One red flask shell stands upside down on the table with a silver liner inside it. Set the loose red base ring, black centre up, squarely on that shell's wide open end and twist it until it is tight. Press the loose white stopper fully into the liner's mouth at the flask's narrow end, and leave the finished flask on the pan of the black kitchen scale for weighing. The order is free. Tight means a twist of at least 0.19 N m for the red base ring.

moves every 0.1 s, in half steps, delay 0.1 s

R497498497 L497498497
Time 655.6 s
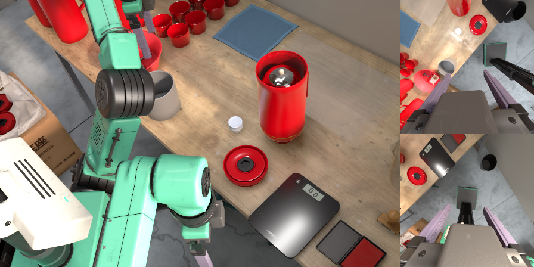C555 R475685317500600500496500400080e444644252 L441676443500600500496500400080e443641373

hold
hold
hold
L497498497
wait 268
L518506496500508500500
L542518491500518500500
L568528488500528500500
L587536485501534499500
L596540485501538499500e524516487
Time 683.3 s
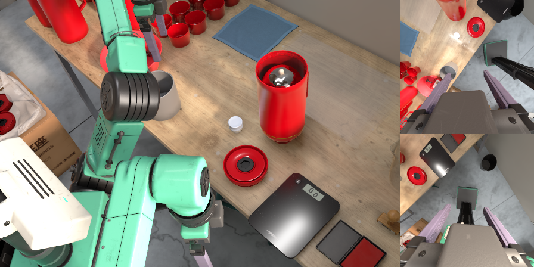C555 R475685317500600500496500400080e444644252 L450680441500600500484500401080e446643371

L596540485500538500500e521516493
L595538483499538499500
L593538485500540497500
L595538486500540497500
L596538485501538499497
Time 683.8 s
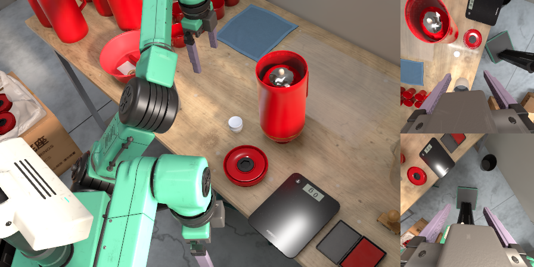C555 R475685317500600500496500400080e444644252 L477691438499600500450499413080e453648369

L595542486501536499500
L590542487500536497465
L575542489500530497500e517524525
L556538494500522497478
L537530497500516497500
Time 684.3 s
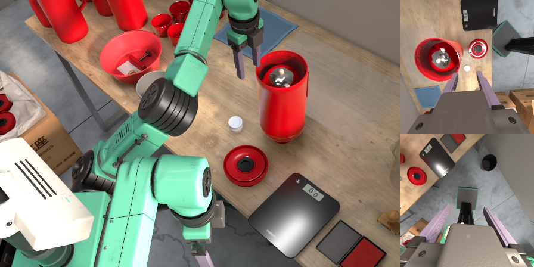C555 R475686317500600500496500400080e444644252 L502703434499600500425499434045e460656374

L524522498501510499500
L513512496501504499500
L503502497
hold
hold
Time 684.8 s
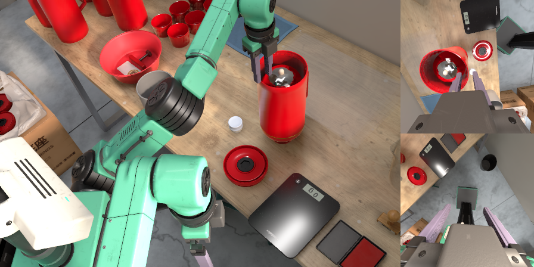C555 R475685317500600500496500400080e444644252 L508709434500600500419500441026e462659376

hold
hold
L496496496
L494496494
hold
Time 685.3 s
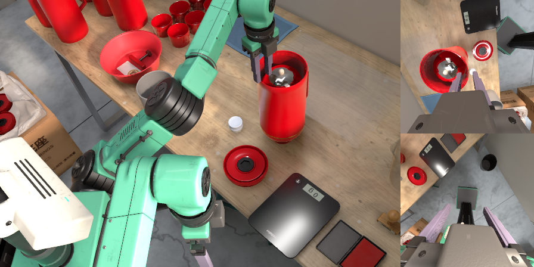C555 R475685317500600500496500400080e444644252 L508709434500600500420500441026e462659376

hold
L496496499
hold
hold
hold
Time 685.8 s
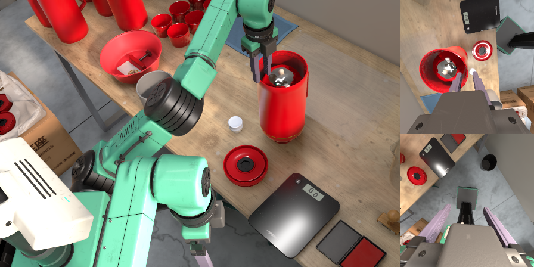C555 R475685317500600500496500400080e444644252 L508708434500600500420500441026e461659376

hold
hold
hold
hold
hold
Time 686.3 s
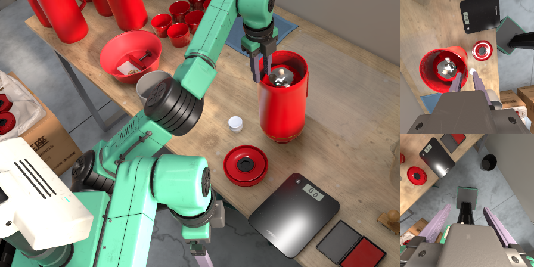C555 R475685317500600500496500400080e444644252 L508708434500600500420500441026e461659376

hold
hold
hold
hold
hold
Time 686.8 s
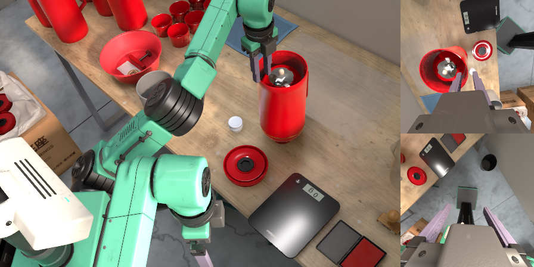C555 R475685317500600500496500400080e444644252 L508708434500600500420500441026e461659376

hold
hold
hold
hold
hold
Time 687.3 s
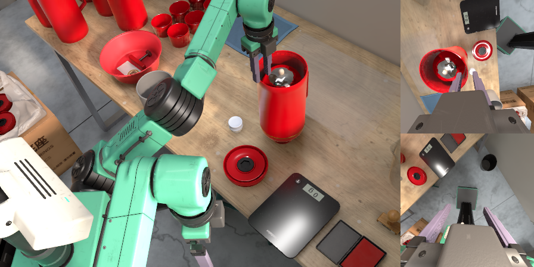C555 R475685317500600500496500400080e444644252 L508708434500600500420500441026e461659376

hold
hold
hold
hold
hold
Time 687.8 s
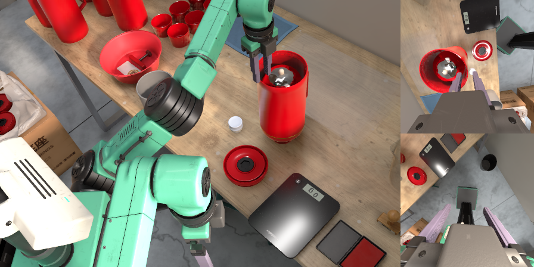C555 R475685317500600500496500400080e444644252 L508708434500600500420500441026e461659376

hold
hold
hold
hold
hold
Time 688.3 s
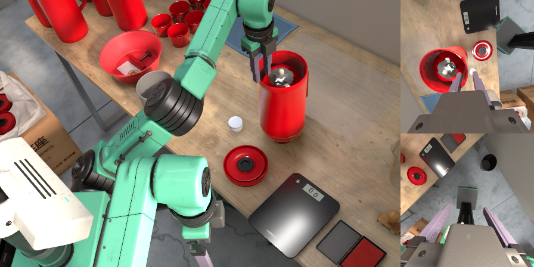C555 R475685317500600500496500400080e444644252 L508708434500600500420500441026e461659376

hold
hold
L496506499
L494514497
L494522497500502500500
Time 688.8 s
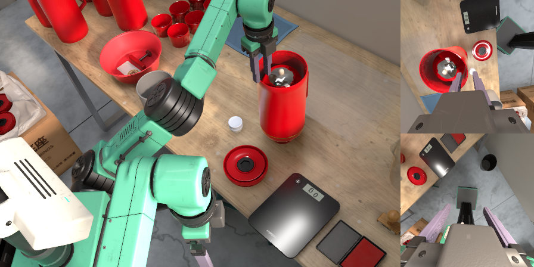C555 R475685317500600500496500400080e444644252 L507709434500600500420500441026e462659376

L496528499
L496530499
L497528497
L497520497
L497514497
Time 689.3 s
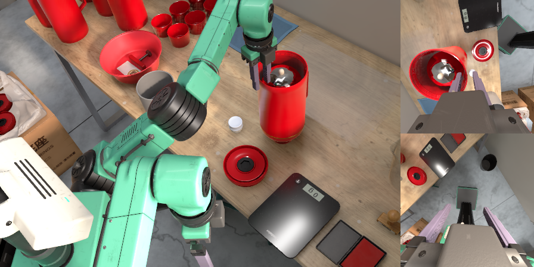C555 R475685317500600500496500400080e444644252 L507717434500600500419500441026e463660374

hold
hold
hold
L497498497500500500474
hold
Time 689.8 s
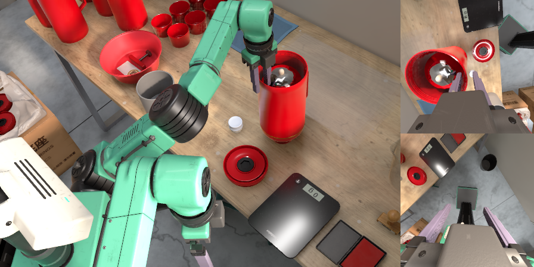C555 R475685317500600500496500400080e444644252 L507719434500600500419500441026e464661373

hold
hold
hold
hold
hold
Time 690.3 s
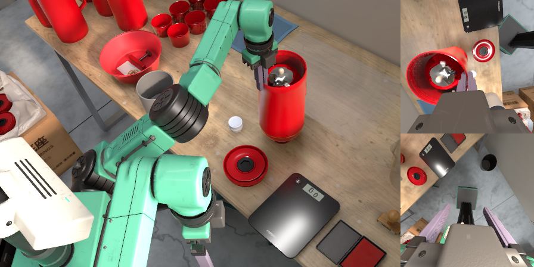C555 R475686317500600500496500400080e444644252 L507719434500600500419500441002e464661373

hold
L496494499
L494490497
L489488492
L479486485
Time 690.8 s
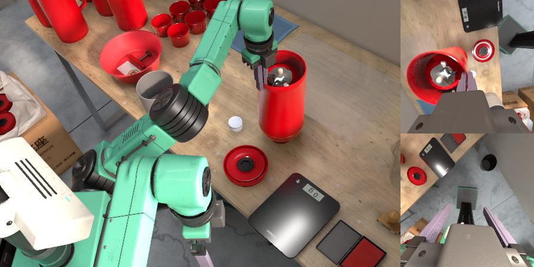C555 R475686317500600500496500400080e444644252 L507719434499600499419499441002e463661374

L470486479
L467488476503500497500
L466488478
L467490479
L477496486
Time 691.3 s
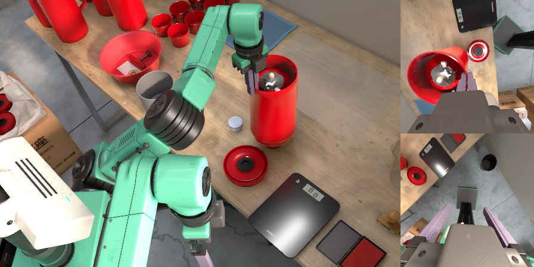C555 R475685317500600500496500400080e444644252 L500718430499600499419499441002e462657366

L487502493
L494502497
L497502497
hold
hold
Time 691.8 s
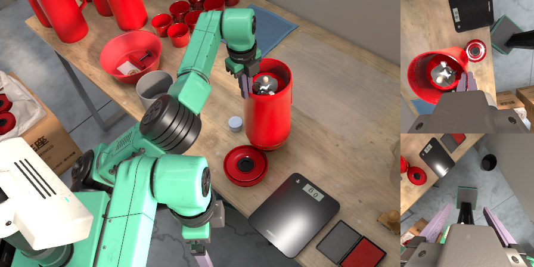C555 R475685317500600500496500400080e444644252 L497718428499600500419499441002e461656363

hold
hold
hold
hold
hold
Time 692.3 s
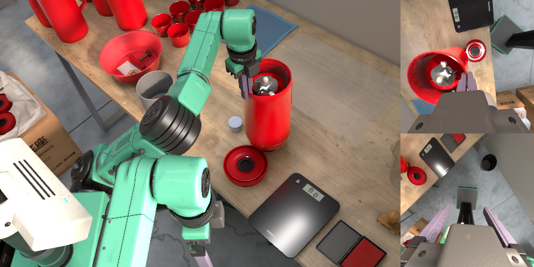C555 R475685317500600500496500400080e444644252 L497718428499600500419499441002e461656363

hold
hold
hold
hold
hold
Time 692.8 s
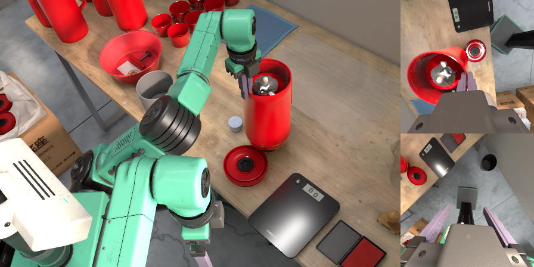C555 R475685317500600500496500400080e444644252 L497718428499600500419499441002e461656363

hold
hold
hold
hold
hold
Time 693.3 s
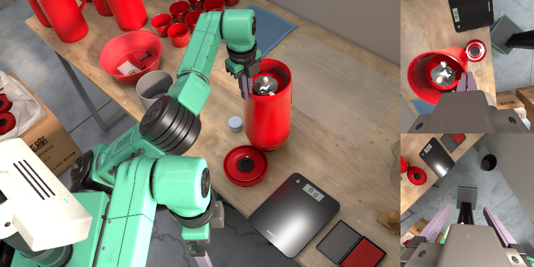C555 R475685317500600500496500400080e444644252 L497718428499600500419499441002e461656363

hold
hold
hold
hold
hold
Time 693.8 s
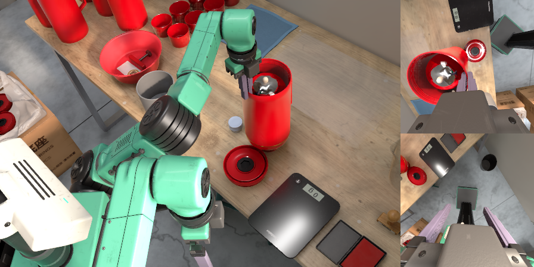C555 R475685317500600500496500400080e444644252 L497718428499600500419499441002e461656363

hold
hold
hold
hold
hold
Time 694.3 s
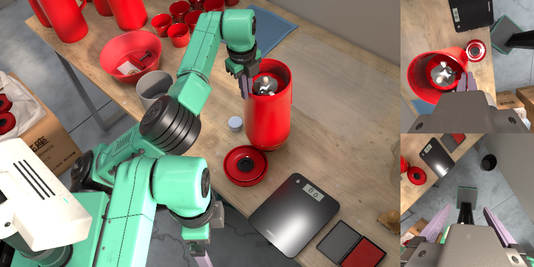C555 R475685317500600500496500400080e444644252 L497718428499600500419499441002e461656363

hold
hold
hold
hold
hold
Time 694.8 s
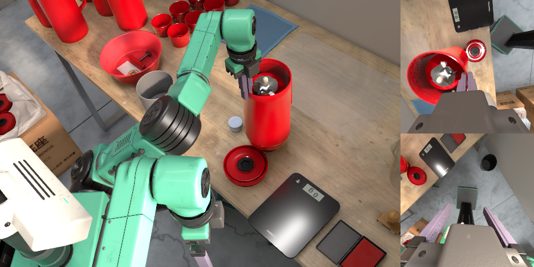C555 R475685317500600500496500400080e444644252 L497718428499600500419499441002e461656363

hold
hold
hold
hold
hold
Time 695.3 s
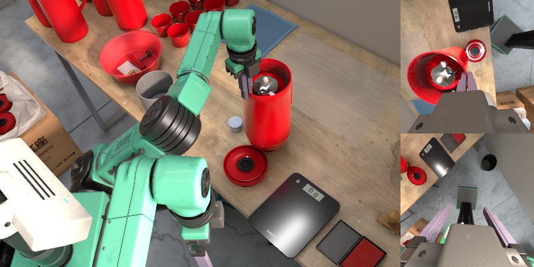C555 R475685317500600500496500400080e444644252 L497718428499600500419499441002e461656363

L500500500501500496523e496494501
L499502499500500497500e494494500
L497490497
L496474499
L496456496
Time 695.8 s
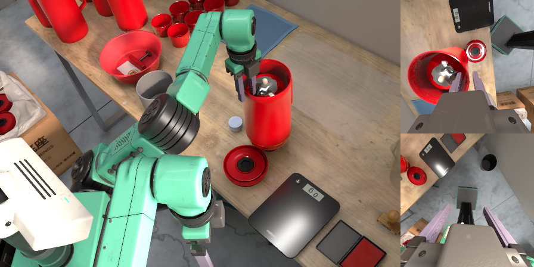C555 R475686317500600500496500400080e444644252 L497718428500600499419500441025e460655363

L490448490501500499504
L471460464501496499500
L455480443500494500500e477480441
L465492455e470474465
Le470470502
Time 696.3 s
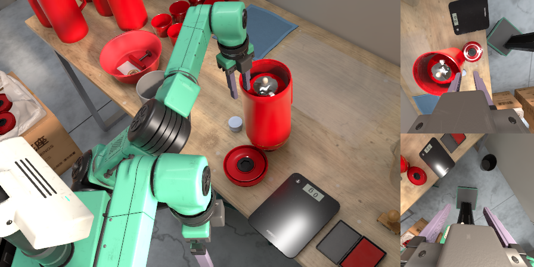C555 R475685317500600500496500400080e444644252 L492709422501600500421501439029e456651356

Le471470522
L493502496499500501504e465470519
L473504468500498500500e456472482
L454512441500494500509e457480447
L454538438500494500500e472494445
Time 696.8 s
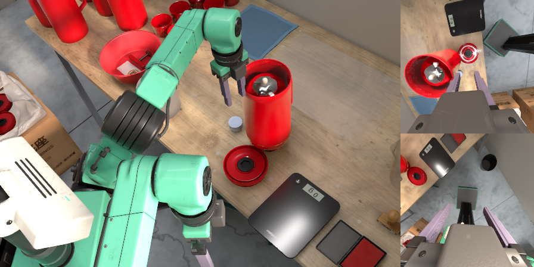C555 R475686318500600500496500400080e444644252 L488710418500600500421500439033e446643355

L467568454500496500508e492506465
R499500499 L486590478500496500500e511510489
L497600497500496500508e524512510
L500602506e530514521
L499602504500498500508e531516528
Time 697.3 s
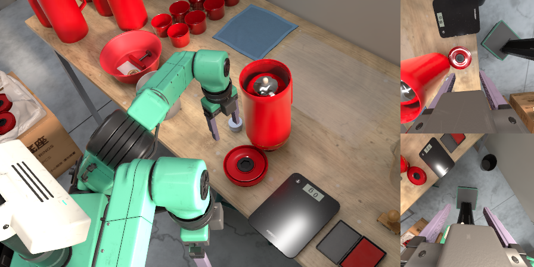C555 R475685316500600500496500400080e444644252 L482728408501600500424501435058e445643348

R494498497 L497600497e533516535
L497596494501498499500
L499592499501498499500
L500590500
L503586503
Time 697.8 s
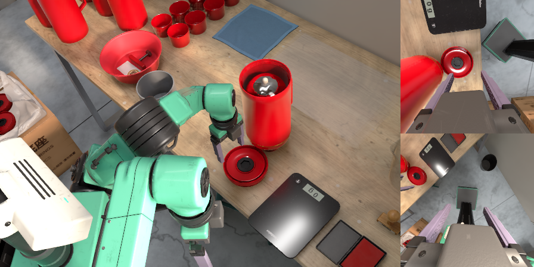C555 R475686317500600500496500400080e444644252 L482756408500600500425500434066e454648358

L503580503500498497503
L501562501
L500542500501500499500
R496498496 L500520500
L499504499
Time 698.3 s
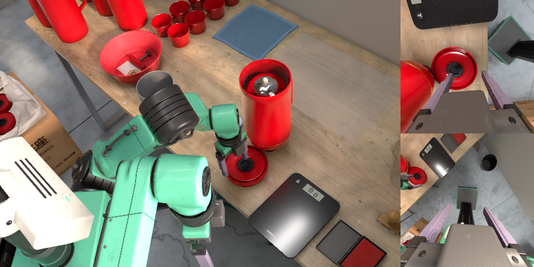C555 R475686317500600500496500400080e444644252 L483775409500600500426500433069e461656369

hold
hold
hold
hold
hold
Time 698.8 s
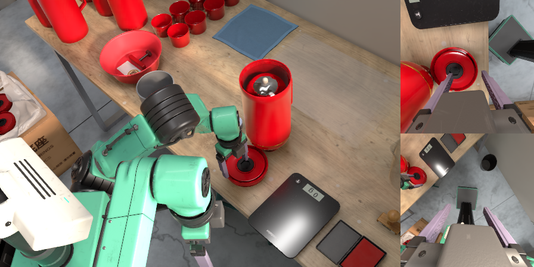C555 R475686317500600500496500400080e444644252 L483776409501600500426501433069e461656370

hold
L500498497
hold
hold
hold
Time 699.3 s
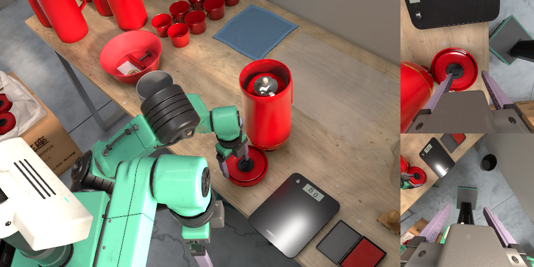C555 R475686317500600500496500400080e444644252 L483776409501600500426501433069e461656370

hold
hold
hold
hold
hold
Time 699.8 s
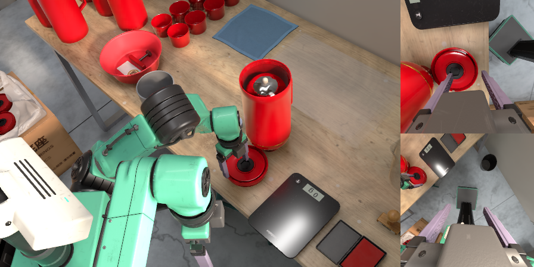C555 R475686317500600500496500400080e444644252 L483776409501600500426501433069e461656370

hold
hold
hold
hold
hold
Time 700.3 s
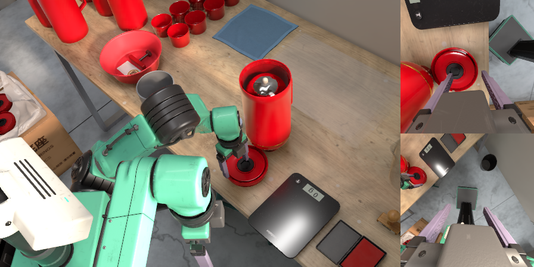C555 R475686317500600500496500400080e444644252 L483776409501600500426501433069e461656370

hold
hold
hold
hold
hold
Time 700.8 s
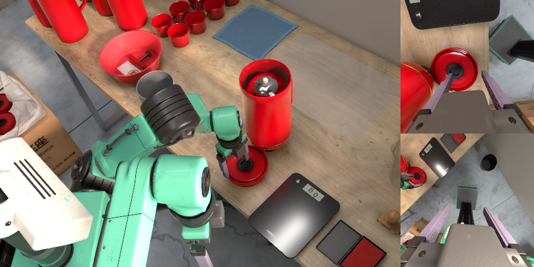C555 R475686317500600500496500400080e444644252 L483776409501600500426501433069e461656370

hold
hold
hold
hold
hold
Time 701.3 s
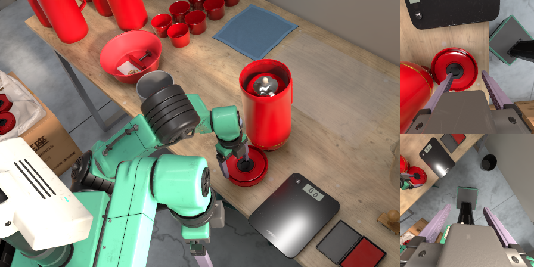C555 R475686317500600500496500400080e444644252 L483776409501600500426501433069e461656370

hold
hold
hold
hold
hold
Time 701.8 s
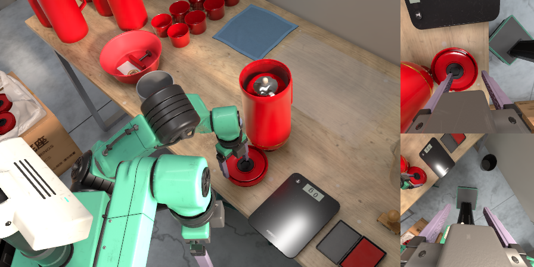C555 R475686317500600500496500400080e444644252 L483776409501600500426501433069e461656370

hold
hold
hold
hold
hold
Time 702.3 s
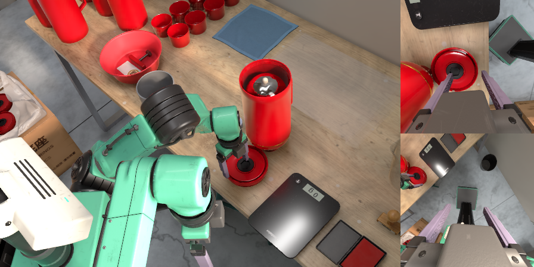C555 R475686317500600500496500400080e444644252 L483776409501600500426501433069e461656370

hold
hold
hold
hold
hold
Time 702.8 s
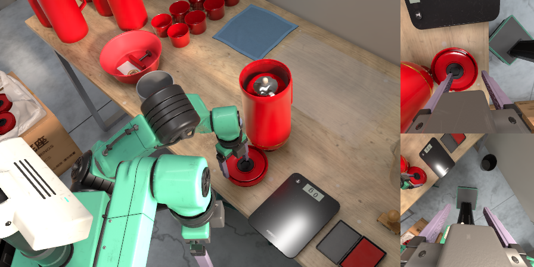C555 R475686317500600500496500400080e444644252 L483776409501600500426501433069e461656370

hold
hold
hold
hold
hold
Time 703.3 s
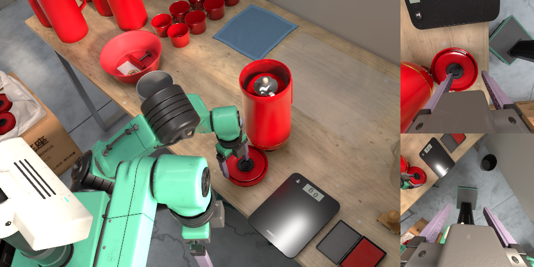C555 R475686317500600500496500400080e444644252 L483776409501600500426501433069e461656370

hold
hold
hold
hold
hold
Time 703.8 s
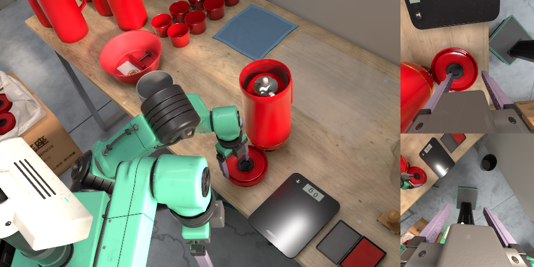C555 R475686317500600500496500400080e444644252 L483776409501600500426501433069e461656370

hold
hold
hold
hold
hold
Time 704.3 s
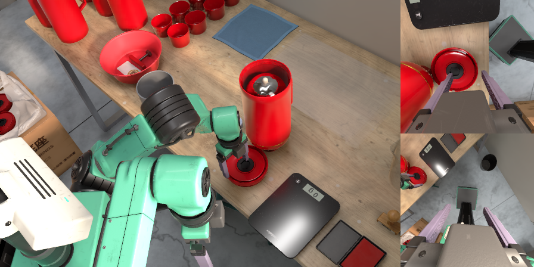C555 R475686317500600500496500400080e444644252 L483776409501600500426501433069e461656370

hold
hold
hold
hold
hold
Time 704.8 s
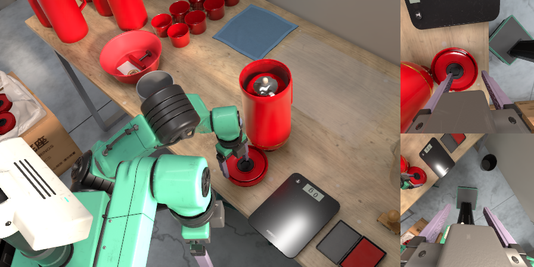C555 R475686317500600500496500400080e444644252 L483776409501600500426501433069e461656370

hold
hold
hold
hold
hold
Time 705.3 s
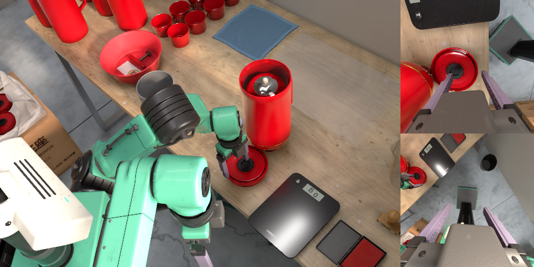C555 R475686317500600500496500400080e444644252 L483776409501600500426501433069e461656370

hold
hold
hold
hold
hold
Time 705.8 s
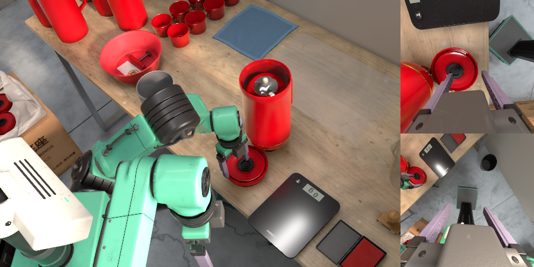C555 R475686317500600500496500400080e444644252 L483776409501600500426501433069e461656370

hold
hold
hold
hold
hold
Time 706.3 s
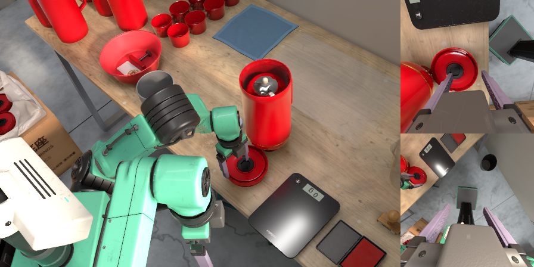C555 R475686317500600500496500400080e444644252 L483776409501600500426501433069e461656370

hold
hold
hold
hold
hold
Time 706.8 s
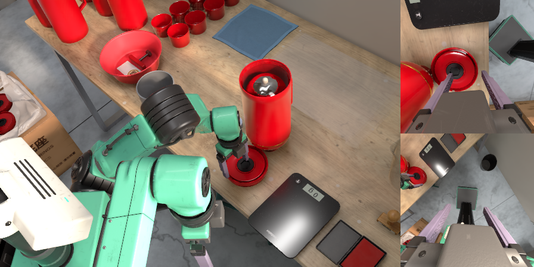C555 R475686317500600500496500400080e444644252 L483776409501600500426501433069e461656370

hold
hold
hold
hold
hold
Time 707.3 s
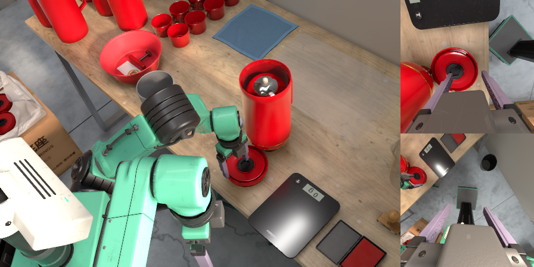C555 R475686317500600500496500400080e444644252 L483776409501600500426501433069e461656370

hold
hold
hold
hold
hold
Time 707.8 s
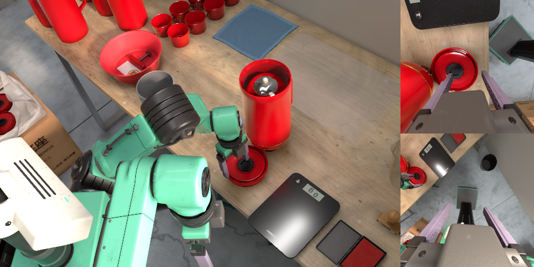C555 R475686317500600500496500400080e444644252 L483776409501600500426501433069e461656370

hold
hold
hold
hold
hold
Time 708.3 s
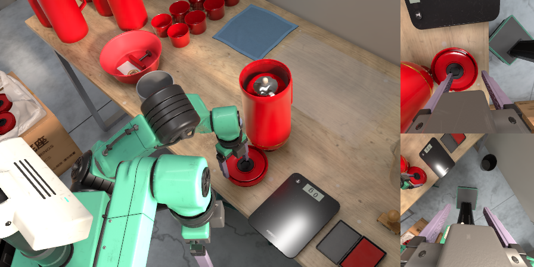C555 R475686317500600500496500400080e444644252 L483776409501600500426501433069e461656370

hold
hold
hold
hold
hold
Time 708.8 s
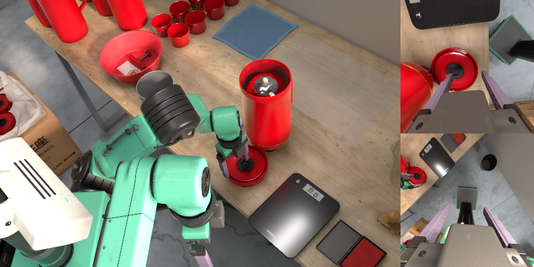C555 R475686317500600500496500400080e444644252 L483776409501600500426501433069e461656370

hold
hold
L499506499500498500500
L497516497
L497524497500496500500
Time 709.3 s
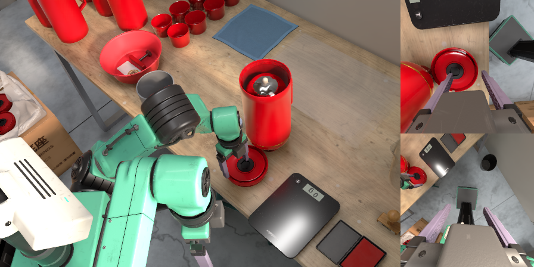C555 R475686317500600500496500400080e444644252 L483777409501600500426500433069e461656370

L496528499500496500500
L496526499500496500500
L497520497
L497512497
L497508497
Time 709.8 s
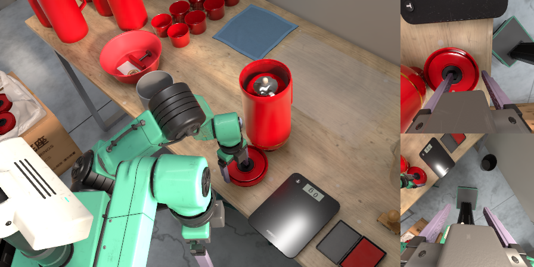C555 R475686317500600500496500400080e444644252 L483784409500600500428500431069e463660374

hold
hold
L499498499
L499498499500500500482
hold
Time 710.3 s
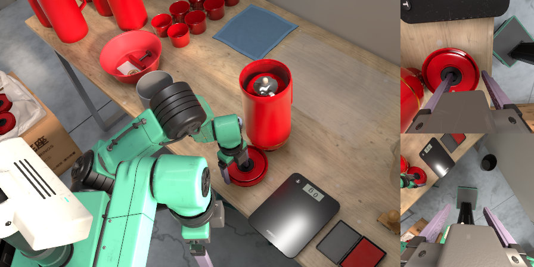C555 R475686317500600500496500400080e444644252 L483785408500600500428500431069e463661375

hold
hold
hold
hold
hold
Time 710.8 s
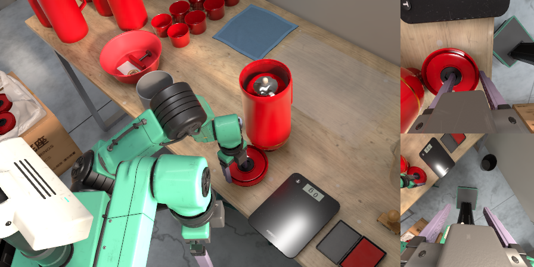C555 R475686317500600500496500400080e444644252 L483785408500600500428500431057e463661375

hold
L490496490
L483494483503500500500
L477492475
L473484471500502500500e493482476
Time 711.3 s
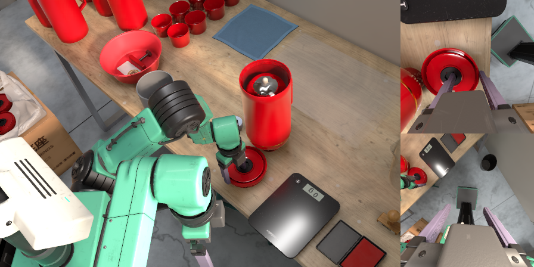C555 R475686317500600500496500400080e444644252 L481785407500600500428500431057e462659375

L476458473e489474448
L483430480e479464430
L488412486e472464420
L493402493
L496398496
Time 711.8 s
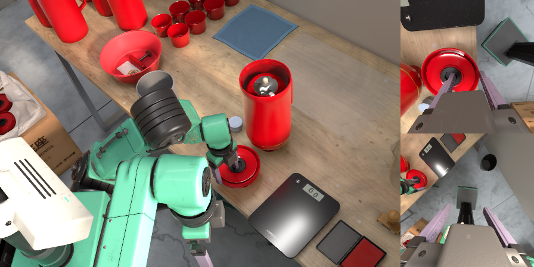C555 R475686317500600500496500400080e444644252 L476772402501600501427501431057e457651362

L497396497e450468451
L497394500e442462474
L496394501e449472472
L497394500e453480474
L499394499e452480484
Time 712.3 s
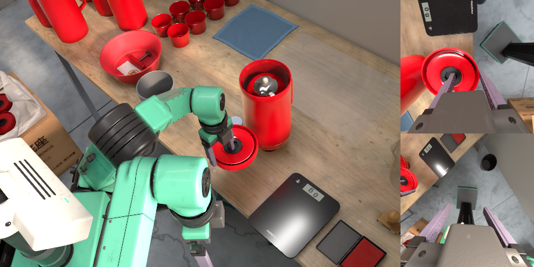C555 R475686317500600500496500400080e444644252 L476744401501600501427501431057e443642349

L497394500e448478496
L497394500e455482498
L499394501e465488499
L497396500e473492499
L497414500e479492505
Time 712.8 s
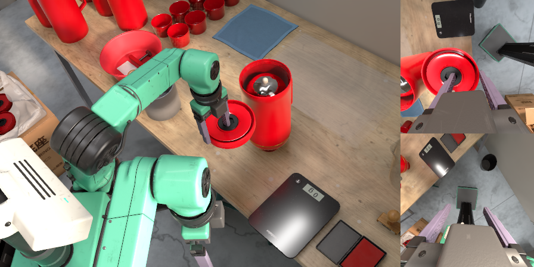C555 R475686317500600500496500400080e444644252 L476716401501600501427501431057e430637346

L497440500e487494507
L497468500e494496506
hold
hold
hold
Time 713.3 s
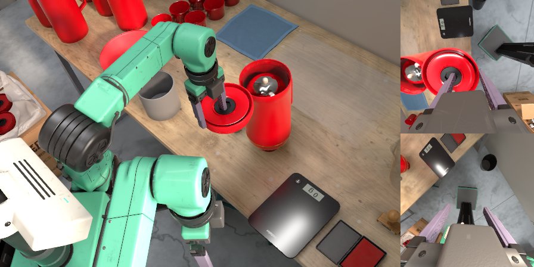C555 R475686317500600500496500400080e444644252 L476702401500600500427500431057e426636347

hold
hold
hold
hold
hold
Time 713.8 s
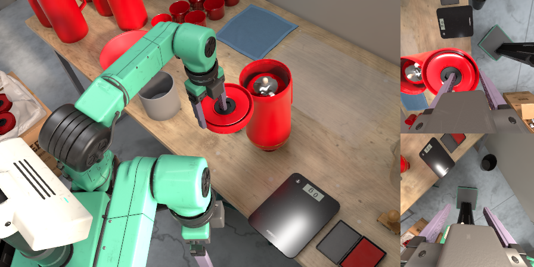C555 R475686317500600500496500400080e444644252 L476703401500600500427500431057e426636347

L510498513
L524496527499500501500
L540496545497500503500
L552498562497500503500
L556498569497500503500e570524566
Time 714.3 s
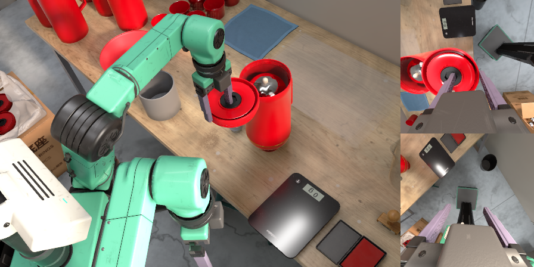C555 R475685317500600500496500400080e444644252 L481702407498600499427498431057e432636353

L555498567497500503500e569534567
L555496564497500503500e559540577
L555496561499498501500e549546584
L545500552499498501500
L534506539
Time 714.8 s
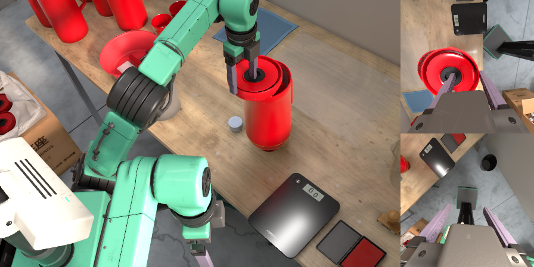C555 R475686317500600500496500400080e444644252 L497702425494600495428492431057e449645374

L519510521
L506510506
L499504496
hold
hold
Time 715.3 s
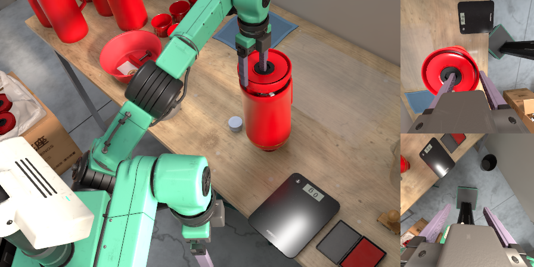C555 R475686317500600500496500400080e444644252 L502705431494600495428492431057e453651382

hold
hold
hold
hold
L496500496500502500500
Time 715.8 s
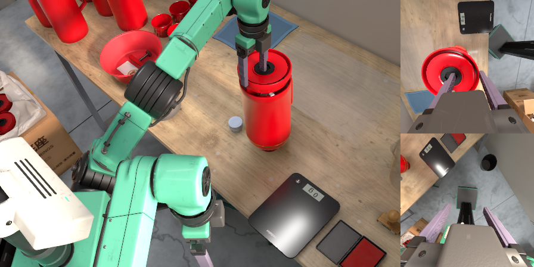C555 R475686317500600500496500400080e444644252 L502705431494600495428492431057e453651382

L497504497499502501500
L499508499
L499508499500500497500
L497506500503500494500
L499504499506500494500
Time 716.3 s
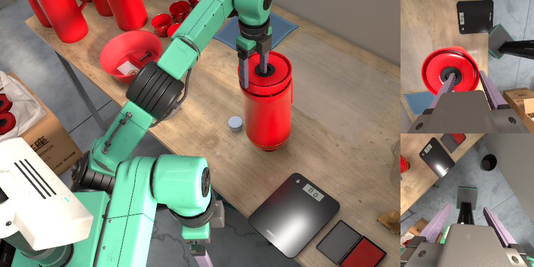C555 R475686317500600500496500400080e444644252 L502707431494600494428491432057e453652382

L497504497506500494500
L496504496506500494500
L496504496506500494500
L497506497
L497506497501500499500
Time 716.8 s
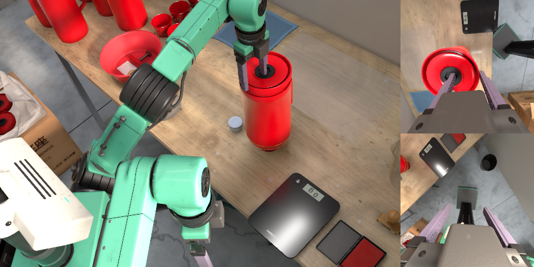C555 R475686317500600500496500400080e444644252 L502708431499600498427498431057e452649378

L497508497
L497508497501500499500
L497498497
hold
hold
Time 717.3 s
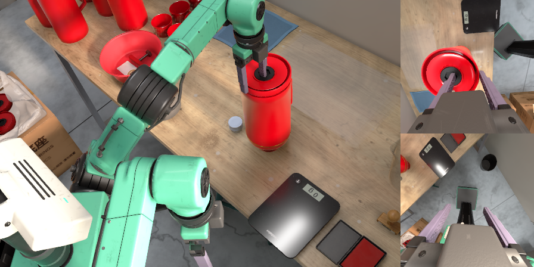C555 R475686317500600500496500400080e444644252 L502710431500600499427500431057e452648377

hold
hold
hold
hold
hold
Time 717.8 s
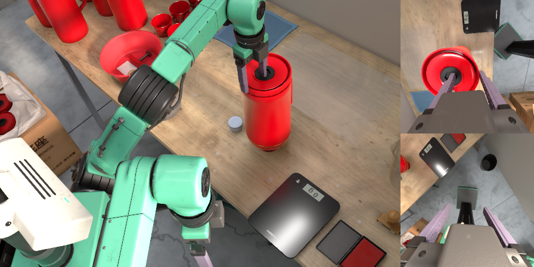C555 R475686317500600500496500400080e444644252 L502710431500600499427499431057e452648377

hold
hold
hold
hold
hold
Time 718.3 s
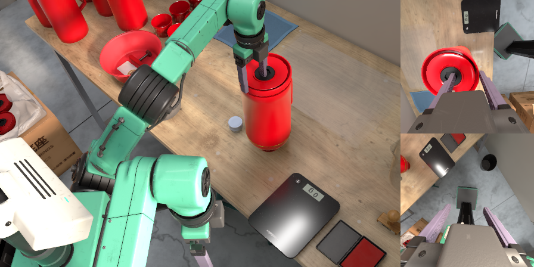C555 R475686317500600500496500400080e444644252 L502710431500600499427499431057e452648377

hold
hold
hold
hold
hold
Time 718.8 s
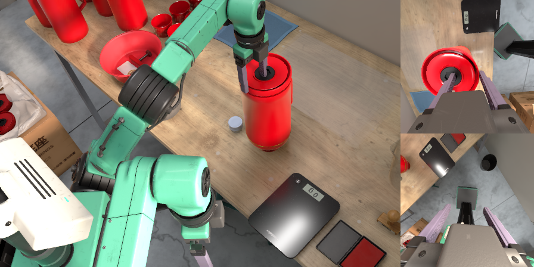C555 R475686317500600500496500400080e444644252 L502710431500600499427499431057e452648377

hold
hold
hold
hold
hold
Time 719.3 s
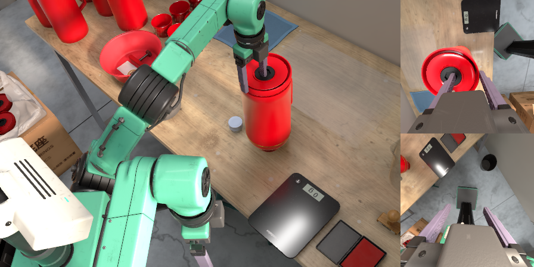C555 R475686317500600500496500400080e444644252 L502710431500600499427499431057e452648377

hold
hold
hold
hold
hold
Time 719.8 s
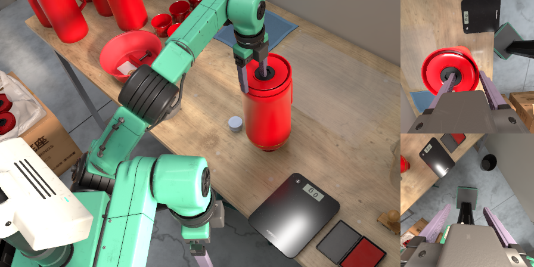C555 R475686317500600500496500400080e444644252 L502710431500600499427499431057e452648377

hold
hold
hold
hold
hold
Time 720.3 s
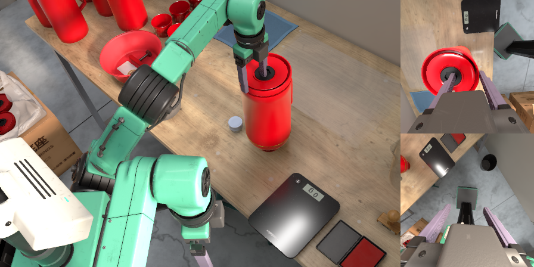C555 R475686317500600500496500400080e444644252 L502710431500600499427499431057e452648377

hold
hold
hold
hold
hold
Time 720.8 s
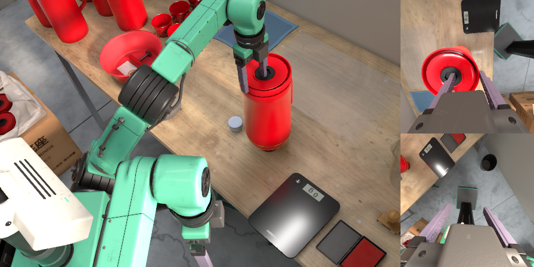C555 R475686317500600500496500400080e444644252 L502710431500600499427499431057e452648377

hold
hold
hold
hold
L499498499500500500510
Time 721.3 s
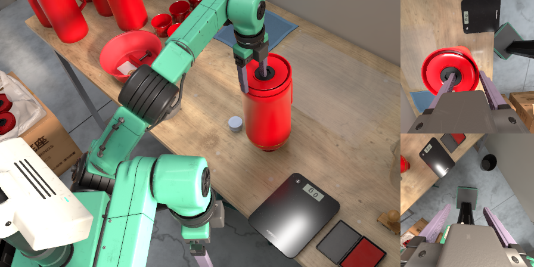C555 R475686317500600500496500400080e444644252 L502710431500600499427499431057e452648377

hold
hold
hold
L496496496
L496488496
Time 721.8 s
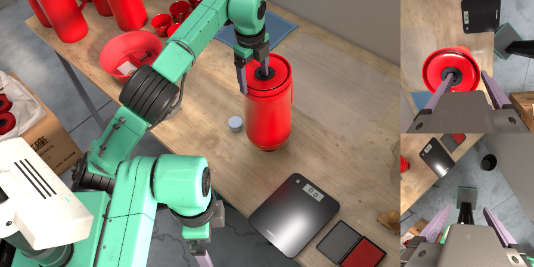C555 R475686317500600500496500400080e444644252 L502710431500600499427499431067e452648377

L497482497
L497478500501500499500
L497480500501496499512
L506486506501464499500
L514494514501428501500
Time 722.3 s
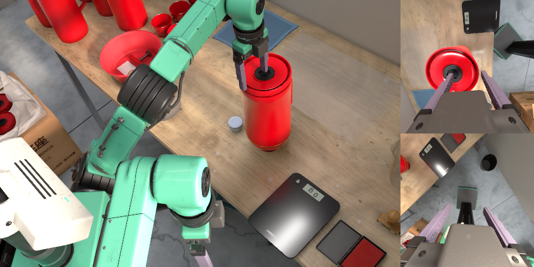C555 R475686317500600500496500400080e444644252 L502706431500600500428500431067e451648377

L519498518500408500500
L521500518500404500500e523534525
L519500518500404500500e517532531
L516498518500404500500e513536532
L509500511501404499500e513528518
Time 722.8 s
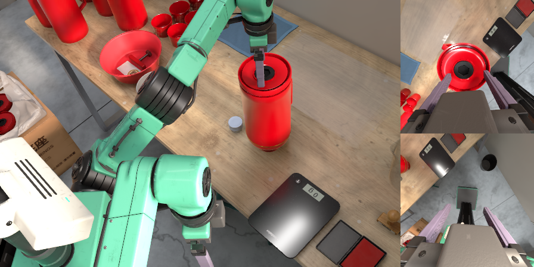C555 R475686317500600500496500400080e444644252 L508706436499600500499500400079e458656382

L501502501501410499500e510516501
L497500494501442499500
L497500494500478500500
hold
hold
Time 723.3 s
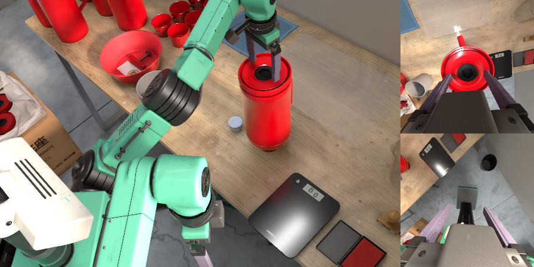C555 R475686317500600500496500400080e444644252 L509706438500600500558501418079e460660383

hold
hold
L496496496
hold
hold
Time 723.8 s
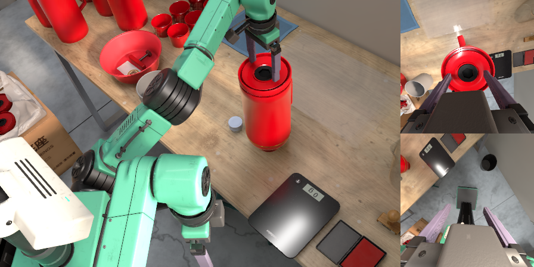C555 R475686317500600500496500400080e444644252 L509706438500600500558500418079e460660383

hold
hold
hold
hold
hold
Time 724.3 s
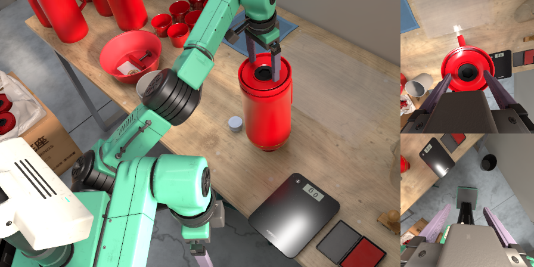C555 R475686317500600500496500400080e444644252 L509706438500600500558500418079e460660383

L496498496
L496508496
L497518494
L497524494
L496524496499502499500
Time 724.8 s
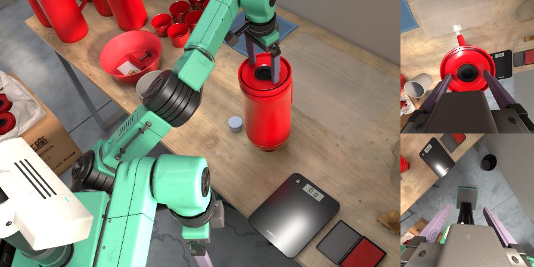C555 R475686317500600500496500400080e444644252 L509708438500600500558500418079e460660382

L497526497500534500500
L500522500499576501500
L501520504497600503500
L503520506497606503500
L500520503497606503500
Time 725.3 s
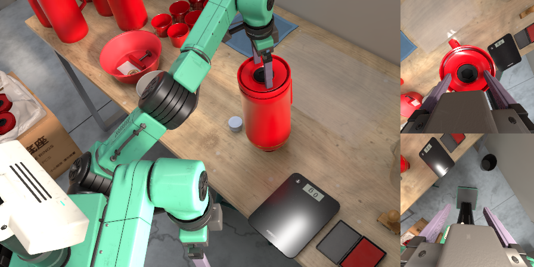C555 R474686316500600500496500400080e444644252 L509708437501600501515501401079e459658381

L499518501499604501500
L497518500499604501500
L499516501499606501500
L499516501500606503500
L499516501500606503500
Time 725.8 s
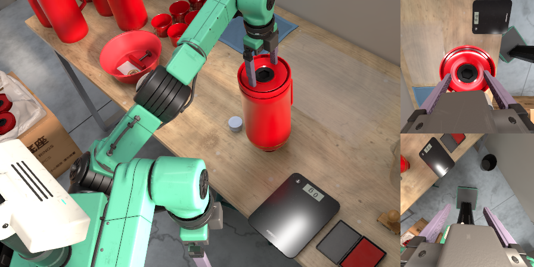C555 R474686316500600500496500400080e444644252 L509709437501600501426501433079e457656384

L499516501499606501500
L496518501499606501500
L496516501499606501500
L496516501499604501500
L497518503499604501500
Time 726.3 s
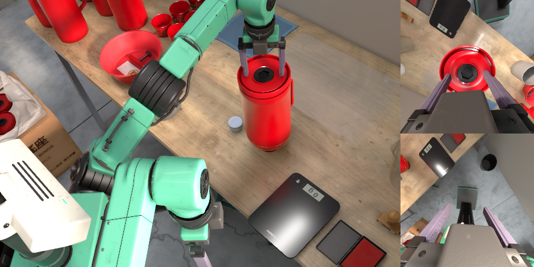C555 R475685316500600500496500400080e444644252 L509709437501600501403501525079e454655387

L499518501499606501500
L496518501499606501500
L496516501499606501500
L497518503500606503500
L497518503500604503500
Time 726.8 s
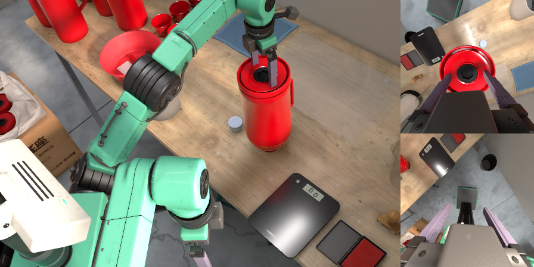C555 R475685316500600500496500400080e444644252 L509709437501600501466500594079e451654390

L496518504500604503500
L496518504499606501500
L496518504500606503500
L496518504500604503500
L496518504500604503500
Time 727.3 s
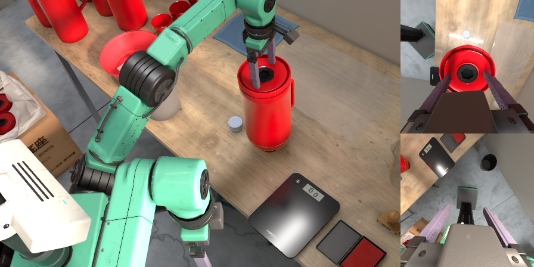C555 R475685316500600500496500400080e444644252 L509709436501600500560499580079e449654393

L496518504500606503500
L496518504500606503500
L496518504499602501500
L496518504499570501500
L496516504499530501500
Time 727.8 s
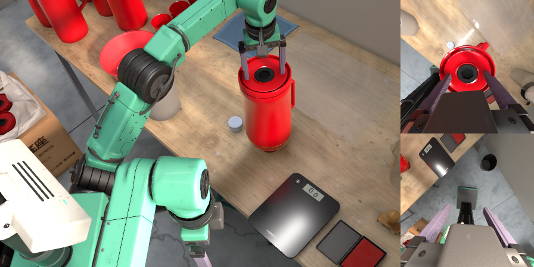C555 R475685316500600500496500400080e444644252 L509709436501600500600499496079e448655396

hold
hold
hold
hold
hold
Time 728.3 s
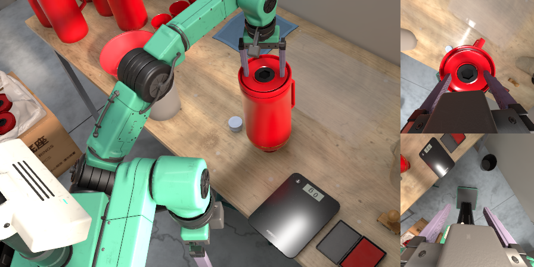C555 R475685316500600500496500400080e444644252 L509709437501600500598499483079e448655397

hold
hold
hold
hold
hold
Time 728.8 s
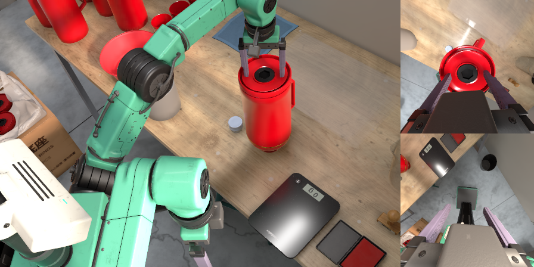C555 R475685316500600500496500400080e444644252 L509709437501600500598499483079e447655397

hold
hold
hold
hold
hold
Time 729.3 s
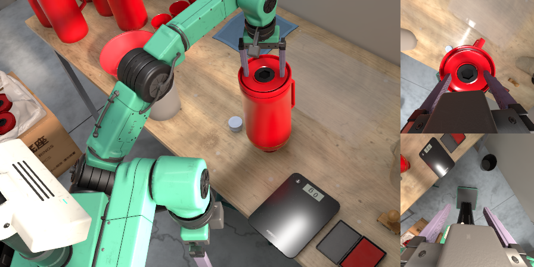C555 R475685316500600500496500400080e444644252 L509709437501600500598499483079e447655397

hold
hold
hold
hold
hold
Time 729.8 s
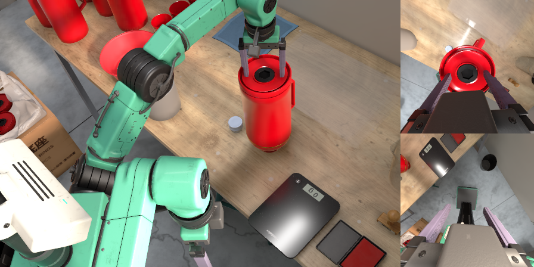C555 R475685316500600500496500400080e444644252 L509709437501600500598499483079e448655397

hold
hold
hold
hold
hold
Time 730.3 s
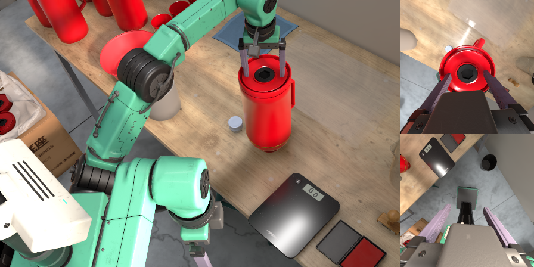C555 R475685316500600500496500400080e444644252 L509709437501600500598499483079e448655397

hold
hold
hold
hold
hold
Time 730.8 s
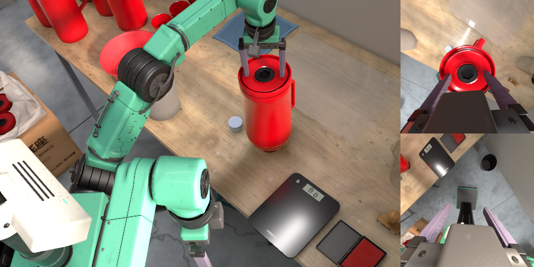C555 R475685316500600500496500400080e444644252 L509709437501600500598499483079e448655397

hold
hold
hold
hold
hold
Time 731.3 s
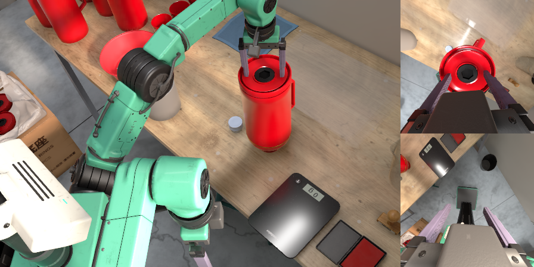C555 R475685316500600500496500400080e444644252 L509709437501600500598499483079e448655397

hold
hold
L496500504
L494484503500498503500
L496482501
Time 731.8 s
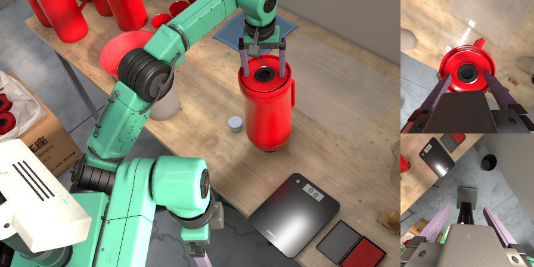C555 R475686317500600500496500400080e444644252 L509709437500600500599500483080e448656397

L497488497500492500500e510500493
L496494496500456500500e519498477
L496496496500414500500e528500466
L497498497501394499500
L500500500503390500500
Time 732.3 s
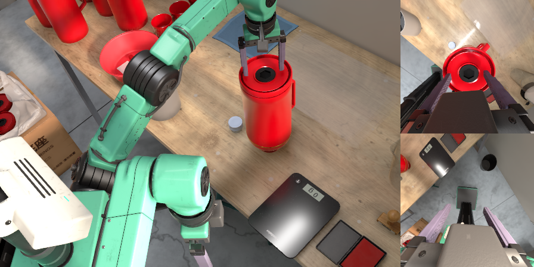C555 R475685317500600500496500400080e444644252 L509707438499600499599501516079e451655392

L497500503501390501500
L496500501500390500500
L496498499501390499500
L496498496501390499500
L497498494500390500500
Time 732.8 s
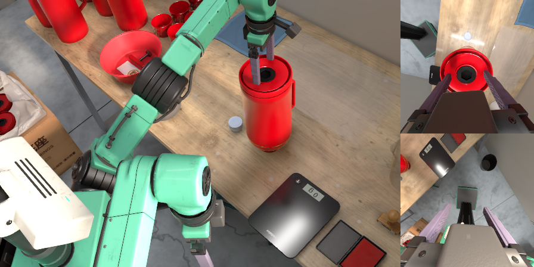C555 R475686317500600500496500400080e444644252 L509707438499600500537500593079e455656388

L499498496500390500500e507510498
L499498499501390501500
L497498500503390500500
L496500499503390500500
L496498496501390499500
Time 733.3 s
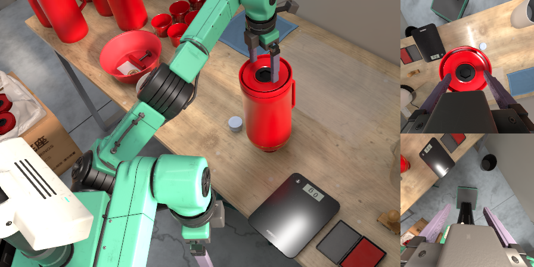C555 R475686317500600500496500400080e444644252 L509707438499600500439500579079e458658386

L496498496500390500500
L497498497500390500500e507512501
L497500497500390500500
L496498499500390500500
L496498499501390501500
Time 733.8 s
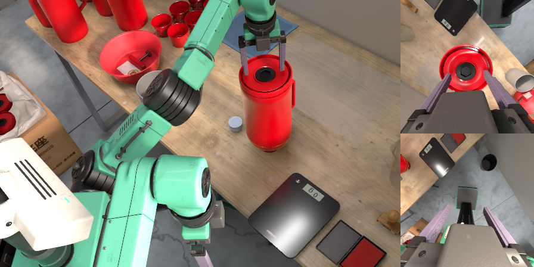C555 R475686317500600500496500400080e444644252 L509707438500600500401500489079e460660383

L497498497501390501500
L499498496500390500500
L499498496501390499500
L496498496500390500500
L497498497500398500500e501506501
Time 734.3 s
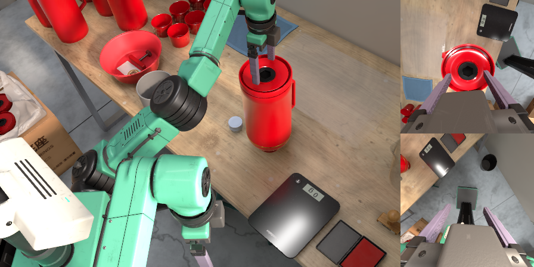C555 R475686317500600500496500400080e444644252 L509707438500600500459500409079e463664382

L496500499500436500500
L496498499
L497498497500496500500
L497498497
hold
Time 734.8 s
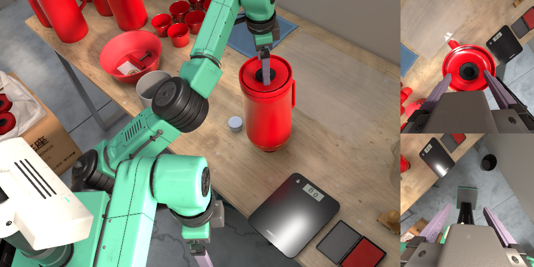C555 R475686317500600500496500400080e444644252 L509707438500600499507500400079e463664382

hold
hold
hold
hold
L496502496
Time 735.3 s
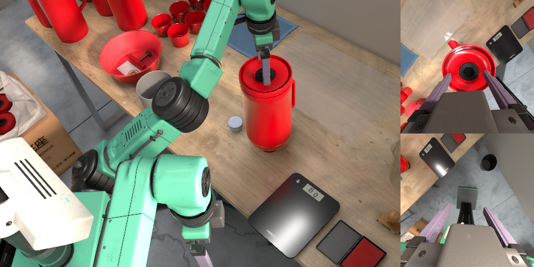C555 R475686317500600500496500400080e444644252 L509707438500600499507500400079e463664382

L498512493501500499500
L500520492
L498520493
L499520496500516500500
L499520499499558501500
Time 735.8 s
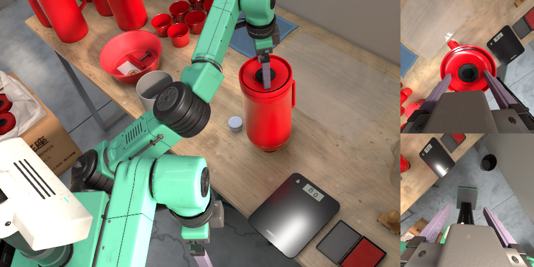C555 R475685317500600500496500400080e444644252 L509709437501600501507501400080e465665378

L500522500497592503500
L501524501497604503500
L501524501497606503500
L499524501497606503500
L499524501499608504500
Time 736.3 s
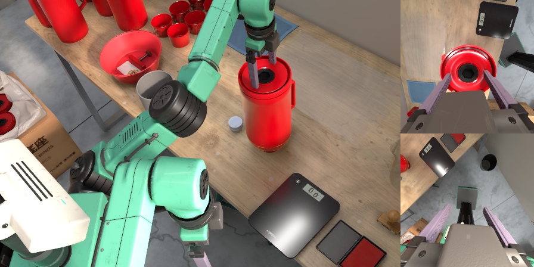C555 R474686316500600500496500400080e444644252 L509709437501600502436502424080e464663379

L497524503499608504500
L497524503496606504500
L496524504496606504500
L494524503499606504500
L494524503499606504500
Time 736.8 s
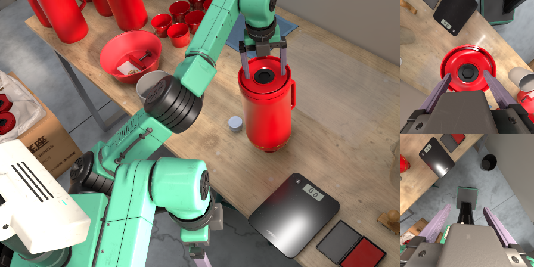C555 R475686316500600500496500400080e444644252 L510709437502600502401502513080e461660380

L494524503499606507500
L494524503499606507500
L493524504500606506500
L493524507500606506500
L493524507500606506500
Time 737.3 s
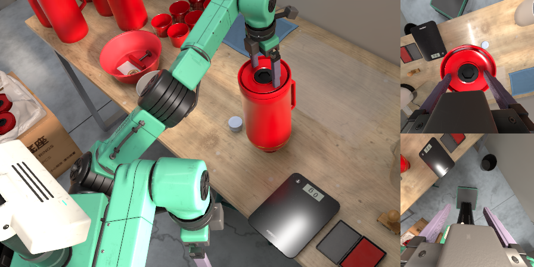C555 R475686316500600500496500400080e444644252 L510710436502600501456500590080e458657382

L493524507502606507500
L494524509503606506500
L496526510501606504500
L496524510501606504500
L496526510503606503500
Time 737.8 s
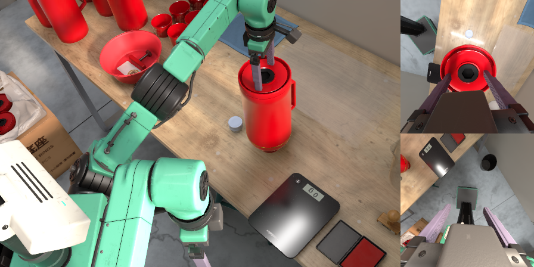C555 R474685316500600500496500400080e444644252 L509710436501600500551500586080e456656386

L499526513503606503500
L499524516503606500500
L503524514503606500500
L504526513503606500500
L506526511501590499500
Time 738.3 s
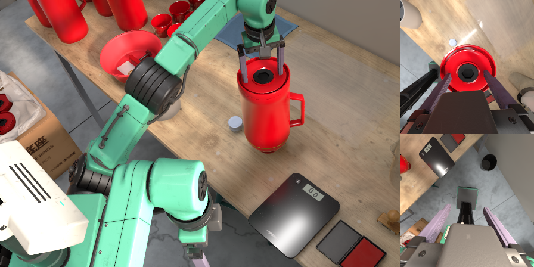C555 R474685316500600500496500400080e444644252 L508710436499600500600501505080e453655389

L504526510499550499500
hold
hold
L503526508500502500500
hold
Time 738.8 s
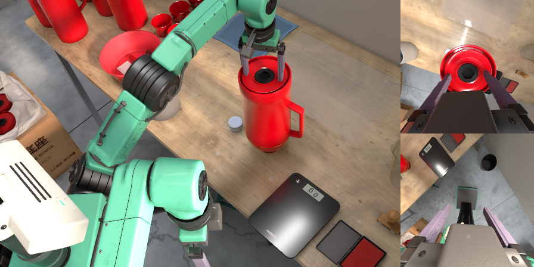C555 R474685316500600500496500400080e444644252 L508710436500600501593500464080e452655391

hold
hold
hold
hold
hold
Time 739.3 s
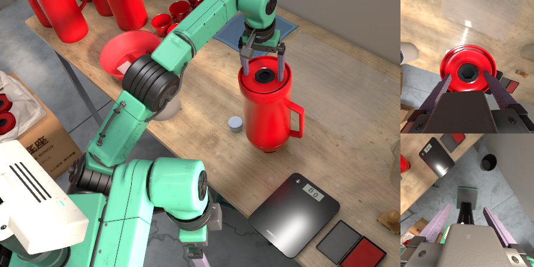C555 R474685316500600500496500400080e444644252 L509710436500600501593501464080e452655391

hold
hold
hold
hold
hold
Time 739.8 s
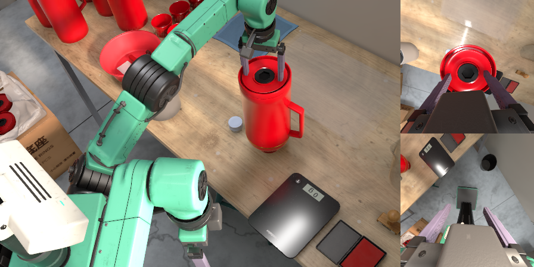C555 R474685316500600500496500400080e444644252 L509710436500600501593501464080e452655391

hold
hold
hold
hold
hold
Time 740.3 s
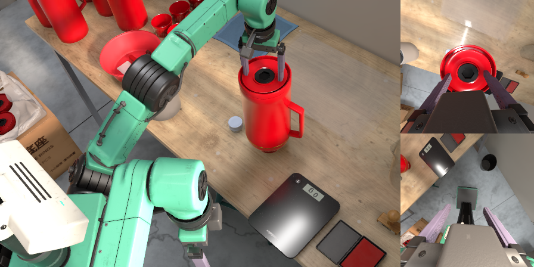C555 R474685316500600500496500400080e444644252 L509710436500600501593501464080e452655391

hold
hold
hold
hold
hold
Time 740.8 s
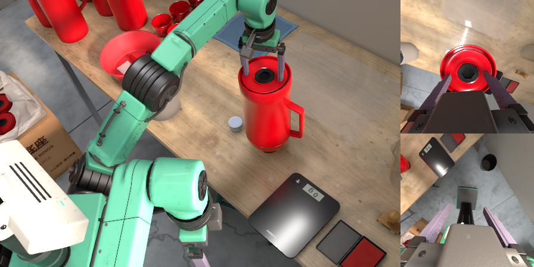C555 R474685316500600500496500400080e444644252 L509710436500600501593501464080e452655391

hold
hold
hold
hold
hold
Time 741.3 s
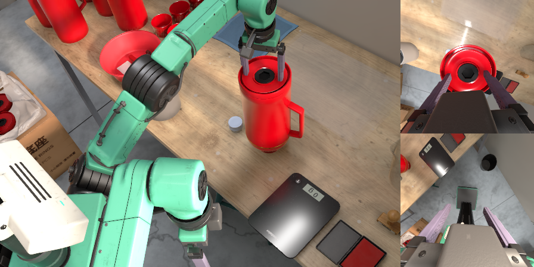C555 R474685316500600500496500400080e444644252 L509710436500600501593501464080e452655391

hold
hold
hold
hold
hold
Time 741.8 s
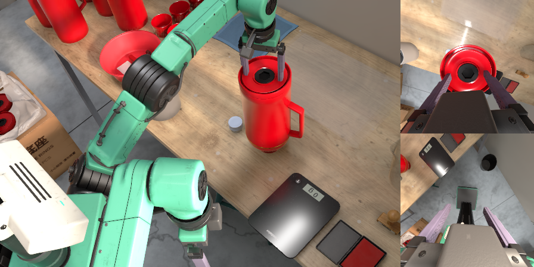C555 R474685316500600500496500400080e444644252 L509710436500600501593501464080e452655391

hold
hold
hold
hold
hold
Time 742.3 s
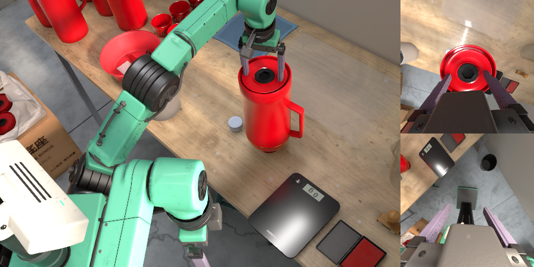C555 R474685316500600500496500400080e444644252 L509710436500600501593501464080e452655391

hold
hold
hold
hold
hold
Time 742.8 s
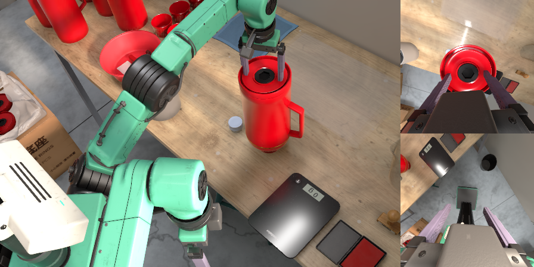C555 R474685316500600500496500400080e444644252 L509710436500600501593501464080e452655391

hold
hold
hold
hold
hold
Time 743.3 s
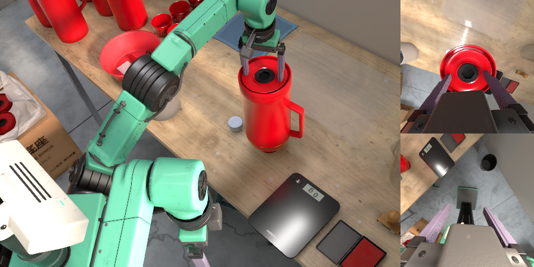C555 R474685316500600500496500400080e444644252 L509710436500600501593501464080e452655391

hold
hold
hold
hold
hold
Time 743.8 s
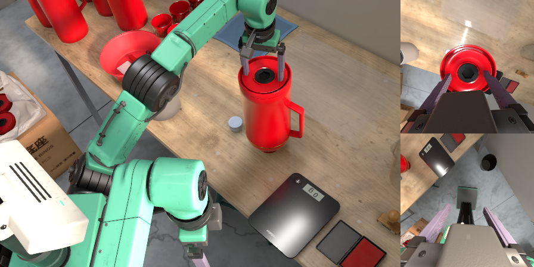C555 R474685316500600500496500400080e444644252 L509710436500600501593501464080e452655391

hold
hold
hold
hold
hold
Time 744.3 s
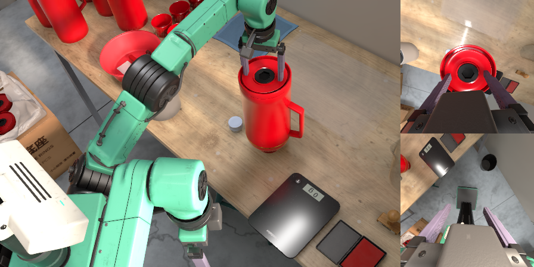C555 R474685316500600500496500400080e444644252 L509710436500600501593501464080e452655391

hold
hold
hold
hold
hold
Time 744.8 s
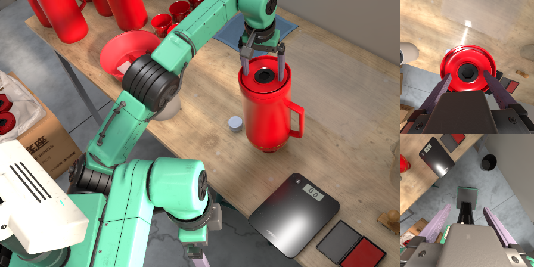C555 R474685316500600500496500400080e444644252 L509710436500600501593501464080e452655391

hold
hold
hold
hold
hold
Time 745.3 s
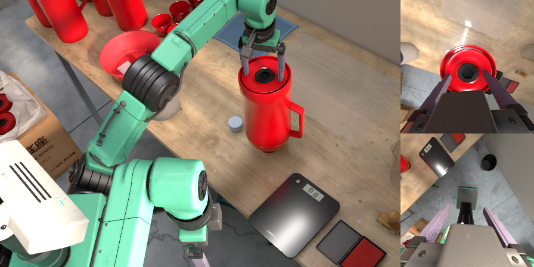C555 R474685316500600500496500400080e444644252 L509710436500600501593501464080e452655391

hold
hold
hold
hold
hold
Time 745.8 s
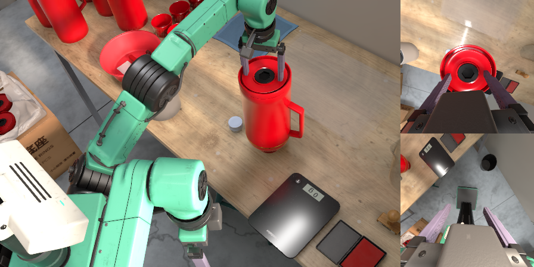C555 R474685316500600500496500400080e444644252 L509710436500600501593501464080e452655391

hold
hold
hold
hold
hold
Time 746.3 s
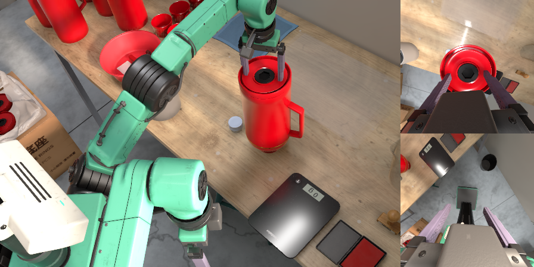C555 R474685316500600500496500400080e444644252 L509710436500600501593501464080e452655391

hold
hold
hold
hold
hold
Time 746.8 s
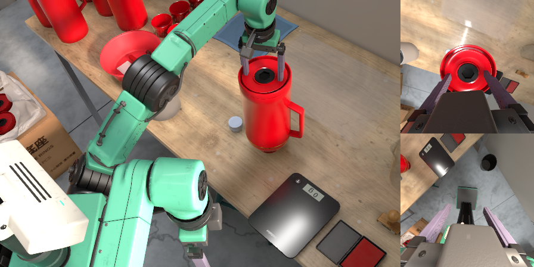C555 R474685316500600500496500400080e444644252 L509710436500600501593501464080e452655391

hold
hold
hold
hold
hold
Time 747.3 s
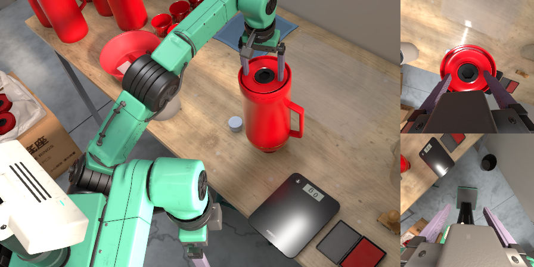C555 R474685316500600500496500400080e444644252 L509710436500600501593501464080e452655391

hold
hold
hold
hold
hold
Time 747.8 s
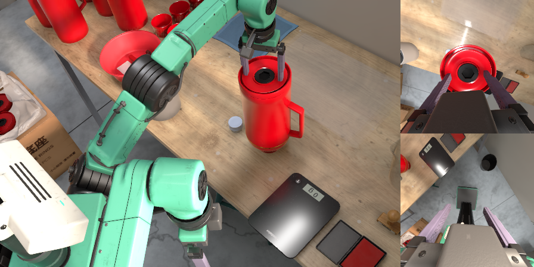C555 R474685316500600500496500400080e444644252 L509710436500600501593501464080e452655391

hold
hold
hold
hold
hold
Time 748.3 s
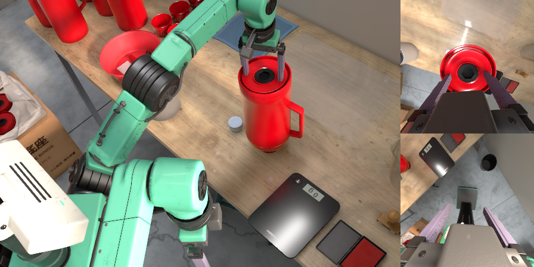C555 R474685316500600500496500400080e444644252 L509710436500600501593501464080e452655391

hold
hold
hold
hold
hold
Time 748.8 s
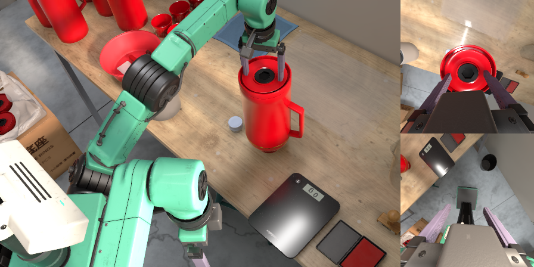C555 R474685316500600500496500400080e444644252 L509710436500600501593501464080e452655391

hold
hold
hold
hold
hold
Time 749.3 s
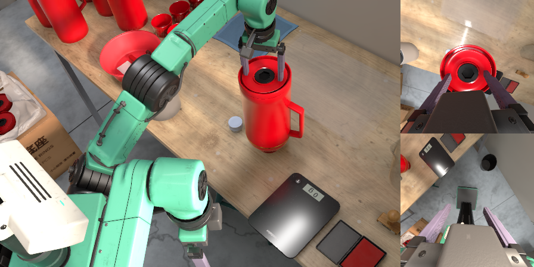C555 R474685316500600500496500400080e444644252 L509710436500600501593501464080e452655391

hold
hold
hold
hold
hold
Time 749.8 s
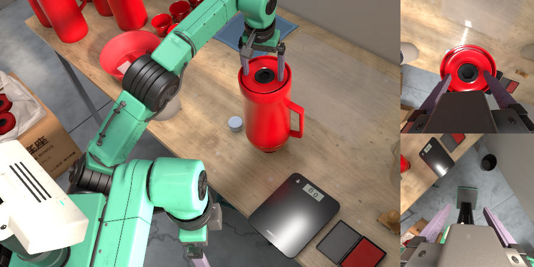C555 R474685316500600500496500400080e444644252 L509710436500600501593501464080e452655391

hold
hold
hold
hold
hold
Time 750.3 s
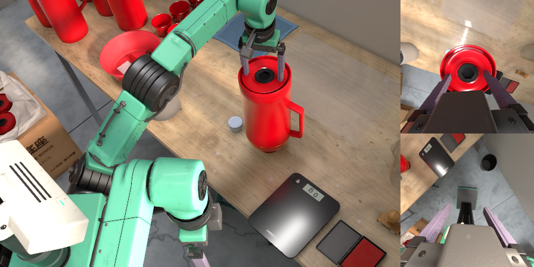C555 R474685316500600500496500400080e444644252 L509710436500600501593501464080e452655391

hold
hold
hold
hold
hold
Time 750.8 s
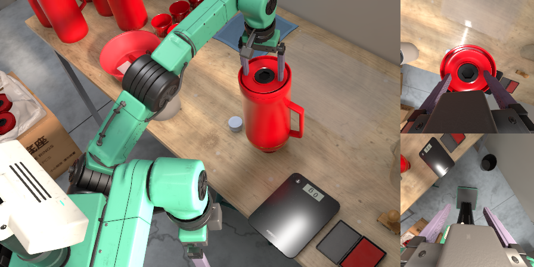C555 R474685316500600500496500400080e444644252 L509710436500600501593501464080e452655391

hold
hold
hold
hold
hold
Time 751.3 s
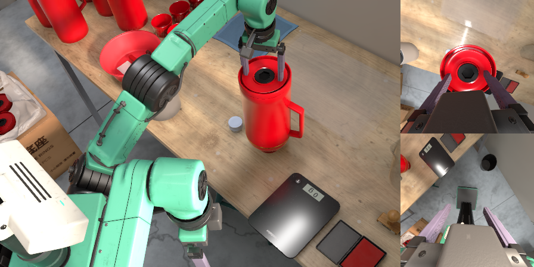C555 R474685316500600500496500400080e444644252 L509710436500600501593501464080e452655391

hold
hold
hold
hold
hold
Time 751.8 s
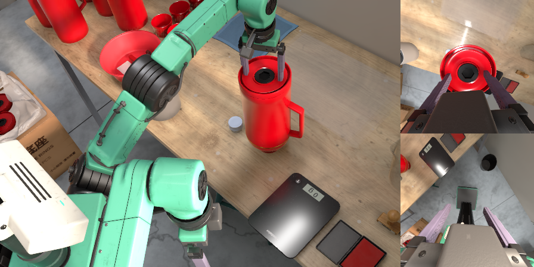C555 R474685316500600500496500400080e444644252 L509710436500600501593501464080e452655391

hold
hold
hold
hold
hold
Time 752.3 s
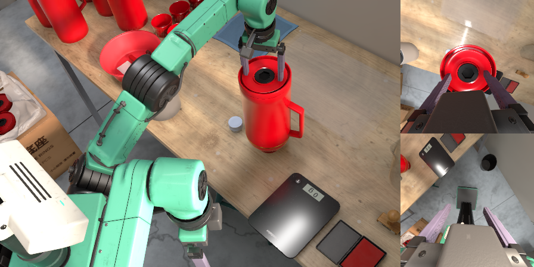C555 R474685316500600500496500400080e444644252 L509710436500600501593501464080e452655391

hold
hold
hold
hold
hold
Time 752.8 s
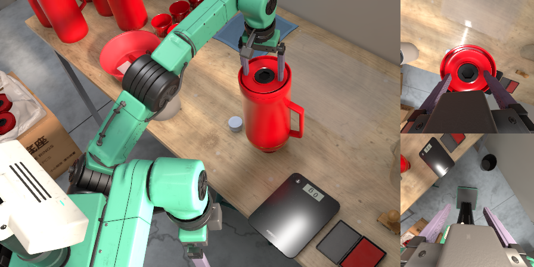C555 R474685316500600500496500400080e444644252 L509710436500600501593501464080e452655391

hold
hold
hold
hold
hold
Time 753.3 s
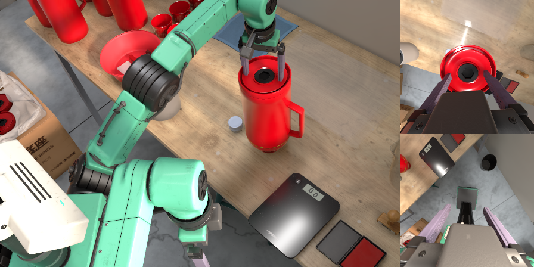C555 R474685316500600500496500400080e444644252 L509710436500600501593501464080e452655391

hold
hold
hold
hold
hold
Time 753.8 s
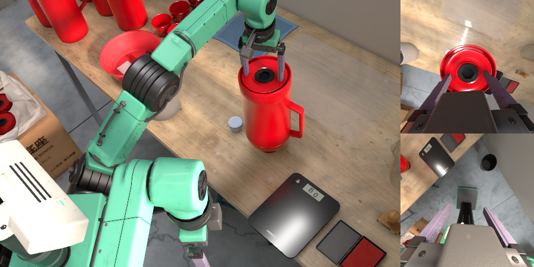C555 R474685316500600500496500400080e444644252 L509710436500600501593501464080e452655391

hold
hold
hold
hold
hold
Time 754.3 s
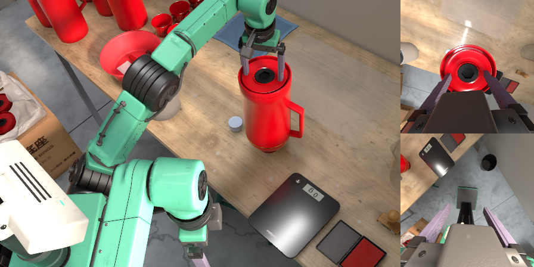C555 R474685316500600500496500400080e444644252 L509710436500600501593501464080e452655391

hold
hold
hold
hold
hold
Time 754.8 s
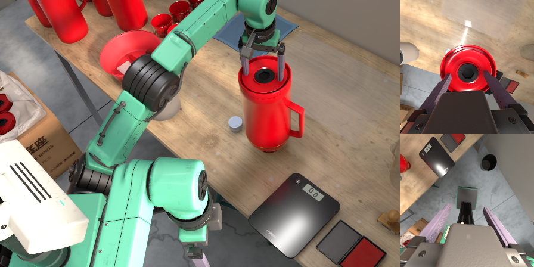C555 R474685316500600500496500400080e444644252 L509710436500600501593501464080e452655391

hold
hold
hold
hold
hold
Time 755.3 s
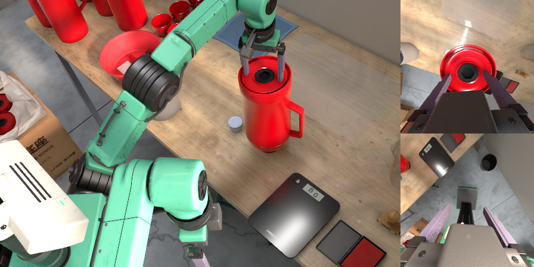C555 R474685316500600500496500400080e444644252 L509710436500600501593501464080e452655391

hold
hold
hold
hold
hold
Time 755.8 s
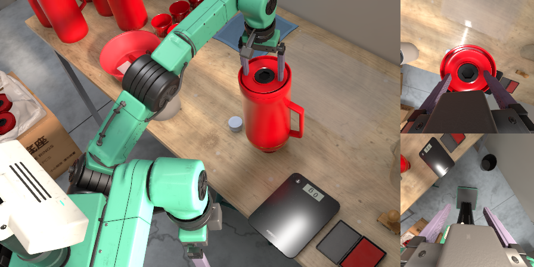C555 R474685316500600500496500400080e444644252 L509710436500600501593501464080e452655391

hold
hold
hold
hold
hold
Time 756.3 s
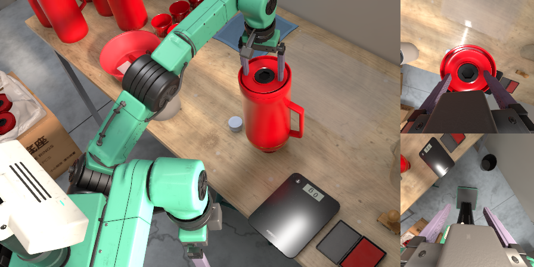C555 R474685316500600500496500400080e444644252 L509710436500600501593501464080e452655391

hold
hold
hold
hold
hold
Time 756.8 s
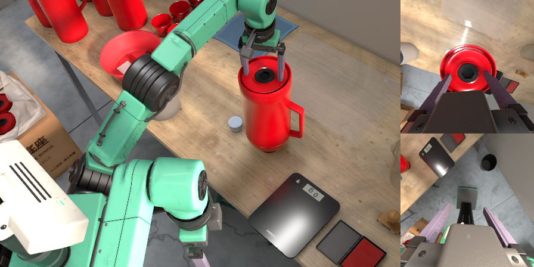C555 R474685316500600500496500400080e444644252 L509710436500600501593501464080e452655391

hold
hold
hold
hold
hold
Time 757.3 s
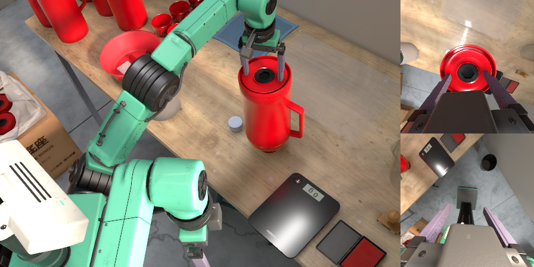C555 R474685316500600500496500400080e444644252 L509710436500600501593501464080e452655391

hold
hold
hold
hold
hold
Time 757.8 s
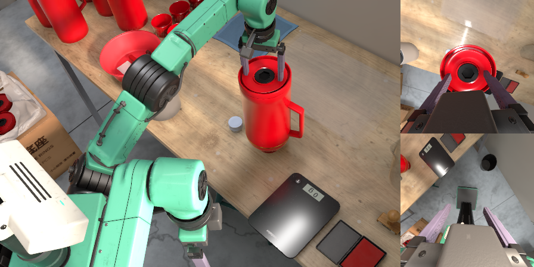C555 R474685316500600500496500400080e444644252 L509710436500600501593501464080e452655391

hold
hold
hold
hold
hold
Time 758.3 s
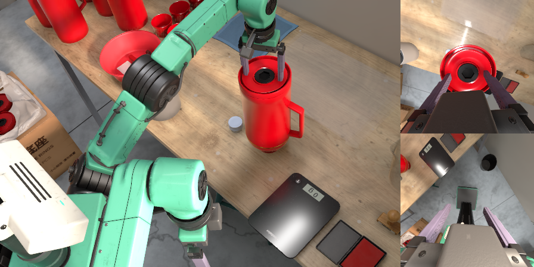C555 R474685316500600500496500400080e444644252 L509710436500600501593501464080e452655391

hold
hold
hold
hold
hold
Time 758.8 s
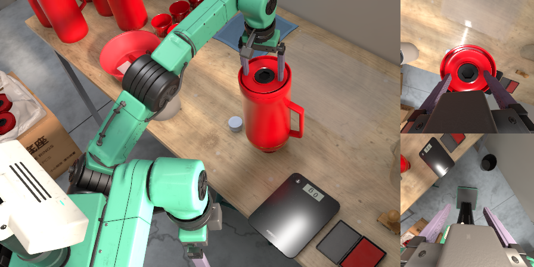C555 R474685316500600500496500400080e444644252 L509710436500600501593501464080e452655391

hold
hold
hold
hold
hold
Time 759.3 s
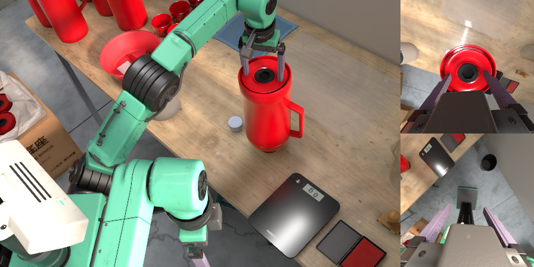C555 R474685316500600500496500400080e444644252 L509710436500600501593501464080e452655391

L504498507
L503472506499498499500
L493454499500494497500
L477450483501488499500
L459462465501476499500
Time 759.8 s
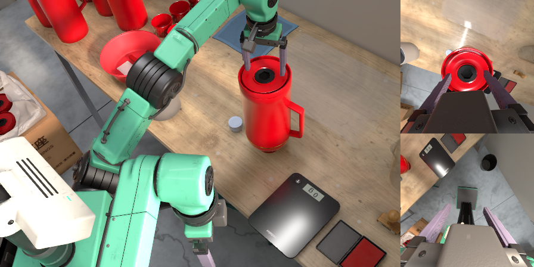C555 R476686318500600500496500400080e444645252 L510706437500600500594500466079e451654391

L447482454501466499500
L446494453501462499500
L450500457500462500500
L451502461500462500500e474470438
L450500460500462500500e479478430
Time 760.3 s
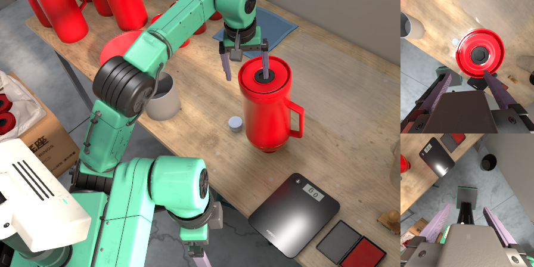C555 R474685316500600500496500400080e444644252 L497701427501600502600499495079e442641376

L449500458501460499500e488488424
L451502458501462499500e492496428
L458510462503462497500
L464520471503462497500
L471530481504462496500
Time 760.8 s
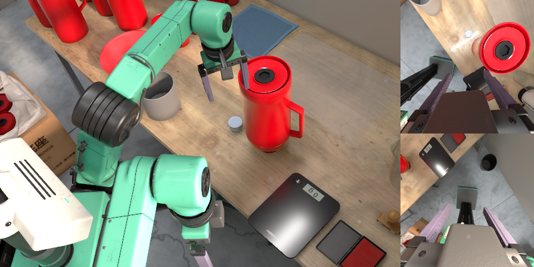C555 R475685317500600500496500400080e444644252 L485702417503600504595496531079e437637357

L480538486506464494500
L484546490506464494500e497504472
L487552493507464493500e498504479
L489554494510464493500e494502486
L490556496510464493500e497502492
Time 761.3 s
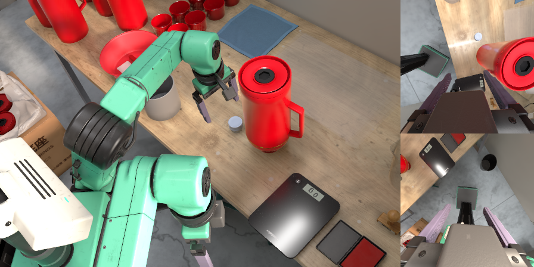C555 R475686317500600500496500400080e444644252 L480714414506599511578489561079e435638348

L493556499508464491500e501502493
L493556499508464491500e504502499
L493556499508464491500e504502501
L493556499508464491500e508504500
L494554497510464490500e510502507
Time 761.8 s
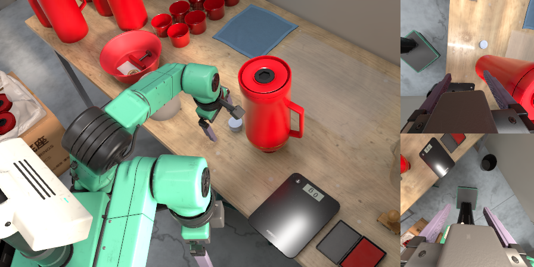C555 R475686317500600500496500400080e444644252 L479729413507597521552478583079e435639346

L496552499510464490500e507498518
L500550500510466487500e510498524
L501548501510466484500e513500527
L504546504510466481500e515500531
L506544506510468481500e519502535
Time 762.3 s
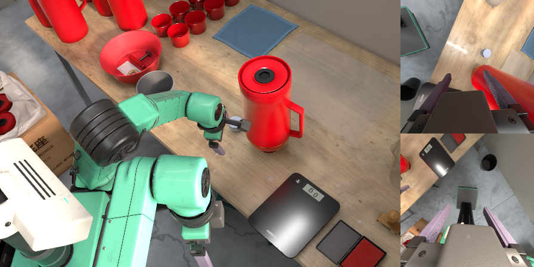C555 R475685317500600500496500400080e444644252 L479744414508594532519467592079e438639351

L507542504510468481500e520506539
L509540506508468480500
L510540507508470477500
L511540508510472476500
L513538507511474474500e533522541
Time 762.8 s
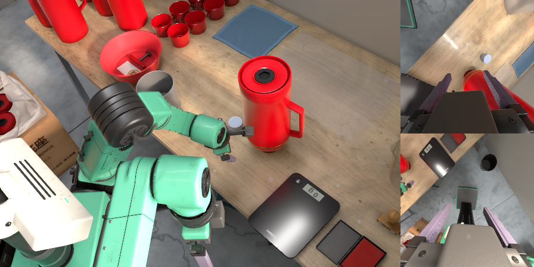C555 R475686317500600500496500400080e444644252 L481756416514589543484459590079e443641361

L514538508508474472500e539528535
L516538507508478469500e543534528
L517536508508482466500e550542506
L517534508507486465500e554552485
L517532508505488463500e556560474
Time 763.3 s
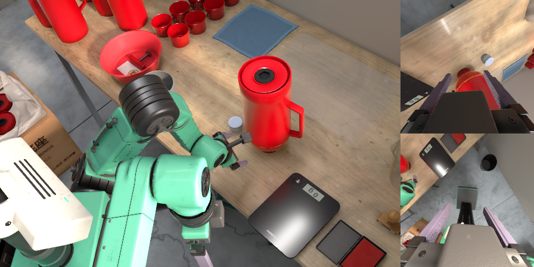C555 R475686317500600500496500400080e444644252 L486767418526580555455460580079e454649369

L517530508507490462500e555566470
L517528508507492462500e550574468
L517526508507496462500e545580465
L516524510507498462500e539588463
L514522508507498462500e531592466
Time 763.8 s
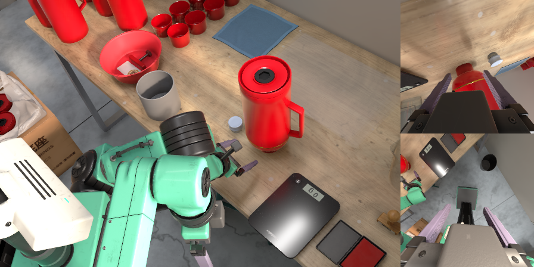C555 R475686317500600500496500400080e444644252 L491776421546564561437475573079e468668361

L516522507507498462500e522594469
L516520507507498462500e512598467
Re501504501 L514520508507498462500e505596474
L510516507505500469500e498580484
L506510503505500477500e497554492
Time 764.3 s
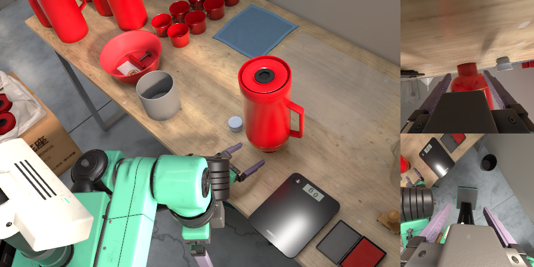C555 R475686317500600500496500400080e444645252 L496782424564541565430495571079e473693353

L501504501e497528497
Le499508501
L499498499500500500500
hold
hold
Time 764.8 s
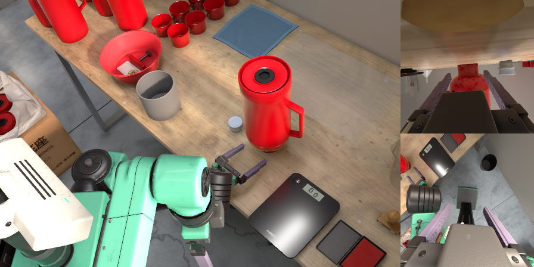C555 R475686317500600500496500400080e444644252 L497784424568532566430500571079e473700352

L497498500
L499498501
L499498501
L499498501
hold
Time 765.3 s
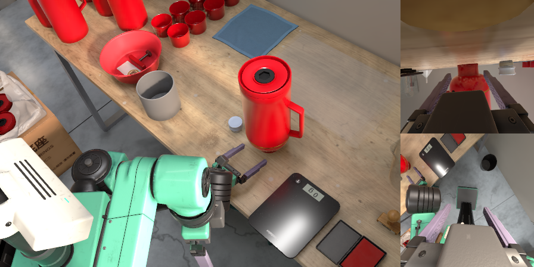C555 R475686317500600500496500400080e444644252 L497784424568533566430500571079e473700352

hold
hold
hold
hold
hold
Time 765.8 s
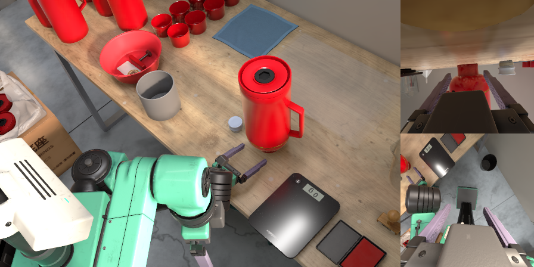C555 R475686317500600500496500400080e444644252 L497784425568533566430500571079e473700352

hold
hold
hold
hold
hold
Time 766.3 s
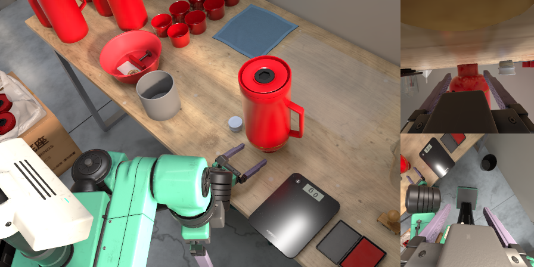C555 R475686317500600500496500400080e444644252 L497784425568533566430500571079e473700352

hold
hold
hold
hold
hold
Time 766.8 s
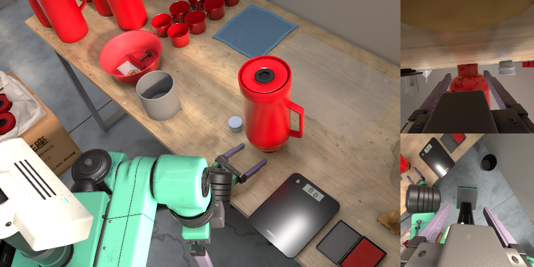C555 R475686317500600500496500400080e444644252 L497784425568533566430500571079e473700352

hold
hold
hold
hold
hold
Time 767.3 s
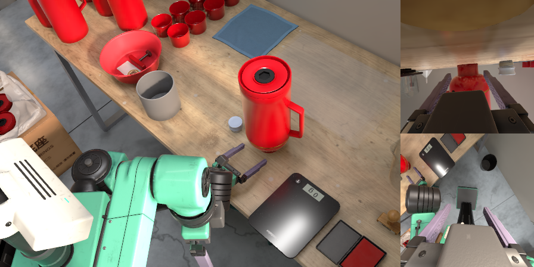C555 R475686317500600500496500400080e444644252 L497784425568533566430500571079e473700352

hold
hold
hold
hold
hold
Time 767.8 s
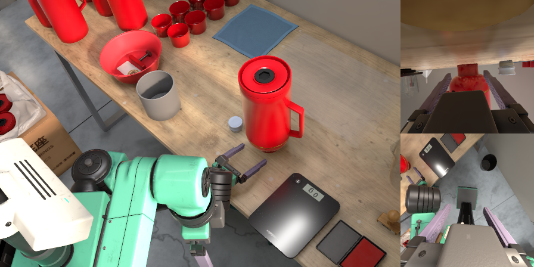C555 R475686317500600500496500400080e444644252 L497784425568533566430500571079e473700352

hold
hold
hold
hold
hold
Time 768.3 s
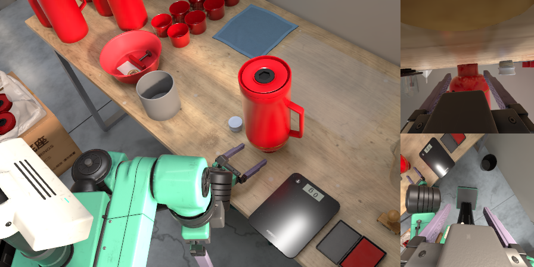C555 R475686317500600500496500400080e444644252 L497784425568533566430500571079e473700352

hold
hold
hold
hold
hold
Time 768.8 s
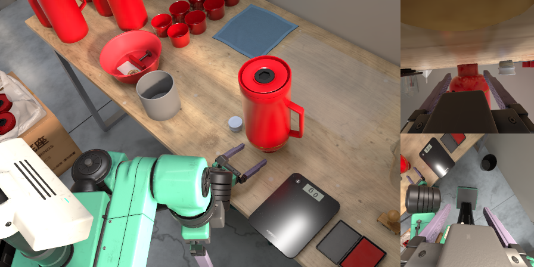C555 R475686317500600500496500400080e444644252 L497784425568533566430500571079e473700352

hold
hold
hold
hold
hold
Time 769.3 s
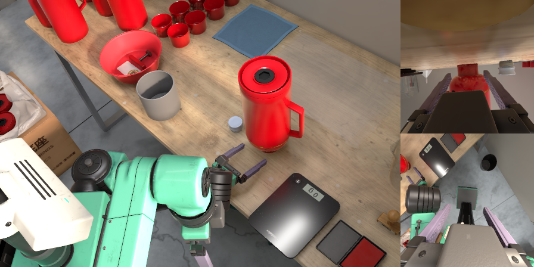C555 R475686317500600500496500400080e444644252 L497784425568533566430500571079e473700352

hold
hold
hold
hold
hold
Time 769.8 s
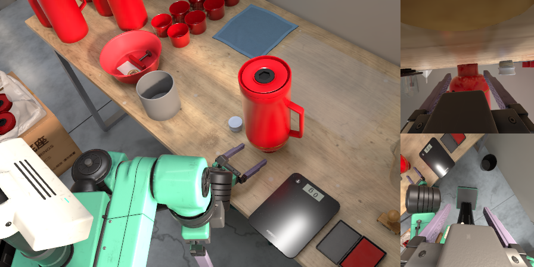C555 R475686317500600500496500400080e444644252 L497784425568533566430500571079e473700352

hold
hold
hold
hold
hold
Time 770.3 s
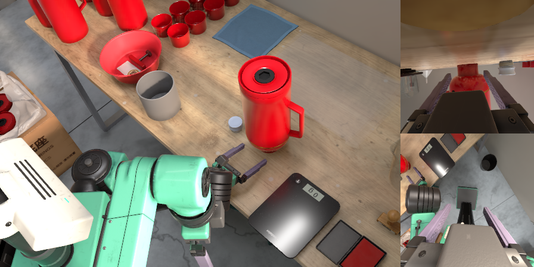C555 R475686317500600500496500400080e444644252 L497784425568533566430500571079e473700352

hold
hold
hold
hold
hold
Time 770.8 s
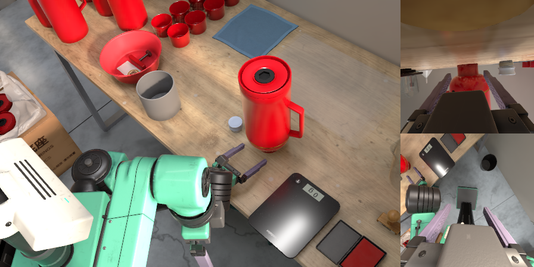C555 R475686317500600500496500400080e444644252 L497784425568533566430500571079e473700352

hold
hold
hold
hold
hold
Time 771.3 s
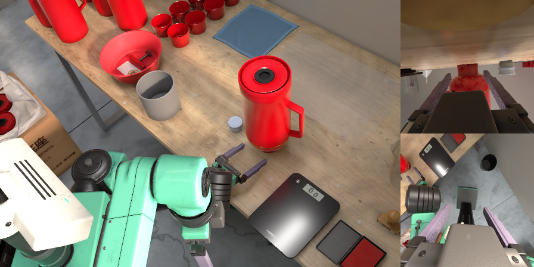C555 R475686317500600500496500400080e444644252 L497784425568533566430500571079e473700352

hold
hold
hold
hold
hold
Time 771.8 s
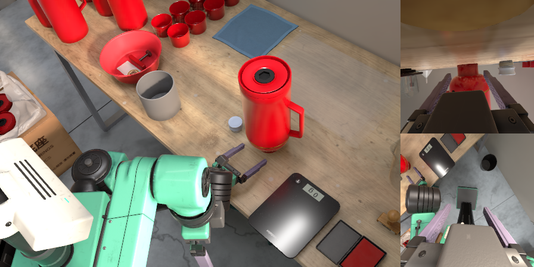C555 R475686317500600500496500400080e444644252 L497784425568533566430500571079e473700352

hold
hold
hold
hold
hold
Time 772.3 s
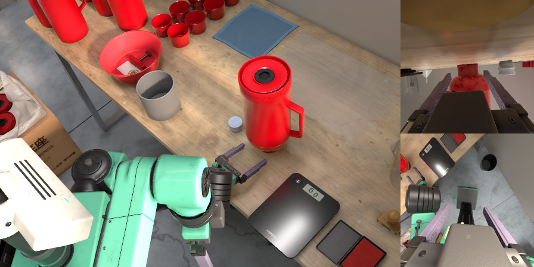C555 R475686317500600500496500400080e444644252 L497784425568533566430500571079e473700352

hold
hold
hold
hold
hold
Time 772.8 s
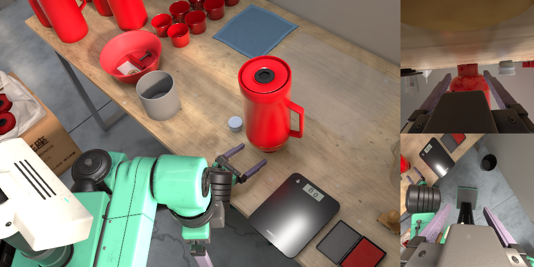C555 R475686317500600500496500400080e444644252 L497784425568533566430500571079e473700352

hold
L506502506
L514508517
L524512527500498500500
L532514534
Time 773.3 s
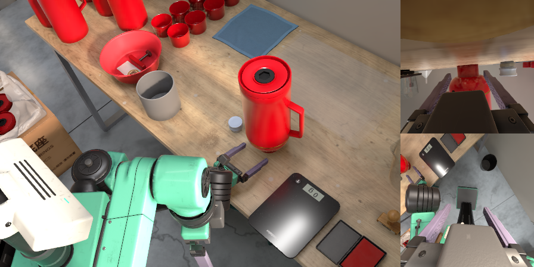C555 R475686317500600500496500400080e444644252 L499785426568533566430500571079e473701353

L529512534
L524508527e497520506
L522504524e497516497
L521500521e499510501
L520498520e500506508
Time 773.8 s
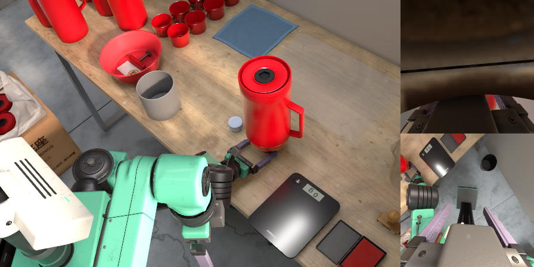C555 R475686317500600500496500400080e444644252 L507788435567533567429500571079e473705357

L520498520e499510504
L514498517e497512497
L510500510e497510494
L504498504
hold
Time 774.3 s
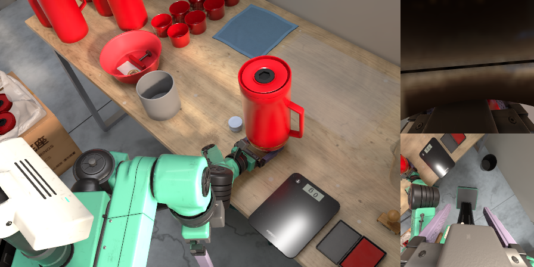C555 R475686317500600500496500400080e444644252 L512789440567533567429500571079e472708357

hold
L499498499500500500460
L499498499500500500460
L499498499501500499460
L497498500501500499490
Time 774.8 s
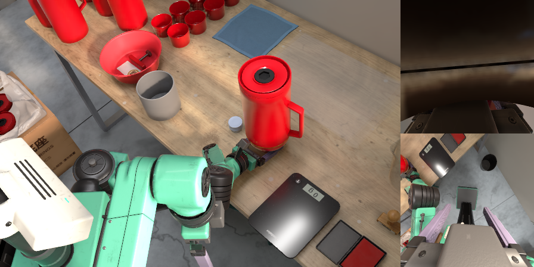C555 R475686317500600500496500400080e444644252 L512789440567533567429500571071e472708357

L497498500500500500490
L497498500500500500490
hold
hold
hold
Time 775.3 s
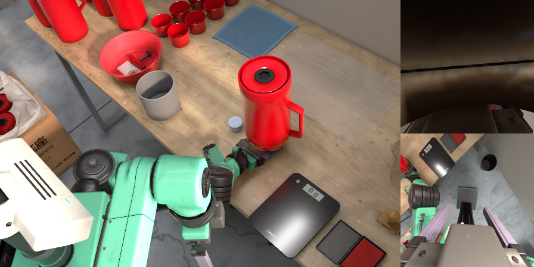C555 R475686317500600500496500400080e444644252 L512789440567532567430500571071e472709357

hold
L503492503504500499500
L509486508507498496500
L516476515513500490500
L517466517514500486500
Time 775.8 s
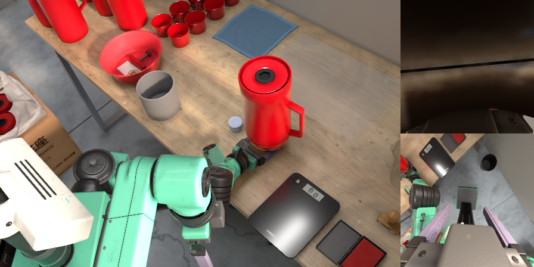C555 R475686317500600500496500400080e444644252 L513788441567530568429499570071e472709357

L516458515515500484500
L516450515514500486500
L507448518517500491500
L497454523518498498500
L485462527523496508500
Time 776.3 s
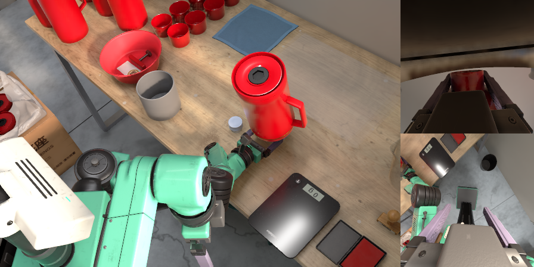C555 R475686317500600500496500400080e444644252 L518778446570512571429498570071e471712358

L475466531524492518500
L469470532526490522500
L466472529523492522500
L466470526522492524500e501496501
L468468527520490522500e501496501
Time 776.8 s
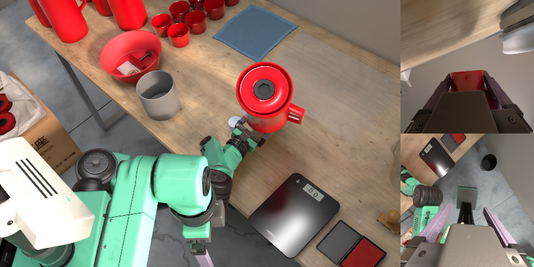C555 R475686317500600500496500400080e444644252 L512771455564505577428469562071e471714357

L468466527519490521500e501498501
L468466524519492521500
L469462523521492521500
L469460520521492521500
L469456517521492521500e500498497
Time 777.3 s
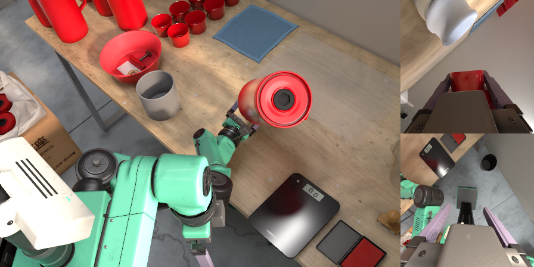C555 R475686317500600500496500400080e444644252 L504763463556500583434440545071e471715356

L472454517521490521500e500498497
L473454516521490521500e499500496
L476452513521492521500e499502496
L476450510520492520500e500500494
L477450506520492520500e500498494
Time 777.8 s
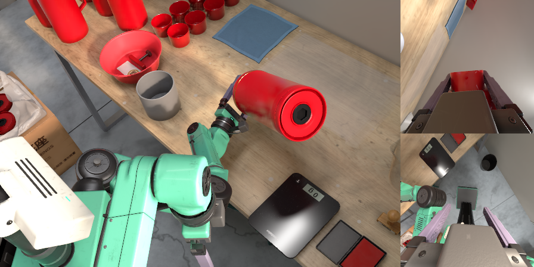C555 R475686317500600500496500400080e444644252 L497751468550492586450416521071e470716354

L480448503521492518500e500496494
L482446502521492518500e498498493
L486446500520492520500e498498490
L489446497519492521500e498498493
L491446494520492520500e500494492
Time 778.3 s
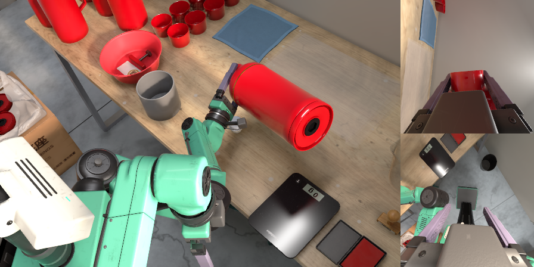C555 R475686317500600500496500400080e444644252 L493739470546482587471404495071e469718351

L494446492520494520500e498496490
L496446490519494521500e498496490
L498448490519494521500e498496490
L501448487519494521500e498494490
L504450484519494521500e500490489
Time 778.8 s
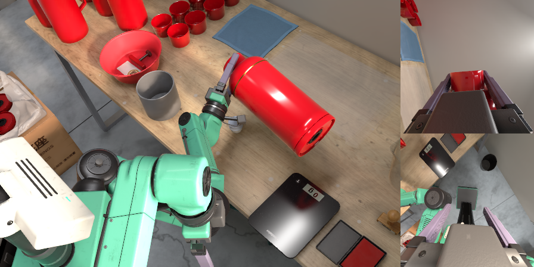C555 R475686317500600500496500400080e444644252 L493725469547474584498404471071e467718347

L510452481519494521500e498492487
L510452481520494522500e498494487
L515454479520494522500e501486487
L517456477519494521500e508468491
L519458477519496521500e514454494
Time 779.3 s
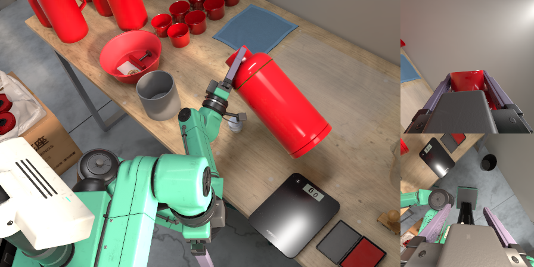C555 R475686317500600500496500400080e444645252 L496714465550468580525417451071e466718343

L522462474517496522500e515442496
L525466474519496524500e516436498
L528470471520496522500e513438501
L529474470520496522500e508442500
L532478470520498522500e506448500
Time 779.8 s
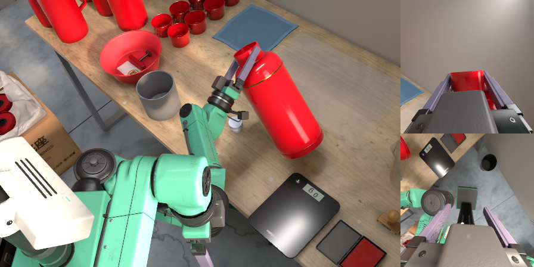C555 R475686317500600500496500400080e444644252 L503706458556465575548440436071e470704342

L535482470519498524500e504454504
Re501500501 L535488470519498524500e503462503
L536492468522500524500e501472501
L538496467522500524500e501474504
L539508466520500525500e500478503
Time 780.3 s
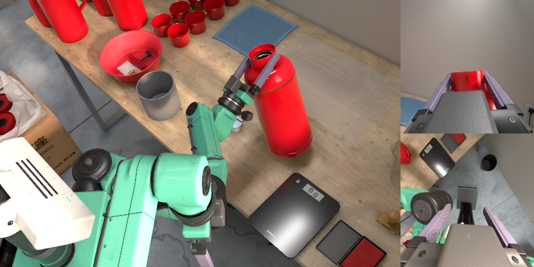C555 R475685317500600500496500400080e443644252 L514703451564465569562470427071e470693342

L539504466522500524500e500482503
L531504471517502520500e500486503
L521504479512502514500e500488503
L508500489507500507500e501498504
L500496494e500500500
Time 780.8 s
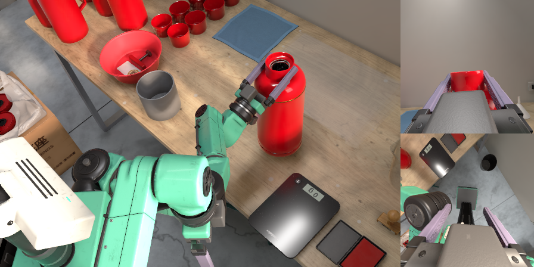C555 R475686317500600500496500400080e444644252 L523706444571468563565497424071e470689342

Le500500500
L496492496500500500500
hold
hold
L497494497503500500500
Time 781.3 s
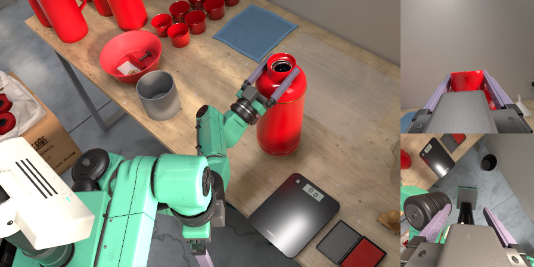C555 R475686317500600500496500400080e443644252 L524706443571468562566499425071e470689342

hold
hold
hold
hold
hold
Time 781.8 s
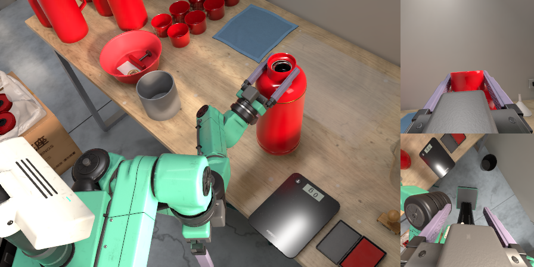C555 R475686317500600500496500400080e444644252 L524707443571468562566499425071e470690342

hold
hold
hold
hold
hold
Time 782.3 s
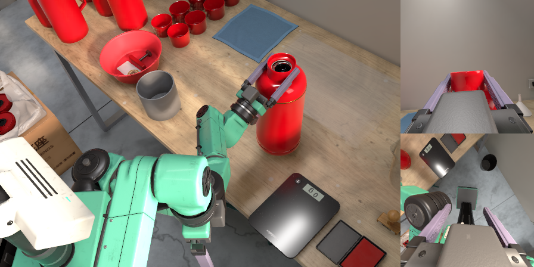C555 R475686317500600500496500400080e444644252 L524707443571468562566499425071e470690342

hold
hold
hold
hold
hold
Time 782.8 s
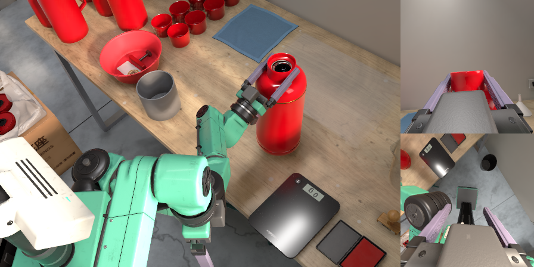C555 R475686317500600500496500400080e444644252 L524707443571468562566499425071e470690342

hold
hold
hold
hold
hold
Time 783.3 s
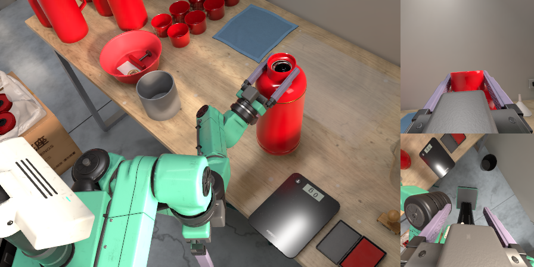C555 R475686317500600500496500400080e444644252 L524707443571468562566499425071e470690342

hold
hold
hold
hold
hold
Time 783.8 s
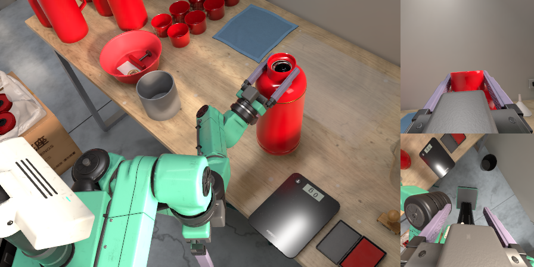C555 R475686317500600500496500400080e444644252 L524707443571468562566499425071e470690342

hold
hold
hold
hold
hold
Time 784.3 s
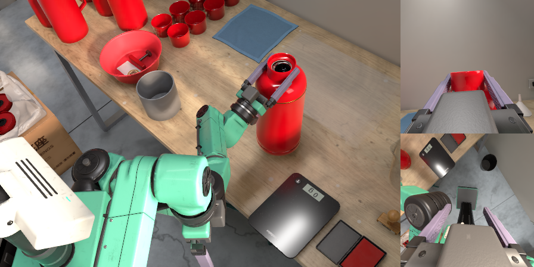C555 R475686317500600500496500400080e444644252 L524707443571468562566499425071e470690342

hold
hold
hold
hold
hold
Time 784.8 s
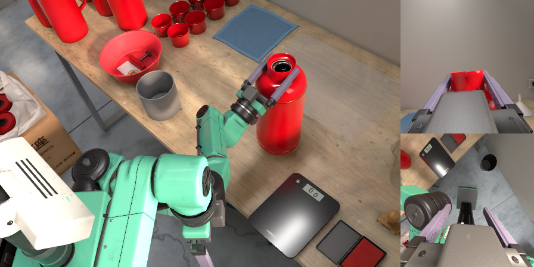C555 R475686317500600500496500400080e444644252 L524707443571468562566499425071e470690342

hold
hold
hold
hold
hold
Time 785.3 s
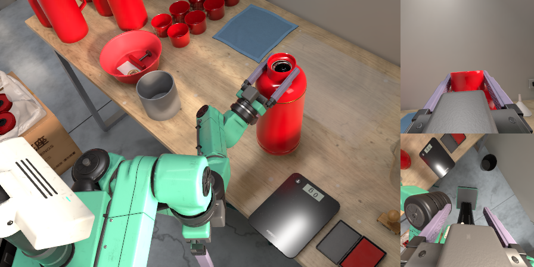C555 R475686317500600500496500400080e444644252 L524707443571468562566499425071e470690342

hold
hold
hold
hold
hold
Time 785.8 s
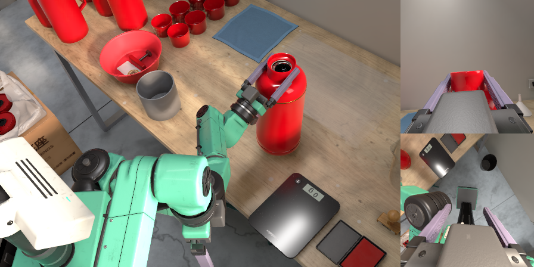C555 R475686317500600500496500400080e444644252 L524707443571468562566499425071e470690342

hold
hold
hold
hold
hold
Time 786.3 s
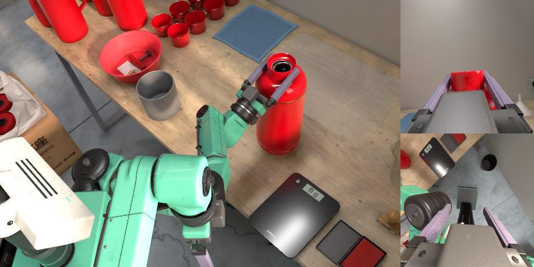C555 R475686317500600500496500400080e444644252 L524707443571468562566499425071e470690342

hold
hold
hold
hold
hold
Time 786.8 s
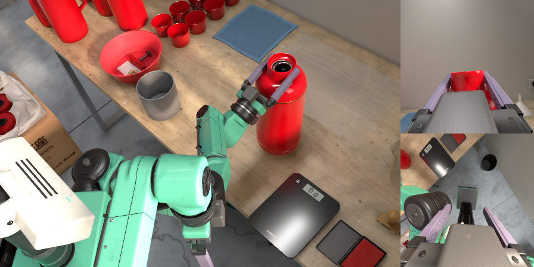C555 R475686317500600500496500400080e444644252 L524707443571468562566499425071e470690342

hold
hold
hold
hold
hold
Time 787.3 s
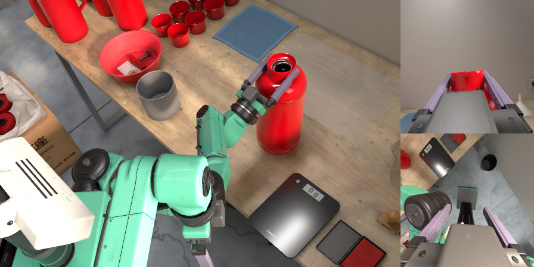C555 R475686317500600500496500400080e444644252 L524707443571468562566499425071e470690342

hold
hold
hold
hold
hold
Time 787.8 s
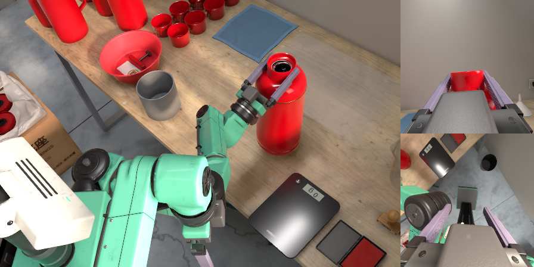C555 R475686317500600500496500400080e444644252 L524707443571468562566499425071e470690342

hold
hold
hold
hold
hold
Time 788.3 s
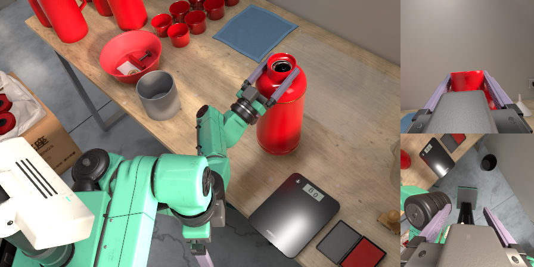C555 R475686317500600500496500400080e444644252 L524707443571468562566499425071e470690342

hold
hold
hold
L497496497e501498504
L497498497501500499500e503496508
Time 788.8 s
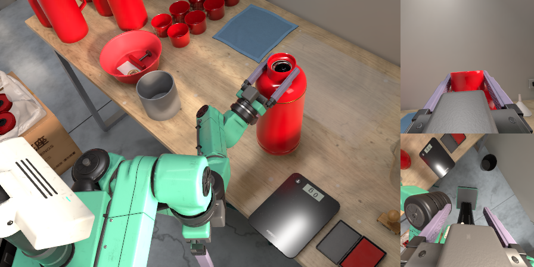C555 R475686317500600500496500400080e444644252 L524707443571468562566499425071e470690342

L497500497e503490511
L497500497500500497500e503492511
L497502497501500496500e504496515
L497500494e504496515
L496500496501500499500e503492514
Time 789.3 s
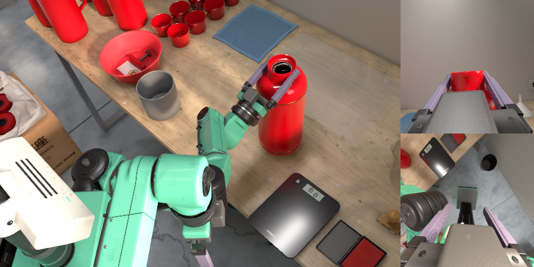C555 R475686317500600500496500400080e444644252 L524708444570465562566499425071e471688345

L496500496503500497500e503492514
L496502496e504498518
L497500497501500496500e504498518
L497502497e503496514
L497504497e503496514
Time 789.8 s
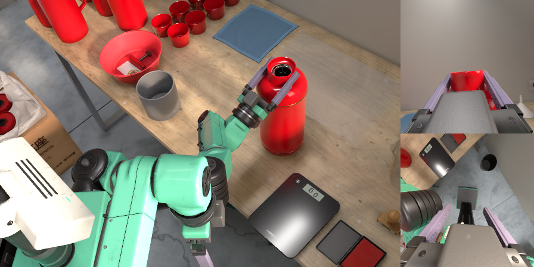C555 R475686317500600500496500400080e443644252 L524710443570463561566498425071e472687348

L496506496e503498514
L496510496
L497494500
hold
hold
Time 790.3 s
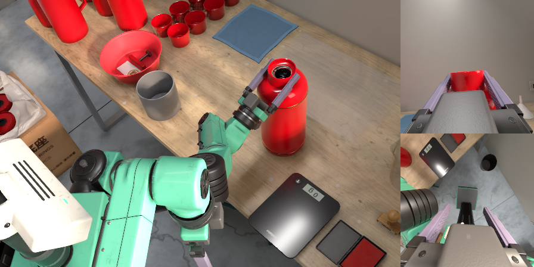C555 R475686317500600500496500400080e444644252 L524711443570462561566498425071e472686350

hold
hold
hold
hold
hold
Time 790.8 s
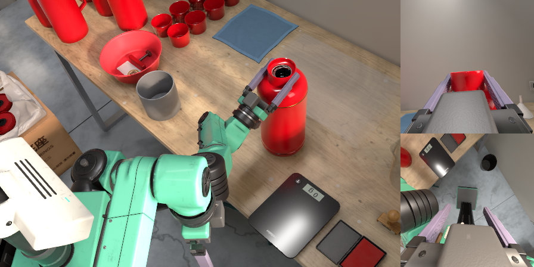C555 R475686317500600500496500400080e444644252 L524711443569463562566498425071e472685350

hold
hold
hold
hold
hold
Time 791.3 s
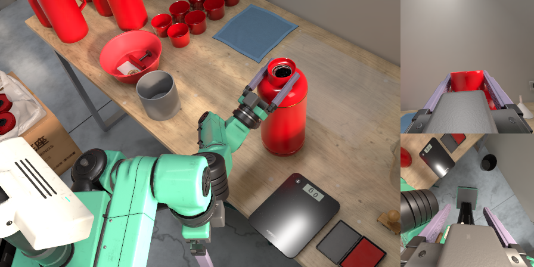C555 R475686317500600500496500400080e444644252 L524711443570463562566498425071e472685350

hold
hold
hold
hold
hold
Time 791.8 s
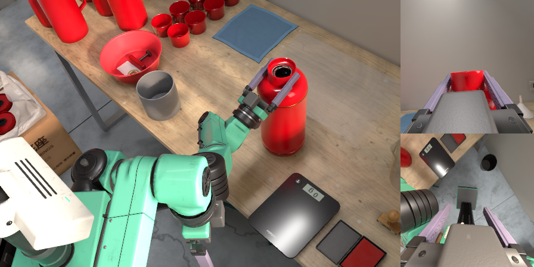C555 R475686317500600500496500400080e444644252 L524711443570463562566498425071e472685350

hold
hold
hold
hold
hold
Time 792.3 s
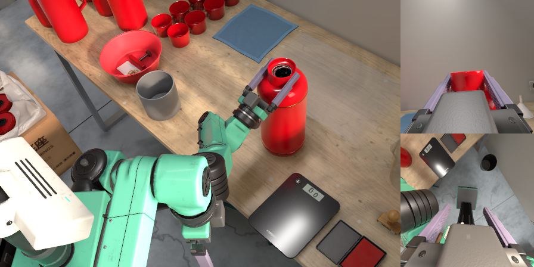C555 R475686317500600500496500400080e444644252 L524711443570463562566498425071e472685350

hold
hold
hold
hold
hold
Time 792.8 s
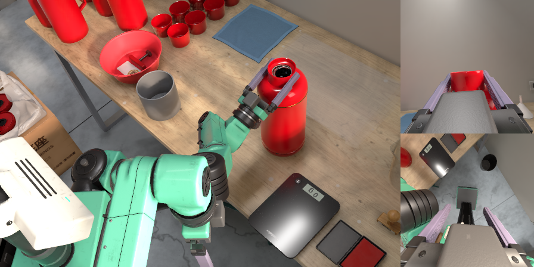C555 R475686317500600500496500400080e444644252 L524711443570463562566498425071e472685350

hold
hold
hold
hold
hold
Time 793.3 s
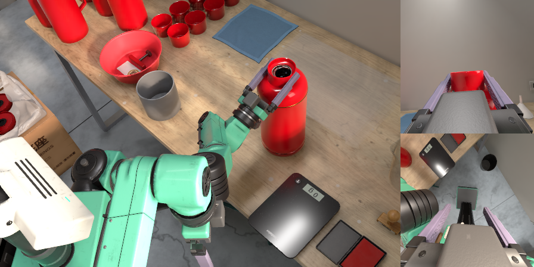C555 R475686317500600500496500400080e444644252 L524711443570463562566498425071e472685350

hold
hold
hold
hold
hold
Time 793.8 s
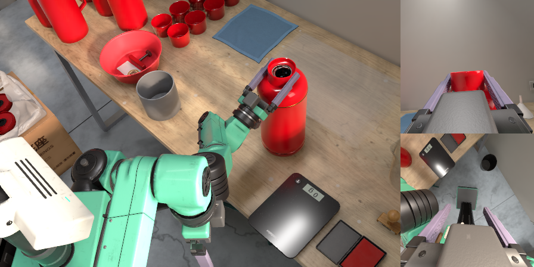C555 R475686317500600500496500400080e444644252 L524711443570463562566498425071e472685350

hold
hold
hold
hold
hold
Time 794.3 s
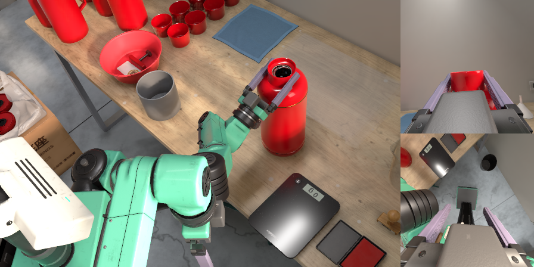C555 R475686317500600500496500400080e444644252 L524711443570463562566498425071e472685350

hold
hold
hold
hold
hold
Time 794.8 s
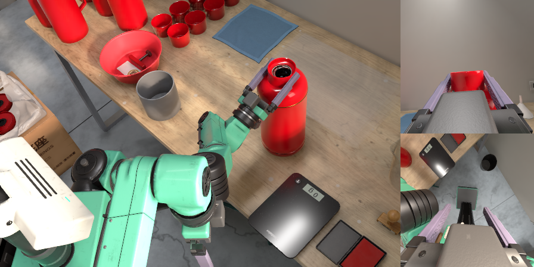C555 R475686317500600500496500400080e444644252 L524711443570463562566498425071e472685350

hold
hold
hold
hold
hold
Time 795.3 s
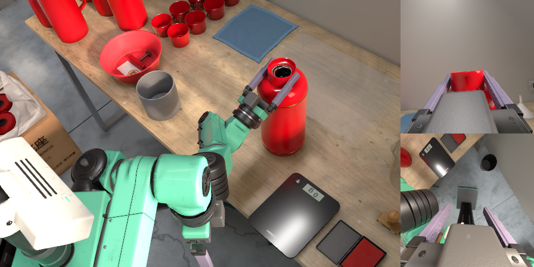C555 R475686317500600500496500400080e444644252 L524711443570463562566498425071e472685350

hold
hold
hold
hold
hold
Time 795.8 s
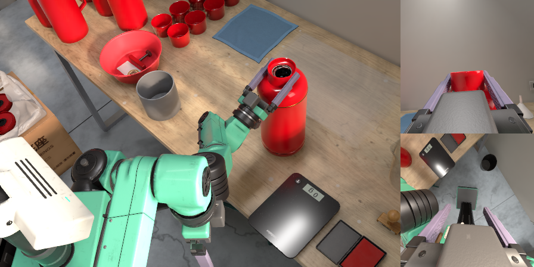C555 R475686317500600500496500400080e444644252 L524711443570463562566498425071e472685350

hold
hold
hold
hold
hold
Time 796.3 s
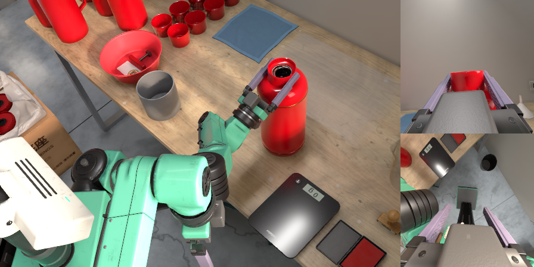C555 R475686317500600500496500400080e444644252 L524711443570463562566498425071e472685350

hold
hold
hold
hold
hold
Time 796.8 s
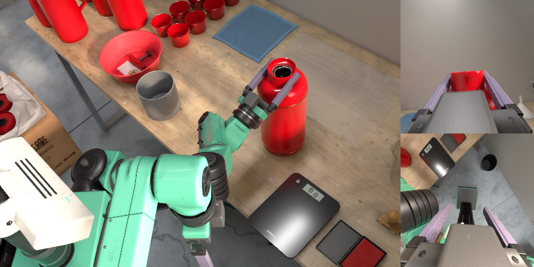C555 R475686317500600500496500400080e444644252 L524711443570463562566498425071e472685350

hold
L497498497
L497502497500500500510
L497504497
hold
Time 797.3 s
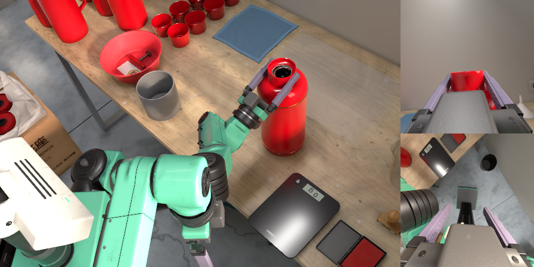C555 R475686317500600500496500400080e444644252 L524711443570463561566498425071e472686350

L497502500
L496498499
L489488492
L479478482e494476492
L467466471e489450494
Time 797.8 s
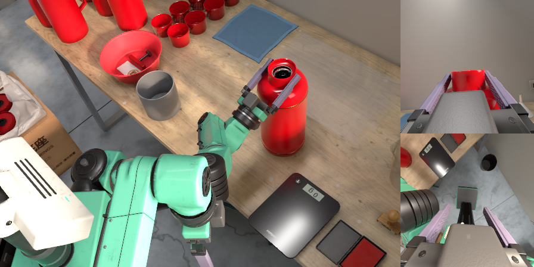C555 R475686317500600500496500400080e444644252 L523711443570463562566498425080e472685349

L457460467e483434500
L446464481499500504500e480430514
L436476505496502507500e482434536
L430496535492504511500e489452557
L426514559488504519500e498480559
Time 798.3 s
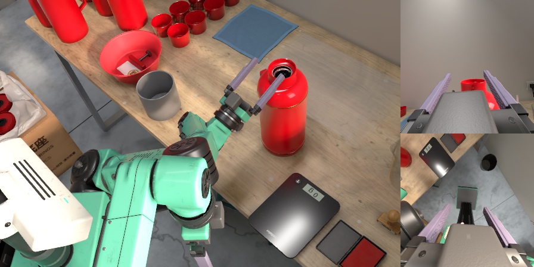C555 R475686317500600500496500400080e444644252 L511703438571466562566499425080e468669351

L427528563485504524500e505498552
L431538553482504527500e505506547
L444544538481504529500e505510538
L455548523479504530500e503510525
L465552513479504530500e503512520
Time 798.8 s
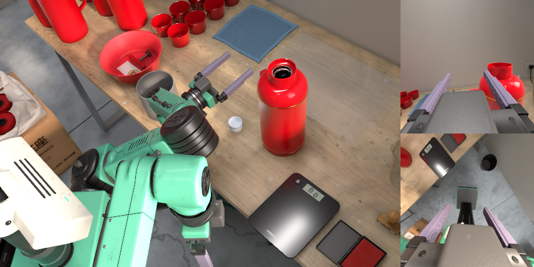C555 R475686317500600500496500400080e444644252 L493712452578492562562501422080e468667365

L469554509481506531500
L472554506481504531500
L473554505479504530500
L473556505479504530500
L472556503481504531500
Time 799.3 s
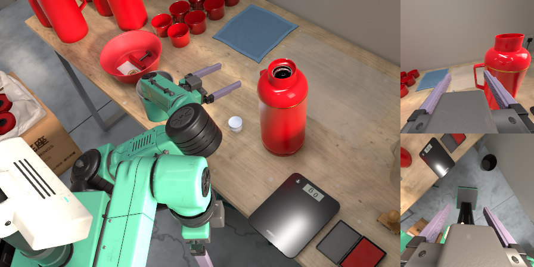C555 R475686317500600500496500400080e444644252 L485727455578526556558503418080e470671369

L475558500481504531500
L479562499479506530500
L483566497479506530500
L487572496481504531495
L496580493481504531500
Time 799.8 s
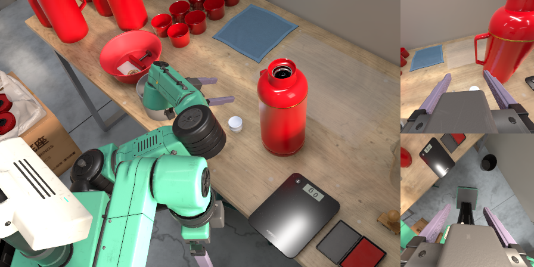C555 R475686317500600500496500400080e444644252 L480744456569557544552503415080e471678373

L503586489479504530492e506534506
L506588489479504530500
L506584489481504529500
L503568489486504523500
L501548490489504517500
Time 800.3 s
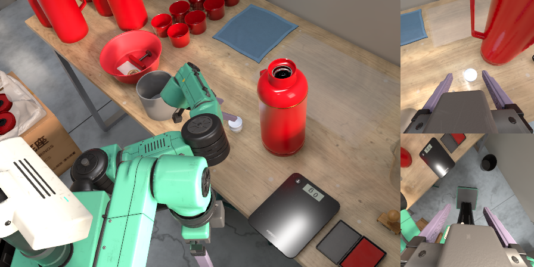C555 R475686317500600500496500400080e444644252 L481767454551581528548501412072e473689375

L500524494
L499506496500500503497
L499498496501500501497
L497496497500500500500
L499496499
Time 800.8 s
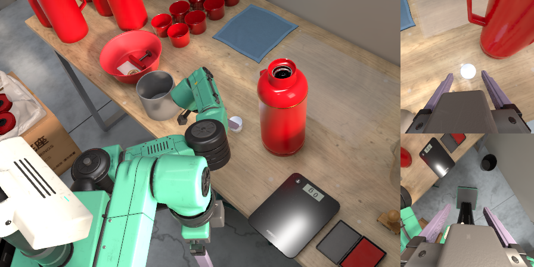C555 R475686317500600500496500400080e444644252 L481774453544587524546501411069e473693375

hold
hold
hold
hold
hold
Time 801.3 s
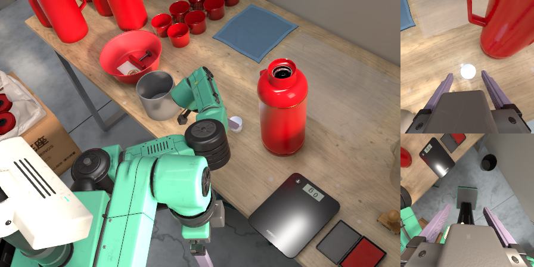C555 R475686317500600500496500400080e444644252 L481774453544586523546500411069e473693376

hold
L499498496
hold
hold
hold
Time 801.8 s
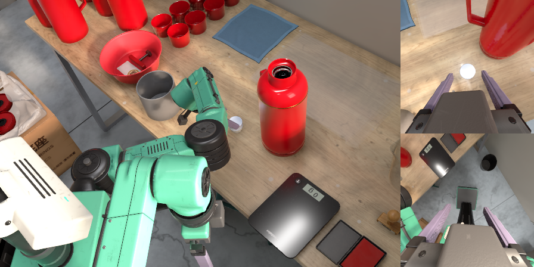C555 R475686317500600500496500400080e444644252 L481774453544586523546500411069e473693375

hold
hold
hold
hold
hold
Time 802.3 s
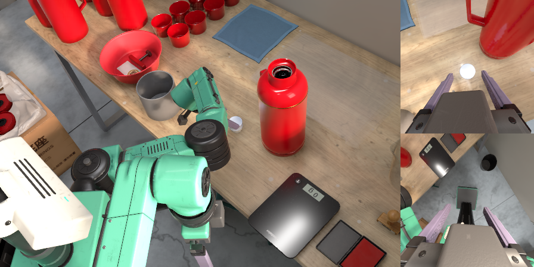C555 R475686317500600500496500400080e444644252 L481774453544586523546500411069e473693375

hold
hold
hold
hold
hold
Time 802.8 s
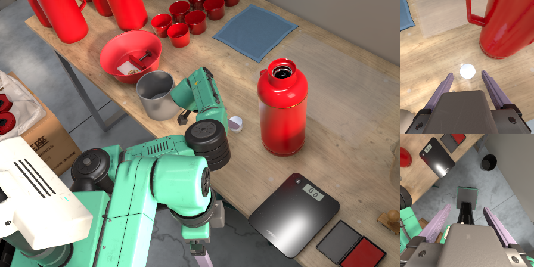C555 R475686317500600500496500400080e444644252 L481774453544586523546500411069e473693375

hold
hold
hold
hold
hold
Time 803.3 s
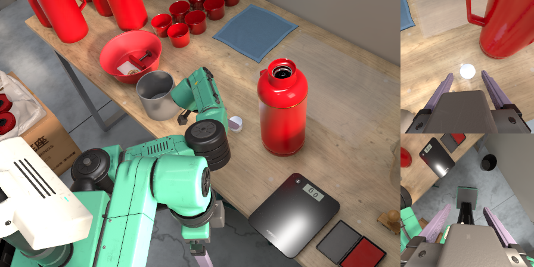C555 R475686317500600500496500400080e444644252 L481774453544586523546500411069e473693375

hold
hold
hold
hold
hold
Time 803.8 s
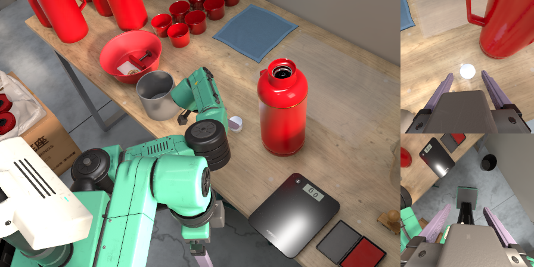C555 R475686317500600500496500400080e444644252 L481774453544586523546500411069e473693375

hold
hold
hold
hold
hold
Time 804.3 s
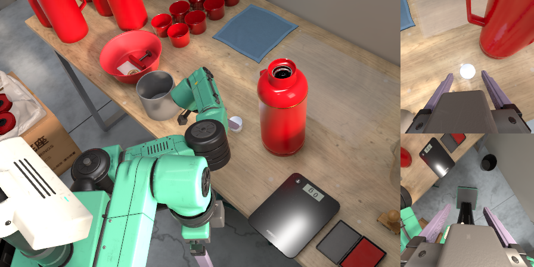C555 R475686317500600500496500400080e444644252 L481774453544586523546500411069e473693375

hold
hold
hold
hold
hold
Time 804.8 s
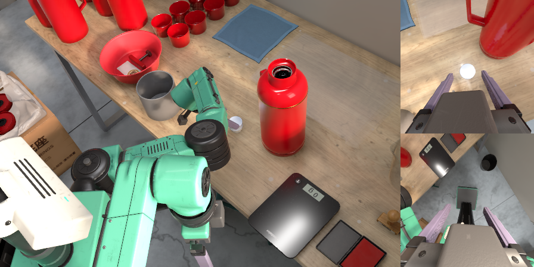C555 R475686317500600500496500400080e444644252 L481774453544586523546500411069e473693375

hold
hold
hold
hold
hold
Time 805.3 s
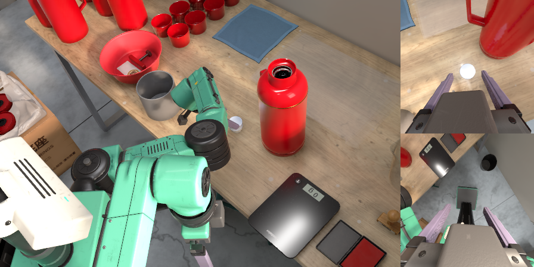C555 R475686317500600500496500400080e444644252 L481774453544586523546500411069e473693375

hold
hold
hold
hold
hold
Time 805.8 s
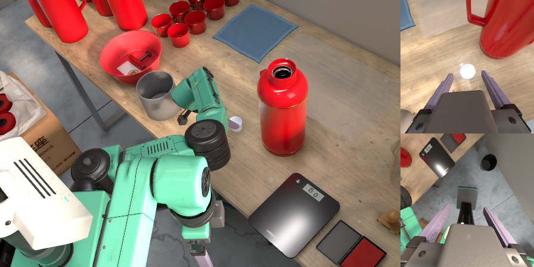C555 R475686317500600500496500400080e444644252 L481774453544586523546500411069e473693375

hold
hold
hold
hold
hold
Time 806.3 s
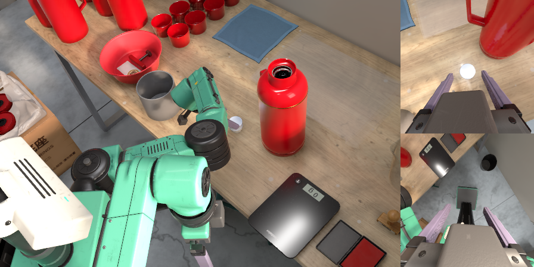C555 R475686317500600500496500400080e444644252 L481774453544586523546500411069e473693375

hold
hold
hold
hold
hold
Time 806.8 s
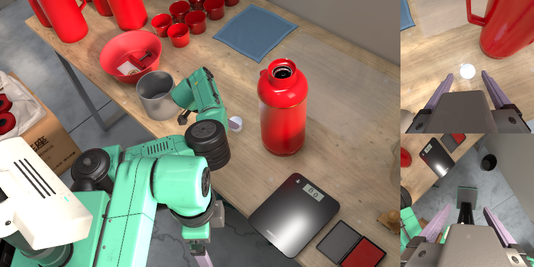C555 R475686317500600500496500400080e444644252 L481774453544586523546500411069e473693375

hold
hold
hold
hold
hold
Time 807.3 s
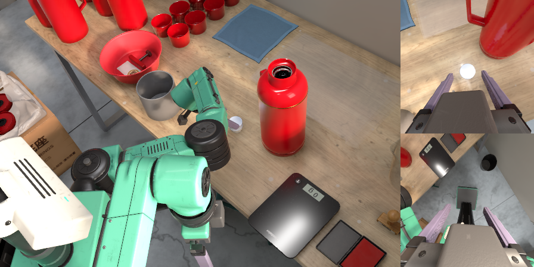C555 R475686317500600500496500400080e444644252 L481774453544586523546500411069e473693375

hold
hold
hold
hold
hold
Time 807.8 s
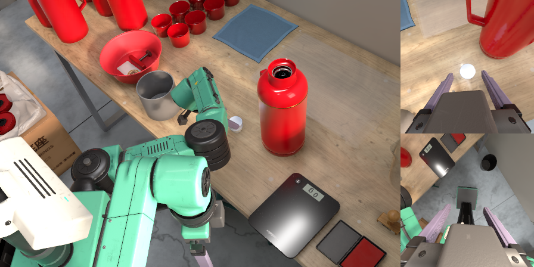C555 R475686317500600500496500400080e444644252 L481774453544586523546500411069e473693375

hold
hold
hold
hold
hold
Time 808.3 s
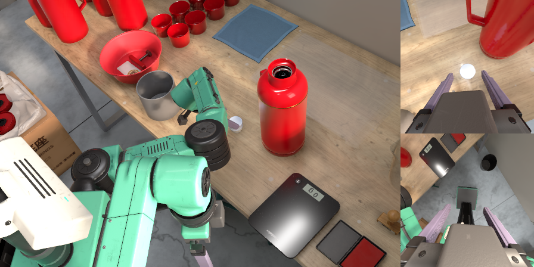C555 R475686317500600500496500400080e444644252 L481774453544586523546500411069e473693375

hold
hold
hold
hold
hold
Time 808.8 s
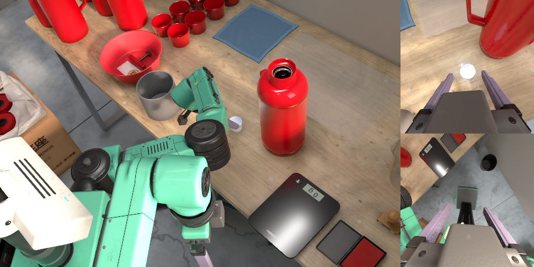C555 R475686317500600500496500400080e444644252 L481774453544586523546500411069e473693375

L501504499500500500497
L507512501
L511520503
L514524505500498500494
L511524503e499508507
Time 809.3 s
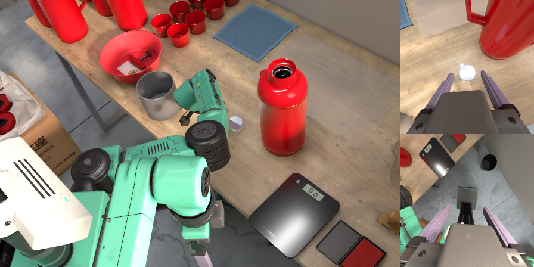C555 R475686317500600500496500400080e444644252 L483777453544587523546500411066e473695376

L504522501
L500514500
L499510499
hold
hold
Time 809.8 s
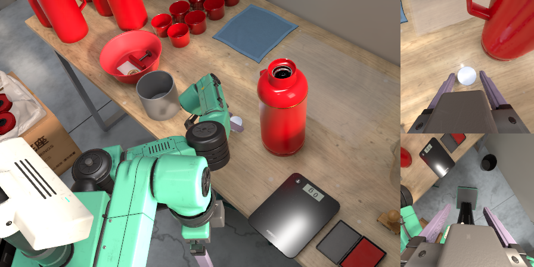C555 R475686317500600500496500400080e444644252 L485783454544587524547500412060e473697378

L497496497500500500479
hold
hold
L499498499
hold
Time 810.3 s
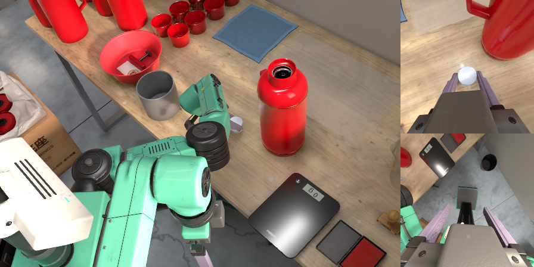C555 R475686317500600500496500400080e444644252 L485783454544587523547500412045e473698377

hold
L499482499500502500494
L499462499
L497442497
L497424497
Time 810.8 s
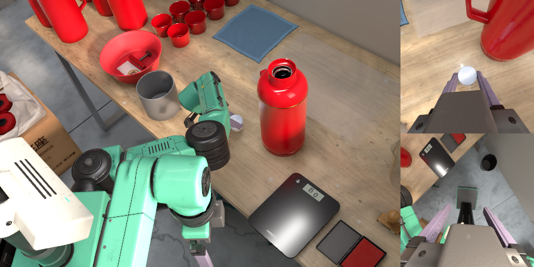C555 R475686317500600500496500400080e444644252 L485779454544587523546500411044e473696377

L499410499501502499500
L499402499501506499500e498452487
L497396497500508500500e494446494
L499394499500508500500
L499394499499508499500
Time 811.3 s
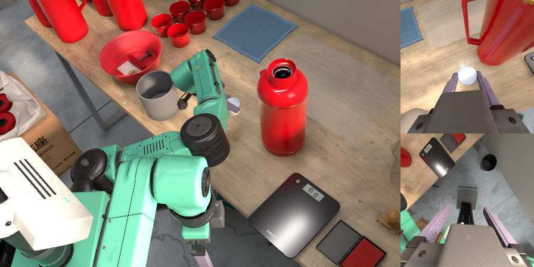C555 R475686317500600500496500400080e444644252 L485755454545587522543500410044e473684373

L500394497499508499500
L504392496500510500500
L510394493500510500500
L522398488500510500500e486460495
L534402485500512500500
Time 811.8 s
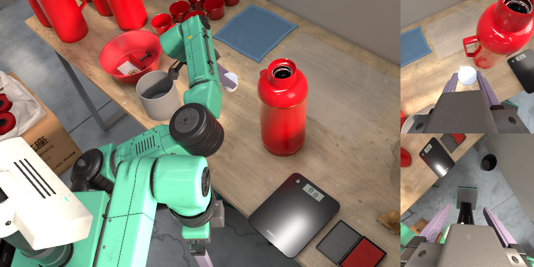C555 R475686317500600500496500400080e444644252 L486727454546587518536500407044e470673372

L544404481501512499500
L552408478500512497500
L558412475499512499500
L559418474500512500500
L560438472501512499500
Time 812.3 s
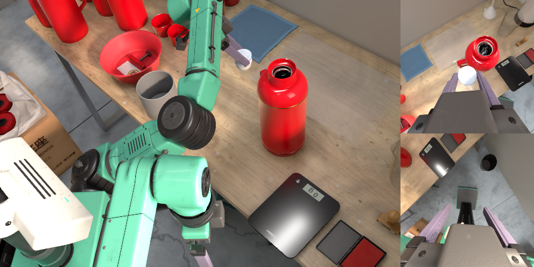C555 R475686317500600500496500400080e444644252 L499702449548587513526500403044e466665371

L563460472500512497500
L565484474500512497500e497496506
L562502474500510497500
L549510478500506497500
L534508483501504499500
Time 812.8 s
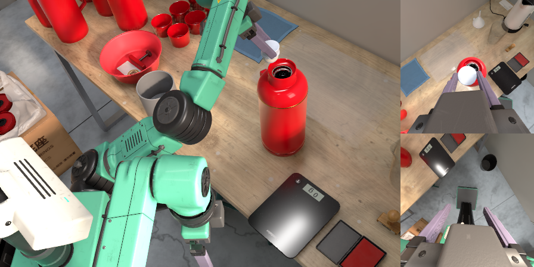C555 R475686317500600500496500400080e444644252 L516693442549587508515500401044e465663372

L515502490
hold
L496498499
hold
hold
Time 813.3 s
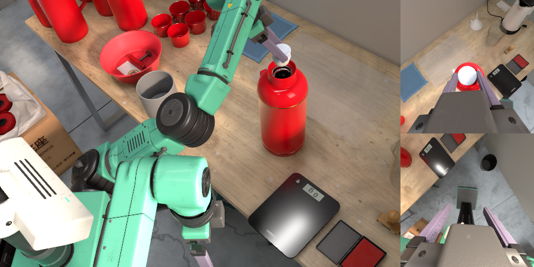C555 R475686317500600500496500400080e444644252 L521695440550586507514500401044e466664372

hold
hold
hold
hold
hold
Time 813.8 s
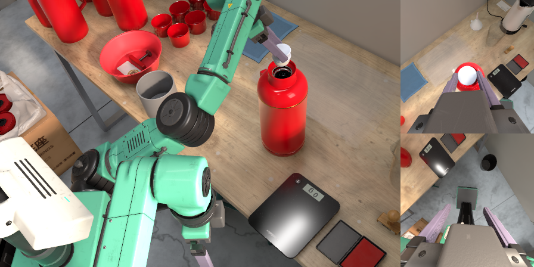C555 R475686317500600500496500400080e444644252 L521695440550587507514500401044e466665372

hold
hold
hold
hold
hold
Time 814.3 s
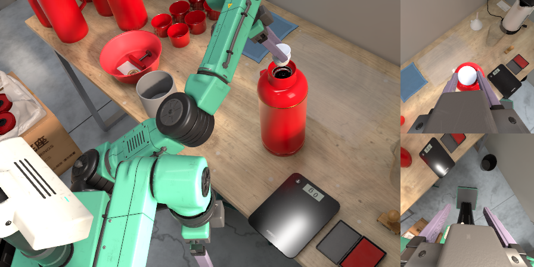C555 R475686317500600500496500400080e444644252 L521695440550587507514500401044e466665372

hold
hold
hold
hold
hold
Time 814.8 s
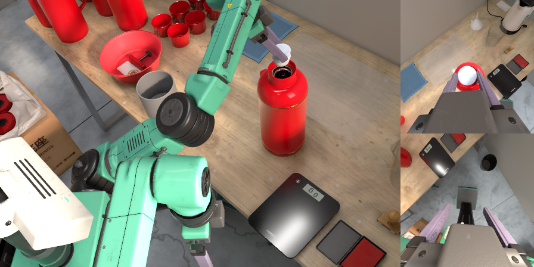C555 R475686317500600500496500400080e444644252 L521695440550587507514500401044e466665372

hold
hold
hold
hold
hold
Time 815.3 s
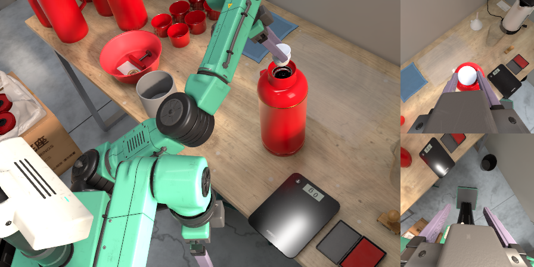C555 R475686317500600500496500400080e444644252 L521695440550587507514500401044e466665372

hold
hold
hold
hold
hold
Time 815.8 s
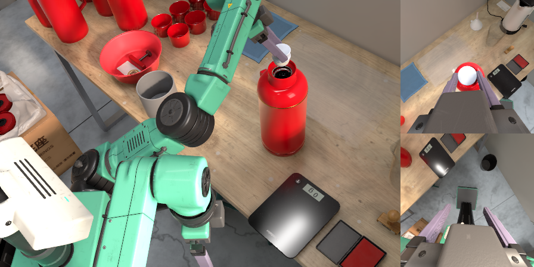C555 R475686317500600500496500400080e444644252 L521695440550587507514500401044e466665372

hold
hold
hold
hold
hold
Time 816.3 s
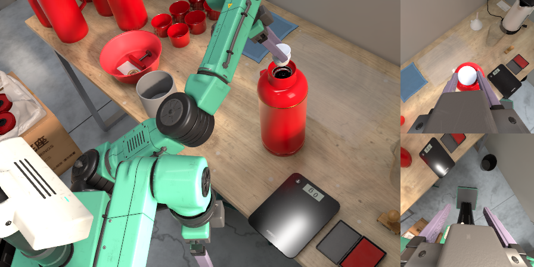C555 R475686317500600500496500400080e444644252 L521695440550587507514500401044e466665372

hold
hold
hold
hold
hold
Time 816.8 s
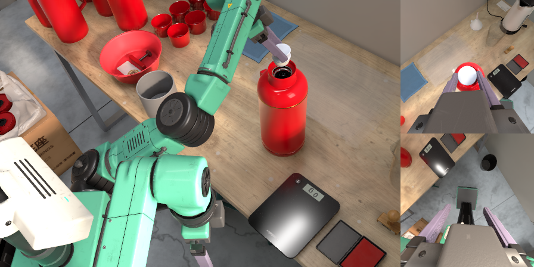C555 R475686317500600500496500400080e444644252 L521695440550587507514500401044e466665372

hold
hold
hold
L497504494501500493500
L496510493501500484500
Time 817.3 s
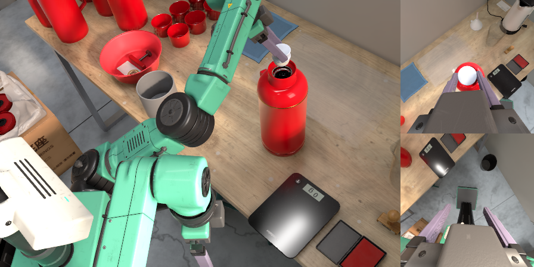C555 R475686317500600500496500400080e444644252 L521695440550587507514500401044e466665372

L496518493503502477500
L493524493504500473500
L493526493504500470500
L493526493502500469500
L494522494502500475500e497496483
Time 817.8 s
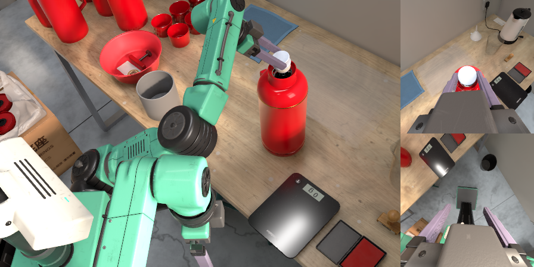C555 R475686317500600500496500400080e444644252 L520700439567573509513500401044e467665363

L494514497503500483500
L494506497503500491500
L497500497500500497500
L499498496
hold
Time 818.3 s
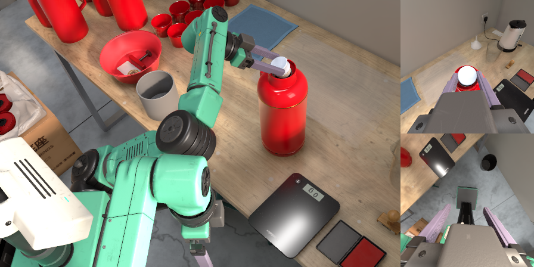C555 R475686317500600500496500400080e444644252 L520704439577563510513500401044e467665361

hold
L496500499
L496504499
L497506497501500501500
L497506497501500504500
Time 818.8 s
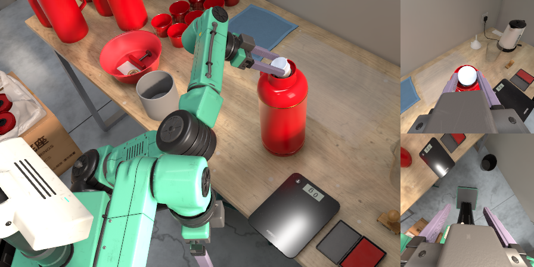C555 R475686317500600500496500400080e444644252 L520705439577563510513499401044e467665361

L497502497500500508500
L497500497499500513500
L499500499499498518500
L500498500496498521500
L501498499496500521500
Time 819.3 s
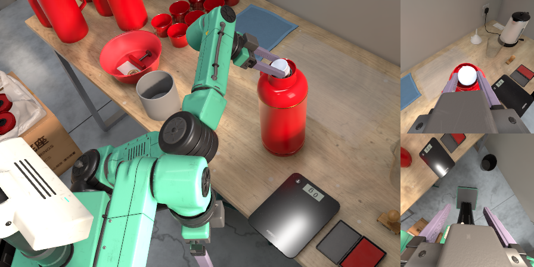C555 R475686317500600500496500400080e444644252 L520706439570571510514500401044e468667361

L501500499499500521500
L503500497497500520500
L503500497497500517500
L501502499499500516500
L503502500500500511500
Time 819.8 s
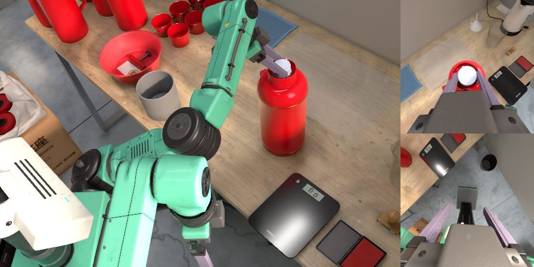C555 R475686317500600500496500400080e444644252 L521707439555583508514500401044e469669366

L501500499499500507500
L500498497
hold
hold
hold
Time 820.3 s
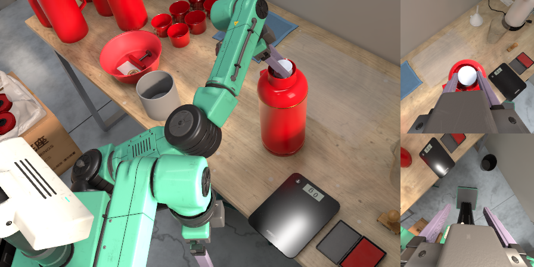C555 R475686317500600500496500400080e444644252 L522708439550587507514500401044e469670368

hold
hold
hold
hold
hold
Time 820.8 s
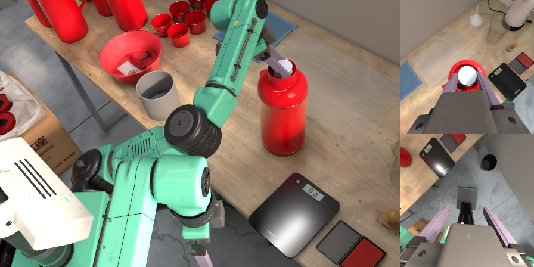C555 R475686317500600500496500400080e444644252 L522708439550586507514500401044e469670368

hold
hold
hold
L497498497500500500510
L497498497500500500508
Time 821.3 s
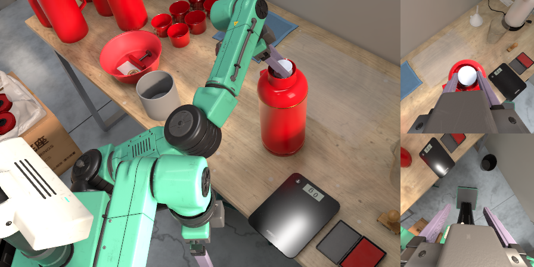C555 R475686317500600500496500400080e444644252 L522708439550586507514500401044e469670368

hold
hold
hold
L499494499
L501492499
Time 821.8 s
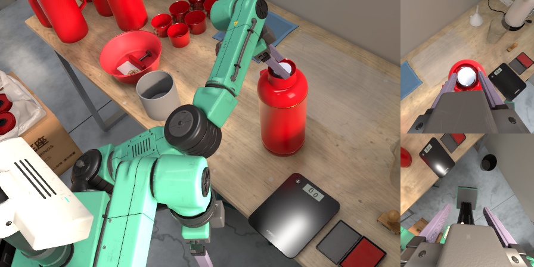C555 R475686317500600500496500400080e444644252 L522708439550586507514500401052e469670368

L501492499
L501492499
L501492499
hold
hold
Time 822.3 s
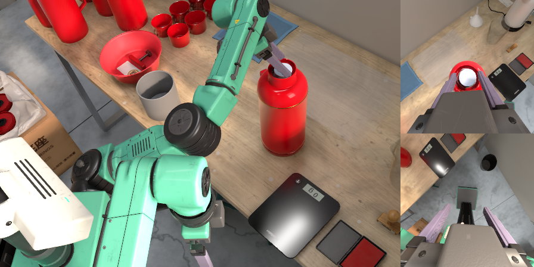C555 R475686317500600500496500400080e444644252 L523706439550587507514500401052e469669369

L497498497500500500465
hold
hold
hold
hold
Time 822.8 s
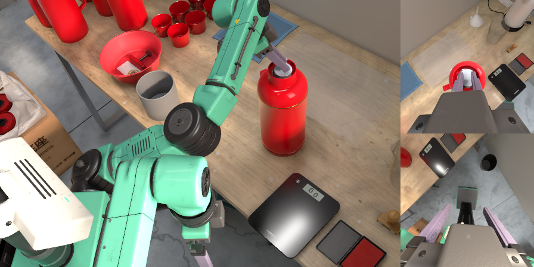C555 R475686317500600500496500400080e444644252 L523706439550587507514500401017e469669369

hold
hold
hold
hold
hold
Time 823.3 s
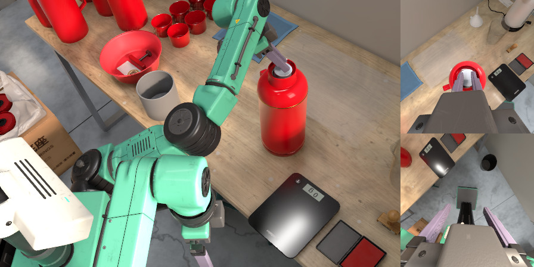C555 R475686317500600500496500400080e444644252 L523706439550587507514500401017e469669369

hold
hold
hold
hold
hold
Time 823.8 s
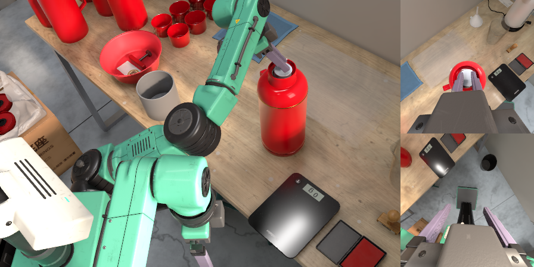C555 R475686317500600500496500400080e444644252 L523706439550587507514500401017e469669369

L497500497
L497506497
L497508497
L497508497
L497510497
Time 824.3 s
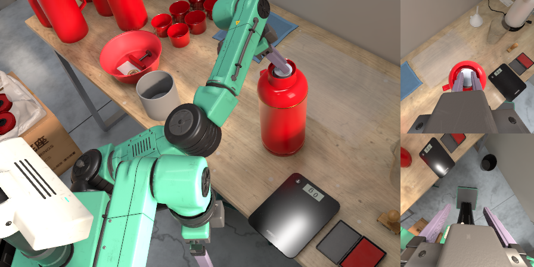C555 R475686317500600500496500400080e444644252 L523708439550587507514500401017e469670369

L497512497
L499516499
L500520500
L500524500
L503528500e501504499
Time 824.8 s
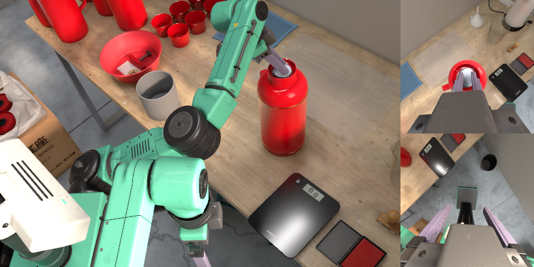C555 R474685316500600500496500400080e444644252 L522708439551586508514501401018e469671368

L503534500
L503502503497500503500
hold
hold
hold
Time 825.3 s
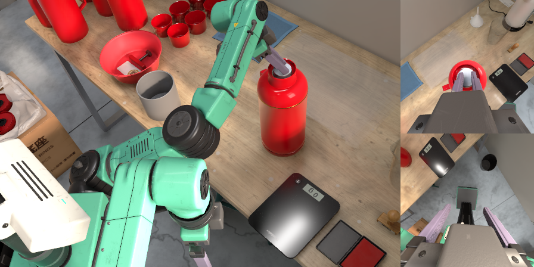C555 R475686317500600500496500400080e444644252 L523708440551586508514501401017e469670368

L494504497
hold
hold
hold
L500504500
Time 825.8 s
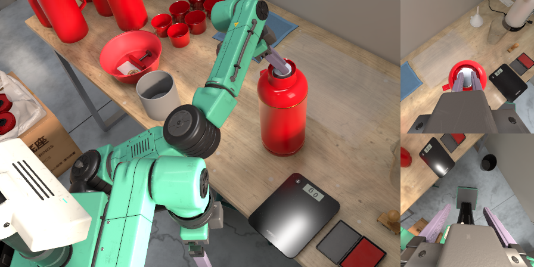C555 R475685317500600500496500400080e444644252 L523708439550586508514501401017e469670368

hold
hold
hold
hold
hold
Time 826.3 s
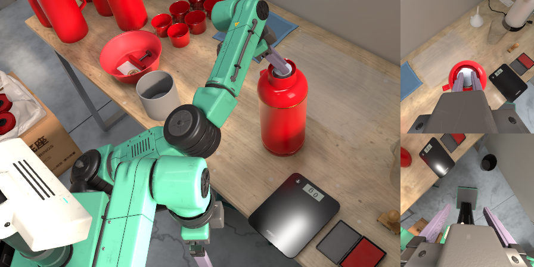C555 R475686317500600500496500400080e444644252 L523708439550586508514500401017e469670368

hold
hold
hold
hold
hold
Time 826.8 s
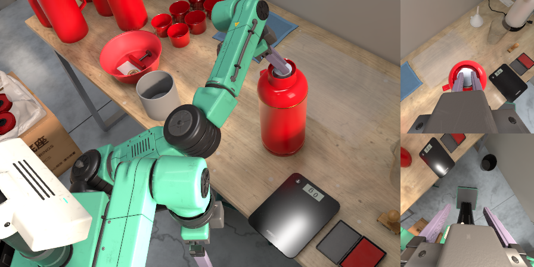C555 R475686317500600500496500400080e444644252 L523708439550586508514500401017e469670368

hold
hold
hold
hold
hold
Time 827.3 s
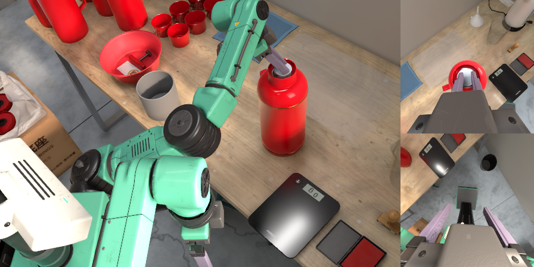C555 R475686317500600500496500400080e444644252 L523708439550586508514500401017e469670368

hold
hold
hold
hold
hold
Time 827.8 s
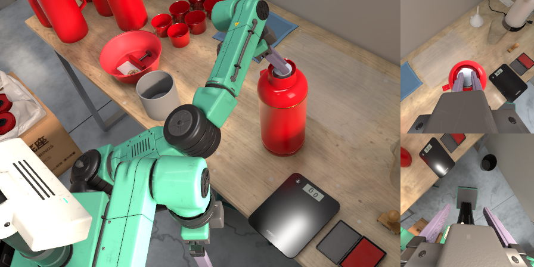C555 R475685317500600500496500400080e444644252 L523708439550586508514500401017e469670368

hold
hold
hold
hold
hold
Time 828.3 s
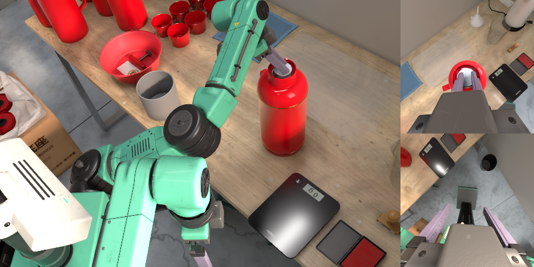C555 R475685317500600500496500400080e444644252 L523708439550586508514500401017e469670368

hold
hold
hold
hold
hold
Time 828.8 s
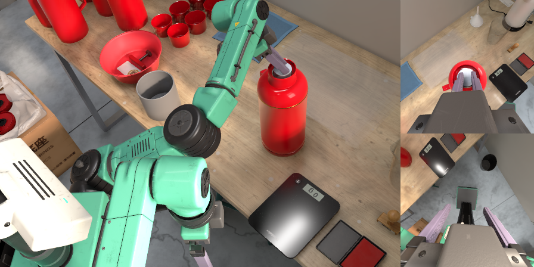C555 R475686317500600500496500400080e444644252 L523708439550586508514500401017e469670368

hold
hold
L499502499
L499498499500502503500
L496490499
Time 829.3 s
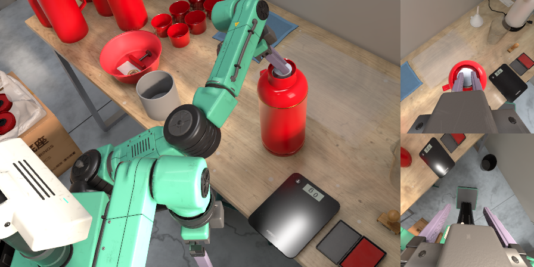C555 R475686317500600500496500400080e444644252 L523708439550586508514500401017e469670368

L493486502499500501500
L492486500499500501540
L493490499499500501540
L497494497500500500540
L497498497500500500540
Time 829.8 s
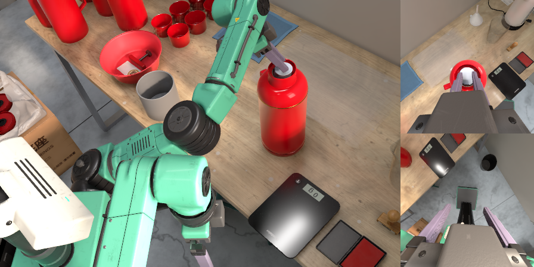C555 R475686317500600500496500400080e444644252 L522706440548587506513500401037e469669370

L499498496500500500522
hold
L499498499
L497504497
L497510497
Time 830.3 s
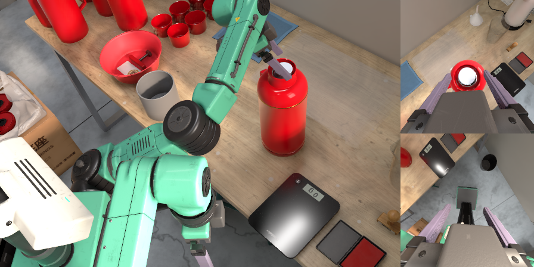C555 R475686317500600500496500400080e444644252 L522706440548587506513500401080e469669370

L497518497
L499524499
L499528499
L497526497
L497520497
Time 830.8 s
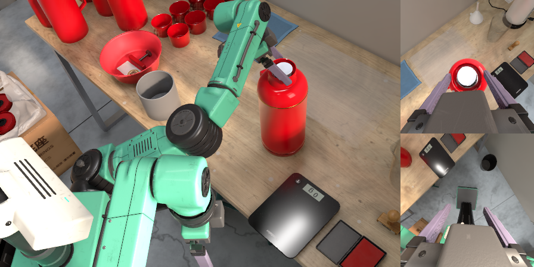C555 R475686317500600500496500400080e444644252 L522712440548587506513500401080e470671369

L497514497
hold
hold
L497498497500500500460
L497498497500500500460
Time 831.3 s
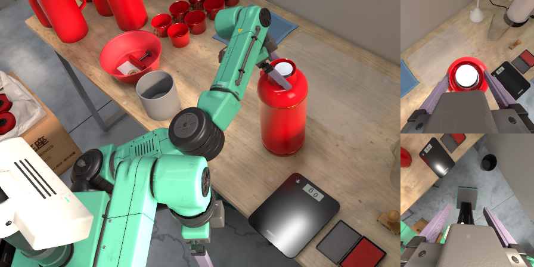C555 R475686317500600500496500400080e444644252 L522716440548587506513500401080e470673368

L497498497501500499460
L497498497500500500460
L497498497500500500490
L497498497500500500490
L497496494501500499490
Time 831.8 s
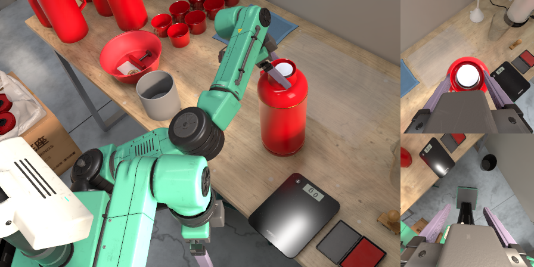C555 R475686317500600500496500400080e444644252 L522716440549587506514499401071e470673368

hold
L497498497
hold
hold
hold
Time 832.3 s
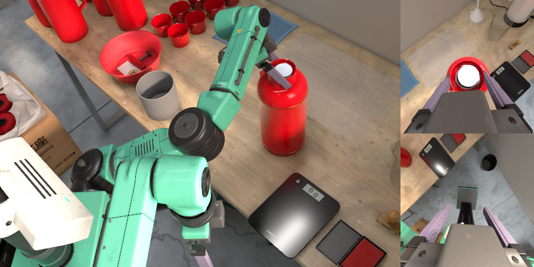C555 R475686317500600500496500400080e444644252 L522716440549587506514499401071e470673368

L497486497
L497474497
L499454496501502499500
L496446490503504497500
L491450469503514497500
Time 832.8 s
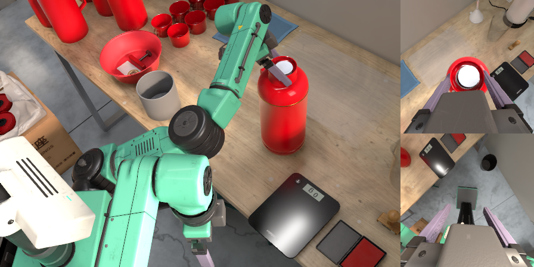C555 R475686317500600500496500400080e444644252 L523712440548587506513499401071e470672369

L492464448503526497500
L493480435501534499500
L492490434500536500500
L492496434500536500500
L493496435500536500500
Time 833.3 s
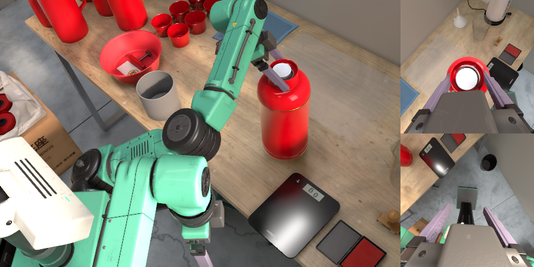C555 R475686317500600500496500400080e444644252 L522705428549587495489501401071e469668364

L491494435499536499500e495492479
L489494434500536500500e494490480
L489492434500536500500
L489494434500536500500
L491494435499536499500e494494480
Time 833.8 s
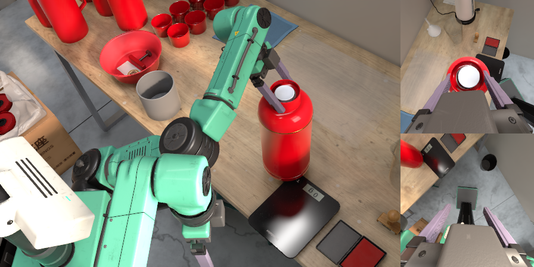C555 R475686317500600500496500400080e444644252 L521706411544587479457500410071e467667357

L492496434500536500500e488484480
L491494435500536500500e484476482
L489492434499536499500e481474482
L489492434499536499500e480474486
L489494437500536500500e480474489
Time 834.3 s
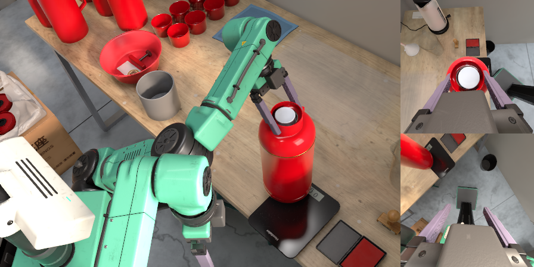C555 R475686317500600500496500400080e444644252 L520706393535587464429500430071e464662351

L489494437501536499500e480476489
L491494435500536497500e481476490
L491494435499536499500e482478493
L491492438499534499500e484480499
L491492449499528499500e486484500
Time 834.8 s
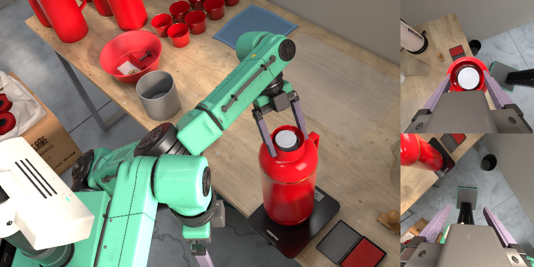C555 R475686317500600500496500400080e444644252 L518707376520587455409500458071e459656348

L492494465499520499500e490488504
L493494482499510499500e496494504
Le499498504
L496494499500500500500
hold
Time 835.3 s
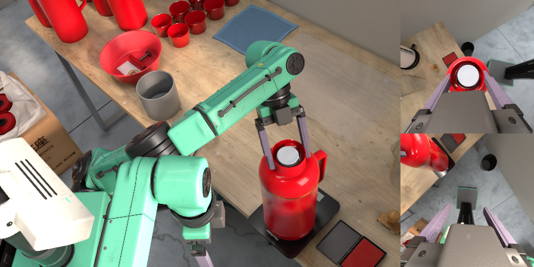C555 R475686317500600500496500400080e444644252 L517707368513587452404500473071e456653347

L496494499
hold
hold
hold
hold
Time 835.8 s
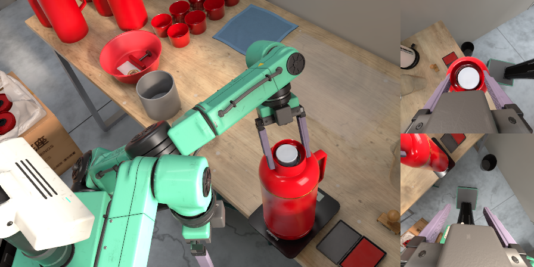C555 R475686317500600500496500400080e444644252 L517707368513587452404500473071e456653347

hold
L496498499
L496502496
L496504496501500499500
L496504499
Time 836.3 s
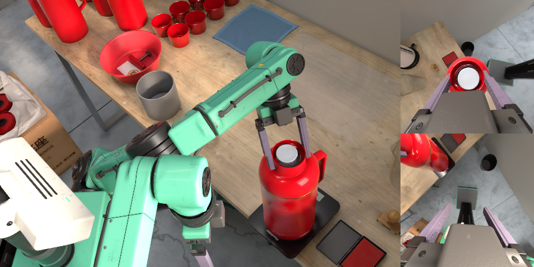C555 R475686317500600500496500400080e444644252 L517707368513587452404500473071e456654347

L496504499501500501500
L496506499
L496506499
L496504499
L494502497
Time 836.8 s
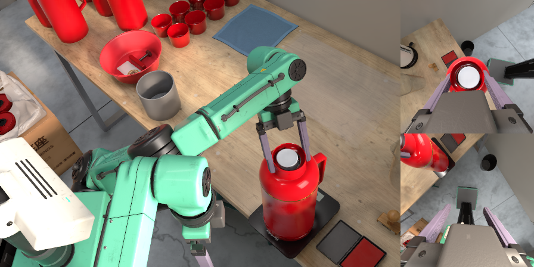C555 R475686317500600500496500400080e444644252 L517711368513587453404500473071e457655346

L494504497
L496494499
hold
hold
hold
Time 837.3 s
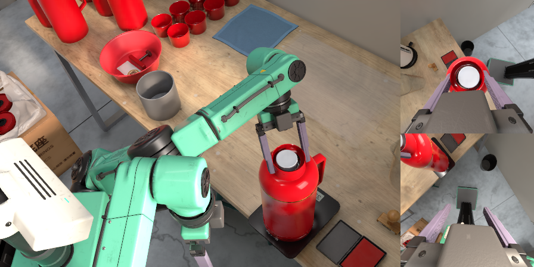C555 R475686317500600500496500400080e444644252 L517711368513587453404499473071e457655346

hold
hold
hold
L496496499
L496502496501500499510
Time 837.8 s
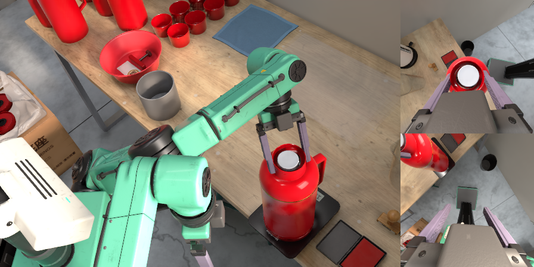C555 R475686317500600500496500400080e444644252 L517711368513587453404499473071e457655346

hold
L497502497
hold
L500498500
L499486501
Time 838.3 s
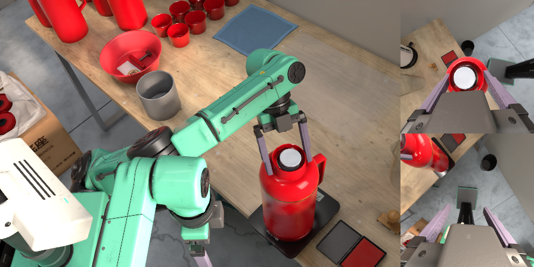C555 R475686317500600500496500400080e444644252 L517711368513587453404500473080e457655346

L494472503
L492454506
L486444512
L469450532
L453460552e483472531
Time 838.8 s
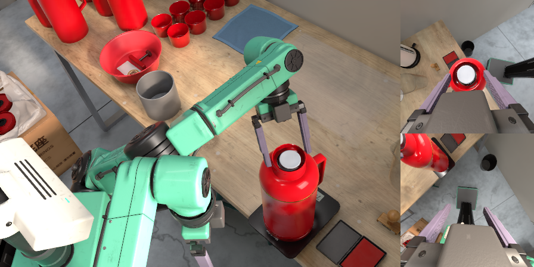C555 R475686317500600500496500400080e444644252 L516703370513588454404500473080e456653347

L443468562e476466539
L440474562e481474534
L448480550
L464486534
L482492516
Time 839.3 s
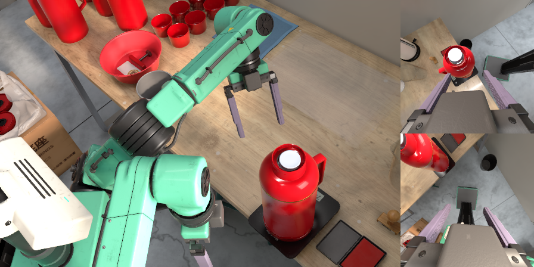C555 R475686317500600500496500400080e444644252 L503695385514587453404500473080e451646355

hold
hold
hold
hold
hold
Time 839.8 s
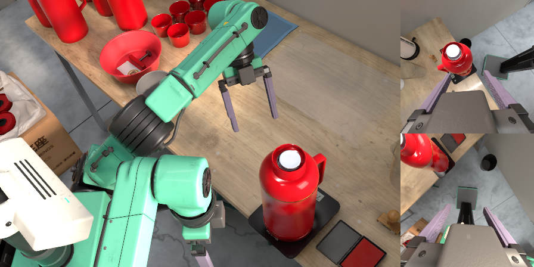C555 R475686317500600500496500400080e444644252 L501694387513587453404500473080e451646356

hold
hold
hold
hold
hold
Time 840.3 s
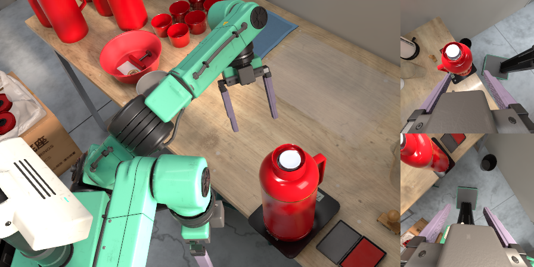C555 R475686317500600500496500400080e444644252 L501694387513587453404500473080e451646356

hold
hold
hold
hold
hold
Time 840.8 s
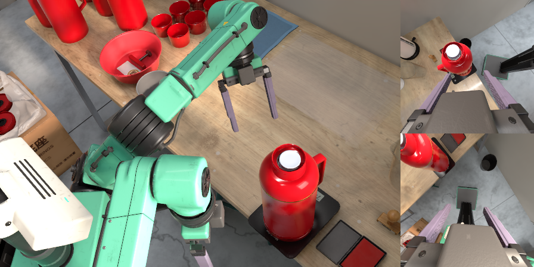C555 R475686317500600500496500400080e444644252 L501694387513587453404500473080e451646356

hold
hold
hold
hold
hold
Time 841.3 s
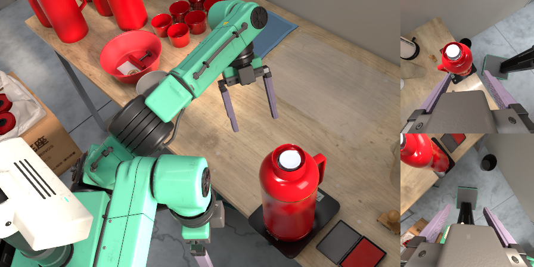C555 R475686317500600500496500400080e444644252 L501694387513587453404500473080e451646356

hold
hold
hold
hold
hold
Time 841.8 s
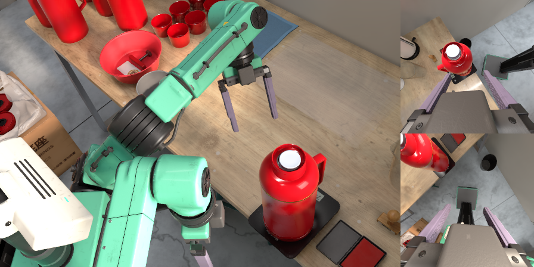C555 R475686317500600500496500400080e444644252 L501694387513587453404500473080e451646356

done
